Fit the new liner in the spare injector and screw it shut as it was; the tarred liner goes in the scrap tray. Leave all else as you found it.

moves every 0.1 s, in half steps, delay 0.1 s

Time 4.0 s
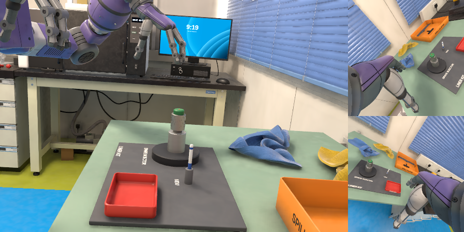C515 R449509386500600500594500467096t515488623i521606624m504606625r487607622e419466319 L495520472500600500406500533096t515512623i521394624m504394625r487393622e431520520

hold
B502500505
B505499517
B511498534
B516497550
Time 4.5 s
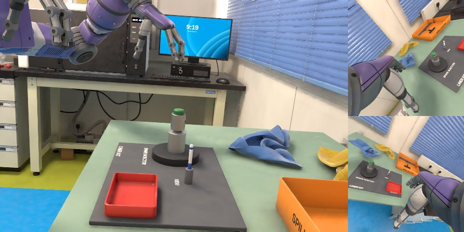C515 R451509389500600500596500471096t515488623i521606624m504606625r487607622e424466321 L493520477500600500404500529096t515512623i521394624m504394625r487393622e427520522

B520496563
B522496570
B522497571
B521497567
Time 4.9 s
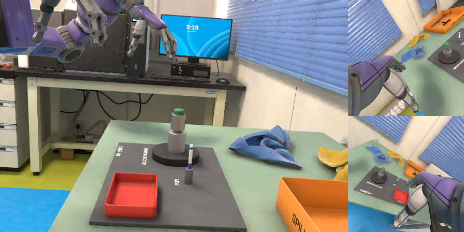C515 R462509402500600500599500490096t515488623i521606624m504606625r487607622e448466330 L487520497500600500400500510096t515512623i521394624m504394625r487393622e413520528

B519497559
B514497545
B509498529
hold
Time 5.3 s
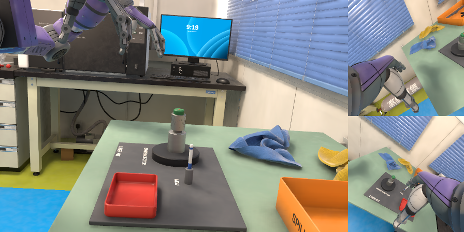C515 R468509413500600500600500504096t515488623i521606624m504606625r487607622e464466340 L479520510500600500400500496096t515512623i521394624m504394625r487393622e402520530

hold
hold
hold
hold
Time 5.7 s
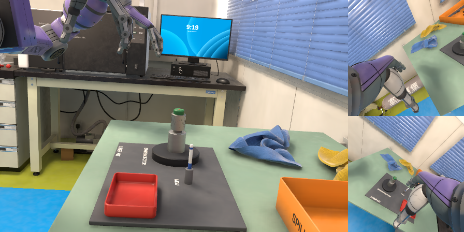C515 R468509413500600500600500504096t515488623i521606624m504606625r487607622e464466340 L479520510500600500400500496096t515512623i521394624m504394625r487393622e402520530

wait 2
Li501500500r500511501
Li502500500m501500500r500542494
Lm502500500r502564467
Li502500500r503552448
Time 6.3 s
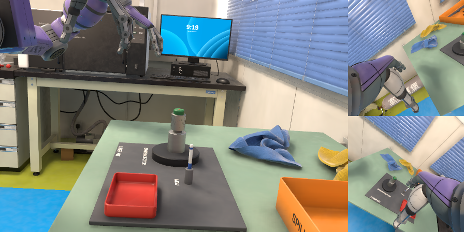C515 R468509413500600500600500504096t515488623i521606624m504606625r487607622e464466340 L479520510500600500400500496096t515512623i522395624m504394625r487421621e402520530

Lr503525455
Lr501504475
hold
Lr500500496
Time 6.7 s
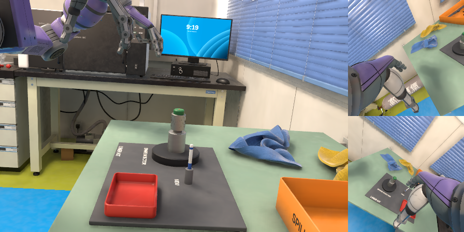C515 R468509413500600500600500504096t515488623i521606624m504606625r487607622e464466340 L479520510500600500400500496096t515512623i524395624m506394625r490460569e402520530

Rm500498500
Ri498500500m500481499r500489501
Ri496500500m500456485r500458494
Ri495500500m502444462r502436467
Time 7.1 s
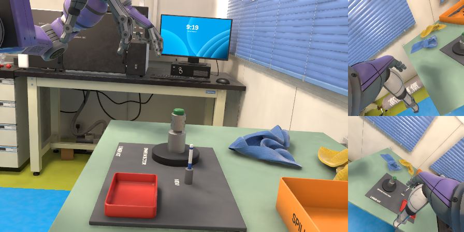C515 R468509413500600500600500504096t515488623i520606624m504595625r487600622e464466340 L479520510500600500400500496096t515512623i524395624m506394625r490460566e402520530

Rm502457456r503448447
Ri498500500m502481468r502476456
Rr501496478
Rm500499494r500499493
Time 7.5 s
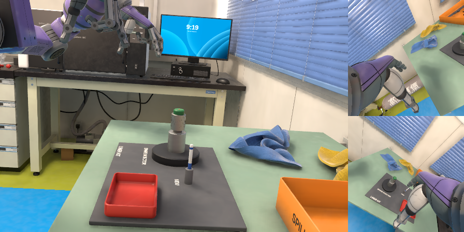C515 R468509413500600500600500504071t515488623i516604624m506544580r490540572e464466340 L479520510500600500400500496096t515512623i524395624m506394625r490460566e402520530

Ri499499500m500500495r500500495 Li500502501
R507504485500498500500t500506501i499494501 L506502487500508500500t500494501i500509501m500506500
R517512462500494500500t500511501i500489501 L514506463500518500500t500489501i500514501m500512500
R531522435500490500500t500512501i500486498 L523510442500528500500t500488501i500512500m500512500
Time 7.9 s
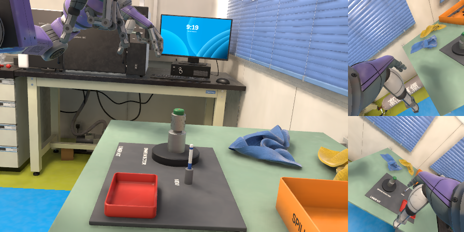C515 R469510410500600500600500506063t515493624i515599625m506544574r490540567e464469336 L480521507500600500400500502090t515507624i524404626m506399625r490460566e402517531

R540528414500486500500t500511499i500487493 L528510430500536500500t500487500i500510499m500512500
R545530405500484500500t500510494i500487486 L530512427500538500500t500487500i500511500m500512500
R546530404500484500500t500512486i501488485 L527512427500538500500t500487500i500512500m500512500
R546532404500484500500t500511484i500496492e446568388 L527512427498538499500t500487500i500511500m500512500
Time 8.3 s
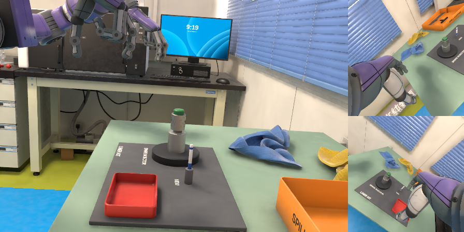C515 R478516391500600500599500517038t516509619i515580612m506544574r490540566e460482313 L486523492500600501404499528060t515491624i524418625m506415625r490460566e399498530

R545532405500484500500t500505491i501497496e434562399 L530512427498538499500t500496500i500505500m500506500
R546532404500484500500t500505494 L533514426498538499500t500497500i500503500m500505500
R546532404500484500500t500506499i501494498m500500499r500500499 L531514425498538499500t500497500m501504500
R545530405500484500500t500502498i500499499m501500500 L531512425497538500500
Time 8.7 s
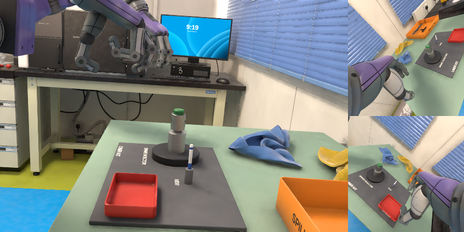C515 R487523372499600500596500528028t516517608i516576608m506544574r490540566e446495294 L492526477500600501414499552046t515484624i524424625m506423625r490460566e407481525

R546530404498484499500t501506498i501495498m500500499 L531512425497540500500t500495500i500503500r500500499
R540528417498486499500t501499499i500502500m500500501 L530512427498538499500t501486498i499508499m500507498r500500497
R531522435500488500500t500499499 L530514427498538499500t500499500i500501500m499500500r500499500
R520512459500492500500r500500501 L529514428498538499500t500503500i500498500m500499500r500500501
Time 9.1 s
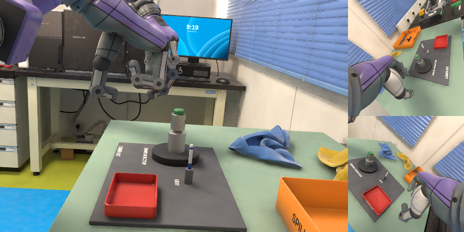C515 R495528356500600500593500537024t516520606i517574607m506544574r490540566e433503286 L497528464500600501430499571032t516476624i523429625m507428624r490460565e420474519

R509506482 L530514427498538499500m500496501
L529512428498536499500
L528512426500536500500
L527512427500538500500
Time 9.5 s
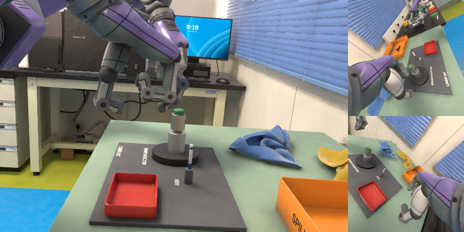C515 R497529352500600500592500539027t516518606i516576608m506544575r490540566e431504285 L503531448500600500451500587042t515481624i524425625m506425625r490460566e436473511

L526514431500538500500e572528460
L524518440498538499500e567542467
L520522452498536499500e559546470
L516526464498536499500e552548473
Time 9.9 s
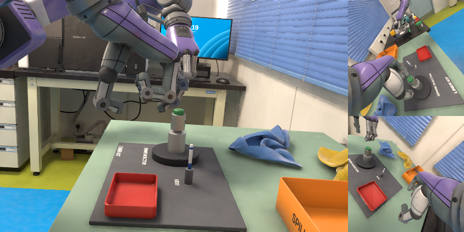C515 R497529352500600500592500539027t516518606i516576608m506544575r490540566e432504285 L509534434500600500480500598042t515482624i524425625m506425625r490460566e450480503

L511530473500536500500e541546477
R500500500 L507524485500526500500e529534482
L503510492500512500500
hold
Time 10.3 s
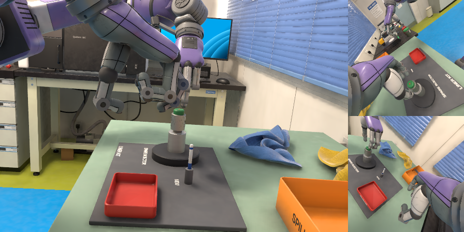C515 R497529352500600500592500539027t516518606i516576608m506544575r490540566e432504285 L511539430500600500498500600042t515482624i524425625m506425625r490460566e456487499

hold
L500502500500502500500
L500510500500514500500
L498520499500526500500
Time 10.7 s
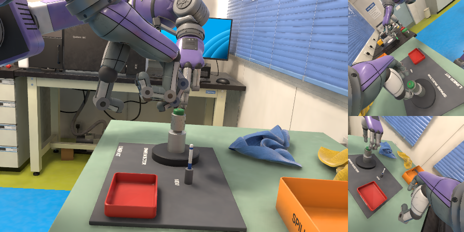C515 R497529352500600500592500539027t516518606i516576608m506544575r490540566e432504285 L511539430500600500500500600042t515482624i524425625m506425625r490460566e457488498

L501524498500532500500
L500526497500534500500
L500526497500536500500
L498524499500536500500e526550480
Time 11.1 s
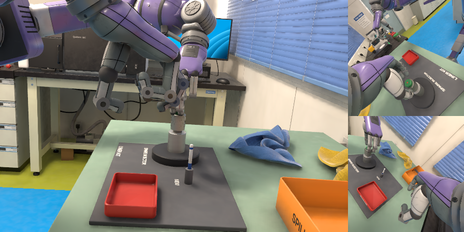C515 R497529352500600500592500539027t516518606i516576608m506544575r490540566e432504285 L511544429500600500523500597042t515482624i524425625m506425625r490460566e461492494

Re498500499 L500518500500528500500e523586487
L502512504500514500500e514580496
L502506504
hold
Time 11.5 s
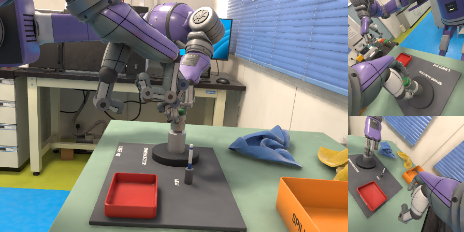C515 R497529352500600500592500539027t516518606i516576608m506544575r490540566e432503285 L511547430500600500539500592042t515482624i524425625m506425625r490460566e464505493

hold
L500500500
hold
L500486500500496500500
L500464500500488500500e495472506
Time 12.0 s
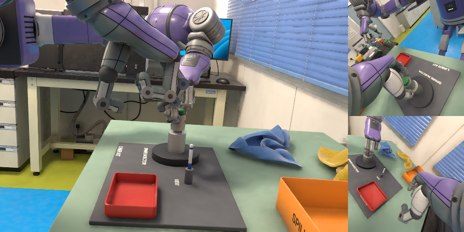C515 R497529352500600500592500539027t516518606i516576608m506544575r490540566e431503285 L511547430500600500538500592042t515482624i524425625m506425625r490460566e464505493

L495448506500478500500e484458520
L486442517500472500500
L472450532499468502500
L460466547499464502500
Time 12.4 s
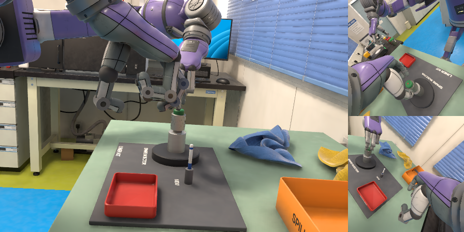C515 R497529352500600500592500539027t516518606i516576608m506544575r490540566e431503285 L508536433500600500521500598042t515482624i524425625m506425625r490460566e459497499

L451476558500462500500
L449480561500464500500
L449482561500464500500
L450482560499464502500
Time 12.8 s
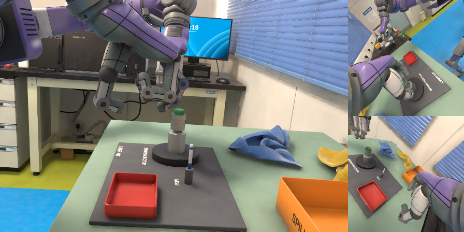C515 R497529352500600500592500539027t516518606i516576608m506544575r490540566e431503285 L499532444500600500497500600042t515482624i524425625m506425625r490460566e443495515

L451482558500464503500
L449480561502464501500
L449482561500464500500
L449480561500464500500
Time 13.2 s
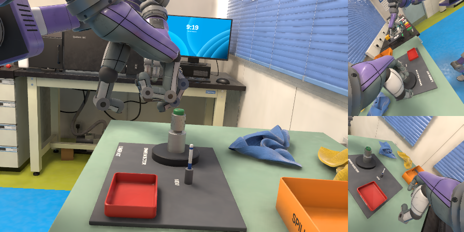C515 R497529352500600500592500539027t516518606i516576608m506544575r490540566e431503285 L487528458500600500468500595042t515482624i524425625m506425625r490460566e425497525

L454482555500466500500
L460484547502470501500
L472490532500480503500
L489496514
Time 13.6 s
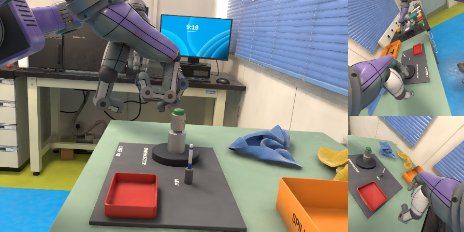C515 R497529352500600500592500539027t516518606i516576608m506544575r490540566e431503285 L479524467500600500449500586042t515482624i524425625m506425625r490460566e412500529

L498500503
hold
hold
hold
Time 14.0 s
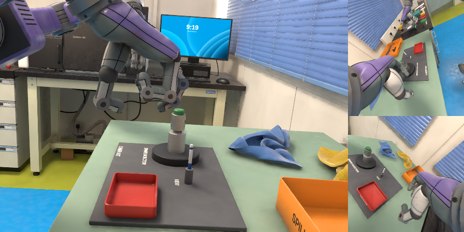C515 R497529352500600500592500539027t516518606i516576608m506544575r490540566e431503285 L479524468499600500448500586042t515482624i524425625m506425625r490460566e412500529

L500500503
L501500506500498500500
L501500511500496500500
L500498516498496499500
L502498520498494499500
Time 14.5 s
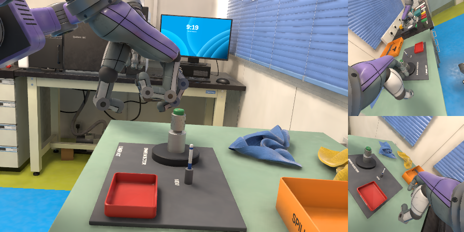C515 R497529352500600500592500539027t516518606i516576608m506544575r490540566e431503285 L479524470500600500447500585042t515482624i524425625m506425625r490460566e410501530

L501498524498492499500
L502500527498492499500
L502500532497492500500
L501502534496490499500
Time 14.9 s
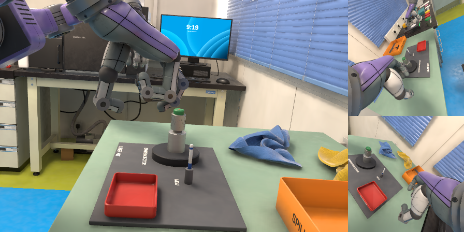C515 R497529352500600500592500539027t516518606i516576608m506544575r490540566e431503285 L479524475500600498442502582042t515482624i524425625m506425625r490460566e407502530

L500502536494488501500
L500504538493488499500
L500506541491490498500
L500508538490490500500
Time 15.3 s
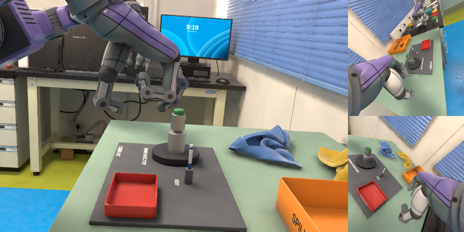C515 R497529352500600500592500539027t516518606i516576608m506544575r490540566e431503285 L479525483501600493436506576042t515482624i524425625m506425625r490460566e402506531

L500510536487490500500e476518501
L501514531486490499500
L503518528486492499500
L505520522484494498500
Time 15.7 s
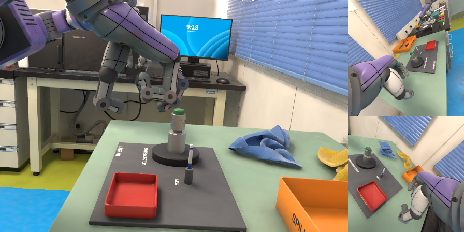C515 R497529352500600500592500539027t516518606i516576608m506544575r490540566e432504285 L480528489502598483431514571042t515482624i524425625m506425625r490460566e397509531

L509522517483496499500
L513524510480498499500
L516526500480500499500
L520526488481504498500
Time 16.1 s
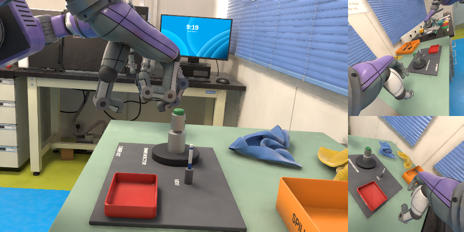C515 R497529352500600500592500539027t516518606i516576608m506544575r490540566e432504285 L483533491503595468430525567042t515482624i524425625m506425625r490460566e395511531

L525524479480508497500
L530522468480510497500e530492501
Re496492499 L535520459482512496500
L535516449485516496500
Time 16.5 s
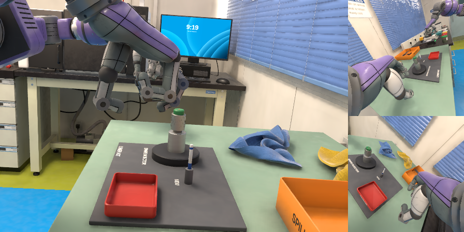C515 R497529352500600500592500539027t516518606i516576608m506544575r490540566e431503285 L488537484503590457435534568042t515482624i524425625m506425625r490460566e401509531

L537512440487520497500
L538508433490522497500
L538500426492522497500
L537496422497524495500
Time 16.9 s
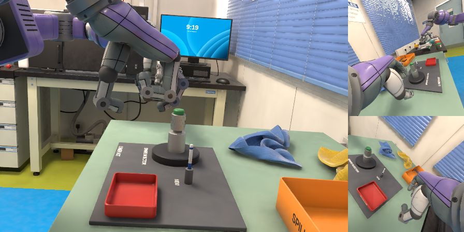C515 R497529352500600500592500539027t516518606i516576608m506544575r490540566e431503285 L497538469497586450448542575042t515482624i524425625m506425625r490460566e415505529

L533492419499526494500
L529488418502526494500
L525484420507524495500
L523484423511524493500
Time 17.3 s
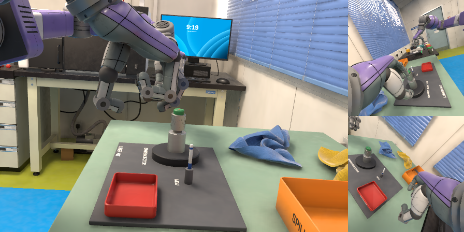C515 R497529352500600500592500539027t516518606i516576608m506544575r490540566e431503285 L502536452491588454465541584042t515482624i524425625m506425625r490460566e431500523

L520482429512522492500
L518482432513522493500
L514482440516520492500
L512484446519518492500
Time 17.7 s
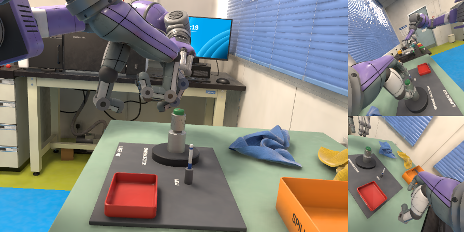C515 R497529352500600500592500539027t516518606i516576608m506544575r490540566e431503285 L506532439489593465481533592042t515482624i524425625m506425625r490460566e443494514

L509486453520516491500
L508486461519514492500
L509486469519512492500
L510486475519510492500
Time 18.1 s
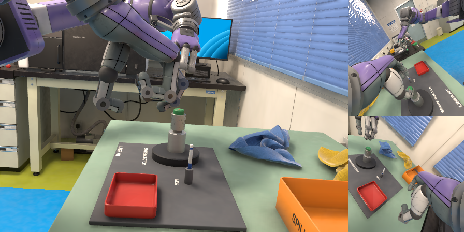C515 R497529352500600500592500539027t516518606i516576608m506544575r490540566e431503285 L507530433492597477490522597042t515482624i524425625m506425625r490460566e450488506

L509488479519508492500
L507490485519506492500
L507490491516506492500
L508490493515504494500
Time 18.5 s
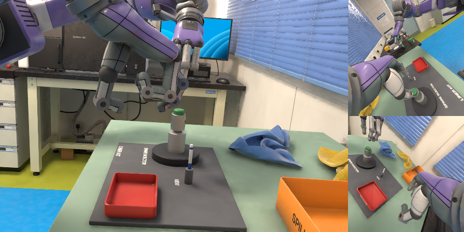C515 R497529352500600500592500539027t516518606i516576608m506544575r490540566e431503285 L509527430497600492497508600042t515482624i524425625m506425625r490460566e453482500

L507492495512502494500
L505492497509502495500
L504494498508502496500
L503496500507502498500
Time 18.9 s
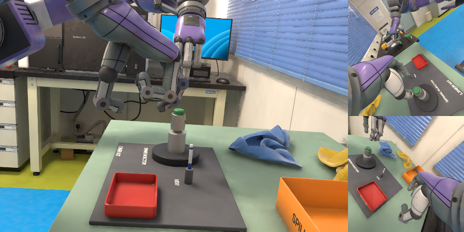C515 R497529352500600500592500539027t516518606i516576608m506544575r490540566e431503285 L511526429500600499498501600042t515482624i524425625m506425625r490460566e454479497

Le550664511
L500498500e526602518
Le522602517
hold
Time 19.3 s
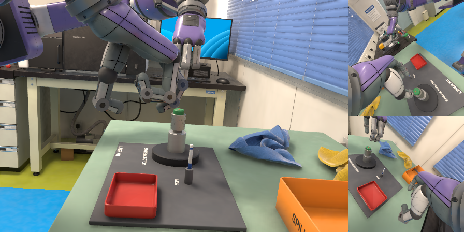C515 R497529352500600500592500539027t516518606i516576608m506544575r490540566e431503285 L511526430500600500499500600042t515482624i524425625m506424625r490460566e458493499

L498504499500500500500
hold
L500500500
L501498506503498500500
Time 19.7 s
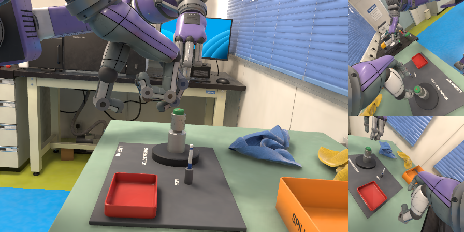C515 R497529352500600500592500539027t516518606i516576608m506544575r490540566e431503285 L511526429500600500499500600042t515482624i524425625m506424625r490460566e459495499

L500496513504498498500
L501492518507496498500e489480507
L502490527508496496500e488478508
L504486534509494495500e484472510
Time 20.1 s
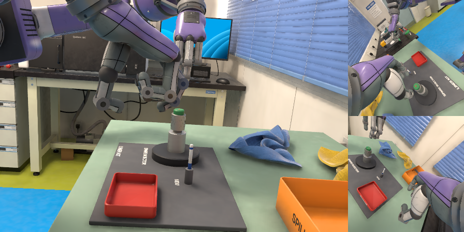C515 R497529352500600500592500539027t516518606i516576608m506544575r490540566e431503285 L511524434502600505496495600042t515482624i524425625m506424625r490460566e457492500

L502484542512492494500e479470514
L500480548515490494500e476464514
L499476556515488494500e469460516
L499474563516488492500e462456519
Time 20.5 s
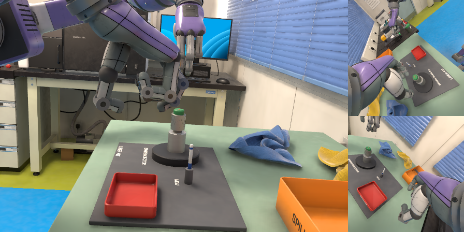C515 R497529352500600500592500539027t516518606i516576608m506544575r490540566e431503285 L511520443505599514489487599042t515482624i524425625m506424625r490460566e452485503

L495470570516486492500e458458520
L490466577516482492500e454460522
L488466585516480492500e447462525
L483464589515480494500e442464525
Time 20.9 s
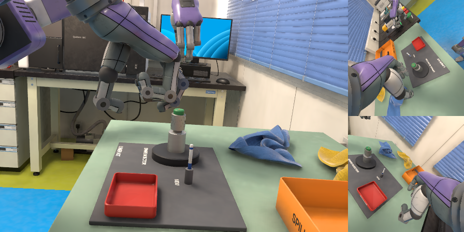C515 R497529352500600500592500539027t516518606i516576608m506544575r490540566e431503285 L510513462509596527475476594042t515482624i524425625m506424625r490460566e443477508

L477464594513478493500e439466526
L471462597511476493500e432472528
L464464599509474495500e428476527
L459468600507474495500e426482526
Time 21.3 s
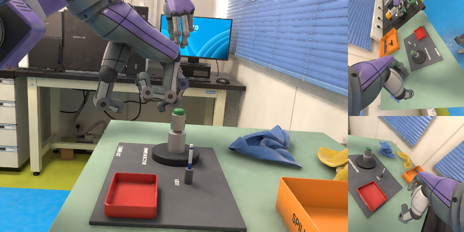C515 R497529352500600500592500539027t516518606i516576608m506544575r490540566e431503285 L504506480508594534460471587042t515482624i524425625m506424625r490460566e429471514

L454476596504476495500e425490527
L449482593501476496500e425498527
L445488589498476496500e423506526
L445496579494476498500e430514524
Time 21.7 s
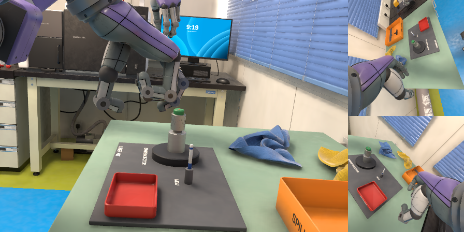C515 R497529352500600500592500539027t516518606i516576608m506544575r490540566e431503285 L494502499505593536444473578042t515482624i524425625m506424625r490460566e413471519

L444504570493478499500e433522523
L445512563490482500500e436530523
L451520553488486498500e447538522
L456526542486488499500e453544521
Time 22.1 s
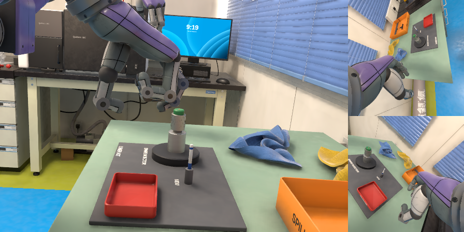C515 R497529352500600500592500539027t516518606i516576608m506544575r490540566e431503285 L481505514502596528433481572042t515482624i524425625m506424625r490460566e400477524

L461532530484490500500e459546519
L468536518483494502500e469548516
L475540509483496502500e478552515
L483538499483500502500e487550513
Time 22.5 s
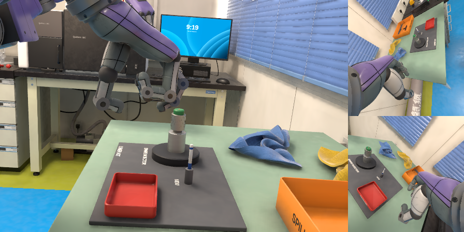C515 R497529352500600500592500539027t516518606i516576608m506544575r490540566e431503285 L476512517501598517430488570042t515482624i524425625m506424625r490460566e393488528

L489538488484504500500e491550511
L496536479484508500500e503548510
L501530473486508502500e514544508
L506528467488510503500e519544508
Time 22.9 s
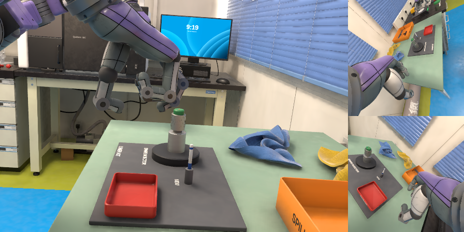C515 R497529352500600500592500539027t516518606i516576608m506544575r490540566e431503285 L475520512501600505434497575042t515482624i524425625m506424625r490460566e393498530

L509524463490512500500e521536506
L511520460492514501500e523532503
L510514459493514499500e525524504
L511512457494514501500e527522501
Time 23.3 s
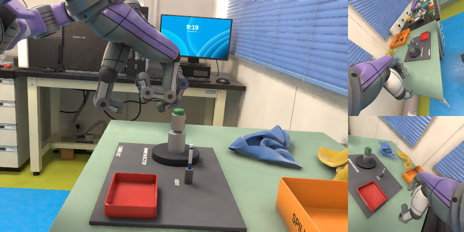C515 R497529352500600500592500539027t516518606i516576608m506544575r490540566e431503285 L476524504501600500440501580042t515482624i524425625m506424625r490460566e398505531

L511508460497514500500e528518500
L510506462499514502500e528514500
L510504462500514500500
L509502466500512500500
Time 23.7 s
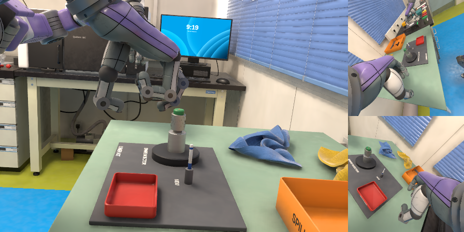C515 R497529352500600500592500539027t516518606i516576608m506544575r490540566e431502285 L479525495500600499450501586042t515482624i524425625m506424625r490460566e404508531

L508500471500510500500
L506498474500510500500
L505498478500508500500
L504498482503508500500
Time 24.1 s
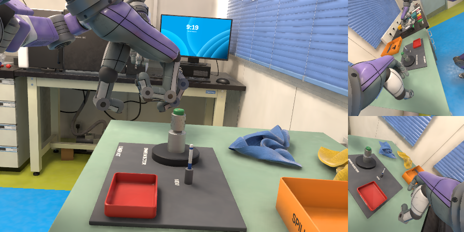C515 R497529352500600500592500539027t516518606i516576608m506544575r490540566e431502285 L480525490500600499455501589042t515482624i524425625m506424625r490460566e410511530

L503500487503506500500
L502500488
L501500493500502500500
Le495482503
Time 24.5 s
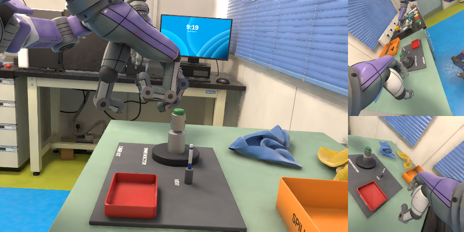C515 R497529352500600500592500539027t516518606i516576608m506544575r490540566e431502285 L480525488500600500458500591042t515482624i524425625m506424625r490460566e412513530

hold
hold
hold
L502500497
L512502479500504500500
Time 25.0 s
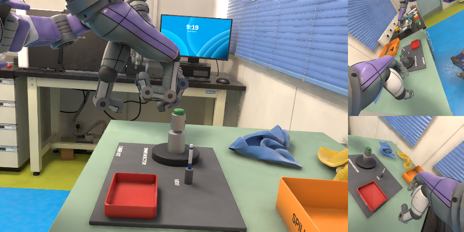C515 R497529352500600500592500539027t516518606i516576608m506544575r490540566e431502285 L480525488500600500458500591042t515482624i524425625m506424625r490460566e411510530

L522506456500508500500
L536512429500514500500
L547516409500518500500
L552518399500520500500
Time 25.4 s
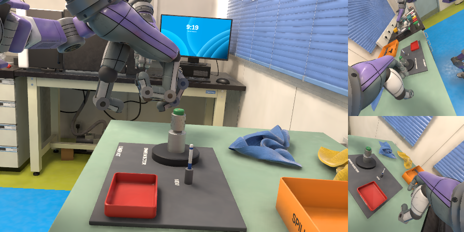C515 R497529352500600500592500539027t516518606i516576608m506544575r490540566e431502285 L487527475500600500466500594042t515482624i524425625m506424625r490460566e425515526

L555518395500520500500
L555516395500518500500e594514442
L553518394500520500500e588508437
L553518394498520499500
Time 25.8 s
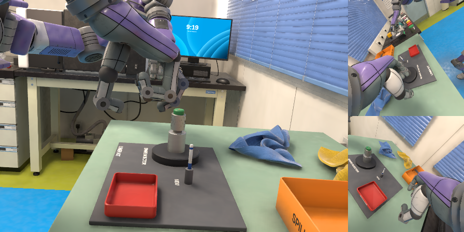C515 R497529352500600500592500539027t516518606i516576608m506544575r490540566e431502285 L497530456499600500478500598042t515482624i524425625m506424625r490460566e445518514

L554518397498520499500
L548520408498518499500
L538524426501516498500
L527530447501514498500
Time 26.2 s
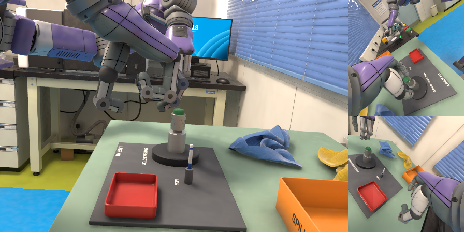C515 R497529352500600500592500539027t516518606i516576608m506544575r490540566e431502285 L508535434499600500493500600042t515482624i524425625m506424625r490460566e459520499

L519530464498512499500
L509520482498506499500
L504508495
hold
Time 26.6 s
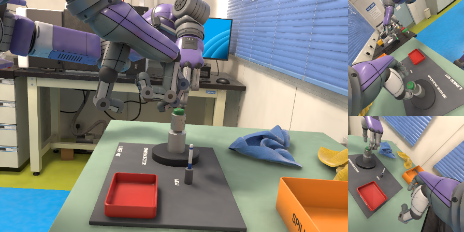C515 R497529352500600500592500539027t516518606i516576608m506544575r490540566e431502285 L511539429500600500498500600042t515482624i524425625m506424625r490460566e462522494

hold
L500508500500514500500
L500518500500528500500
L500526500500536500500
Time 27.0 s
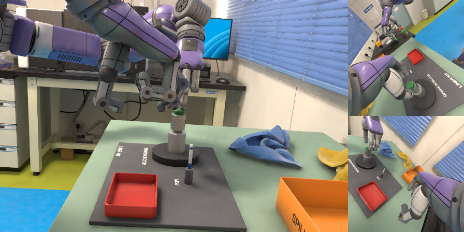C515 R497529352500600500592500539027t516518606i516576608m506544575r490540566e431502285 L511541429500600500511500599042t515482624i524425625m506424625r490460566e463522493

L502526501500536500500
L500524500500536500500
L500524500500536500500
L500524500500534500500
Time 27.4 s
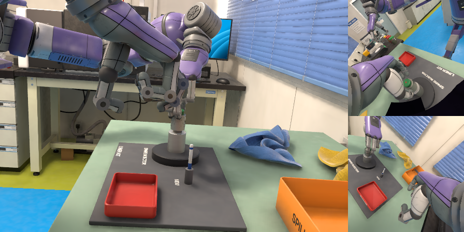C515 R497529352500600500592500539027t516518606i516576608m506544575r490540566e431502285 L511546429500600500533500594042t515482624i524425625m506424625r490460566e465524488

L500522500500530500500t500497500i500502500m500503500
L500514500500520500500t500495500i500504500m500505500
L500504500500510500500t500495500i500504500m500505500
Lt500496500i500504500m500505500
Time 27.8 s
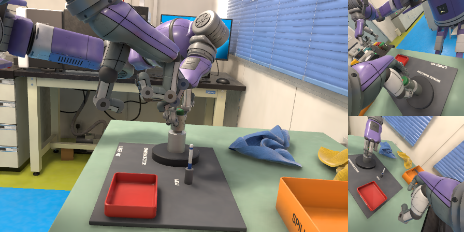C515 R497529352500600500592500539027t516518606i516576608m506544575r490540566e431502285 L511549429500600499548501588033t515477624i524429625m506429625r490460566e467524484

L500500500500502500500t500496500i500504500m500505500
Li500504500m500505500
L500500500500502500500t499500500i500504500m500505500
Lt500502500i500504500m500500499
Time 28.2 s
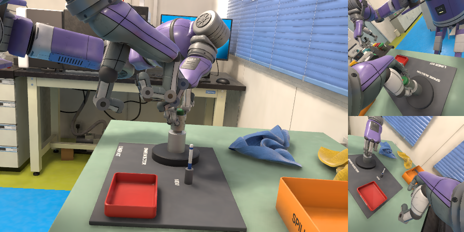C515 R497529352500600500592500539027t516518606i516576608m506544575r490540566e431502285 L511549429500600499548501587028t515476624i524433625m506433626r490460566e467524484

Li500502500m500500499
Lt501489498i499504499m500505498r500500499
Lt501479495i499509498m499511497r500500497
L500500500500496500500t501483496i499507498m499509498e498492509
L500500500500470500500t501485496r500500497e486500530
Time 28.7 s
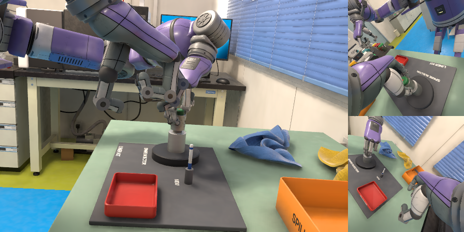C515 R497529352500600500592500539027t516518606i516576608m506544575r490540566e431502285 L511549429500600500546500589025t515474624i524434625m506434625r490460564e467524485

L500500500501440498500t501482495i499508497m500509496r500500497
L500500500500424500500t501481494m500510496r500500497
L500500500500420500500t502480494i499509497m500511496r500500497
L502500501500422500500t503477493i498510497m499512495r500500497
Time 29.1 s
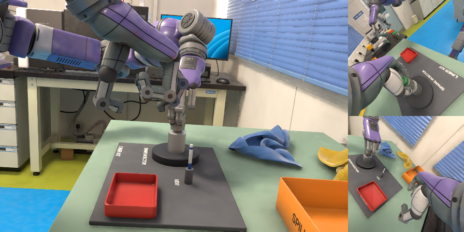C515 R497529352500600500592500539027t516518606i516576608m506544575r490540566e431502285 L511549429500600500503500600025t515474624i524435625m506434625r490460560e461526495

L502502501500418500500t502482495i499508498m499510496
L500500503500406500500t502479494i498509498m499512496r500499498
L500500503500392500500t502476492i498511497m500513495r500499498
L499500502500384500500t503474491i498513496m500514494
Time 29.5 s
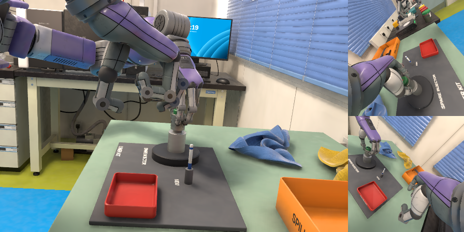C515 R497529352500600500592500539027t516518606i516576608m506544575r490540566e431502285 L511549429500600501441499581024t515473624i523434625m506434625r490459558e454527503

L500500500500382500500m500515494r500499499
L502500501500380500500
L500500503500380500500t502475491r499499499e541494448
L499500502500382500500e551478436
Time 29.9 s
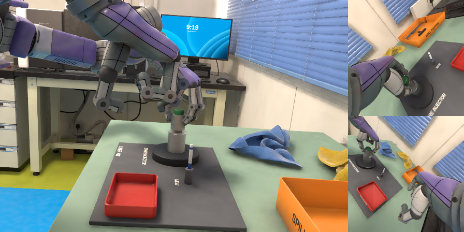C515 R497529352500600500592500539027t516518606i516576608m506544575r490540566e431502285 L511549429500600500400500500024t516473624i524434625m507434625r490458556e459526498

L500500500500384500500e555448431
L500500500502382501500e554416425
L498500499500384503500e544380425
L499500502502380501500e532366421
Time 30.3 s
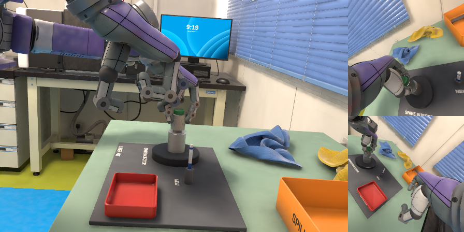C515 R497529352500600500592500539027t516518606i516576608m506544575r490540566e431502285 L511549429500600500425499434024t515473624i524434625m507434625r489458556e469510483

Re500504500 L498500503500382500500e520382414
L499500502500380500500e512412410
L499500502500380500500e506438415
L497498500499384502500e505462423
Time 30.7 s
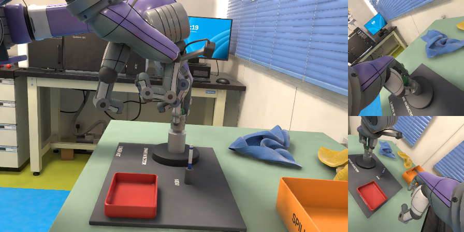C515 R497529352500600500592500539027t516518606i516576608m506544575r490540566e431503285 L511549429500600500499500400024t516474624i524435625m507435625r489458556e472491466

L497498500499388502500e503482438
L498498499498430499500
L498498499498472499500
Lt502476493i498509497m499512495r500499500
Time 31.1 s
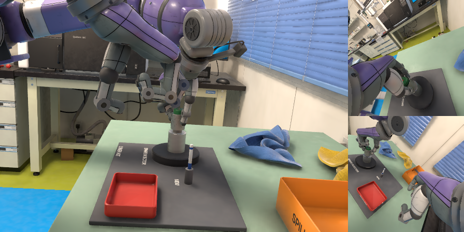C515 R497529352500600500592500539027t516518606i516576608m506544575r490540566e431503285 L511549430500600500550500414024t515474624i524436625m507435625r489458556e472489458

Lt502480494i499507498m499510496
Lt501483495i499506498m499508496e500494497
L498500499499504502500t500494499i500502499m500503499
L498500499500506500500t500501500i500500499m501500500r500501500e497486495
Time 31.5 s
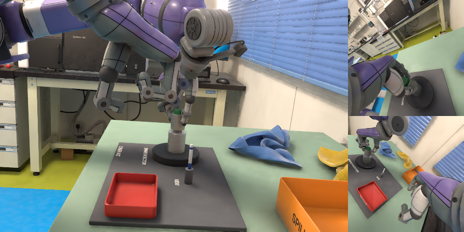C515 R497529352500600500592500539027t516518606i516576608m506544575r490540566e431503285 L511549430500600500549500413026t515475624i524435625m506434625r489457556e472488458

L498500499500506500500t500501500i500499500m501499500e497486495
L498500499500512500500t500501500i500499500m500498500e492478497
L501500498500548500500t499502500i500498501m500498500e485458503
L500500500500588500500t499505500i500495500m500494500r500501502
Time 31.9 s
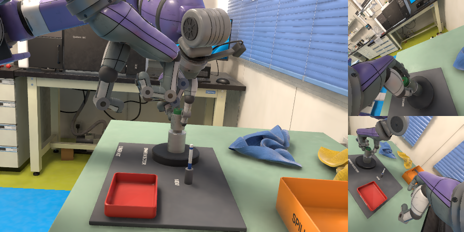C515 R497529352500600500592500539027t516518606i516576608m506544575r490540566e431503285 L511549429500600500536500407030t516477624i524433625m507432625r489458556e471483457

L499500502500612500500t499504500i500494500m500495500r500501505
L499500502499616502500t500502500i500496500r501501507
L500498500499616502500t500499500
L501498498500614500500r500501505e469478580
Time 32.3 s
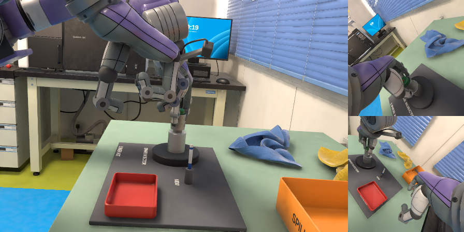C515 R497529352500600500592500539027t516518606i516576608m506544575r490540566e431503285 L511549430500600500457500410038t515480624i524428625m507427625r490459562e466477469

L498500499500614500500
L497500500500612500500
L500500500497616500500r500500501e462536613
L500500500497612500500
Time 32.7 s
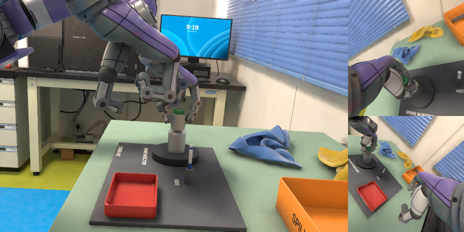C515 R497529352500600500592500539027t516518606i516576608m506544575r490540566e431503285 L511548429500600500405500470037t515479624i524428625m507427625r490460565e459478489

L500502503499612502500
L500502503500610500500e457532573
L502500501498598499500
L502500501497588500500
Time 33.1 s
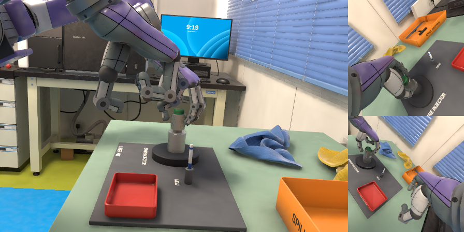C515 R497529352500600500592500539027t516518606i516576608m506544575r490540566e431503285 L510548429500600501414500552037t515479624i524428625m507427625r490460566e451485504

L502500501499584502500
L504500501499580502500
L503500500499582502500e519570502
Re500500500 L502502501500586500500e529584490
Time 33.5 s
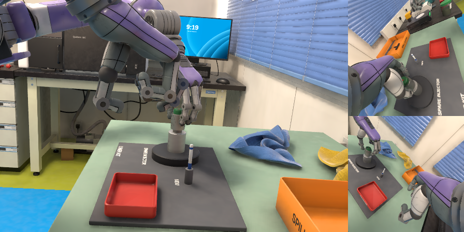C515 R497529352500600500592500539027t516518606i516576608m506544575r490540566e431503285 L511548429500600500450500587037t515479624i524428625m507427625r490460566e452494506

L500504503500598500500
L500500500500606500500
L500500497500612500500e557524425
L500500497498602499500t500496500i500504500m500504500
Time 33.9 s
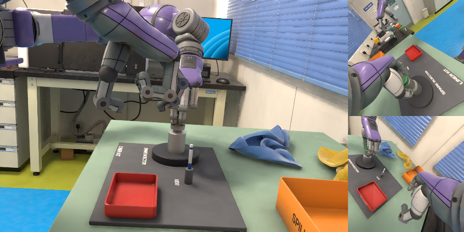C515 R497529352500600500592500539027t516518606i516576608m506544575r490540566e431503285 L511548429500600500530500595037t515479624i524428625m507427625r490460566e462505497

L500500500500564500500t500495500i500505500m500505500
L500500500t500495500m500505500
L500502500503506500500t500496500i500505500m500505500
L500502500t500501500i500505500m500505500
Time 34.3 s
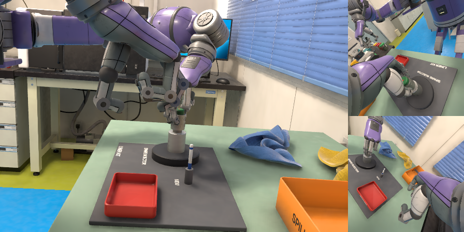C515 R497529352500600500592500539027t516518606i516576608m506544575r490540566e431503285 L511548429500600500548501588028t515476625i524434625m507433626r490460566e466506490

L500500500501502498500i500505500m499500500
L502500501500488500500t500494499i499501500m499502499e494492511
L502502501500446500500t501485497i499504499m499505498r500499498
L500502503501406498500t502478494i498507497m500509496r500500497
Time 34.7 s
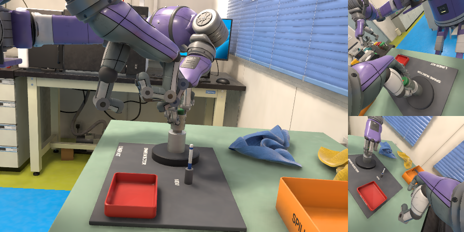C515 R497529352500600500592500539027t516518606i516576608m506544575r490540566e431502285 L511549429500600500526500597025t514474624i524434626m506434625r490459565e464505493

L499500502500390500500i499510497m500510496e443480578
L500500500498388499500t503481494i498511496m500511496r500500497e446458565
L500498500498398499500t503481495r500500497
L500498500498408499500i498511497e470452522
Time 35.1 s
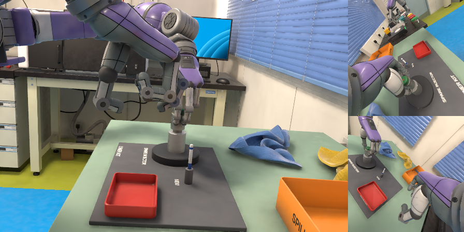C515 R497529352500600500592500539027t516518606i516576608m506544575r490540566e431503285 L511549429500600501460500592024t514473624i524434625m506434625r490460561e453499506

L500500500499412502500r500499497
L499500502500414500500
L500500500500412500500
L500500500500404500500r500499498e521486473
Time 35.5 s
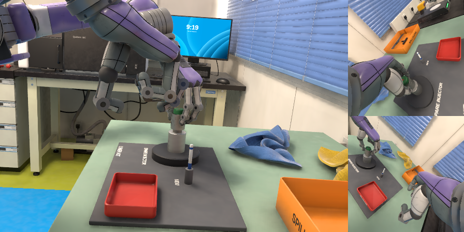C515 R497529352500600500592500539027t516518606i516576608m506544575r490540566e431502285 L511548429500600500414500551024t514473624i524434625m506434625r490459558e451491506

L500500500500394500500
L500500500500384500500
L500500500500380500500t503481494r500499498e554474413
L500500500500382500500
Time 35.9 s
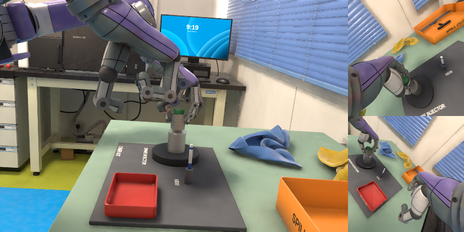C515 R497529352500600500592500539027t516518606i516576608m506544575r490540566e431502285 L511548429500600499406500466024t515473624i524434625m506434625r490457556e460488494

L500500500502380501500
L500500500502382501500e540486399
L499500502502382501500e525462392
L499500502503384500500e517468398
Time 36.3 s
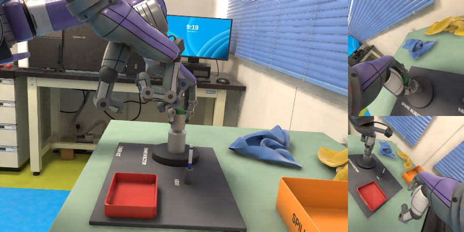C515 R497529352500600500592500539027t516518606i516576608m506544575r490540566e431502285 L511548429499600499462499407024t515473624i524435625m506435625r490457555e468484473

L499498502503382500500e517494411
L499500502500382500500e513504426
L499500502500384500500e507504437
L500498500501416498500
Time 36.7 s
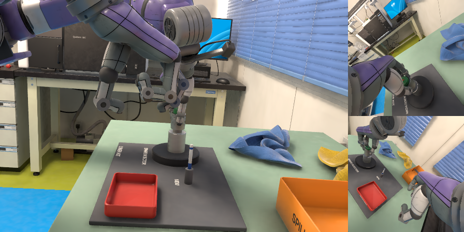C515 R497529352500600500592500539027t516518606i516576608m506544575r490540566e431502285 L511548429500600500542500409024t515474624i524435625m506435625r490457555e471483457

L500498500500460500500
hold
L499500502500500500500
hold
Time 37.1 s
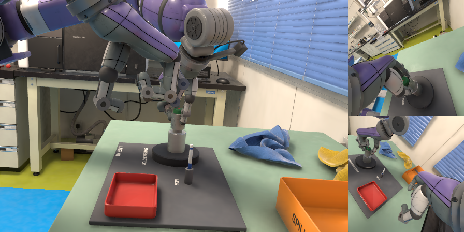C515 R497529352500600500592500539027t516518606i516576608m506544575r490540566e431502285 L511548429500600500550500413024t515474624i524435625m506435625r490457555e471484455

Lt503481495i498509497m500508497
L500500500500502500500t501492498i499504499m500504499
L500500500500504500500t500501500i500499500m500499500
L500500500500506500500t500501500
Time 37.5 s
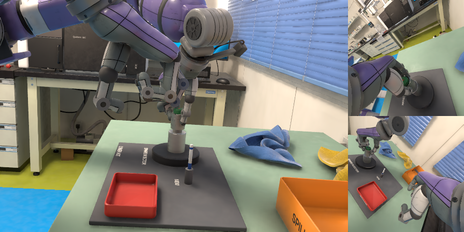C515 R497529352500600500592500539027t516518606i516576608m506544575r490540566e431502285 L511548429500600500549500413026t515475624i524435625m506434625r490457555e471484455

L500500500500506500500t500501500i500498500m500498500
L500500500500536500500t500502500i500498500m500498500
L500500500500578500500t500503500i500496500m500496500e486466524
L500498500500606500500t500505500i500494500m500494500r500502505
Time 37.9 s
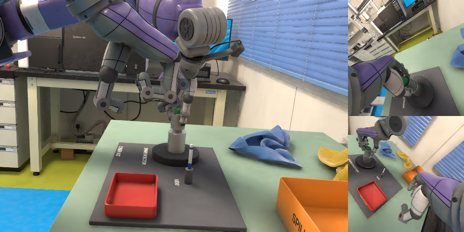C515 R497529352500600500592500539027t516518606i516576608m506544575r490540566e431502285 L511548429500600500514500401032t515478624i524431625m506431625r490457555e470481458

L499498502500614500500t500503500m500496500r500501505
L500500500500614500500t500501500r500501505e474468569
L500500500499616502500r500501506
L498500499499616502500e473502596
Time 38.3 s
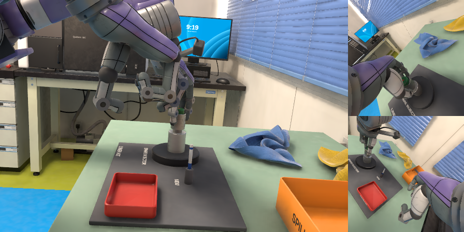C515 R497529352500600500592500539027t516518606i516576608m506544575r490540566e431502285 L511548429500600500445500417038t515480624i524427625m506428625r490459562e465474471

L498500499498614499500r500501504
L499500502498614499500
L500500503500614500500r500500501e454522599
L499502502500612500500
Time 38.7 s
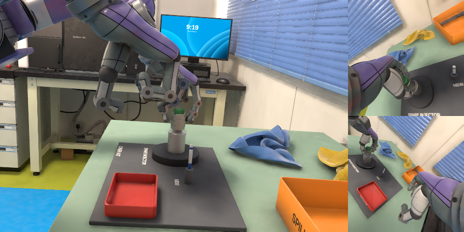C515 R497529352500600500592500539027t516518606i516576608m506544575r490540566e431503285 L511548429500600501400500494038t515480624i524427625m506428625r490460566e457478492

L502502501499608502500e457530576
L502500501499600502500
L503500502497588500500
L502500501497580500500
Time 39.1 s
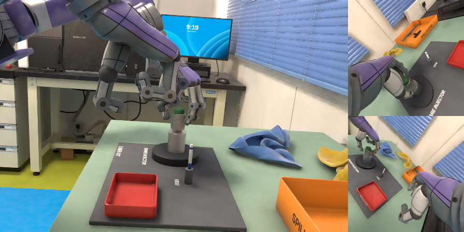C515 R497529352500600500592500539027t516518606i516576608m506544575r490540566e431503285 L510548429500600500419500559038t515480624i524427625m506428625r490460566e450484504

L503500500499580502500
L503500500500582500500e515572510
L502502501500586500500e526590500
L500504503500594500500
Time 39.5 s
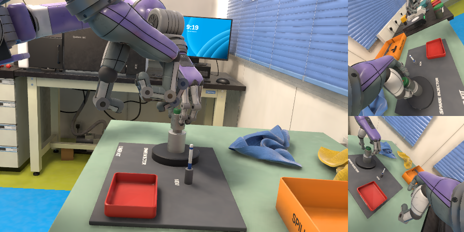C515 R497529352500600500592500539027t516518606i516576608m506544575r490540566e431503285 L511548429500600500465500594038t515480624i524427625m506428625r490460566e453497506

L500502500500606500500
L501498498498612499500
L500500500500612500500t500498500i500502500m500502500e559518416
L498502499500580500500t500495500i500505500m500505500
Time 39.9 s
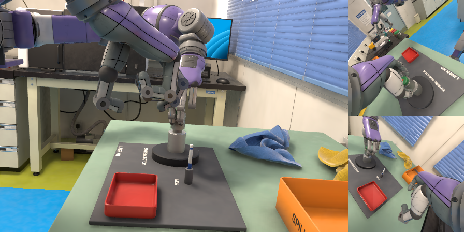C515 R497529352500600500592500539027t516518606i516576608m506544575r490540566e431503285 L511548429500600499540501592036t515479624i524428625m506428625r490460566e463506494

L500500497500538500500t500495500
L500502500503510500500t500495500i500505500m500505500
Lt500501500i500505500m500505500
L500500500501502498500t500501500i500505500m500502500
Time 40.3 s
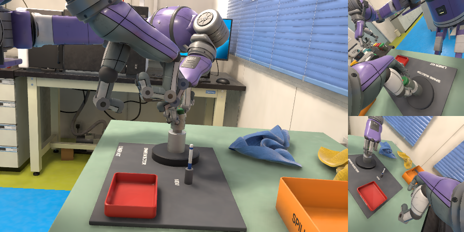C515 R497529352500600500592500539027t516518606i516576608m506544575r490540566e431503285 L511548429500600500548500588028t515476625i524434626m506433626r490460566e466506490

L500500500500500500500i500506500m500500499
L500500503500464500500t500496499i499502499m500502499
L502500501503418500500t501488497i499504498m500506498r500500499e457488568
L500500503501390498500t502481495i498507497m500509497r500500497
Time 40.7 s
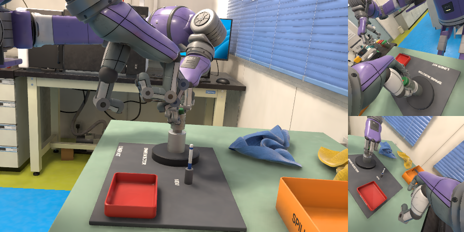C515 R497529352500600500592500539027t516518606i516576608m506544575r490540566e431503285 L511548429500600501514499599025t515474624i524435625m506434625r490460565e462505496

L502500501498386499500t502480495i498511497m500511496e443468572
L502498501497394500500t502482495r500500497e448452553
L500498500498402499500r500500497
L499498502498410499500
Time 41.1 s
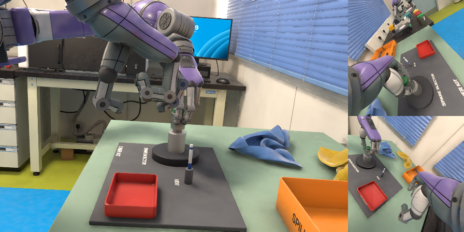C515 R497529352500600500592500539027t516518606i516576608m506544575r490540566e431502285 L511548429500600500445500584024t515474624i524436625m506434625r490460561e453497507

L499498502498412499500r500499497
L499500502500412500500e501476493
L499500502502408501500r500499497e516496482
L499500502500400500500
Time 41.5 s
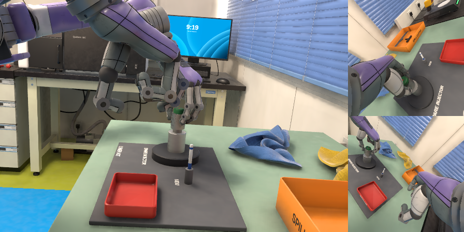C515 R497529352500600500592500539027t516518606i516576608m506544575r490540566e431502285 L511548429499600500410500543024t515473624i524435625m506434625r490459559e452492506

L499500502500390500500
L499498502503384500500r500499498e552474421
L499500502503382500500e555470405
L499500502502384501500e548468398
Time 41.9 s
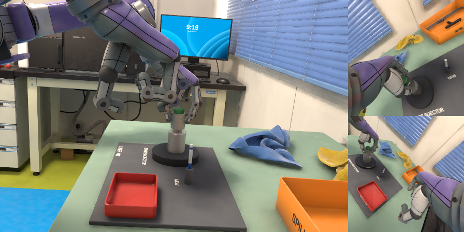C515 R497529352500600500592500539027t516518606i516576608m506544575r490540566e431502285 L511548429500600499410500456024t515473624i524435625m506434625r490457556e462488492

L499498502502384501500
L497500500502382501500e532470392
L497500500502382501500e519460392
L497498500503384500500
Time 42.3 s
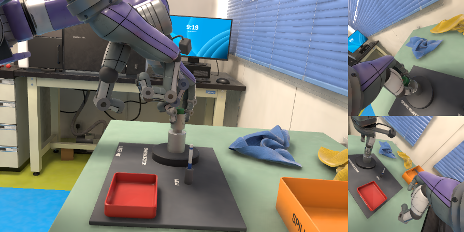C515 R497529352500600500592500539027t516518606i516576608m506544575r490540566e431502285 L511548429500600499463499407024t516474624i524436625m506435625r490457556e468482471

L497498500502382501500e515502420
L499500502500386500500e511504432
L500498500500398500500e505504445
L498498499500440500500
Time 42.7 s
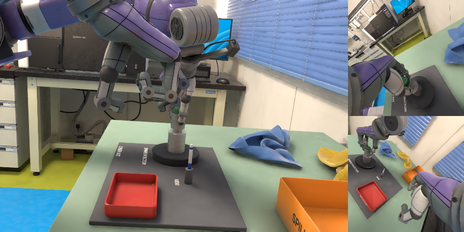C515 R497529352500600500592500539027t516518606i516576608m506544575r490540566e431502285 L511548429500600500547500412024t515474624i524436625m506435625r490457556e471483456

hold
L498498499500498500500
hold
hold
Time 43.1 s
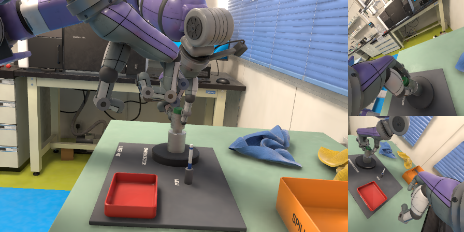C515 R497529352500600500592500539027t516518606i516576608m506544575r490540566e431502285 L511548429500600500550500413024t515474624i524436625m506435625r490457556e471484455

L498500499498502499500t500488497i499506498m500507497
L498500499498504499500t500497500i500501500m500502500
L498498499500506500500t500501500i500499500m500499500
L500498500500514500500t500501500i500499500m500498500
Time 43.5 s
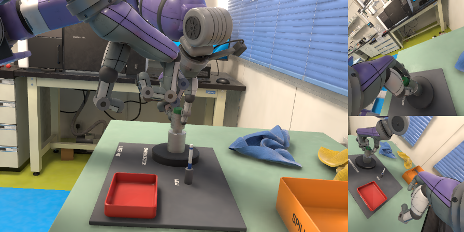C515 R497529352500600500592500539027t516518606i516576608m506544575r490540566e431502285 L511548429500600500548500412026t516475624i525435626m506434625r490457556e471483455

L500500500500550500500t500502500i500498500m500498500
L500500500500588500500t500502500i500498500m500498500e484464530
L500498500500610500500t499505500i499493500m500494500r500501502
L500500500500614500500r500501505
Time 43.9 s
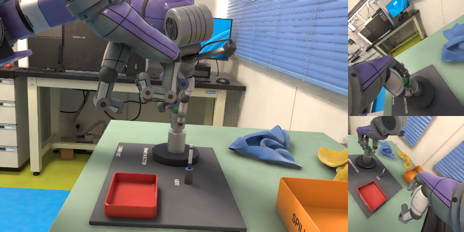C515 R497529352500600500592500539027t516518606i516576608m506544575r490540566e431502285 L511548429500600500487500401035t516479624i524430626m506429625r490458557e468478461

L500500500500614500500t499502500i499496500m500496500r500502508e472468570
L500500500499614502500t500499500e473492591
L499500502499616502500r500501505
L499500502500614500500t500499500
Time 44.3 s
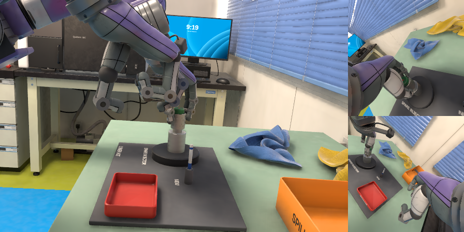C515 R497529352500600500592500539027t516518606i516576608m506544575r490540566e431503285 L511548429499600500424500435037t515479624i524427626m506427625r490460564e463475478

L500500500498612499500r500500502e458516602
L500500500498612499500
L500500503500610500500e454528586
L500502503499608502500
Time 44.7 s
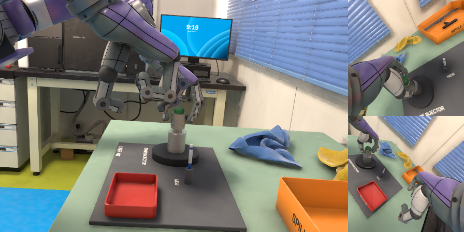C515 R497529352500600500592500539027t516518606i516576608m506544575r490540566e431502285 L510548429500600501400500509037t515479624i524427626m506427625r490460566e454480497

L502502501499598502500
L502502501497586500500e482526532
L502500501497580500500
L503498500500580500500e506560518
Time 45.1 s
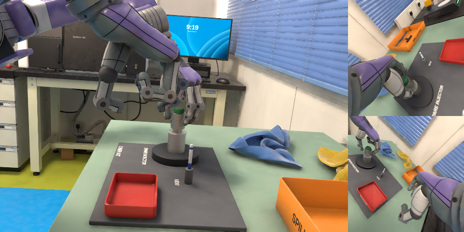C515 R497529352500600500592500539027t516518606i516576608m506544575r490540566e431503285 L510548429500600500431500572037t515479624i524427626m506427625r490460566e450485506

L503500500500582500500e522588507
Re500498500 L502502501500588500500e529588492
L500502503500598500500
L499502502500608500500
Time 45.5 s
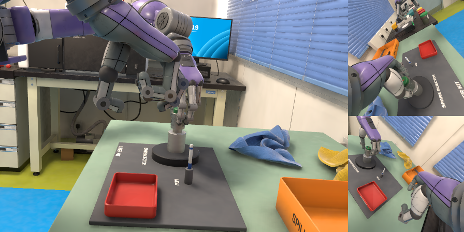C515 R497529352500600500592500539027t516518606i516576608m506544575r490540566e431502285 L511548430500600500489500599037t515479624i524427626m506427625r490460566e456502504

L501500498500612500500
L501500498500606500500t500497500i500504500m500504500e555514418
L500500497500568500500t500495500i500506500m500505500
L500500500501528498500i500506500m500505500
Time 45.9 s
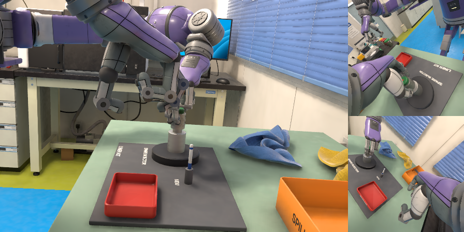C515 R497529352500600500592500539027t516518606i516576608m506544575r490540566e431502285 L511548429499600499545501589032t515477624i524430626m506430625r490460566e466506491

L499500502501506498500t500496500i500506500m500505500
Lt500501500i500506500m500505500
L500500500503502500500t500499500i500502500m500501500
L502500501503492500500t501491498i499504498m500503498r500500499
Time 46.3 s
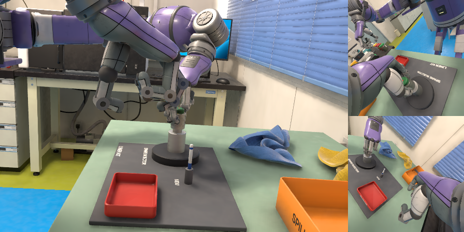C515 R497529352500600500592500539027t516518606i516576608m506544575r490540566e431502285 L510548429500600500548500588027t515477625i524435626m506434626r490460566e466506490

L502502501500450500500t501482495i499507497m500506497r500500497
L502502501500408500500t502478494i498510497m499509497e450484575
L500500503500388500500t502480494m499508497r500500497
L500498500500390500500t502481495i498511497m499509497r500500497
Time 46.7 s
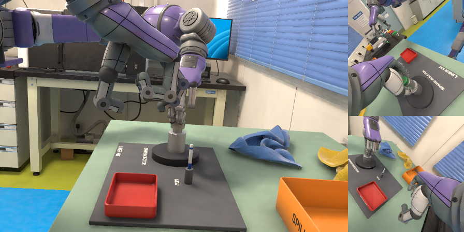C515 R497529352500600500592500539027t516518606i516576608m506544575r490540566e431502285 L511548430500600501497499600024t515473624i524434626m506433625r490460563e458503501

Re500502500 L500500500498398499500t502482495m500510496e454456545
L500500500498408499500r500500497
L500500500498412499500
L500500500500414500500r500499497
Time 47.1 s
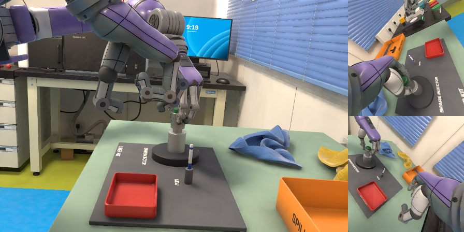C515 R497529352500600500592500539027t516518606i516576608m506544575r490540566e431503285 L511548429500600500435500576024t515473624i524435626m506434625r490460559e451494508

L500500500500414500500e506484489
L500500500500406500500
L502500501500396500500r500499498
L502500501500388500500
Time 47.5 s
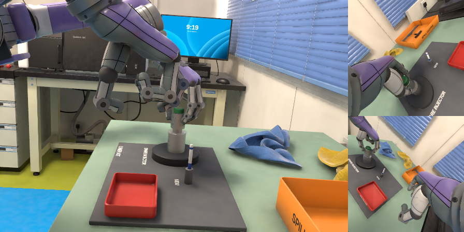C515 R497529352500600500592500539027t516518606i516576608m506544575r490540566e431503285 L511548429500600500402500520024t515473624i524435626m506434625r490458557e454490503

L500500500500384500500
L500500500500382500500e553476404
L499500502502380501500e548474398
L499500502502382501500e540480399
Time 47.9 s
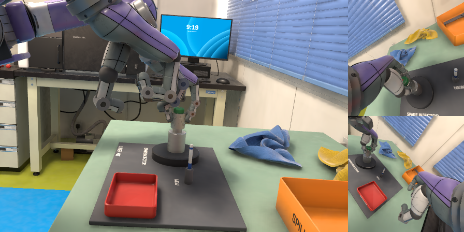C515 R497529352500600500592500539027t516518606i516576608m506544575r490540566e431503285 L511548429500600499426500433024t516473624i524435626m506434625r490458556e465486485

L499500502502384501500e526464393
L499500502502384501500e517466398
L499498502501382498500e516490413
L499500502500382500500e515506423
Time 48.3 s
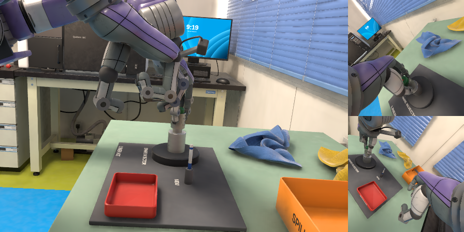C515 R497529352500600500592500539027t516518606i516576608m506544575r490540566e431503285 L511548429500600500490500401024t516473624i524435626m506434625r490458556e469482465

L499500502500384500500e509506433
L498498499500406500500m500508498r500499500
L498498499500454500500e503504477
hold
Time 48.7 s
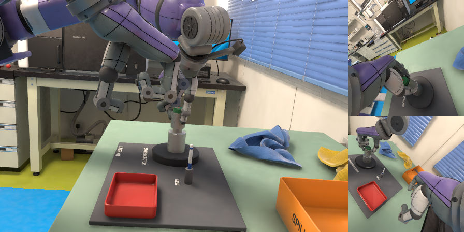C515 R497529352500600500592500539027t516518606i516576608m506544575r490540566e431503285 L511548429500600500550500413024t516474624i524435625m506434625r490457556e471483455

hold
hold
L499500502500504500500t500490498i499506499m500504499
Lt500501500i500501500m500501500
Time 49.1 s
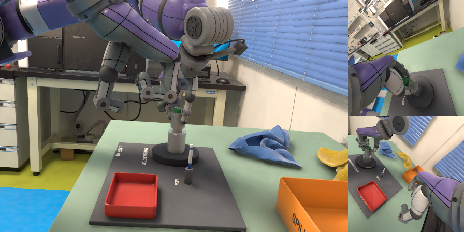C515 R497529352500600500592500539027t516518606i516576608m506544575r490540566e431503285 L511548429500600500550500413024t516474624i524435626m506435625r490457556e471483455

L500500500500506500500i500499500m500499500
L500500500500514500500t500501500i500498500m500498500
L500500500500550500500t500501500i500497500m500497500
L500500500500588500500t500502500i500497500m500497500
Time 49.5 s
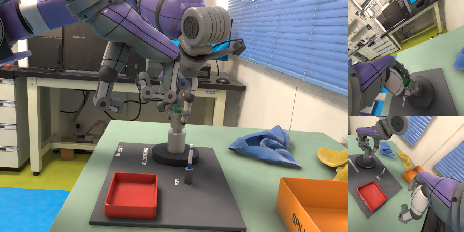C515 R497529352500600500592500539027t516518606i516576608m506544575r490540566e431503285 L511548429500600500536500407029t516476625i524433626m506432626r490457556e470481456

L500500500500610500500t499505500i500494500m500494500r500502504e479460549
L500500500498616499500t499504500m500496500r500501505
L500500500500614500500t499501500r500501505
L498500499499616502500r500501506e475494590
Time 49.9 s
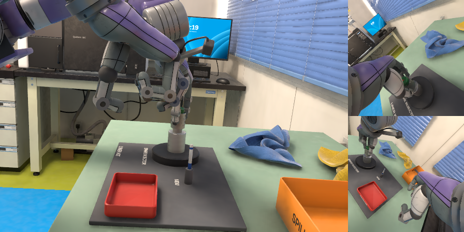C515 R497529352500600500592500539027t516518606i516576608m506544575r490540566e431503285 L511548429500600500448500415038t515480625i524427626m506428626r490458561e466475468

L498500499499614502500
L499500502500612500500r500501504
L500498503500616500500
L499500502498616499500e452522600
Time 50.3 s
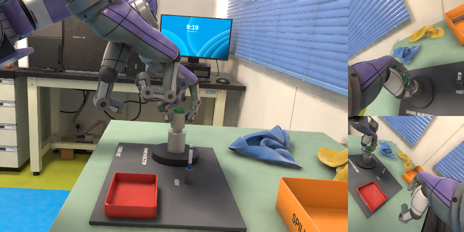C515 R497529352500600500592500539027t516518606i516576608m506544575r490540566e431503285 L511548429500600501405500469037t515479625i524427626m506428626r490460566e459477488

L500500500497612500500
L502500501499608502500
L502502501499596502500e472532552
L503502502497584500500
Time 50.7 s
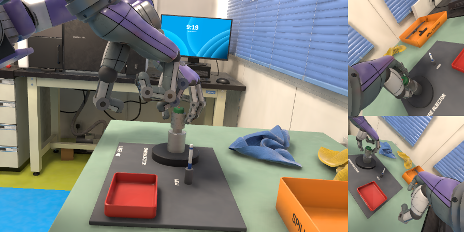C515 R497529352500600500592500539027t516518606i516576608m506544575r490540566e431503285 L510548429500600501410499544037t515479625i524427626m506428626r490460566e451483503

L502500501497578500500
L503500500498580499500e509560515
L503500500500584500500e519582508
Re500498500 L500502503500590500500e529586492
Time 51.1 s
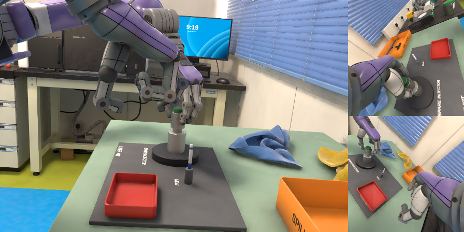C515 R497529352500600500592500539027t516518606i516576608m506544575r490540566e431503285 L511548429500600500448500585037t515479625i524427626m506428626r490460566e452494507

L500502503500598500500
L500502500500606500500
L501502498500614500500
L501500498500616500500e559512409
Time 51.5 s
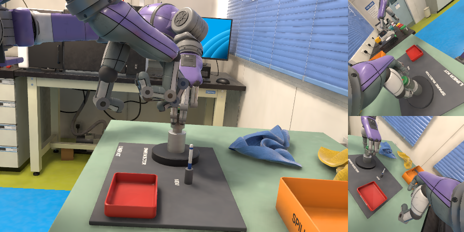C515 R497529352500600500592500539027t516518606i516576608m506544575r490540566e431502285 L511548430500600499528501596037t515479625i524427626m506428626r490460566e461505497

L501500498501616498500
L498498499501608498500t500496500i499505500m500504500e549488396
L498500499503566500500t500494500i499507500m500506500
L500498500503528500500
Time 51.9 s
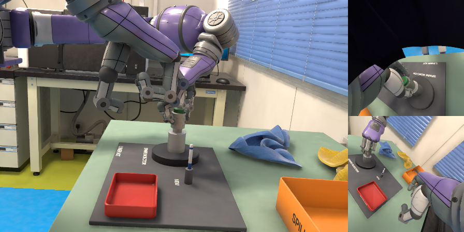C515 R497529352500600500592500539027t516518606i516576608m506544575r490540566e431502285 L511548429500600499578501563030t515477625i523432626m506432626r490460566e470504479

Lt500500499i500507500m500506500
L500500500501502498500i500507500m500506500
L500500500501502498500t500497499i500502499m500501499
L502500501501492498500t501487498i499504498m500503498r500500499
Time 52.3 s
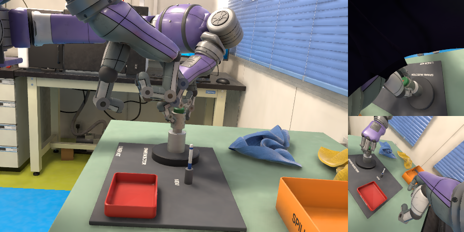C515 R497529352500600500592500539027t516518606i516576608m506544575r490540566e431502285 L510548429500600499579501561028t515478624i524435626m506435626r490460566e471504478

L503502502503450500500t501479496i499507497m500506497r500500497
L502500501502408501500t502477494i499510497m500509496e463496585
L499500502500388500500t502479494i499511496r500500497
L500500500498382499500m499510496r500500497e438482601
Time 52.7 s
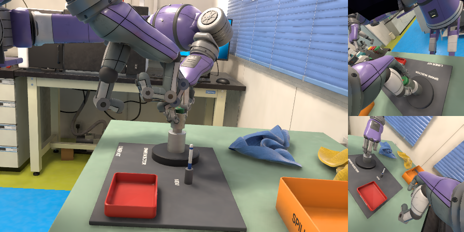C515 R497529352500600500592500539027t516518606i516576608m506544575r490540566e431503285 L511548429500600501528499596025t514474624i524435625m507434625r490460562e465504492

L500500500498382499500t503481494i498511497
L502500501498388499500r500500497
L502500501498398499500e452452544
L500500500498408499500r500499497
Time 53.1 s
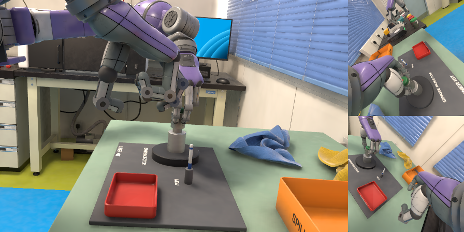C515 R497529352500600500592500539027t516518606i516576608m506544575r490540566e431503285 L511548429500600501461499592025t515474624i524435626m506434625r490460559e453497506

L500500500498412499500
L500500500499414502500e489450494
L499500502499414502500t503481495r500499498e502466484
L499500502500408500500e518498481
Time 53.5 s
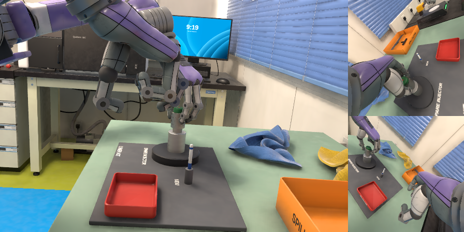C515 R497529352500600500592500539027t516518606i516576608m506544575r490540566e431503285 L511548429499600500415500553025t515473624i524434626m506434625r490458557e451487506

L500500500500396500500
L502500501500386500500
L500500500502380501500e553470414
L500500500502380501500
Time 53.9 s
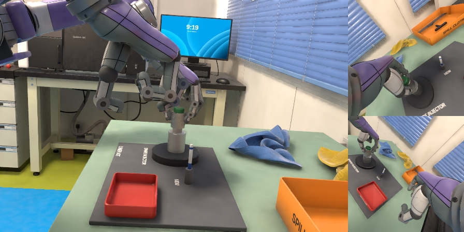C515 R497529352500600500592500539027t516518606i516576608m506544575r490540566e431502285 L511548429499600499405499469025t516474624i524434626m506434625r490458556e459486494

L500500500503382500500e546476396
L500500500502382501500
L500500500502384501500e532490402
L498500499500384500500e520482404
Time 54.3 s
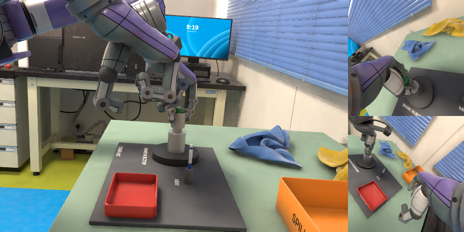C515 R497529352500600500592500539027t516518606i516576608m506544575r490540566e431502285 L511548429499600499450499413025t516474624i524435626m506435625r490458556e468483474

L498500499501384498500e516490413
L500500500503384500500e513504423
L500500500502384501500e512514433
L500498500500408500500e506506451
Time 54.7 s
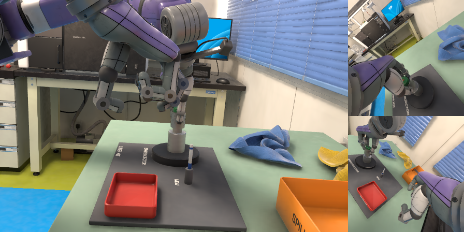C515 R497529352500600500592500539027t516518606i516576608m506544575r490540566e431503285 L511548429500600500539500408025t516474624i524435626m506435625r490458556e470482458

L500494500498454499500
L500492500
hold
hold
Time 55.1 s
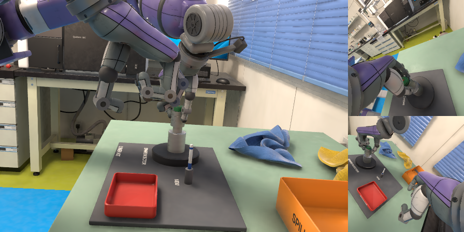C515 R497529352500600500592500539027t516518606i516576608m506544575r490540566e431502285 L511547429500600500550500413025t516474624i524435626m506435625r490458556e470482455

hold
L500484500500508500500
L499468502500516500500
L499458502500526500500
L494462501500534500500t500480494i498512496r500499500
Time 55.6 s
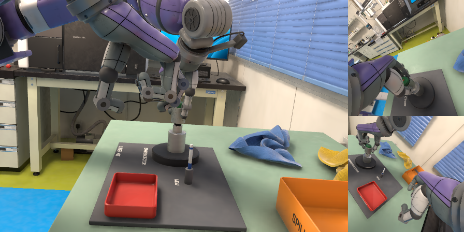C515 R497529352500600500592500539027t516518606i516576608m506544575r490540566e431502285 L511541429500600500540500408025t516474624i524435626m506435625r490458556e469479456

L479476504500538500500
L461490507500540500500e480464535
L450498509500538500500e478466541
L447500509500538500500e479472539
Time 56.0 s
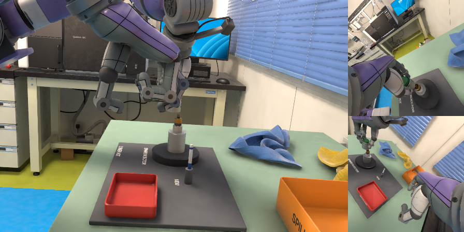C515 R497529352500600500592500539027t516518606i516576608m506544575r490540566e431503285 L504539431500600500514500401024t515474624i524435625m506435625r490457556e465472463

L447502509502538501500e479476539
L450506509502540501500e480480538
L454512507499538502500e483486535
L458522508499538502500
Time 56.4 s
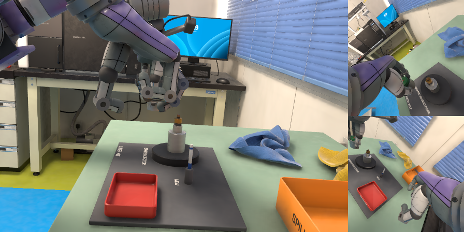C515 R497529352500600500592500539027t516518606i516576608m506544575r490540566e431502285 L494540432500600500486500401024t515474624i524435625m506435625r490457556e461468471

L464536507500538500500
L472548506500538500500
L482566504500538503500
L489580501500538503500
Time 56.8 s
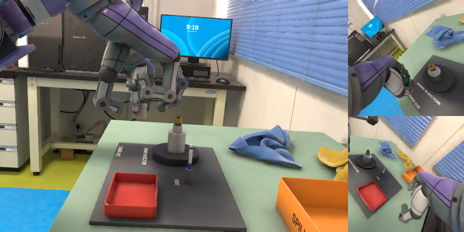C515 R497529352500600500592500539027t516518606i516576608m506544575r490540566e431503285 L488548433500600500462500408024t515474624i524435625m506435625r490457556e461470476

L492580501500534500500
L493572502500530500500e522556515
L497552500500520500500e517548514
L499534502498510499500
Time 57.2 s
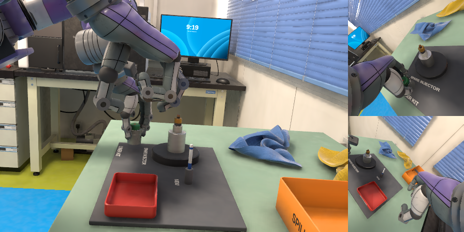C515 R497529352500600500592500539027t516518606i516576608m506544575r490540566e431503285 L486564434499600500441500419024t515474624i524435625m506435625r490457556e465481478

L500514500
hold
hold
hold
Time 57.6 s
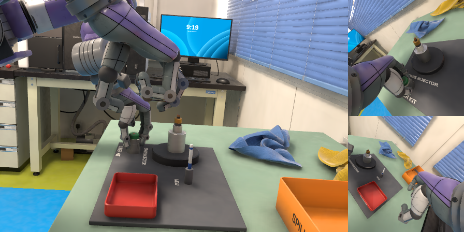C515 R497529352500600500592500539027t516518606i516576608m506544575r490540566e431503285 L486566434500600500439500421024t515474624i524435625m506435625r490457556e466482478

Lt501490498i499506499m500504499
L500502500500502500500t501500500i500500501m500501500
Lt500501500i500499500m500499500
L500502500502502501500t500501500i500499500m500498500
L500502500502502501500t500501500i500498499m500497500
L500500500500502500500t500502500i500497500m500497500
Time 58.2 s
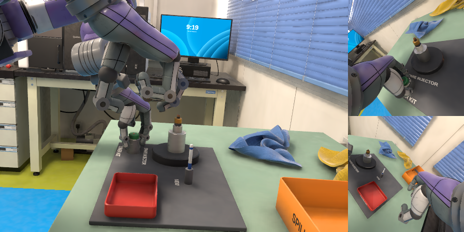C515 R497529352500600500592500539027t516518606i516576608m506544575r490540566e431503285 L486566434500600500438500422029t515476624i524433626m506433625r490457556e466482478

L500498500500504500500t500506500i500492500m500494500r500502504
L500494500t500505500r500501505
L500474500t500503500i499495500m500496500r500501505
L501452498500502500500r500501506
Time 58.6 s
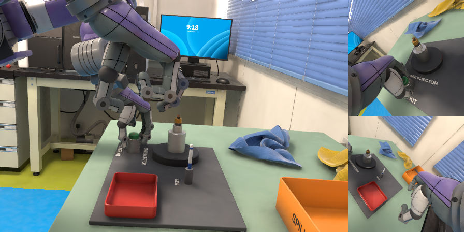C515 R497529352500600500592500539027t516518606i516576608m506544575r490540566e431503285 L486564434500600500436500423040t515481624i524426626m506427625r490458560e465480479

L506436499500512500500
L513432500500522500500t500499500r500501504e469460526
L518434499500532500500e467470538
L521442496500536500500e475496544
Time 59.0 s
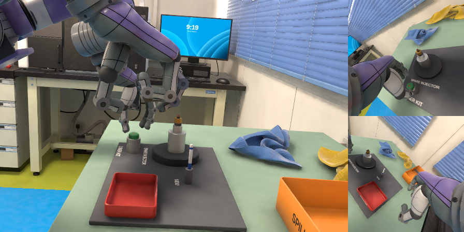C515 R497529352500600500592500539027t516518606i516576608m506544575r490540566e431502285 L488551433500600500426500433040t515481624i523425626m506426625r490460565e459473484

L524454496500538500500
L527464496500538500500t500497500i500504500m501503500
L528474494500536500500t500495500i500506500m501505500e487514536
L528480494500538500500t500495500m500505500e491528537
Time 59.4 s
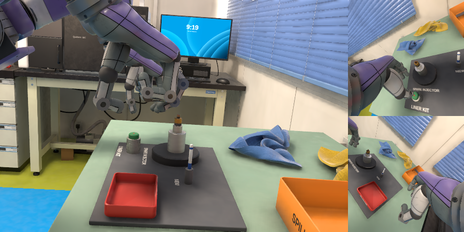C515 R497529352500600500592500539027t516518606i516576608m506544575r490540566e431503285 L493543432500600500412500452037t515479624i523427626m506427625r490460566e456475492

L529490495500538500500t500497500i500502500m500501500
L531494496498538499500t500491498i500505499m500504499r500500499
L531496496498538499500t500499500i500502500m500501500r500500501
L529498495500538500500t500493499i500505499m500504499r500500499
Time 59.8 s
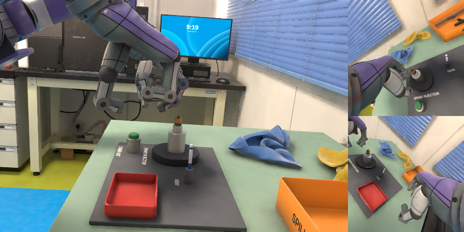C515 R497529352500600500592500539027t516518606i516576608m506544575r490540566e431503285 L500541431500600500402500481024t515471623i523434625m507432625r490460565e454480498

L531500494500536500500t500503501i500498500m500499500r500500501
L531500494500536500500
L532502495498538499500m500498501
L529504495498538499500e493512515
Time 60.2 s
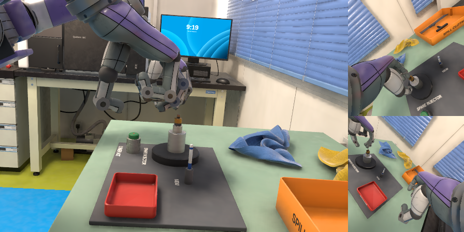C515 R497529352500600500592500539027t516518606i516576608m506544575r490540566e431503285 L505541430500600501400500504026t515473624i523432625m506432625r490460566e453483502

L527506496500538500500
L522508497500534500500
L514508498500522500500
hold
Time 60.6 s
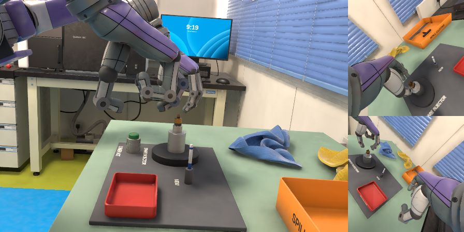C515 R497529352500600500592500539027t516518606i516576608m506544575r490540566e431502285 L511543430500600500404500529028t515474624i523432625m506431626r490460566e452486504

hold
hold
hold
L500514500
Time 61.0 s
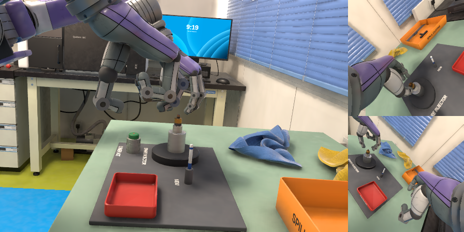C515 R497529352500600500592500539027t516518606i516576608m506544575r490540566e431502285 L511543429500600500405500530028t515474624i523432625m506431626r490460566e452486504

L500526500
L500530500499500502500
L500526500
L500516500
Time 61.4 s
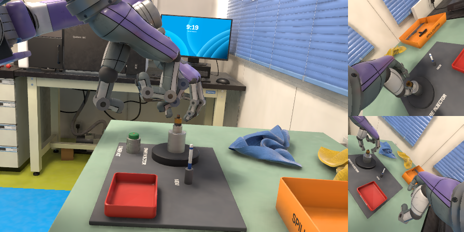C515 R497529352500600500592500539027t516518606i516576608m506544575r490540566e431502285 L511548429500600500405500530028t515474624i523432625m506431626r490460566e453489504

hold
hold
Lt500497500i500502500m500503500
L500500500t500494500i500504500m500506500
Li500504500
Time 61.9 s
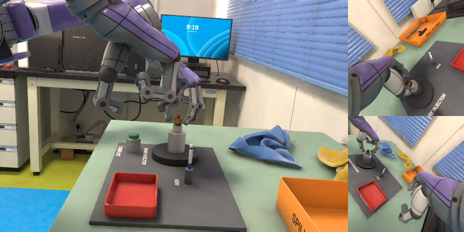C515 R497529352500600500592500539027t516518606i516576608m506544575r490540566e431502285 L511549429500600500405500530021t515471624i523434625m506435626r490460566e453489504

Lt500495500i500504500m500506500
Lt500496500i500504500m500506500
Lt500496500i500504500m500506500
Lt500496500i500505500m500506500
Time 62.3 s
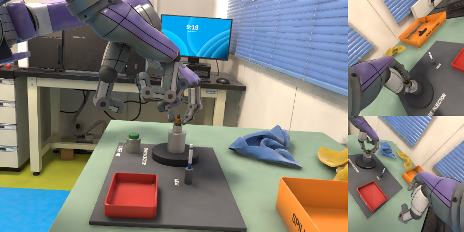C515 R497529352500600500592500539027t516518606i516576608m506544575r490540566e431502285 L511549429500600500405500530012t515467625i523438625m506441626r490460566e453489504

Lt499500500i500505500m500501499
Li500505500
Lt500496499i500501500m500503499
Lt501491498i500501499m500506499r500500498
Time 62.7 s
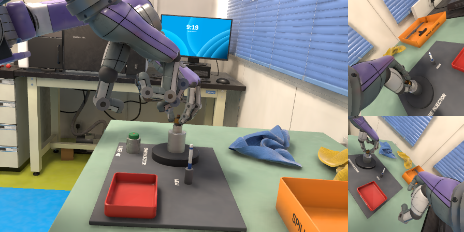C515 R497529352500600500592500539027t516518606i516576608m506544575r490540566e431502285 L511549429500600500405500530011t515467625i524442626m507442626r490460566e453489504

Lm500505499r500500497
hold
Lt500493498r500500497
Li499502499r500500497
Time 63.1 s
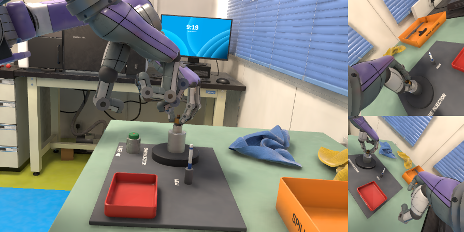C515 R497529352500600500592500539027t516518606i516576608m506544575r490540566e431502285 L511549429500600500405500530009t516466625i524441625m507442626r490460563e453489504

hold
hold
R506504525501498498500t501505500i500494500 L500488500t500493498r500499498
R510508552t501511500i501489500 L500476500m499505498
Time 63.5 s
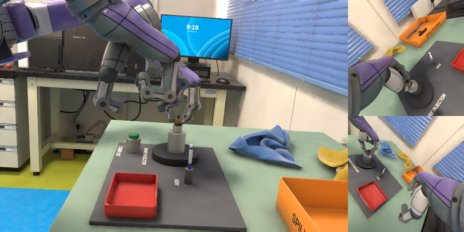C515 R497530355500600501592500540024t516520606i516574608m506544575r490540566e432502285 L511547429500600500405500530009t516466625i524441625m507442626r490459560e453489504

R515512581501496496500i501488500 L502466507
R517514595t501508500i501495500 L506468518e487484507
R519516605504496495500i501496500 L518480545i500503500r500499499e478492518
R519516602504496495500t500503500i500497500e575492560 L530498572t500492498
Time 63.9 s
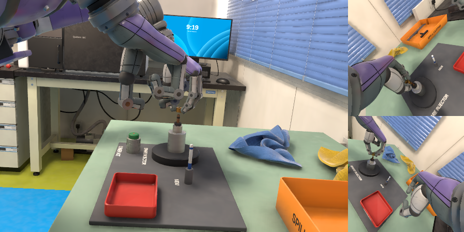C515 R501533375503600502591497542009t517530606i518565608m506544575r490540566e447501294 L513542435500600500405500530009t516466625i524441625m506443626r490458559e450486506

R518516603502496494500t500498499i501493498m500500498r500500499e573490566 L536512587
R518514606502496494500t500497500i500499500m500500499e572490573 L538522591i499503499
R520514603t500500499i500499500 L534532589r500500499
R519514602504496495500t501509497i501493497m500500499r500500498 L534534583
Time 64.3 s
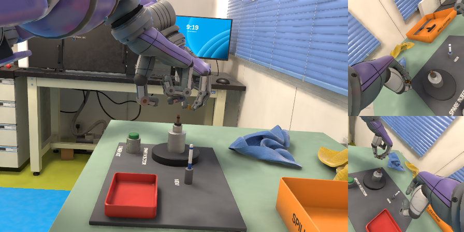C515 R505536396505600503590494544008t517529606i518562607m506544574r490540566e462500308 L521547454500600500405500530009t516465625i524441626m506443626r490458558e444491513

R519516605t500501500i499501500m500500501r500500501 L528530568
R519516602502496494500t500500501r500500501 L519524551
R519520595i499505502 L510512526
R516522586504498495500 L504504508
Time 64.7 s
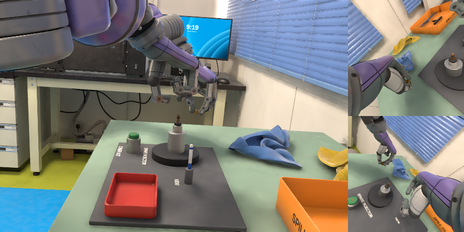C515 R509539417508600504589491546007t517531606i518562607m506544574r490540566e472501326 L524551463500600500405500530009t516465625i523441626m506443626r490458557e442496516

R514526570502498497500
R510528552 L500500500
R510528539
R508526532
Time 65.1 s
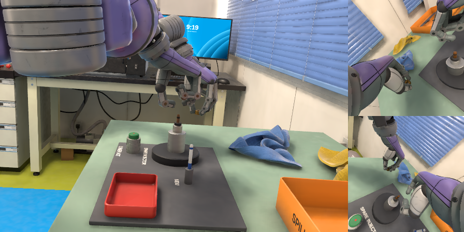C515 R512545427509599505588490546007t517531606i518563608m506544574r490540566e477504337 L524551463500600500405500530009t516465625i523441626m506443626r490458557e442496516

R506518518501500498500 Lt499492498
hold
R500500500
hold
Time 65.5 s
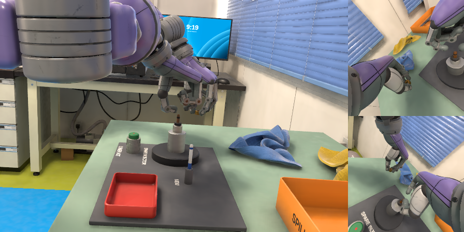C515 R512547429510599505588489546007t517531606i518563608m506544574r490540566e477505340 L524551463500600500405500530009t515465625i523441625m506443626r490458557e442496516

hold
hold
R500512500
R498524499
R498530499
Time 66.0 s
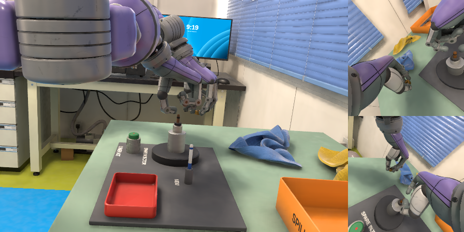C515 R512550429510599505588489546007t517531606i518563608m506544574r490540566e477507339 L524551463500600500405500530009t515465625i523441625m506443626r490458557e442496516

R500524500
R500514500
hold
hold
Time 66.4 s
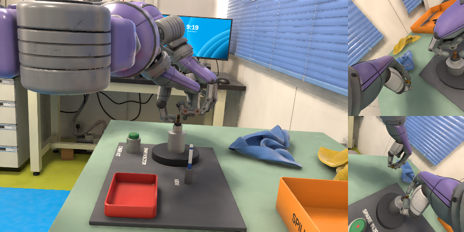C515 R512552429510599505588489546007t517531606i518563608m506544574r490540566e477508339 L524551463500600500405500530009t515465625i523441625m506443626r490458557e442496516

R501500498t500503500i500497500
Rt500505500i500495500
hold
Ri500495500
Ri500495500
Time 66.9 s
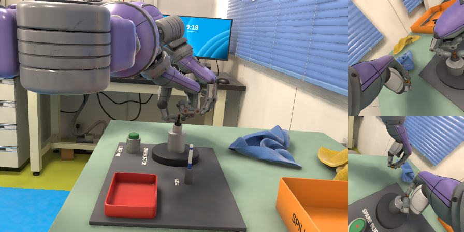C515 R512552429510599505588489546000t517535606i518558608m506544574r490540566e477508339 L524551463500600500405500530009t515465625i523441625m506443626r490458557e442496516

Rt500499500i501495500
Rt500497500i501495500
Rt500500499i500499499
Rt501502498i500499498m500500497r500500497
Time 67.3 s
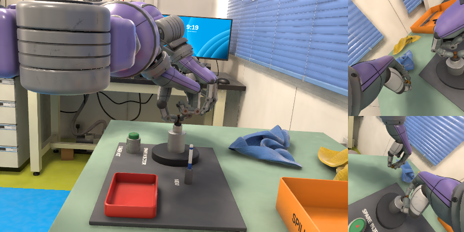C515 R512552429510599505588489546000t517534606i519553608m506543574r490540566e477508339 L524551463500600500405500530009t515465625i523441625m506443626r490458557e442496516

hold
Rt500503500i500497499m500500497r500500497
Rm500500497r500500497
Rm500500497
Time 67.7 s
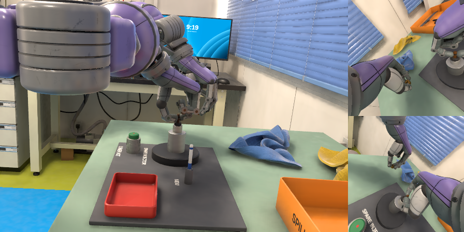C515 R512552429510599505588489546000t517535606i519553608m506544571r490540563e477508339 L524551463500600500405500530009t515465625i523441625m506443626r490458557e442496516

R500498500m500500497r500501498
R500486500t500503499r500501498
R500472500
R500456500
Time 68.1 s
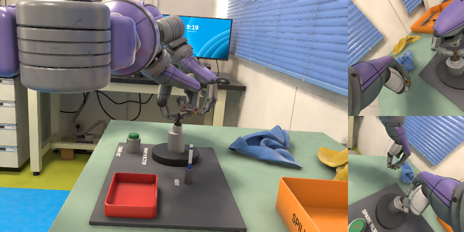C515 R512548429510599505588489546000t517536606i519553608m506544568r490541560e477507339 L524551463500600500405500530009t515465625i523441625m506443626r490458557e442496516

R499448502
R499440502
R498446496
R493454477500504500500
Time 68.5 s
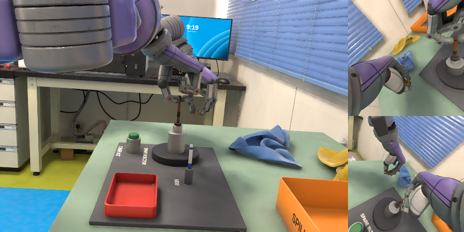C515 R512538429510599505588489546000t517536606i519553608m506544568r490541560e477501339 L524551463500600500405500530009t515465625i523441625m506443626r490458557e442496516

R485474452500510500500
R474492426496516502500
R470510410490520503500e481488444 Lt499492497i499504498
R470522410482522504500e481486457
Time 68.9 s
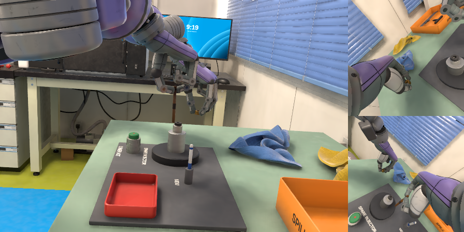C515 R507536415510600502592491537000t517536606i519553608m506544568r490541560e473498329 L524551463500600500405500530009t515465625i523442625m506443626r490458557e442496516

R472528419475522503500e487486474
R473534428469522504500
R475536429468520502500 L500500500
R476536430469520501500
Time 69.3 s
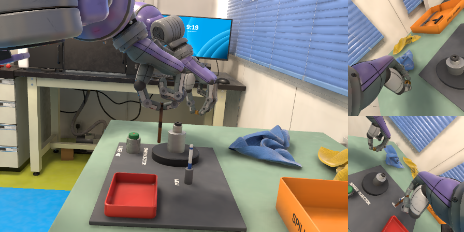C515 R501542398507598481597498524000t517536606i519553608m506544568r490541560e471496325 L524551463500600500405500530009t515466624i523442625m506443626r490458557e442496516

R475536432467520499500
R475536432467520499500e497478500
R477532436468518498500e495462509
R480528441472516496500e494458513
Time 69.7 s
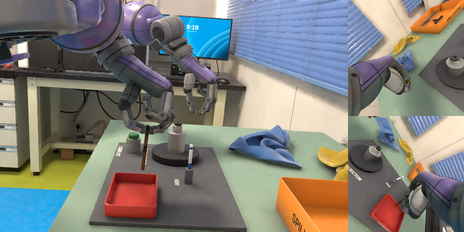C515 R496549384504592460599500511000t517536606i519553608m506544568r490541560e471492325 L524551463500600500405500530009t515466624i523442625m506443626r490458557e442496516

R483524451477512497500e496466512
R491514473486506499500e498478509
Re501492506
R498500499
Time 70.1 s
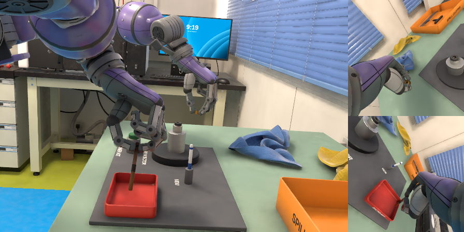C515 R494552376503586450600500505000t517536606i519553608m506544568r490541560e470488327 L524551463500600500405500530009t515466624i523442625m506443626r490458557e442496516

hold
R500504500
R500518500e502500507
R500534500502502501500e503494515
R499540507e508502522
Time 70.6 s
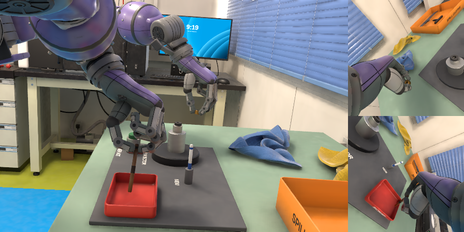C515 R494554376503586450600500505000t517536606i519553608m506544568r490541560e470487328 L524551463500600500405500530009t515466624i523442625m506443626r490458557e442496516

R499540517
R500540523
R499536524
R498532522
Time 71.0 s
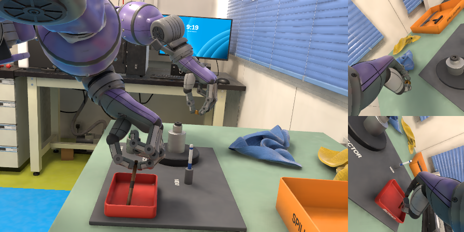C515 R494562380502587450600500504000t517536606i519553608m506544568r490541560e474491334 L524551463500600500405500530009t515466624i523442625m506443626r490458557e442496516

R498528519
R500518510
hold
R500502500
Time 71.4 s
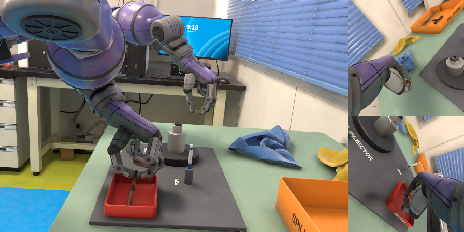C515 R494567383502587450600500504000t517536606i519553608m506544568r490541560e475494337 L524551463500600500405500530009t515466624i523442625m506443626r490458557e442496516

hold
Ri500498499
Rt500501500i500499500
R500498500500502497500t500499500i500501500
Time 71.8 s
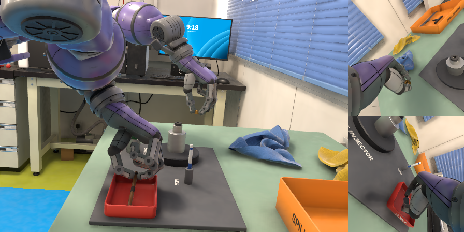C515 R493567383502587450600500504000t517536606i519553608m506544568r490541560e475494337 L524551463500600500405500530009t515466624i523442625m506443626r490458557e442496516

Rt500498500
R500500500500502497500t500498500i500502500
R500500500500502500500t500497500i499503499
R500500500500504500500t500494501i499507500m500500501r500500501
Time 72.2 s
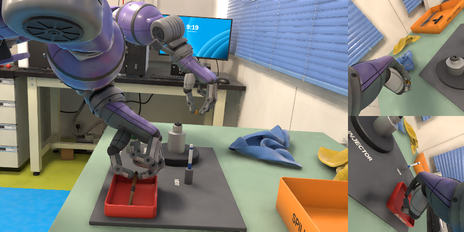C515 R494567383502587450600499503001t517533607i519556608m506544568r490541560e475494338 L524551463500600500405500530009t515466624i523442625m506443626r490458557e442496516

Rt500497500i499507500m500500502r500499503
R500496500501502498500t501500500m500500505r500499505
R502478501m500500505 Lt501492498i500502500
R504458501503498500500r500500503e488460496
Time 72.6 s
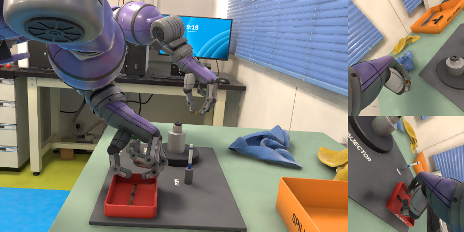C515 R494564383502587451600498501007t518531607i518563608m506543573r490540564e475493338 L524551463500600500405500530009t515466624i523441625m506443626r490458557e442496516

R517452508510492503500r500500502
R527454514519484505500m500500501
R536462516525480507500 Li499504499
R538468517526476506500
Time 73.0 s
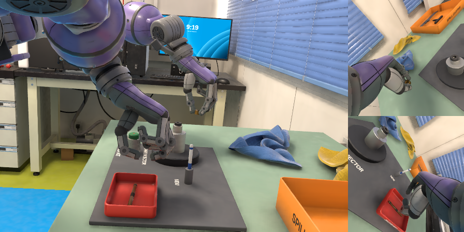C515 R498557386503592461599501510006t518532607i518563608m506543574r490540566e471487330 L524551463500600500405500530009t515465624i524441625m506443626r490458557e442496516

R538472517528476504500
R539474518528476504500
R539480518527476501500
R539486518526476500500
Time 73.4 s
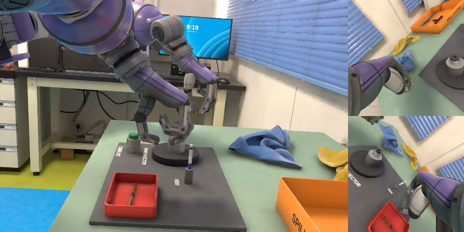C515 R507552390506598480596500527006t518532607i518563608m506543574r490540566e467488320 L524551463500600500405500530009t515466625i523442625m506443626r490458557e442496516

R541494520527476498500
R543500519527476498500
R543508519525478497500
R538512517521482496500
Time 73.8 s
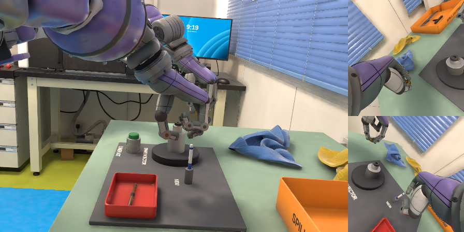C515 R516552396509600501589492544006t518532607i518563608m506543574r490540566e465494314 L524551463500600500405500530009t515466625i523442625m506443626r490458557e442496516

R523510510512490497500
R509504505506496499500
hold
hold
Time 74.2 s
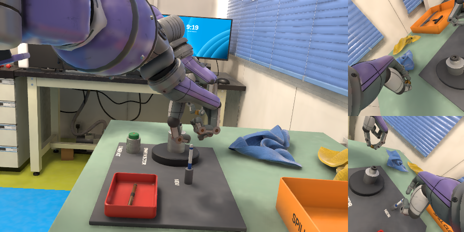C515 R518552397510599505588489546006t518532607i518563608m506543574r490540566e465497313 L524551463500600500405500530009t515466625i523442625m506443626r490458557e442496516

R497514500
R497526500
R497530500
R500522500e502506501
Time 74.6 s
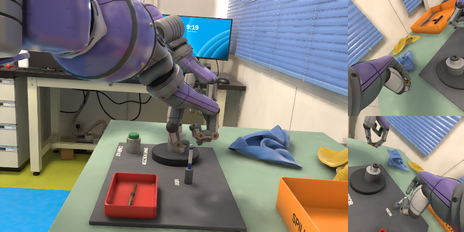C515 R518556397509599505588489546006t518532607i518563608m506543574r490540566e465499313 L524551463500600500405500530009t515466625i523442625m506443626r490458557e442496516

R500512500
R500504500
hold
Rt500503500i501497500
Rt500505500i501495500
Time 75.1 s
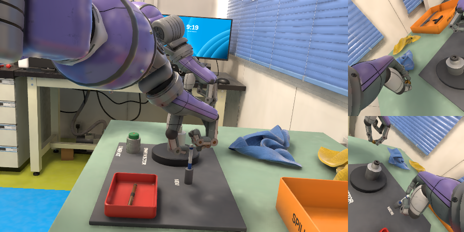C515 R518558397510599505588489546006t518532607i518563608m506543574r490540566e465499313 L524551463500600500405500530009t515466625i523442625m506443626r490458557e442496516

Ri501495500
Ri500495500
Ri500495500
Rt500501500i501495500
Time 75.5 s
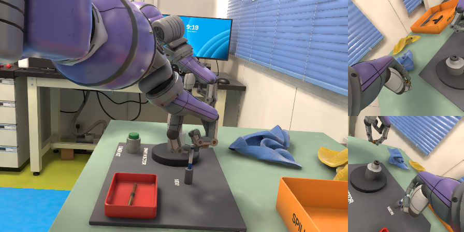C515 R518558397510599505588489546000t518536607i519556608m507543574r490540566e465499313 L524551463500600500405500530009t515466625i523442625m506443626r490458557e442496516

Rt500498499i500499499
Rt500500498i500498498m500500499r500500499
Rm500500497r500500497
Rt500503499i500498499
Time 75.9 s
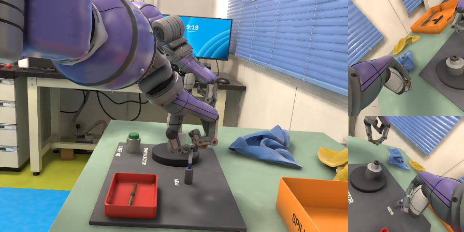C515 R518558397510599505588489546000t518535606i519554608m507543574r490540565e465499313 L524551463500600500405500530009t515466625i523442625m506443626r490458557e442496516

Rm500500497r500500497 Lt499492498
Ri500498500m500500497r500501498
Rr500501498
R500498500m500500498r500501498
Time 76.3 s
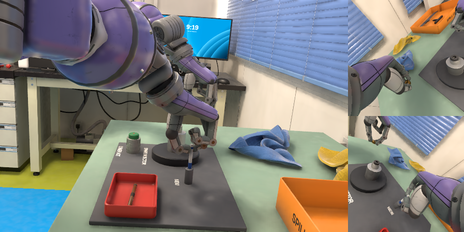C515 R518558397510599505588489546000t518536606i519554608m507544569r490541562e465499313 L524551463500600500405500530009t515466625i523442625m506443626r490458557e442496516

R500488500i501497499m500500498
R500472500t501503499
R500456500
R499446504
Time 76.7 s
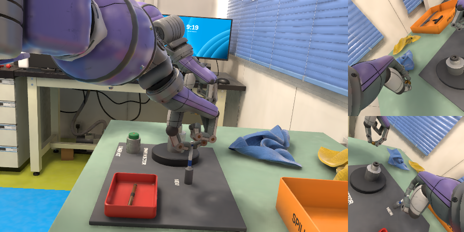C515 R518554397510599505588489546000t518536606i519554608m507544567r490541560e464497313 L524551463500600500405500530009t515466625i523442625m506443626r490458557e442496516

R497444520
R492446542
R486450566e520462549
R484452582e525460566
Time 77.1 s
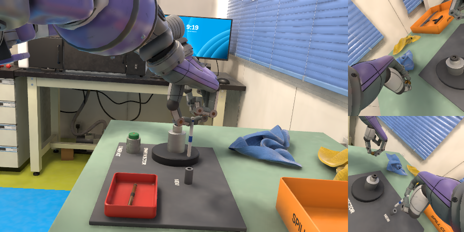C515 R516542404509599505588489546000t518536606i519554608m507544567r490541560e467490319 L524551463500600500405500530009t515466625i523442625m506443626r490458557e442496516

R483452589e526464574
R485462583e522474571
R488478570e517480562
R489494555
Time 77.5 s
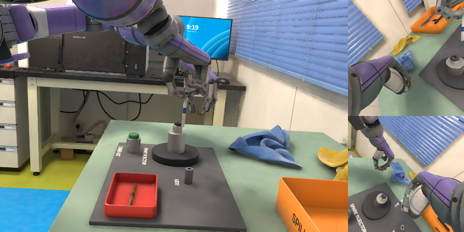C515 R513534421509599505588489546000t518536606i519554608m507544567r490541560e471484333 L524551463500600500405500530009t515466625i523442625m506443626r490458557e442496516

R491506544
R493512538
R497510523
hold
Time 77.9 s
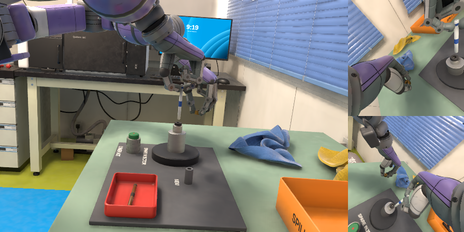C515 R512536429509599505588489546000t518536606i519554608m507544567r490541560e473484340 L524551463500600500405500530009t515466625i523442625m506443626r490458557e442496516

hold
R498500499
hold
R500502500
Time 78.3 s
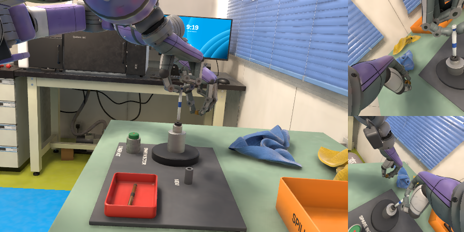C515 R512536429510599505588489546000t518536606i519554608m507544567r490541560e473484340 L524551463500600500405500530009t515466625i523442625m506443626r490458557e442496516

R501504498
R501506498
R498508499
hold
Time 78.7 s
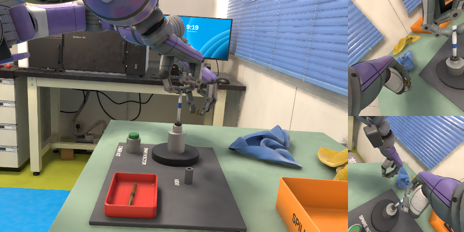C515 R512537429510599505588489546000t518536606i519554608m507544567r490541560e473485340 L524551463500600500405500530009t515466625i523442625m506443626r490458557e442496516

R500506500
R502506501
R500506500
hold
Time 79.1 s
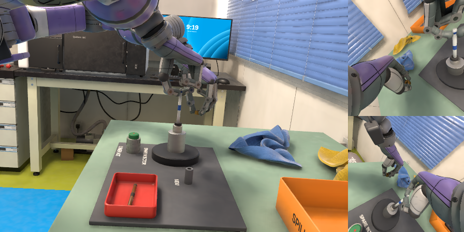C515 R512538429510599505588489546000t518536606i519554608m507544567r490541560e474485340 L524551463500600500405500530009t515466625i523442625m506443626r490458557e442496516

hold
hold
Lt501492498
hold
hold
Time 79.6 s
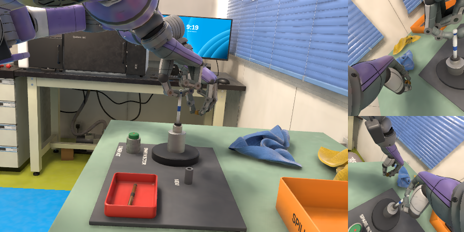C515 R512538429510599505588489546000t518536606i519554608m507544567r490541560e474485340 L524551463500600500405500530009t515466625i523442625m506443626r490458557e442496516

R500502500
hold
R500504500
R500504500
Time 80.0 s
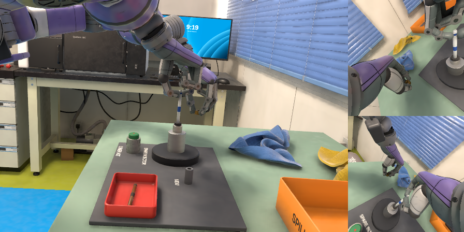C515 R512538429510599505588489546000t518536606i519554608m507544567r490541560e474485340 L524551463500600500405500530009t515466625i523442625m506443626r490458557e442496516

R500504500
R500504500
R500504500
hold
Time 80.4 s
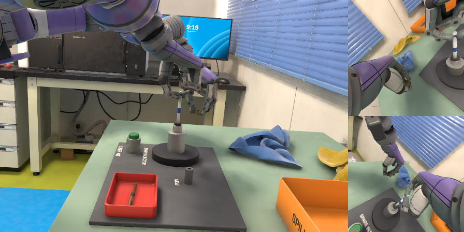C515 R512539429510599505588489546000t518536606i519554608m507544567r490541560e474486340 L524551463500600500405500530009t515466625i523442625m506443626r490458557e442496516

hold
R500504500
R500522500
R499540502
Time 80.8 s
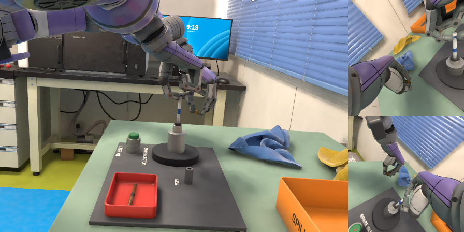C515 R512541429510599505588489546000t518536606i519554608m507544567r490541560e474487340 L524551463500600500405500530009t515466625i523442625m506443626r490458557e442496516

R499550502
R499550502
R500540500
R500526500
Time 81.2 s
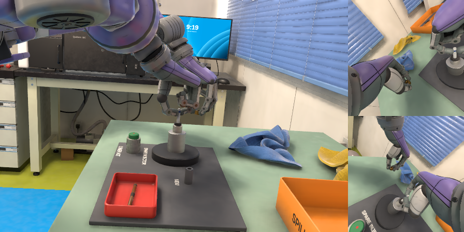C515 R512551429510599505588489546000t518536606i519554608m507544567r490541560e476492341 L524551463500600500405500530009t515466625i523442625m506443626r490458557e442496516

R500512500
R500506500
hold
hold
Rt500501500i500498499
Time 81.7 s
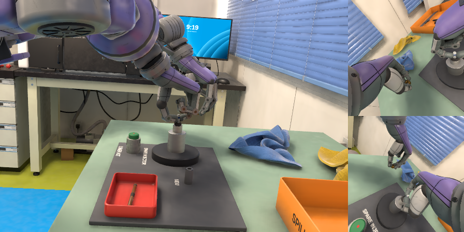C515 R512552429510599505588489546000t518536606i519554608m507544567r490541560e476493341 L524551463500600500405500530009t515466625i523442625m506443626r490458557e442496516

R500500500500502500500t500500501i500499500
Rt500499500i500501500
R500500500500502500500t500498500i500502500
R500500500500504500500t500497500i500503500
R500496500t500496501i500503500
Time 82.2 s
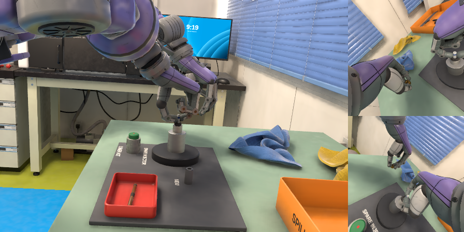C515 R512552429510599505589489545000t518535606i519555608m507544567r490541560e476493341 L524551463500600500405500530009t515466625i523442625m506443626r490458557e442496516

R501478498t500495501i499507500m500500503r500499502
R503462492t500498500m500500505r500499504 L498498496
R515468466t500500499m500500505r500499504 L492490478
R528488436m500500504r500500503e482490442 L482482455
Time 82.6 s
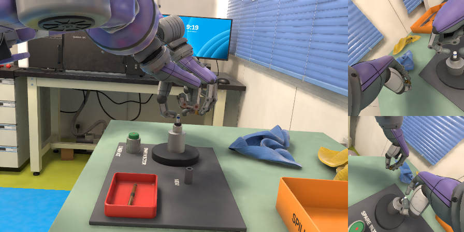C515 R512547428510599505589489544007t518530607i518562608m507543571r490540563e475490339 L524551462500600500405500530009t515466625i523442625m506443626r490458557e442495515

R538504413500502503500r500500502 L474472430e512474484
R541514407498504506500 L468466415
R541524407495504509500r500500501 L464466413
R539530409494506511500 L465472416
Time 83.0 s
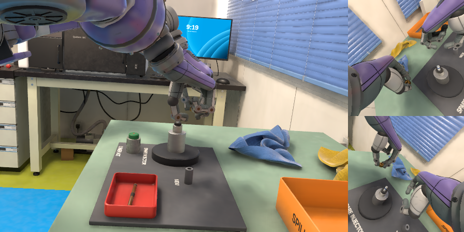C515 R520548410507600504590492542006t518531606i518562608m507543574r490540565e470492325 L518545447500600500405500530009t515466625i523442625m506443626r490458557e446490511

R533528424494506511500 L470482428
R524522445495506509500 L478494441e524482470
R513512474 L484502456e519486477
R505504491 L486506463t499492498i499504498
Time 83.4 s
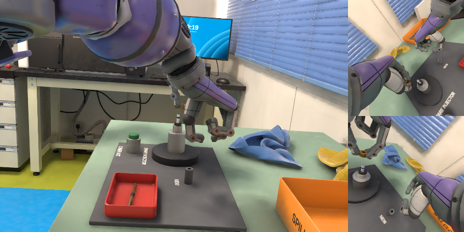C515 R526554396500600500592500539006t518532606i518562608m507543574r490540566e468494320 L512542432500600500405500530009t515466625i523442625m506443626r490458557e451486505

L490506477
hold
hold
hold
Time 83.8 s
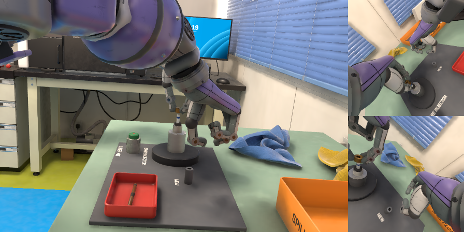C515 R526554396500600500592500539006t518532606i518562608m507543574r490540566e468494320 L511543430500600500405500530009t514466625i523442625m506443626r490458557e452486504

L500502500
L498504499
L498506499
hold
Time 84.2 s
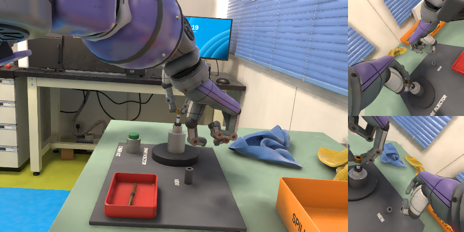C515 R526554396500600500592500539006t518532606i518562608m507543574r490540566e468494320 L511544429500600500405500530009t514466625i523442625m506443626r490458557e452486504

L500504500
L500504500
L500506500
L500506500
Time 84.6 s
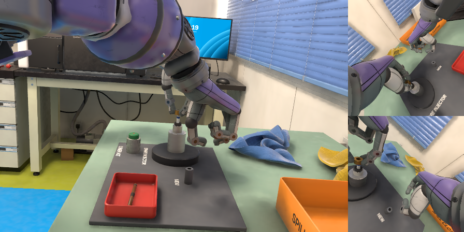C515 R526554396500600500592500539006t518532606i518562608m507543574r490540566e468494320 L511544429500600500405500530009t514466625i523442625m506443626r490458557e452487504

hold
hold
hold
L501506498
L501514498
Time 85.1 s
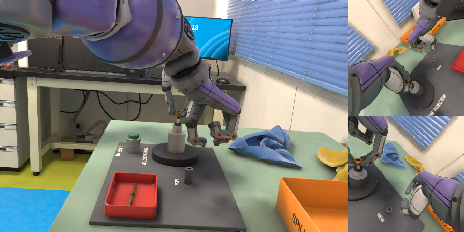C515 R526554396500600500592500539006t518532606i518562608m507543574r490540566e468494320 L511545429500600500405500530009t514466625i523442625m506443626r490458557e453487504

L501518498500498500500
L500516500t501492498i500502500
L500510500
hold
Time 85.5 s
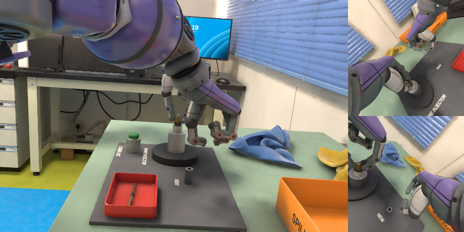C515 R526554396500600500592500539006t518532606i518562608m507543574r490540566e468494320 L511548429500600500404500529009t515466625i523442625m506443626r490458557e453489503

hold
L500500500i499504499
R498498496 Lt500494498i499503499m500504498
R491488480 L500500500500502500500t500498500i500501500m500501500
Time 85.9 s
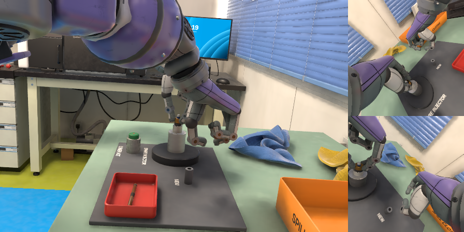C515 R525554395500600500592500539006t518532606i518562608m507543574r490540566e468494319 L511548429500600500404500529009t515466625i523442625m506443626r490458557e453489503

R481474457t500497500i499502499 Lt500501500i500499500m500499500
R468460434t499492500i498508499 L500498500501502498500t500501500i500498500m500498500
R457454420t499487502i498513500 L500500500501504498500t500502500i500497500m500498500
R449452416t498489501i499512500 L500500500500504500500t500502500i500497500m500497500
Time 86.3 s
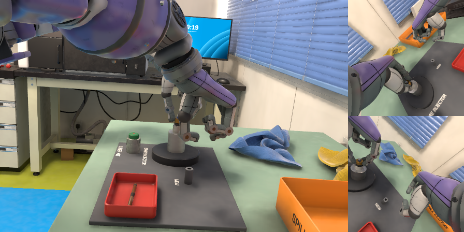C515 R520547384501600500592499539017t517524607i517570608m507543574r490540566e460492308 L511548429500600500405500531013t515468625i523440626m506441626r490458557e453489504

R443454414t498493500i499507500 Lt500505500i500495500m500494500r500501501
R442456418e423496433 L500498500500502500500t500508499i500491500m500490499r500501505
R439454419t500499499e416500436 L500494500i500493500r500502506
R439454419e415508443 L500476500500502500500m500495499r500501506e494484501
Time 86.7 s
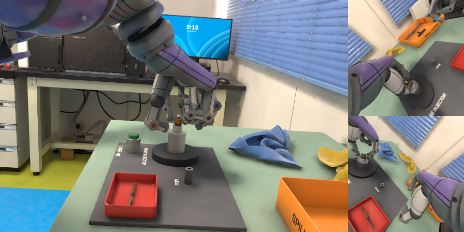C515 R506536364501600501592499539027t516517606i516576608m507543574r490540566e444492293 L511547429500600500405500533029t515475624i523431626m506431625r490459563e453489504

R440456422 L497460500500498500500t500500499i501500500m500500499r500501504e492474497
R450464435 L486464502500484500500t500504500i500495500m500496500
R465474451 L473482504500470500500t500506500i500494500m500494500
R483486474e477516487 L469492506500462500500r500500501
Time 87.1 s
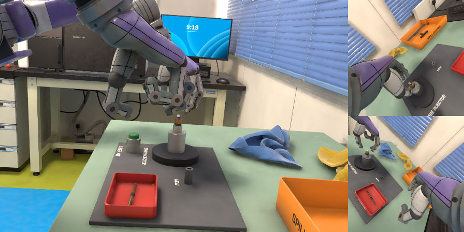C515 R497530353501600501592499539027t516517606i516576608m507543574r490540566e429496285 L508542430500600500403500523036t515478624i524427626m506428625r490460565e451485504

L467498507500460500500
L467500507500460500500
L467502507502460501500
L468500505502460501500
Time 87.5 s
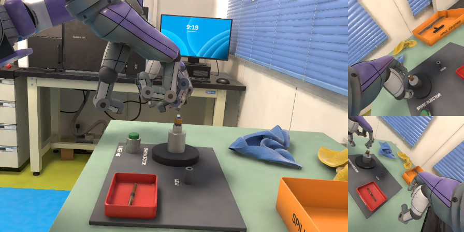C515 R497529352500600500592500539027t516517606i516576608m507543574r490540566e428497284 L500541431500600500400500490042t515482624i524425626m506425625r490460566e452482501

L466500504500462500500e509480476
L468502505500462500500e509480476
L469506506500460500500e512484472
L471512505502460501500e518490468
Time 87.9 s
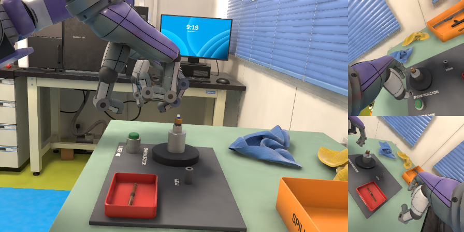C515 R497529352500600500592500539027t516517606i516576608m507543574r490540566e428497284 L495542432501600500406501467042t515482624i524425626m506425625r490460566e454478496

L473516504502460501500e519494469
L476520504500462500500e519498469
L478526503500462500500
L479536504499460502500
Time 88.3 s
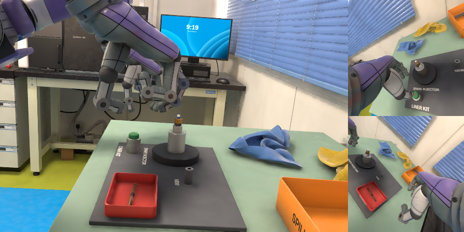C515 R497529352500600500592500539027t516517606i516576608m507543574r490540566e428497284 L489546433501600500419501442042t515482624i524425626m506425625r490460566e458478490

L485542503499460502500
L488544503502464501500
L489542501502468501500
L493528499500478500500
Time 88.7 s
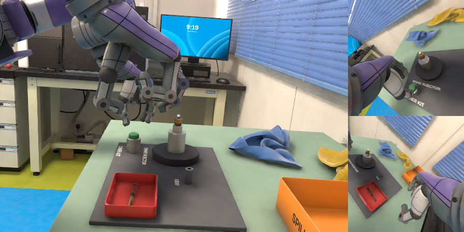C515 R497529352500600500592500539027t516517606i516576608m507543574r490540566e428497284 L486555434500600500438500421042t515482624i524425626m506425625r490460566e464482484

hold
L500502500
hold
L500504500
L500524500500498500500e505504494
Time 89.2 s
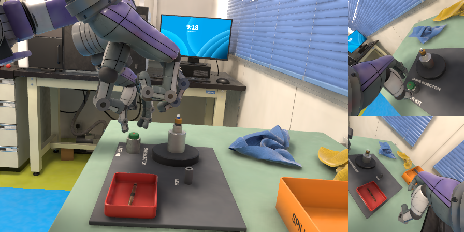C515 R497529352500600500592500539027t516517606i516576608m507543574r490540566e428497284 L486556434500600500440500420042t515482624i524425626m506425625r490460566e464483483

L500544500500496500500e512518489
L502548501
L500542500t500497500i500504500m500502500
L500524500t500495500i500506500m500505500
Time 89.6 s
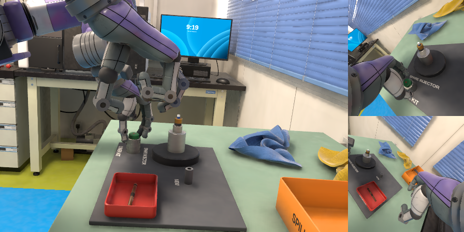C515 R497529352500600500592500539027t516517606i516576608m507543574r490540566e428497284 L486564434500600500442500419042t515482624i524425626m506425625r490460566e467488481

L500510500500502500500t500495500i500506500
Lt500496500i500506500m500505500
L500500500500502500500t500496500i500506500m500505500
L500500500500502500500i500506500m500505500
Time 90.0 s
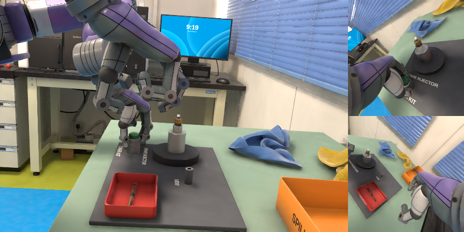C515 R497529352500600500592500539027t516517606i516576608m507543574r490540566e428497284 L486566434500600500441500419030t515477624i524433626m506430625r490460566e467489481

L500500500500502500500t500501500i500502499m500505500
L500500500500502500500i500501499m500502500
Lt501494499i499504499m500501499r500500499
Lt501487498i499506499m500502499r500500497
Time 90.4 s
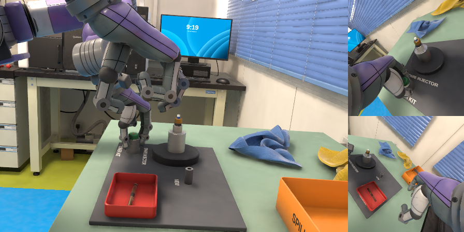C515 R497529352500600500592500539027t516517606i516576608m507543574r490540566e428497284 L486566434500600500440500420028t515478624i524435625m506434625r490460566e467488481

hold
L500496500i499506499m500504499r500500497
L500482500500494500500i499507498m500505498r500500497
L503462500500486500500
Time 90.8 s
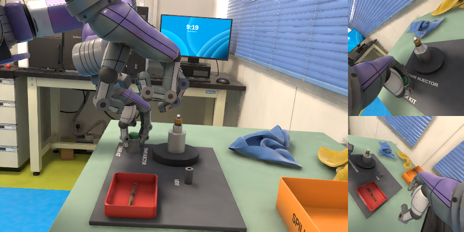C515 R497529352500600500592500539027t516517606i516576608m507543574r490540566e428497284 L486565434500600500441500420026t515475624i524435626m506434625r490460562e467488481

L506440499500474500500t501489497i499508498r500500497
R498500499 L506428499500466500500t501488497m500505498r500499497e488450483
L507422498500462500500t502486496m500506498e483434476
L507424498500460500500t502485497i499508498r500499497e482440478
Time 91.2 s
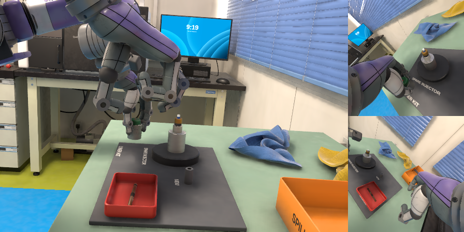C515 R497529352500600500592500539027t516517606i516576608m507543574r490540566e428497284 L487553434500600500456500410025t515475624i524436626m506434625r490459559e464479479

L512434497500460500500r500499498e484452475
L518446496502462501500e488458470
L527460496502462501500r500499499e495472468
L532470495500462500500e504490470
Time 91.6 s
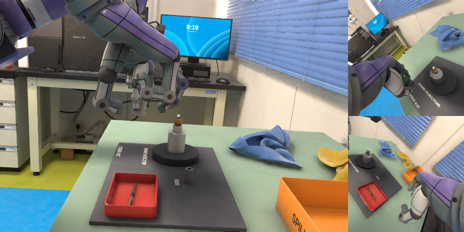C515 R497529352500600500592500539027t516517606i516576608m507543574r490540566e428497284 L491540433500600500487500401025t515474625i524436626m506434625r490458557e462470473

L538484494500462500500e506494464
L541492494500462500500e506492457
L545496492500462500500e512504456
L546498490500462497500e517516460
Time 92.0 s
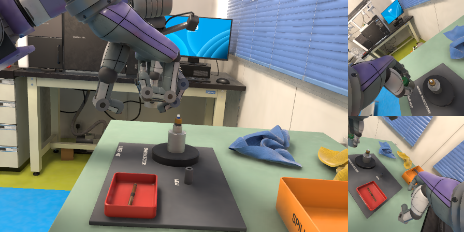C515 R497529352500600500592500539027t516517606i516576608m507543574r490540566e428497284 L499537431500600500515500401025t515474625i524436626m506434625r490458556e464470465

L545504492501462498500e521528461
L543506494500462500500e520530462
L541510494500462500500
L533510493500466497500
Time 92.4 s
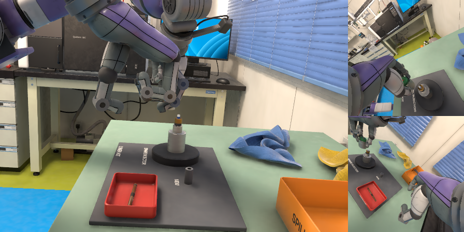C515 R497529352500600500592500539027t516517606i516576608m507543574r490540566e428497284 L507538430500600500538500408025t515474625i524436626m506434625r490458556e468476457

L519508495501480498500
L508504499500492500500
hold
hold
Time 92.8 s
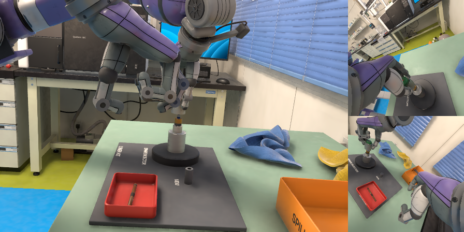C515 R497529352500600500592500539027t516517606i516576608m507543574r490540566e428497284 L511540429500600500550500413025t515474625i524436626m506434625r490458556e469479454

L502512501
L502524501
L502530501
L502528501
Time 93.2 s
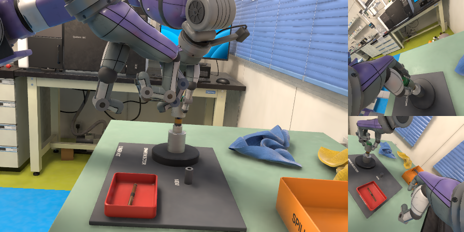C515 R497529352500600500592500539027t516517606i516576608m507543574r490540566e428497284 L511543429500600500550500413025t515474625i524436626m506434625r490458556e470481454

L500518500
hold
hold
hold
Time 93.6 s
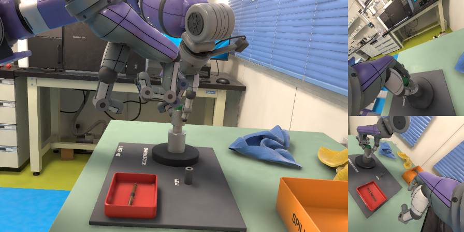C515 R497529352500600500592500539027t516517606i516576608m507543574r490540566e428497284 L511546430500600500549500413025t515474625i524436626m506434625r490458556e470482454

hold
L499500502
L499502502
L500506500t503486496r500499500
L500508500
L500508500
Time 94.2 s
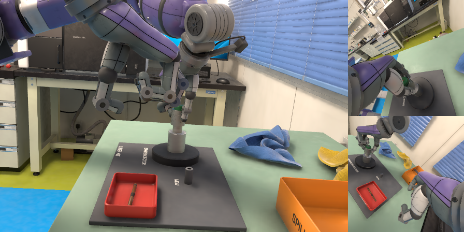C515 R497529352500600500592500539027t516517606i516576608m507543574r490540566e428497284 L511547430500600500550500413025t515474624i524435626m506434625r490457556e471483455

L500506500
hold
hold
L500500500500514500500
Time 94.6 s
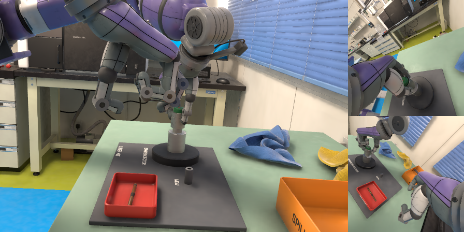C515 R497529352500600500592500539027t516517606i516576608m507543574r490540566e428497284 L511548430500600500550500413025t516474624i524436626m506434625r490457556e471483455

L500500500500530500500
L502500501500538500500e493482509
L502500501500540500500
L502500501500538500500t500485496
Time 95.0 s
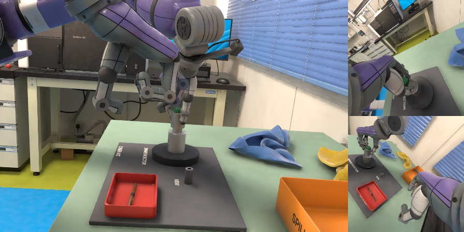C515 R497529352500600500592500539027t516517606i516576608m507543574r490540566e428497284 L511548430500600500528500404025t517475624i524436626m506435625r490457556e470480456

L500500500500544500500
L499500502500570500500e485472532
L500502503500598500500e482476558
L500502503500614500500
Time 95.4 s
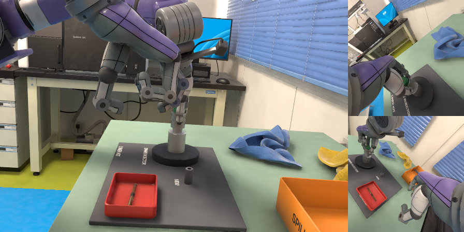C515 R497529351500600500592500539027t516517606i516576608m507543574r490540566e428497284 L511548430500600500469501405025t517475624i524436626m506435625r490457556e467475464

L500500503500614500500
L499502502499616502500
L499502502499616502500t499485496e469526610
L500500503499618502500
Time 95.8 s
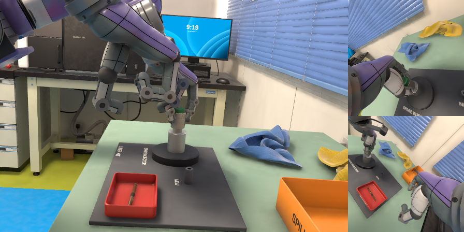C515 R497529352500600500592500539027t516517606i516576608m507543574r490540566e428497284 L511548429500600500409500459025t517475624i524436626m506435625r490457556e461476483

L499502504500618500500
L499502504498612499500e452532590
L499502504500608500500
L499502504499598502500t497486496
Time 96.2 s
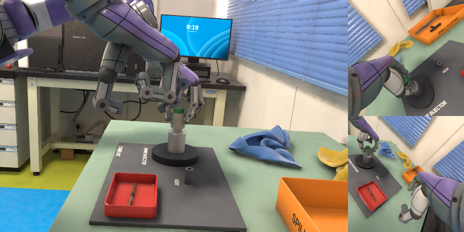C515 R497529352500600500592500539027t516517606i516576608m507543574r490540566e428497284 L511548429500600501404500528025t517474624i524435626m506434625r490457556e453482501

L502502504499588502500
L502502504499582502500
L503500505499580502500e505556517
L503500505499582502500e518578506
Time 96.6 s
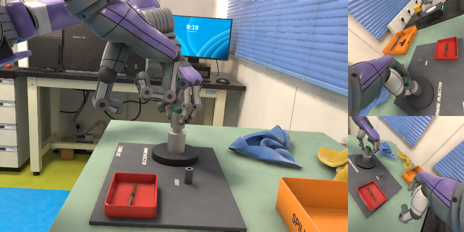C515 R497529352500600500592500539027t516517606i516576608m507543574r490540566e428497284 L511548429500600501437499578025t516474624i524435626m506434625r490457556e451491507

Re500500500 L503502505499588502500e529584490
L503502505499600502500
L505502504499608502500
L505502504499614502500
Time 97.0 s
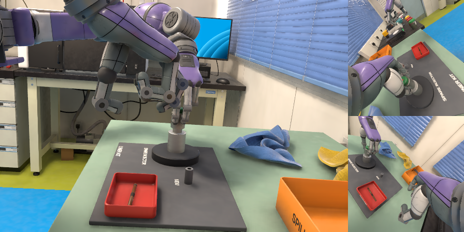C515 R497529352500600500592500539027t516517606i516576608m507543574r490540566e428497284 L511548429501600500511500599025t516474624i525434626m506433625r490457556e458504501

L503500502499606502500e558510414
L503500502500568503500i498511497
hold
L502500501
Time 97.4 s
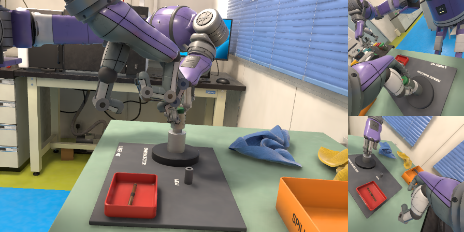C515 R497529352500600500592500539027t516517606i516576608m507543574r490540566e428497284 L511548430500600500549500587025t516473624i525435626m506433625r490457556e466506490

hold
Lt499491498i499507498m500505498
L504502501500496500500t500497500i500502500m500502500
Lt500501500i500499500m500499500
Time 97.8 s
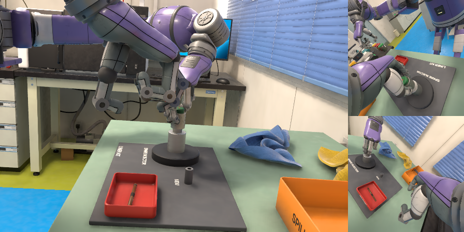C515 R497529352500600500592500539027t516517606i516576608m507543574r490540566e428497284 L511548430500600500549500587025t516474624i525434626m507433625r490457556e466506490

L503502502500494500500t500501500i500498500m500499500
L502502501502484501500t500502500i499498500m500498500
L502502501502446501500t500503500i499498500m500498500
L502500501500408500500t500505500i499495499m500496500r500501502e453490572
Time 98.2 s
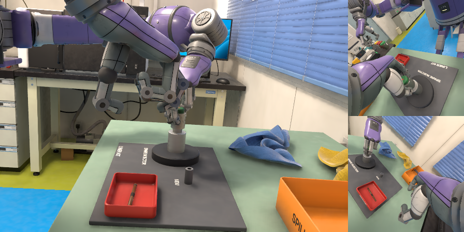C515 R497529352500600500592500539027t516517606i516576608m507543574r490540566e428497284 L511548430501600501525499597031t516476624i525430626m507430626r490457556e464506493

L499498502499388502500t499503500i499493499r500501505
L498498499497388500500r500501505e447462563
L500500497497396500500i499499499r500501505
L498500499497406500500i500502500r500501505e466452527
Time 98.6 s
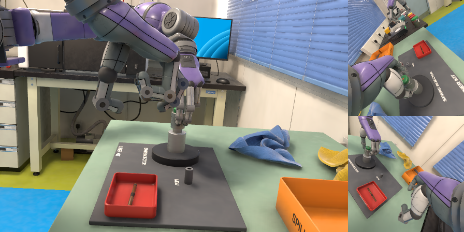C515 R497529352500600500592500539027t516517606i516576608m507543574r490540566e428497284 L511548430500600501459499591038t515479624i524425625m507427626r490458561e453499506

L498498499497410500500r500502504
L498498499498410499500r500501503
R500502500 L498500499500412500500e510492487
L501500498500402500500
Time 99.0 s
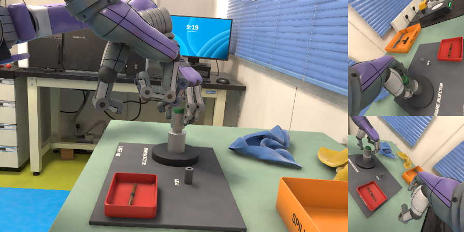C515 R497529352500600500592500539027t516517606i516576608m507543574r490540566e428497284 L511548430500600500409500542037t515479624i524427625m507427626r490460566e452493507

L503500500500392500500
L503498500500386500500
L501498498500382500500
L501500498501384498500e553474401
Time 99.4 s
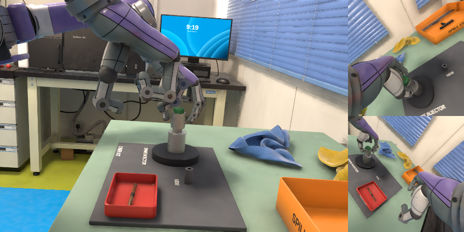C515 R497529352500600500592500539027t516517606i516576608m507543574r490540566e428497284 L511548429500600499407500464037t515479624i524427625m507427626r490460566e461491494

L500500500503384500500
L500500500502384501500e535462392
L498502499500382503500e523452388
L500498500502384501500e512454395
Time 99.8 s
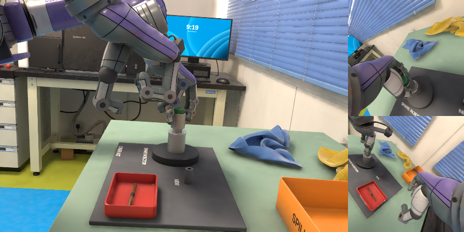C515 R497529352500600500592500539027t516517606i516576608m507543574r490540566e428497284 L511548429500600499463499407037t515479624i524427625m507427626r490460566e468483473

L498498499502384501500
L498498499500384500500e514508427
L498502499500388500500t500499500i500502500m500502500e512516440
L501498498501422498500t500496500i500505500m500506500
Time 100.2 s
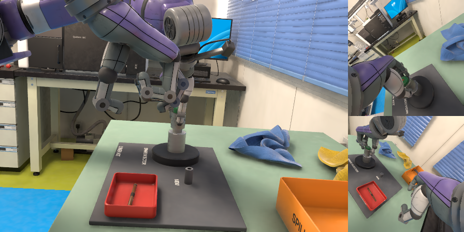C515 R497529352500600500592500539027t516517606i516576608m507543574r490540566e428497284 L511548429500600500534500406037t515479624i524427626m507427626r490460566e471483458

L500500500500464500500i500505500
L499500502500492500500t500496501i500506500m500506500
L500500503500498500500t500497501i500506500m500506500e499494494
L500500500t500501500i500506500m500506500e497488490
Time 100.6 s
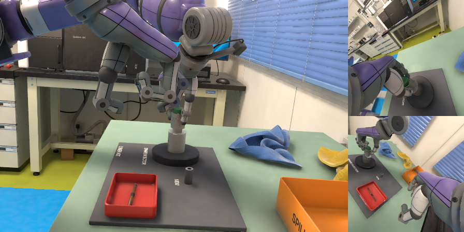C515 R497529352500600500592500539027t516517606i516576608m507543574r490540566e428497284 L511548429500600500549500413028t515476625i524434626m507434626r490460566e471484456

L501500498500502500500t500496499i500502499m500502499e496488492
L501502498500536500500t501490498i499503499m499504498r500500499e492480504
L501502498500582500500t502484496i499505498m499506497r500500497
L500500500500610500500t501484496i499508498m500507497
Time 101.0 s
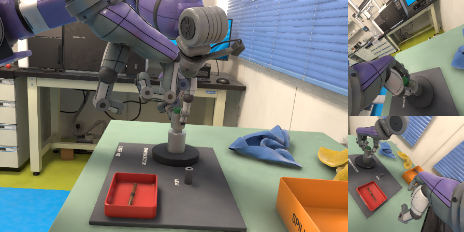C515 R497529352500600500592500539027t516517606i516576608m507543574r490540566e428497284 L511548429500600500524500403025t516474624i524434626m506435626r490460565e469479457

L500500500500616500500i499509498m500508497r500500497
L502500501500614500500r500500497
L500500500500616500500
L500500500499616502500r500500497
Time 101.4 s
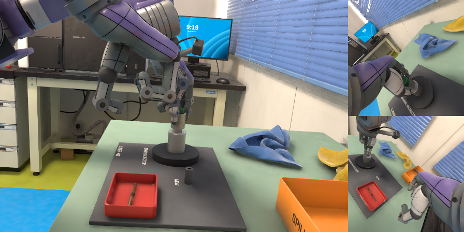C515 R497529352500600500592500539027t516517606i516576608m507543574r490540566e428497284 L511548429500600500445500417024t516474624i524435626m506435625r490460561e464474471

L500500500499616502500e471524610
L500500500500614500500r500499497
L500500500500614500500
L498500499500614500500
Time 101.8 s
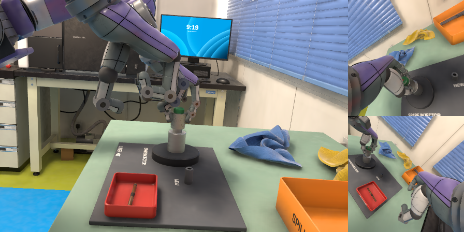C515 R497529352500600500592500539027t516517606i516576608m507543574r490540566e428497284 L511548429500600500400500494024t516474624i524434626m506435625r490459558e458479493

L498500499500610500500t499485496r500499498e456528575
L498500499499602502500
L499500502499592502500
L500500500499582502500
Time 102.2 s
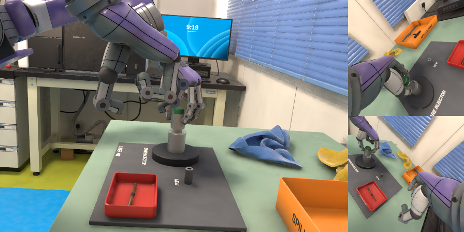C515 R497529352500600500592500539027t516517606i516576608m507543574r490540566e428497284 L511548429500600501416500554024t515474624i524434626m506435626r490458556e451485505

L500500500500582500500e502548517
L500500500499584502500e515578510
Re500500500 L500500500499588502500e528586494
L500500500500596500500
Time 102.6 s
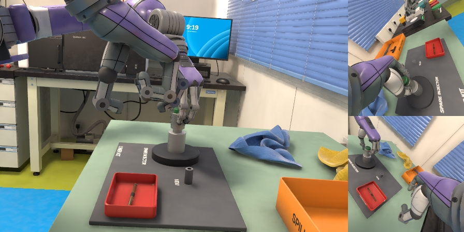C515 R497529352500600500592500539027t516517606i516576608m507543574r490540566e428497284 L511548429500600500460500592024t515474624i524434626m506435626r490458556e453499506

L500500500500608500500
L500500500500612500500
L500500500500610500500
L500500500501576498500e537502437
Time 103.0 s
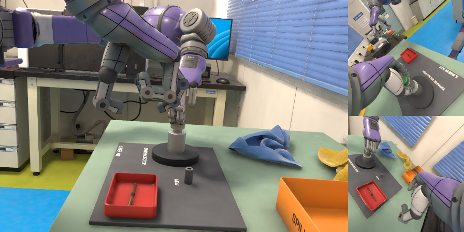C515 R497529352500600500592500539027t516517606i516576608m507543574r490540566e428497284 L511548429500600499535501594024t515474624i524434626m506435626r490458556e464506493

hold
L499500502501506498500
hold
L500500500t500488497i498507498m500506498r500499500
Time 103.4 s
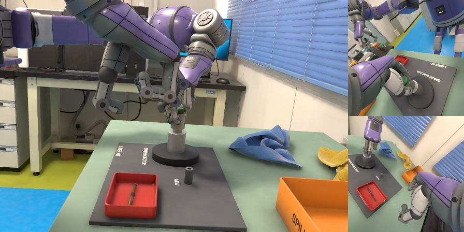C515 R497529352500600500592500539027t516517606i516576608m507543574r490540566e428497284 L511548429500600499549500587024t515474624i524435626m506435625r490458556e466506490

L500500500502498501500t500496499i499503499m500502499
L500500500502496501500t500501500i500499500m500499500r500501500
L500500500500496500500t500501500r500501500
L500500500501490498500t500501500i500498500m500498500
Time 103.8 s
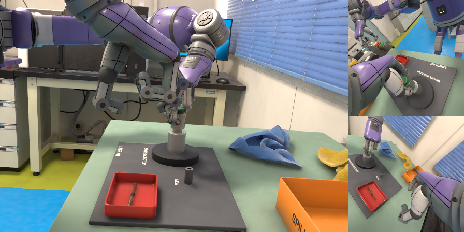C515 R497529352500600500592500539027t516517606i516576608m507543574r490540566e428497284 L511548429500600500547500588028t515476624i524433626m506434626r490458556e466506490

L500500500501456498500t500502500i500498500m500498500
L502500501500414500500t500505500i500494500m500494500r500500501e454488571
L500500503498392499500t500505500i500494500m500494500r500501505
L499498502498390499500t500502500r500502506
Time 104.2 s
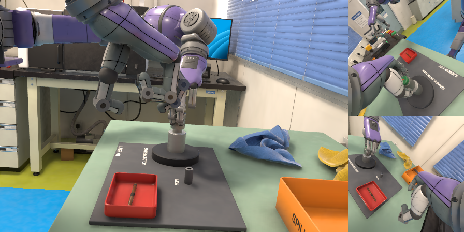C515 R497529352500600500592500539027t516517606i516576608m507543574r490540566e428497284 L511548430500600501489499599038t515481624i524427626m506428626r490459559e459504501

Re502500501 L498498499498396499500i500499500r500502506e453454547
L498498499497404500500r500501505
L498498499497412500500t500499500r500500504
L498500499497412500500
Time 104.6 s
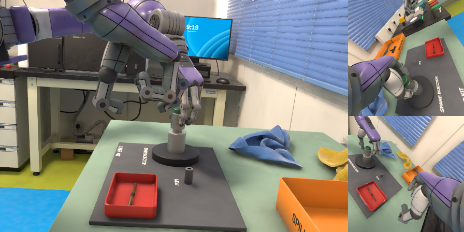C515 R497529352500600500592500539027t516517606i516576608m507543574r490540566e428497284 L511548429500600500435500576038t515480624i524427626m506427626r490460564e451495508

L500500500500410500500e507484488
L500500500500402500500e523496475
L501500498500394500500
L503498500498386499500
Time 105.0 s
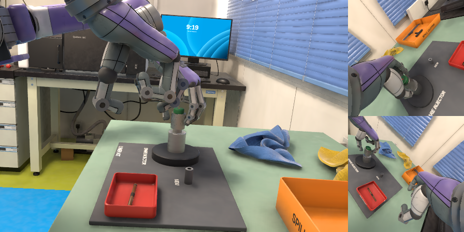C515 R497529352500600500592500539027t516517606i516576608m507543574r490540566e428497284 L510548429499600500402499518038t515480624i524427626m506427626r490460566e455493503

L503500500501384498500e556482417
L501500498503384500500e553470404
L501500498502382501500
L500500500502382501500e538470395
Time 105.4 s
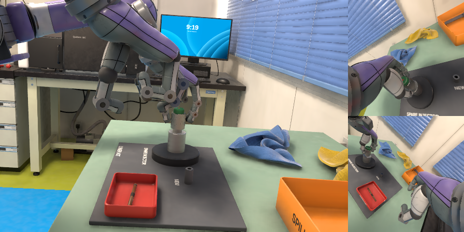C515 R497529352500600500592500539027t516517606i516576608m507543574r490540566e428496284 L511548429501600499420500441038t515480624i524427626m506427626r490460566e465488485

L497502500502382501500e524454389
L500498500502384501500e512450395
L500498500500384500500e514482409
L500500500500386500500e514504424
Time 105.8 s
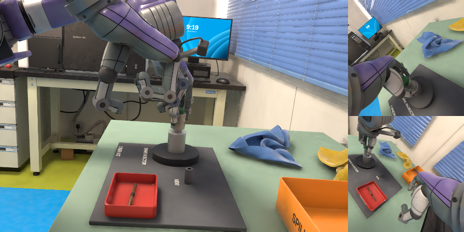C515 R497529352500600500592500539027t516517606i516576608m507543574r490540566e428497284 L511548429501600500490500401038t515480624i524427626m506427626r490460566e469481465

L498502499502386501500t500499500i499502500m500501500e513520439
L500498497500412500500t500495500i499507500m500506500
L500500500500454500500
Lt500495500i500507500m500506500e501498493
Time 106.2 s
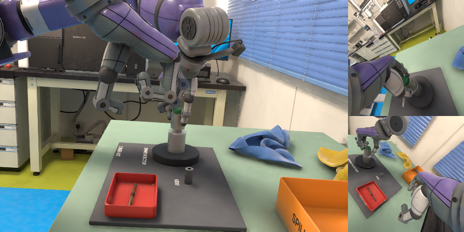C515 R497529352500600500592500539027t516517606i516576608m507543574r490540566e428497284 L511548429500600500548500412030t515476624i523432626m506431626r490460566e471485456

L500500500500498500500t500496500i500502500m501506500
L501500498500498500500t500501500m501506500e496490492
Lt500499499i500504499m500501499e496490492
L500500500500528500500t501493498i500507498m500503498
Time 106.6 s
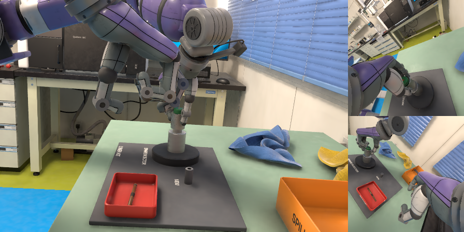C515 R497529352500600500592500539027t516517606i516576608m507543574r490540566e428497284 L511548430500600500550500413028t515476625i524433626m507434626r490460566e471483455

L500500500500574500500t501486497i499509498m499505497r500500497
L500500500500606500500t501484496i499510497m500507497
L500500500500614500500r500500497
L500500500500614500500t501486497r500500497
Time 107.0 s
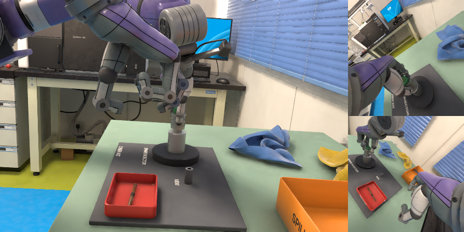C515 R497529352500600500592500539027t516517606i516576608m507543574r490540566e428497284 L511548429500600500487500401024t515474624i524435626m506435625r490460563e468477462

L500500500500616500500
L500500500500616500500r500500497
L498500499499614502500e471518604
L500500500499616502500r500499497
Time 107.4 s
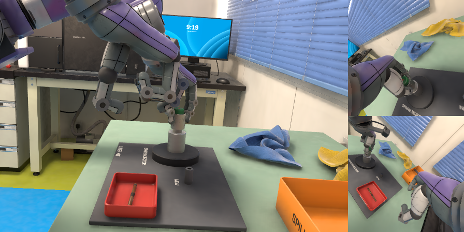C515 R497529352500600500592500539027t516517606i516576608m507543574r490540566e428497284 L511548429500600500418500443024t515474624i525435626m506435625r490460559e462476481

L500500500500616500500
L498500499500614500500
L498500499500612500500r500499498e455530579
L500500500500602500500
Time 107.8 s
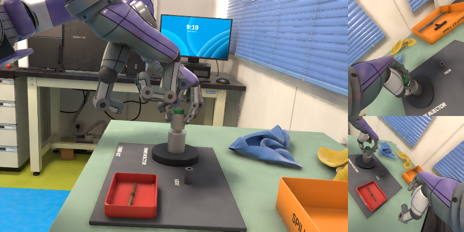C515 R497529352500600500592500539027t516517606i516576608m507543574r490540566e428497284 L511548429500600501405500530024t515474624i525435626m506434625r490458557e453482500

L499500502499590502500
L500500500499582502500r500498499
L500500500499580502500
L500500500499584502500e511568512
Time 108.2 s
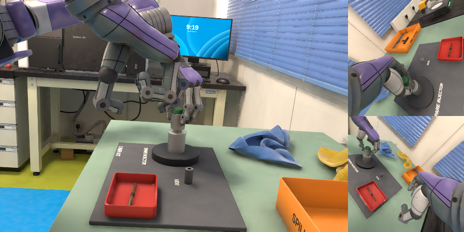C515 R497529352500600500592500539027t516517606i516576608m507543574r490540566e428497284 L511548429500600501432500573024t515474624i525435626m506434625r490457555e451489506

L500500500500588500500e526590500
L499500502500596500500
L499500502500606500500
L500500500500614500500
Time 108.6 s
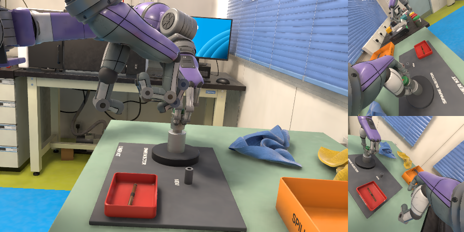C515 R497529352500600500592500539027t516517606i516576608m507543574r490540566e428497284 L511548429500600500502500600024t515473624i525435626m506434625r490456555e457503502

L500500500500616500500e557516415
L498500499500584500500
L500500500500540500500
L499500502
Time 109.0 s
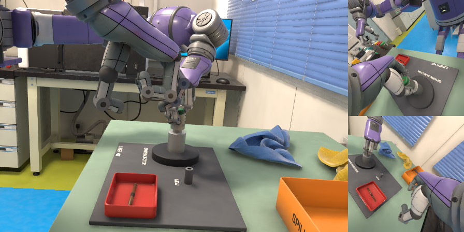C515 R497529352500600500592500539027t516517606i516576608m507543574r490540566e428496284 L511549429500600499548501588024t516474624i525435626m506435625r490456555e466506490

hold
Lt501487497i498508498m500506498
Lt500494499i499504499m500503499
L499500502500496500500t500501500i500499500m500499500
Lt500501500
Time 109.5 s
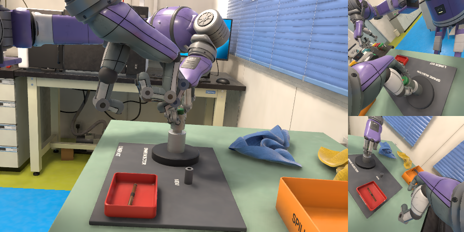C515 R497529352500600500592500539027t516517606i516576608m507543574r490540566e428496284 L511548429500600500548500588025t515474625i524435626m506435625r490456555e466506490

L500500500500494500500t500502500i500498500m500498500
L500500500500464500500t500502500i500498500m500498500
L500500500500422500500t501504500i500496500m500496500e457490568
L500500503500396500500t500505500i500494500m500495500r500502504
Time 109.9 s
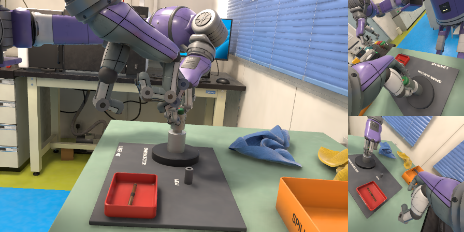C515 R497529352500600500592500539027t516517606i516576608m507543574r490540566e428497284 L511549429500600500531500595030t515477625i525432626m506432625r490456555e462505496

L499498502500388500500t500502500i499495500r500501505
Re502500501 L498498499498394499500r500501505e452456551
L498498499498402499500i499500500r500501506
L500498500498410499500
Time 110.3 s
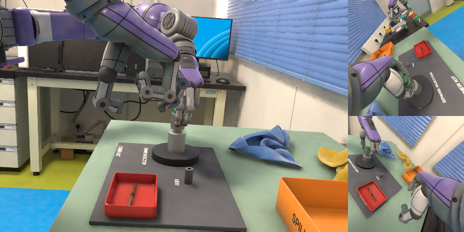C515 R497529352500600500592500539027t516517606i516576608m507543574r490540566e428497284 L511549429500600501457499590038t515480625i524427626m506428625r490458560e452497507

L500500500498412499500r500501504
L500500497498410499500r500501503e503484492
L500500497500406500500
L501500498500394500500
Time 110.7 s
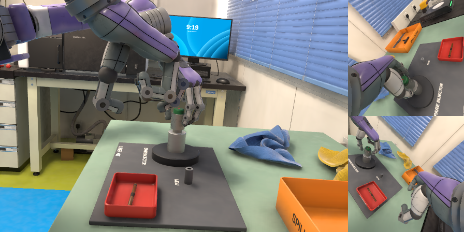C515 R497529352500600500592500539027t516517606i516576608m507543574r490540566e428497284 L510549429500600501409499541037t515480625i524427626m506427625r490460566e453493506

L503498500498386499500e544472438
L503498500498382499500
L502498501500382500500e555480405
L500500500502384501500
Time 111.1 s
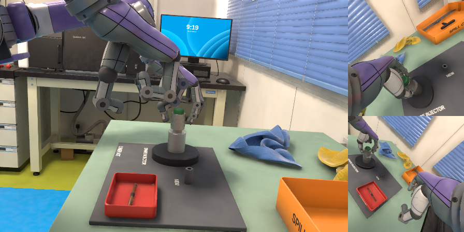C515 R497529352500600500592500539027t516517606i516576608m507543574r490540566e428497284 L511548429500600499404500472037t515480625i524427626m506427625r490460566e462489491

L500500500502382501500e543480394
L498502499502384501500e527454389
L498500499502384501500e516450390
L500498500502384501500e513478406
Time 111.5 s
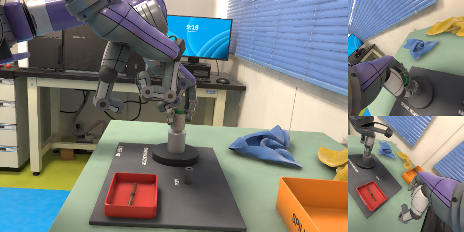C515 R497529352500600500592500539027t516517606i516576608m507543574r490540566e428497284 L511549429500600499466500406037t515480625i524427626m506427625r490460566e468482470

L500498500502384501500e515506423
L500502500500384500500e514516434
L500500500500406500500t500494500i500506500m500505500
L500498500500448500500
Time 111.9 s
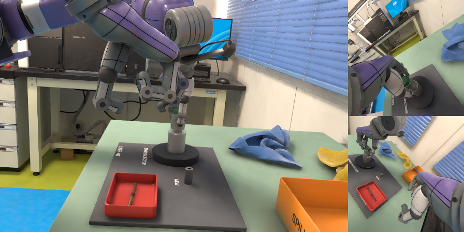C515 R497529352500600500592500539027t516517606i516576608m507543574r490540566e428497284 L511549429501600500536500407037t515479625i524428626m506427625r490460566e471484457

L500500500500484500500i500507500m500505500
L500500500500498500500t499500500i500507500m500505500e498492493
L500500500500498500500i500502500m500505500e496488492
Li500501499m500502500e496488492
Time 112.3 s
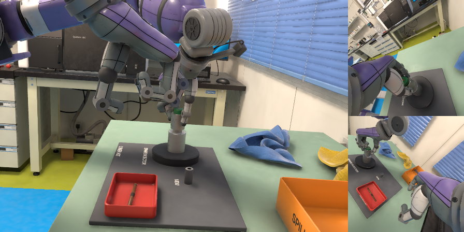C515 R497529352500600500592500539027t516517606i516576608m507543574r490540566e428497284 L511548430500600500549500413027t515476625i524434626m506434626r490460566e471484455

L501502498500520500500t501492499i499505499m500501499r500500499
L501500498500564500500t501487497i499507498m500503498r500500497
L500500500500600500500i499508498m500504498
L500500500500616500500t501488497i499508498m500506498r500500497
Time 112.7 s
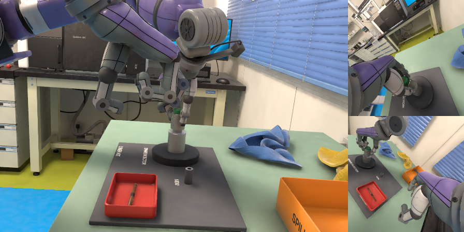C515 R497529352500600500592500539027t516517606i516576608m507543574r490540566e428497284 L511548429500600500524500403025t515474625i524435626m506434625r490460564e469479459

L500500500500620500500t501487497i499509498r500500497e475464564
L500500500500616500500t501485496i499509497m500506498
L500500500500614500500r500500497
L498500499499614502500r500500497e472516606
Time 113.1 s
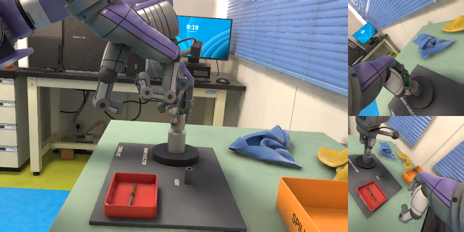C515 R497529352500600500592500539027t516517606i516576608m507543574r490540566e428497284 L511549429501600500443501418024t515474624i524435626m507434625r490460561e464474474

L500500500499616502500
L500500500500616500500r500499497
L500500500500616500500
L500500500500610500500
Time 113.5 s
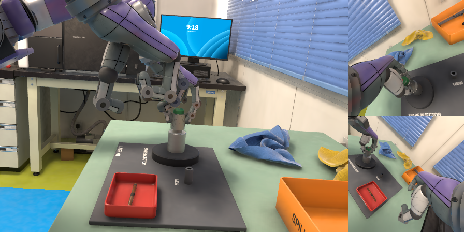C515 R497529352500600500592500539027t516517606i516576608m507543574r490540566e428497284 L511549429500600500400500496024t515474624i524435625m507434625r490459557e456480495

L499500502500606500500m499507498r500499499e461528566
L499500502499596502500
L500500500499584502500
L500500500499582502500
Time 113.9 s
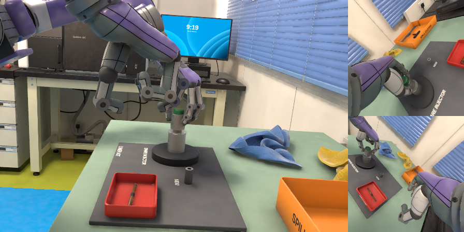C515 R497529352500600500592500539027t516517606i516576608m507543574r490540566e428497284 L511549429500600501416500555024t516473624i524435626m506434625r490458556e451486505

L500500500500582500500e510568513
L500500500500582500500e523588503
L500500500500590500500
L500500500500602500500
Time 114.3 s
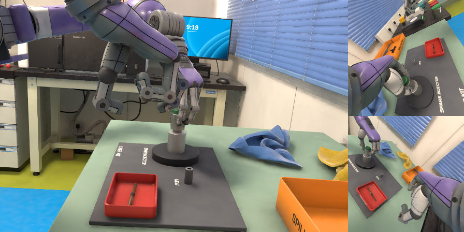C515 R497529352500600500592500539027t516517606i516576608m507543574r490540566e428497284 L511549429500600500468500595024t516474624i524435625m506434625r490458556e454501505

L500500500500610500500
L500500500500614500500
L500500500500598500500
L500498500500554500500
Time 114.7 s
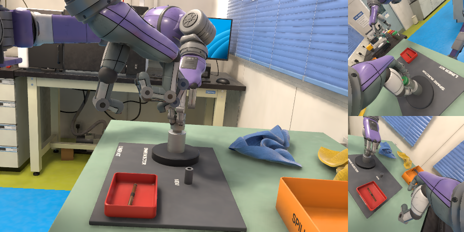C515 R497529352500600500592500539027t516517606i516576608m507543574r490540566e428497284 L511549429500600500536500593024t516474624i524435625m506435625r490458556e465507491

hold
hold
hold
L500500500501498498500t500492499i499505499m500503499r500499500
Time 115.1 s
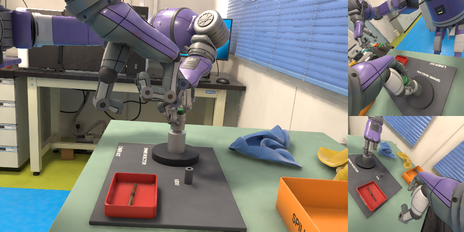C515 R497529352500600500592500539027t516517606i516576608m507543574r490540566e428497284 L511549429500600500549500587024t516474624i524435625m506435625r490458556e466507489

L500500500501496498500t500499500i500501500m500501500r500499500
L500500500500494500500t500501500i500499500m500499500r500501500
L500500500500488500500t500501500i500498500m500498500r500501500e493492512
L502500501500452500500t500502500i500498500m500498500
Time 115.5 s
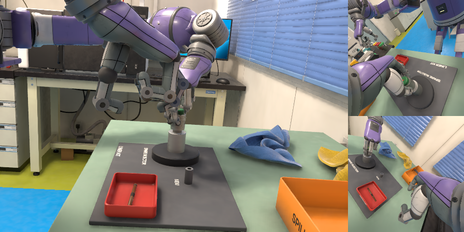C515 R497529352500600500592500539027t516517606i516576608m507543574r490540566e428497284 L511549429500600500546500589027t516476625i525434626m506434626r490458556e465506491

L500500503500412500500t500502500i500497500m500497500
L499500502500390500500t500505500i500494500m500495500r500501503e442480579
L499498502498390499500t500503500i499494500r500501505
Re502500501 L498498499498398499500t500501500i499496500r500500507e455452544
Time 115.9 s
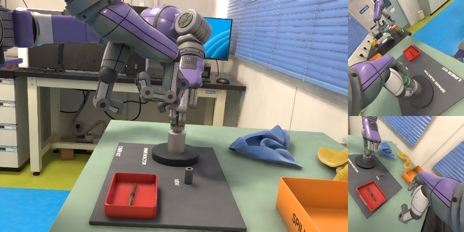C515 R497529352500600500592500539027t516517606i516576608m507543574r490540566e428497284 L511549430500600501487499599035t516479625i525429626m506429625r490459558e456502504

L498498499498406499500i499499500r500501506
L498500499497410500500m501499500r500501505
L498502499497412500500
L501500498500410500500t499500500e510482485
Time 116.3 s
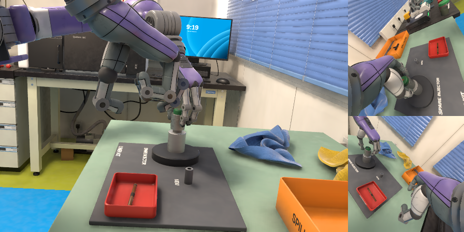C515 R497529352500600500592500539027t516517606i516576608m507543574r490540566e428497284 L511549430500600500423500564037t516479625i523427626m506427625r490460565e451494508

L501498498500402500500
L503498500500394500500
L501498498500384500500
L501500498501384498500e554476415
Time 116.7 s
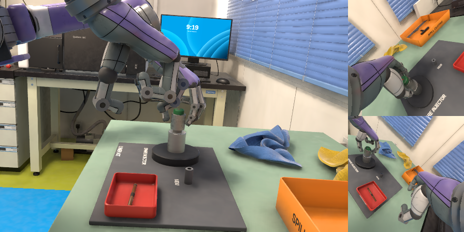C515 R497529352500600500592500539027t516517606i516576608m507543574r490540566e428497284 L511549429499600500400500506038t515479625i523427626m507427625r490460566e458491499

L501500498501382498500
L502500501500384500500e549492403
L500502500500384503500e538474395
L498502499502386501500e523454391
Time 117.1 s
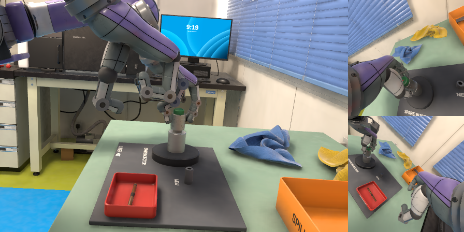C515 R497529352500600500592500539027t516517606i516576608m507543574r490540566e428497284 L511549429500600499435499424038t515479625i523427626m507427625r490460566e467487479

L498500499502382501500e515456392
L498498499502384501500e514488412
L500498500502382501500e514508424
L500502500500386500500t500498500i500502500m500502500e510516442
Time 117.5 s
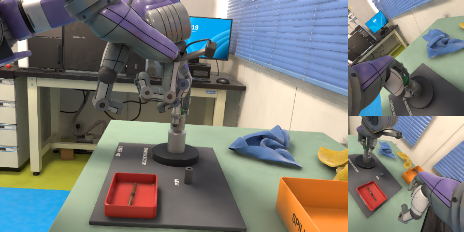C515 R497529352500600500592500539027t516517606i516576608m507543574r490540566e428497284 L511549429500600500514500401038t515479625i523427626m507427625r490460566e470482460

L500500500500420500500t500494500i500506500m500505500
L500498500500462500500i500506500m500505500
L500500500500490500500t500495500i500506500m500506500
L500500500500498500500t500500499i500506500m500506500
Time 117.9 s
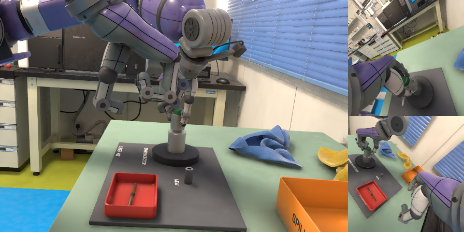C515 R497529352500600500592500539027t516517606i516576608m507543574r490540566e428497284 L511549429500600500548500413029t515475625i523432626m507432626r490460566e471485456

L500500500500498500500t500498500i500502500m500501500
Lt501493499i500503499m500502499r500500499e498494496
L500502500500532500500t501491498r500500497
L500502500500576500500t501491498i500504499m500504499e485464522
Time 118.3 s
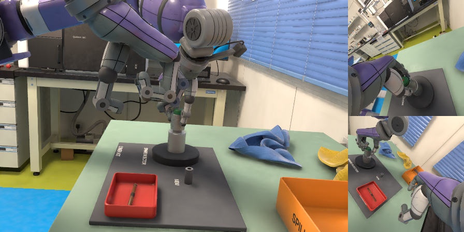C515 R497529352500600500592500539027t516517606i516576608m507543574r490540566e428497284 L511549429500600500548500412027t515475625i524434626m507433626r490460565e471483456

L500500500500606500500r500500497
L502500501500614500500t500493499i499505499r500500497
L502500501500614500500e475466564
L500500500500614500500
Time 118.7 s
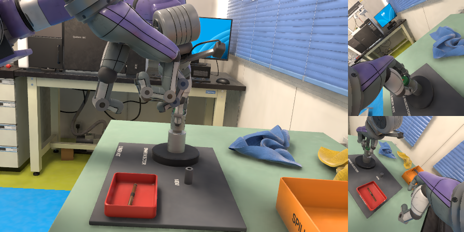C515 R497529352500600500592500539027t516517606i516576608m507543574r490540566e428497284 L511549429500600500477500403026t515474625i524434626m507433626r490460561e467476466

L500502500500616500500r500499498
L500502500499612502500e474524607
L500502500499616502500
L500502500500614500500
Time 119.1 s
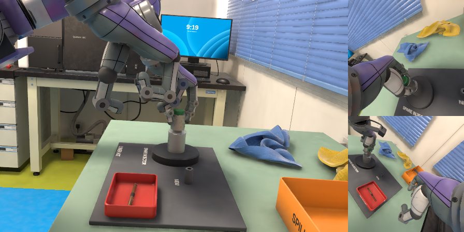C515 R497529352500600500592500539027t516517606i516576608m507543574r490540566e428497284 L511549429500600500413500450026t515474625i524434626m507433626r490459559e461478486

L498502499500614500500e453528595
L498502499500612500500
L499502502499604502500
L499502502499590502500e475524541
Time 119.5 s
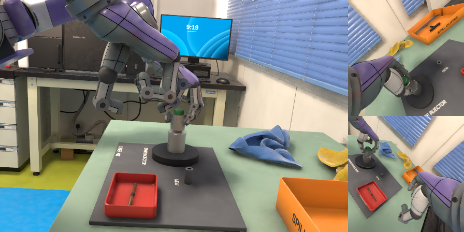C515 R497529352500600500592500539027t516517606i516576608m507543574r490540566e428497284 L511549429500600501407500536026t515474625i524434626m507433626r490459559e452484503

L500502500499582502500
L500502500498556499500
L500502500498526499500
Lt498493498m500504498r500499500
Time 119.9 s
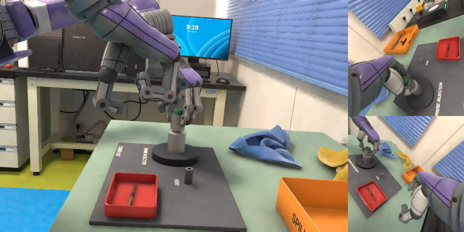C515 R497529352500600500592500539027t516517606i516576608m507543574r490540566e428497284 L511549429501600500428501569026t516474625i524434626m507433626r490459559e450488506

hold
Lt497491498
Lt498485497i499508498m499506498
L500502500500502503500t499478494i499511497m499510497r500500499
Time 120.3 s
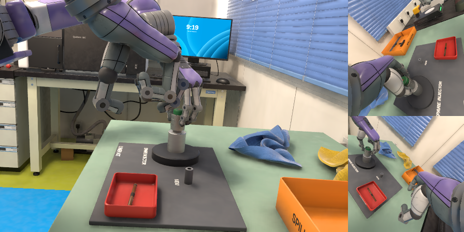C515 R497529352500600500592500539027t516517606i516576608m507543574r490540566e428497284 L511549429501600500428501570025t516474625i524434626m506433625r490458559e450488506

L500502500502522501500m499510496r500499498
L500502500500546500500i499512496
L500502500500562500500m500510496r500499498
L500502500500566500500
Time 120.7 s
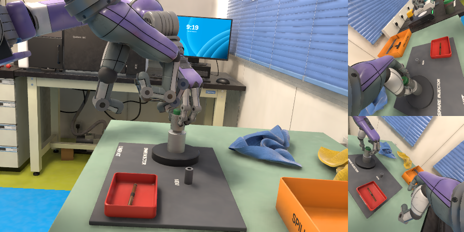C515 R497529352500600500592500539027t516517606i516576608m507543574r490540566e428497284 L511549429500600500444500583024t515473625i524435626m505434625r490457557e452492506

L500502500500546500500e515524491
hold
L500502500500506500500
hold
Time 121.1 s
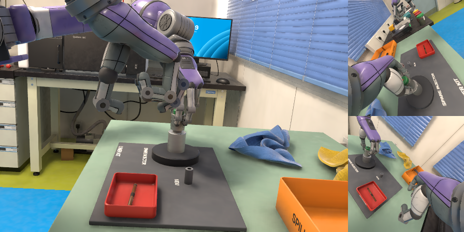C515 R497529352500600500592500539027t516517606i516576608m507543574r490540566e428497284 L511549429500600500467500595024t517473625i524435625m506435625r490457556e454495505

Lt497478493i498511497
Lt497481494i498509497m501508497
Lt498492498i499504499m500503499
L500500500500502500500t500501500i501500500m499500500
L500500500500504500500t500501500i501499500m499499500
L500500500500504500500t500502500i501498500m500498500
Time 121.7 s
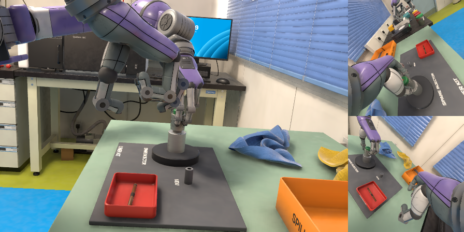C515 R497529352500600500592500539027t516517606i516576608m507543574r490540566e428497284 L511549429500600500469500595028t518475625i525433626m505433625r490457556e454496505

L500500500500504500500t499502500i500498500m500498500
Lt499504500i500496500m500495500
L500500500500502500500t499509500i499491500m501490500r500502504
L500498500500502500500t499508500i499491500r500501505
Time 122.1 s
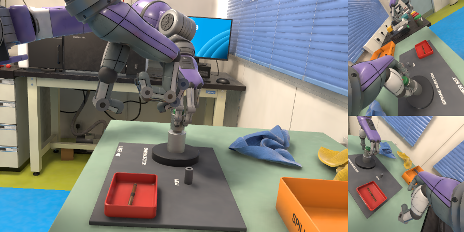C515 R497529352500600500592500539027t516517606i516576608m507543574r490540566e428497284 L511549429500600500471500596041t517481625i524426626m506426625r490458558e454496505

L500478500500496500500t499506500r500501505
L499454502500484500500t499499500i500500499m500501500r500501506
L495438509500474500500t499503500i500496500m500496500e480460509
L492434519500468500500t499506500i500493500m500493500r500501504e467456519
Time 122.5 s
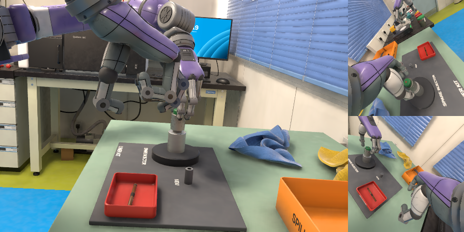C515 R497529352500600500592500539027t516517606i516576608m507543574r490540566e428497284 L510540430500600500459500591049t515485625i524421625m506422625r490460565e452492506

L487444533500464500500e459462526
L481458546500462500500e450472534
L479464555500460500500e446478536
L479466555500462500500e449492536
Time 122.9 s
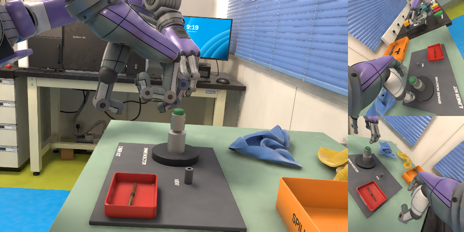C515 R497529352500600500592500539027t516517606i516576608m507543574r490540566e428497284 L507532439500600500439500579059t515490625i524416625m506416625r490460566e442485512

L480468551500464500500e455506534
L482474545500468500500e466514527
L489482530500480500500
hold
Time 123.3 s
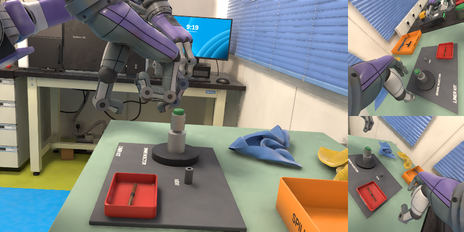C515 R497529352500600500592500539027t516517606i516576608m507543574r490540566e428497284 L504526448501600500423501564060t515490625i524416625m506416625r490460566e435487518

hold
hold
hold
hold
hold
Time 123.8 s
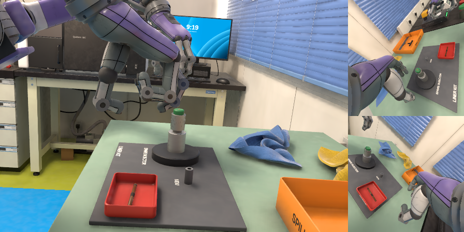C515 R497529352500600500592500539027t516517606i516576608m507543574r490540566e428497284 L504526448500600500423500564060t515490625i524416625m506416625r490460566e435487518

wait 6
L500500500500498500500
hold
hold
hold
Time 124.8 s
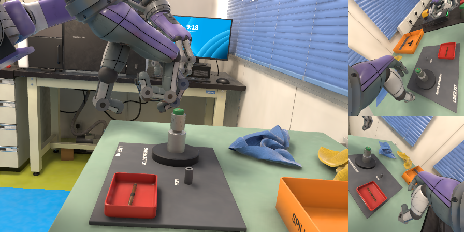C515 R497529352500600500592500539027t516517606i516576608m507543574r490540566e428497284 L504526448500600500422500563060t515490625i524416625m506416625r490460566e435487518

done
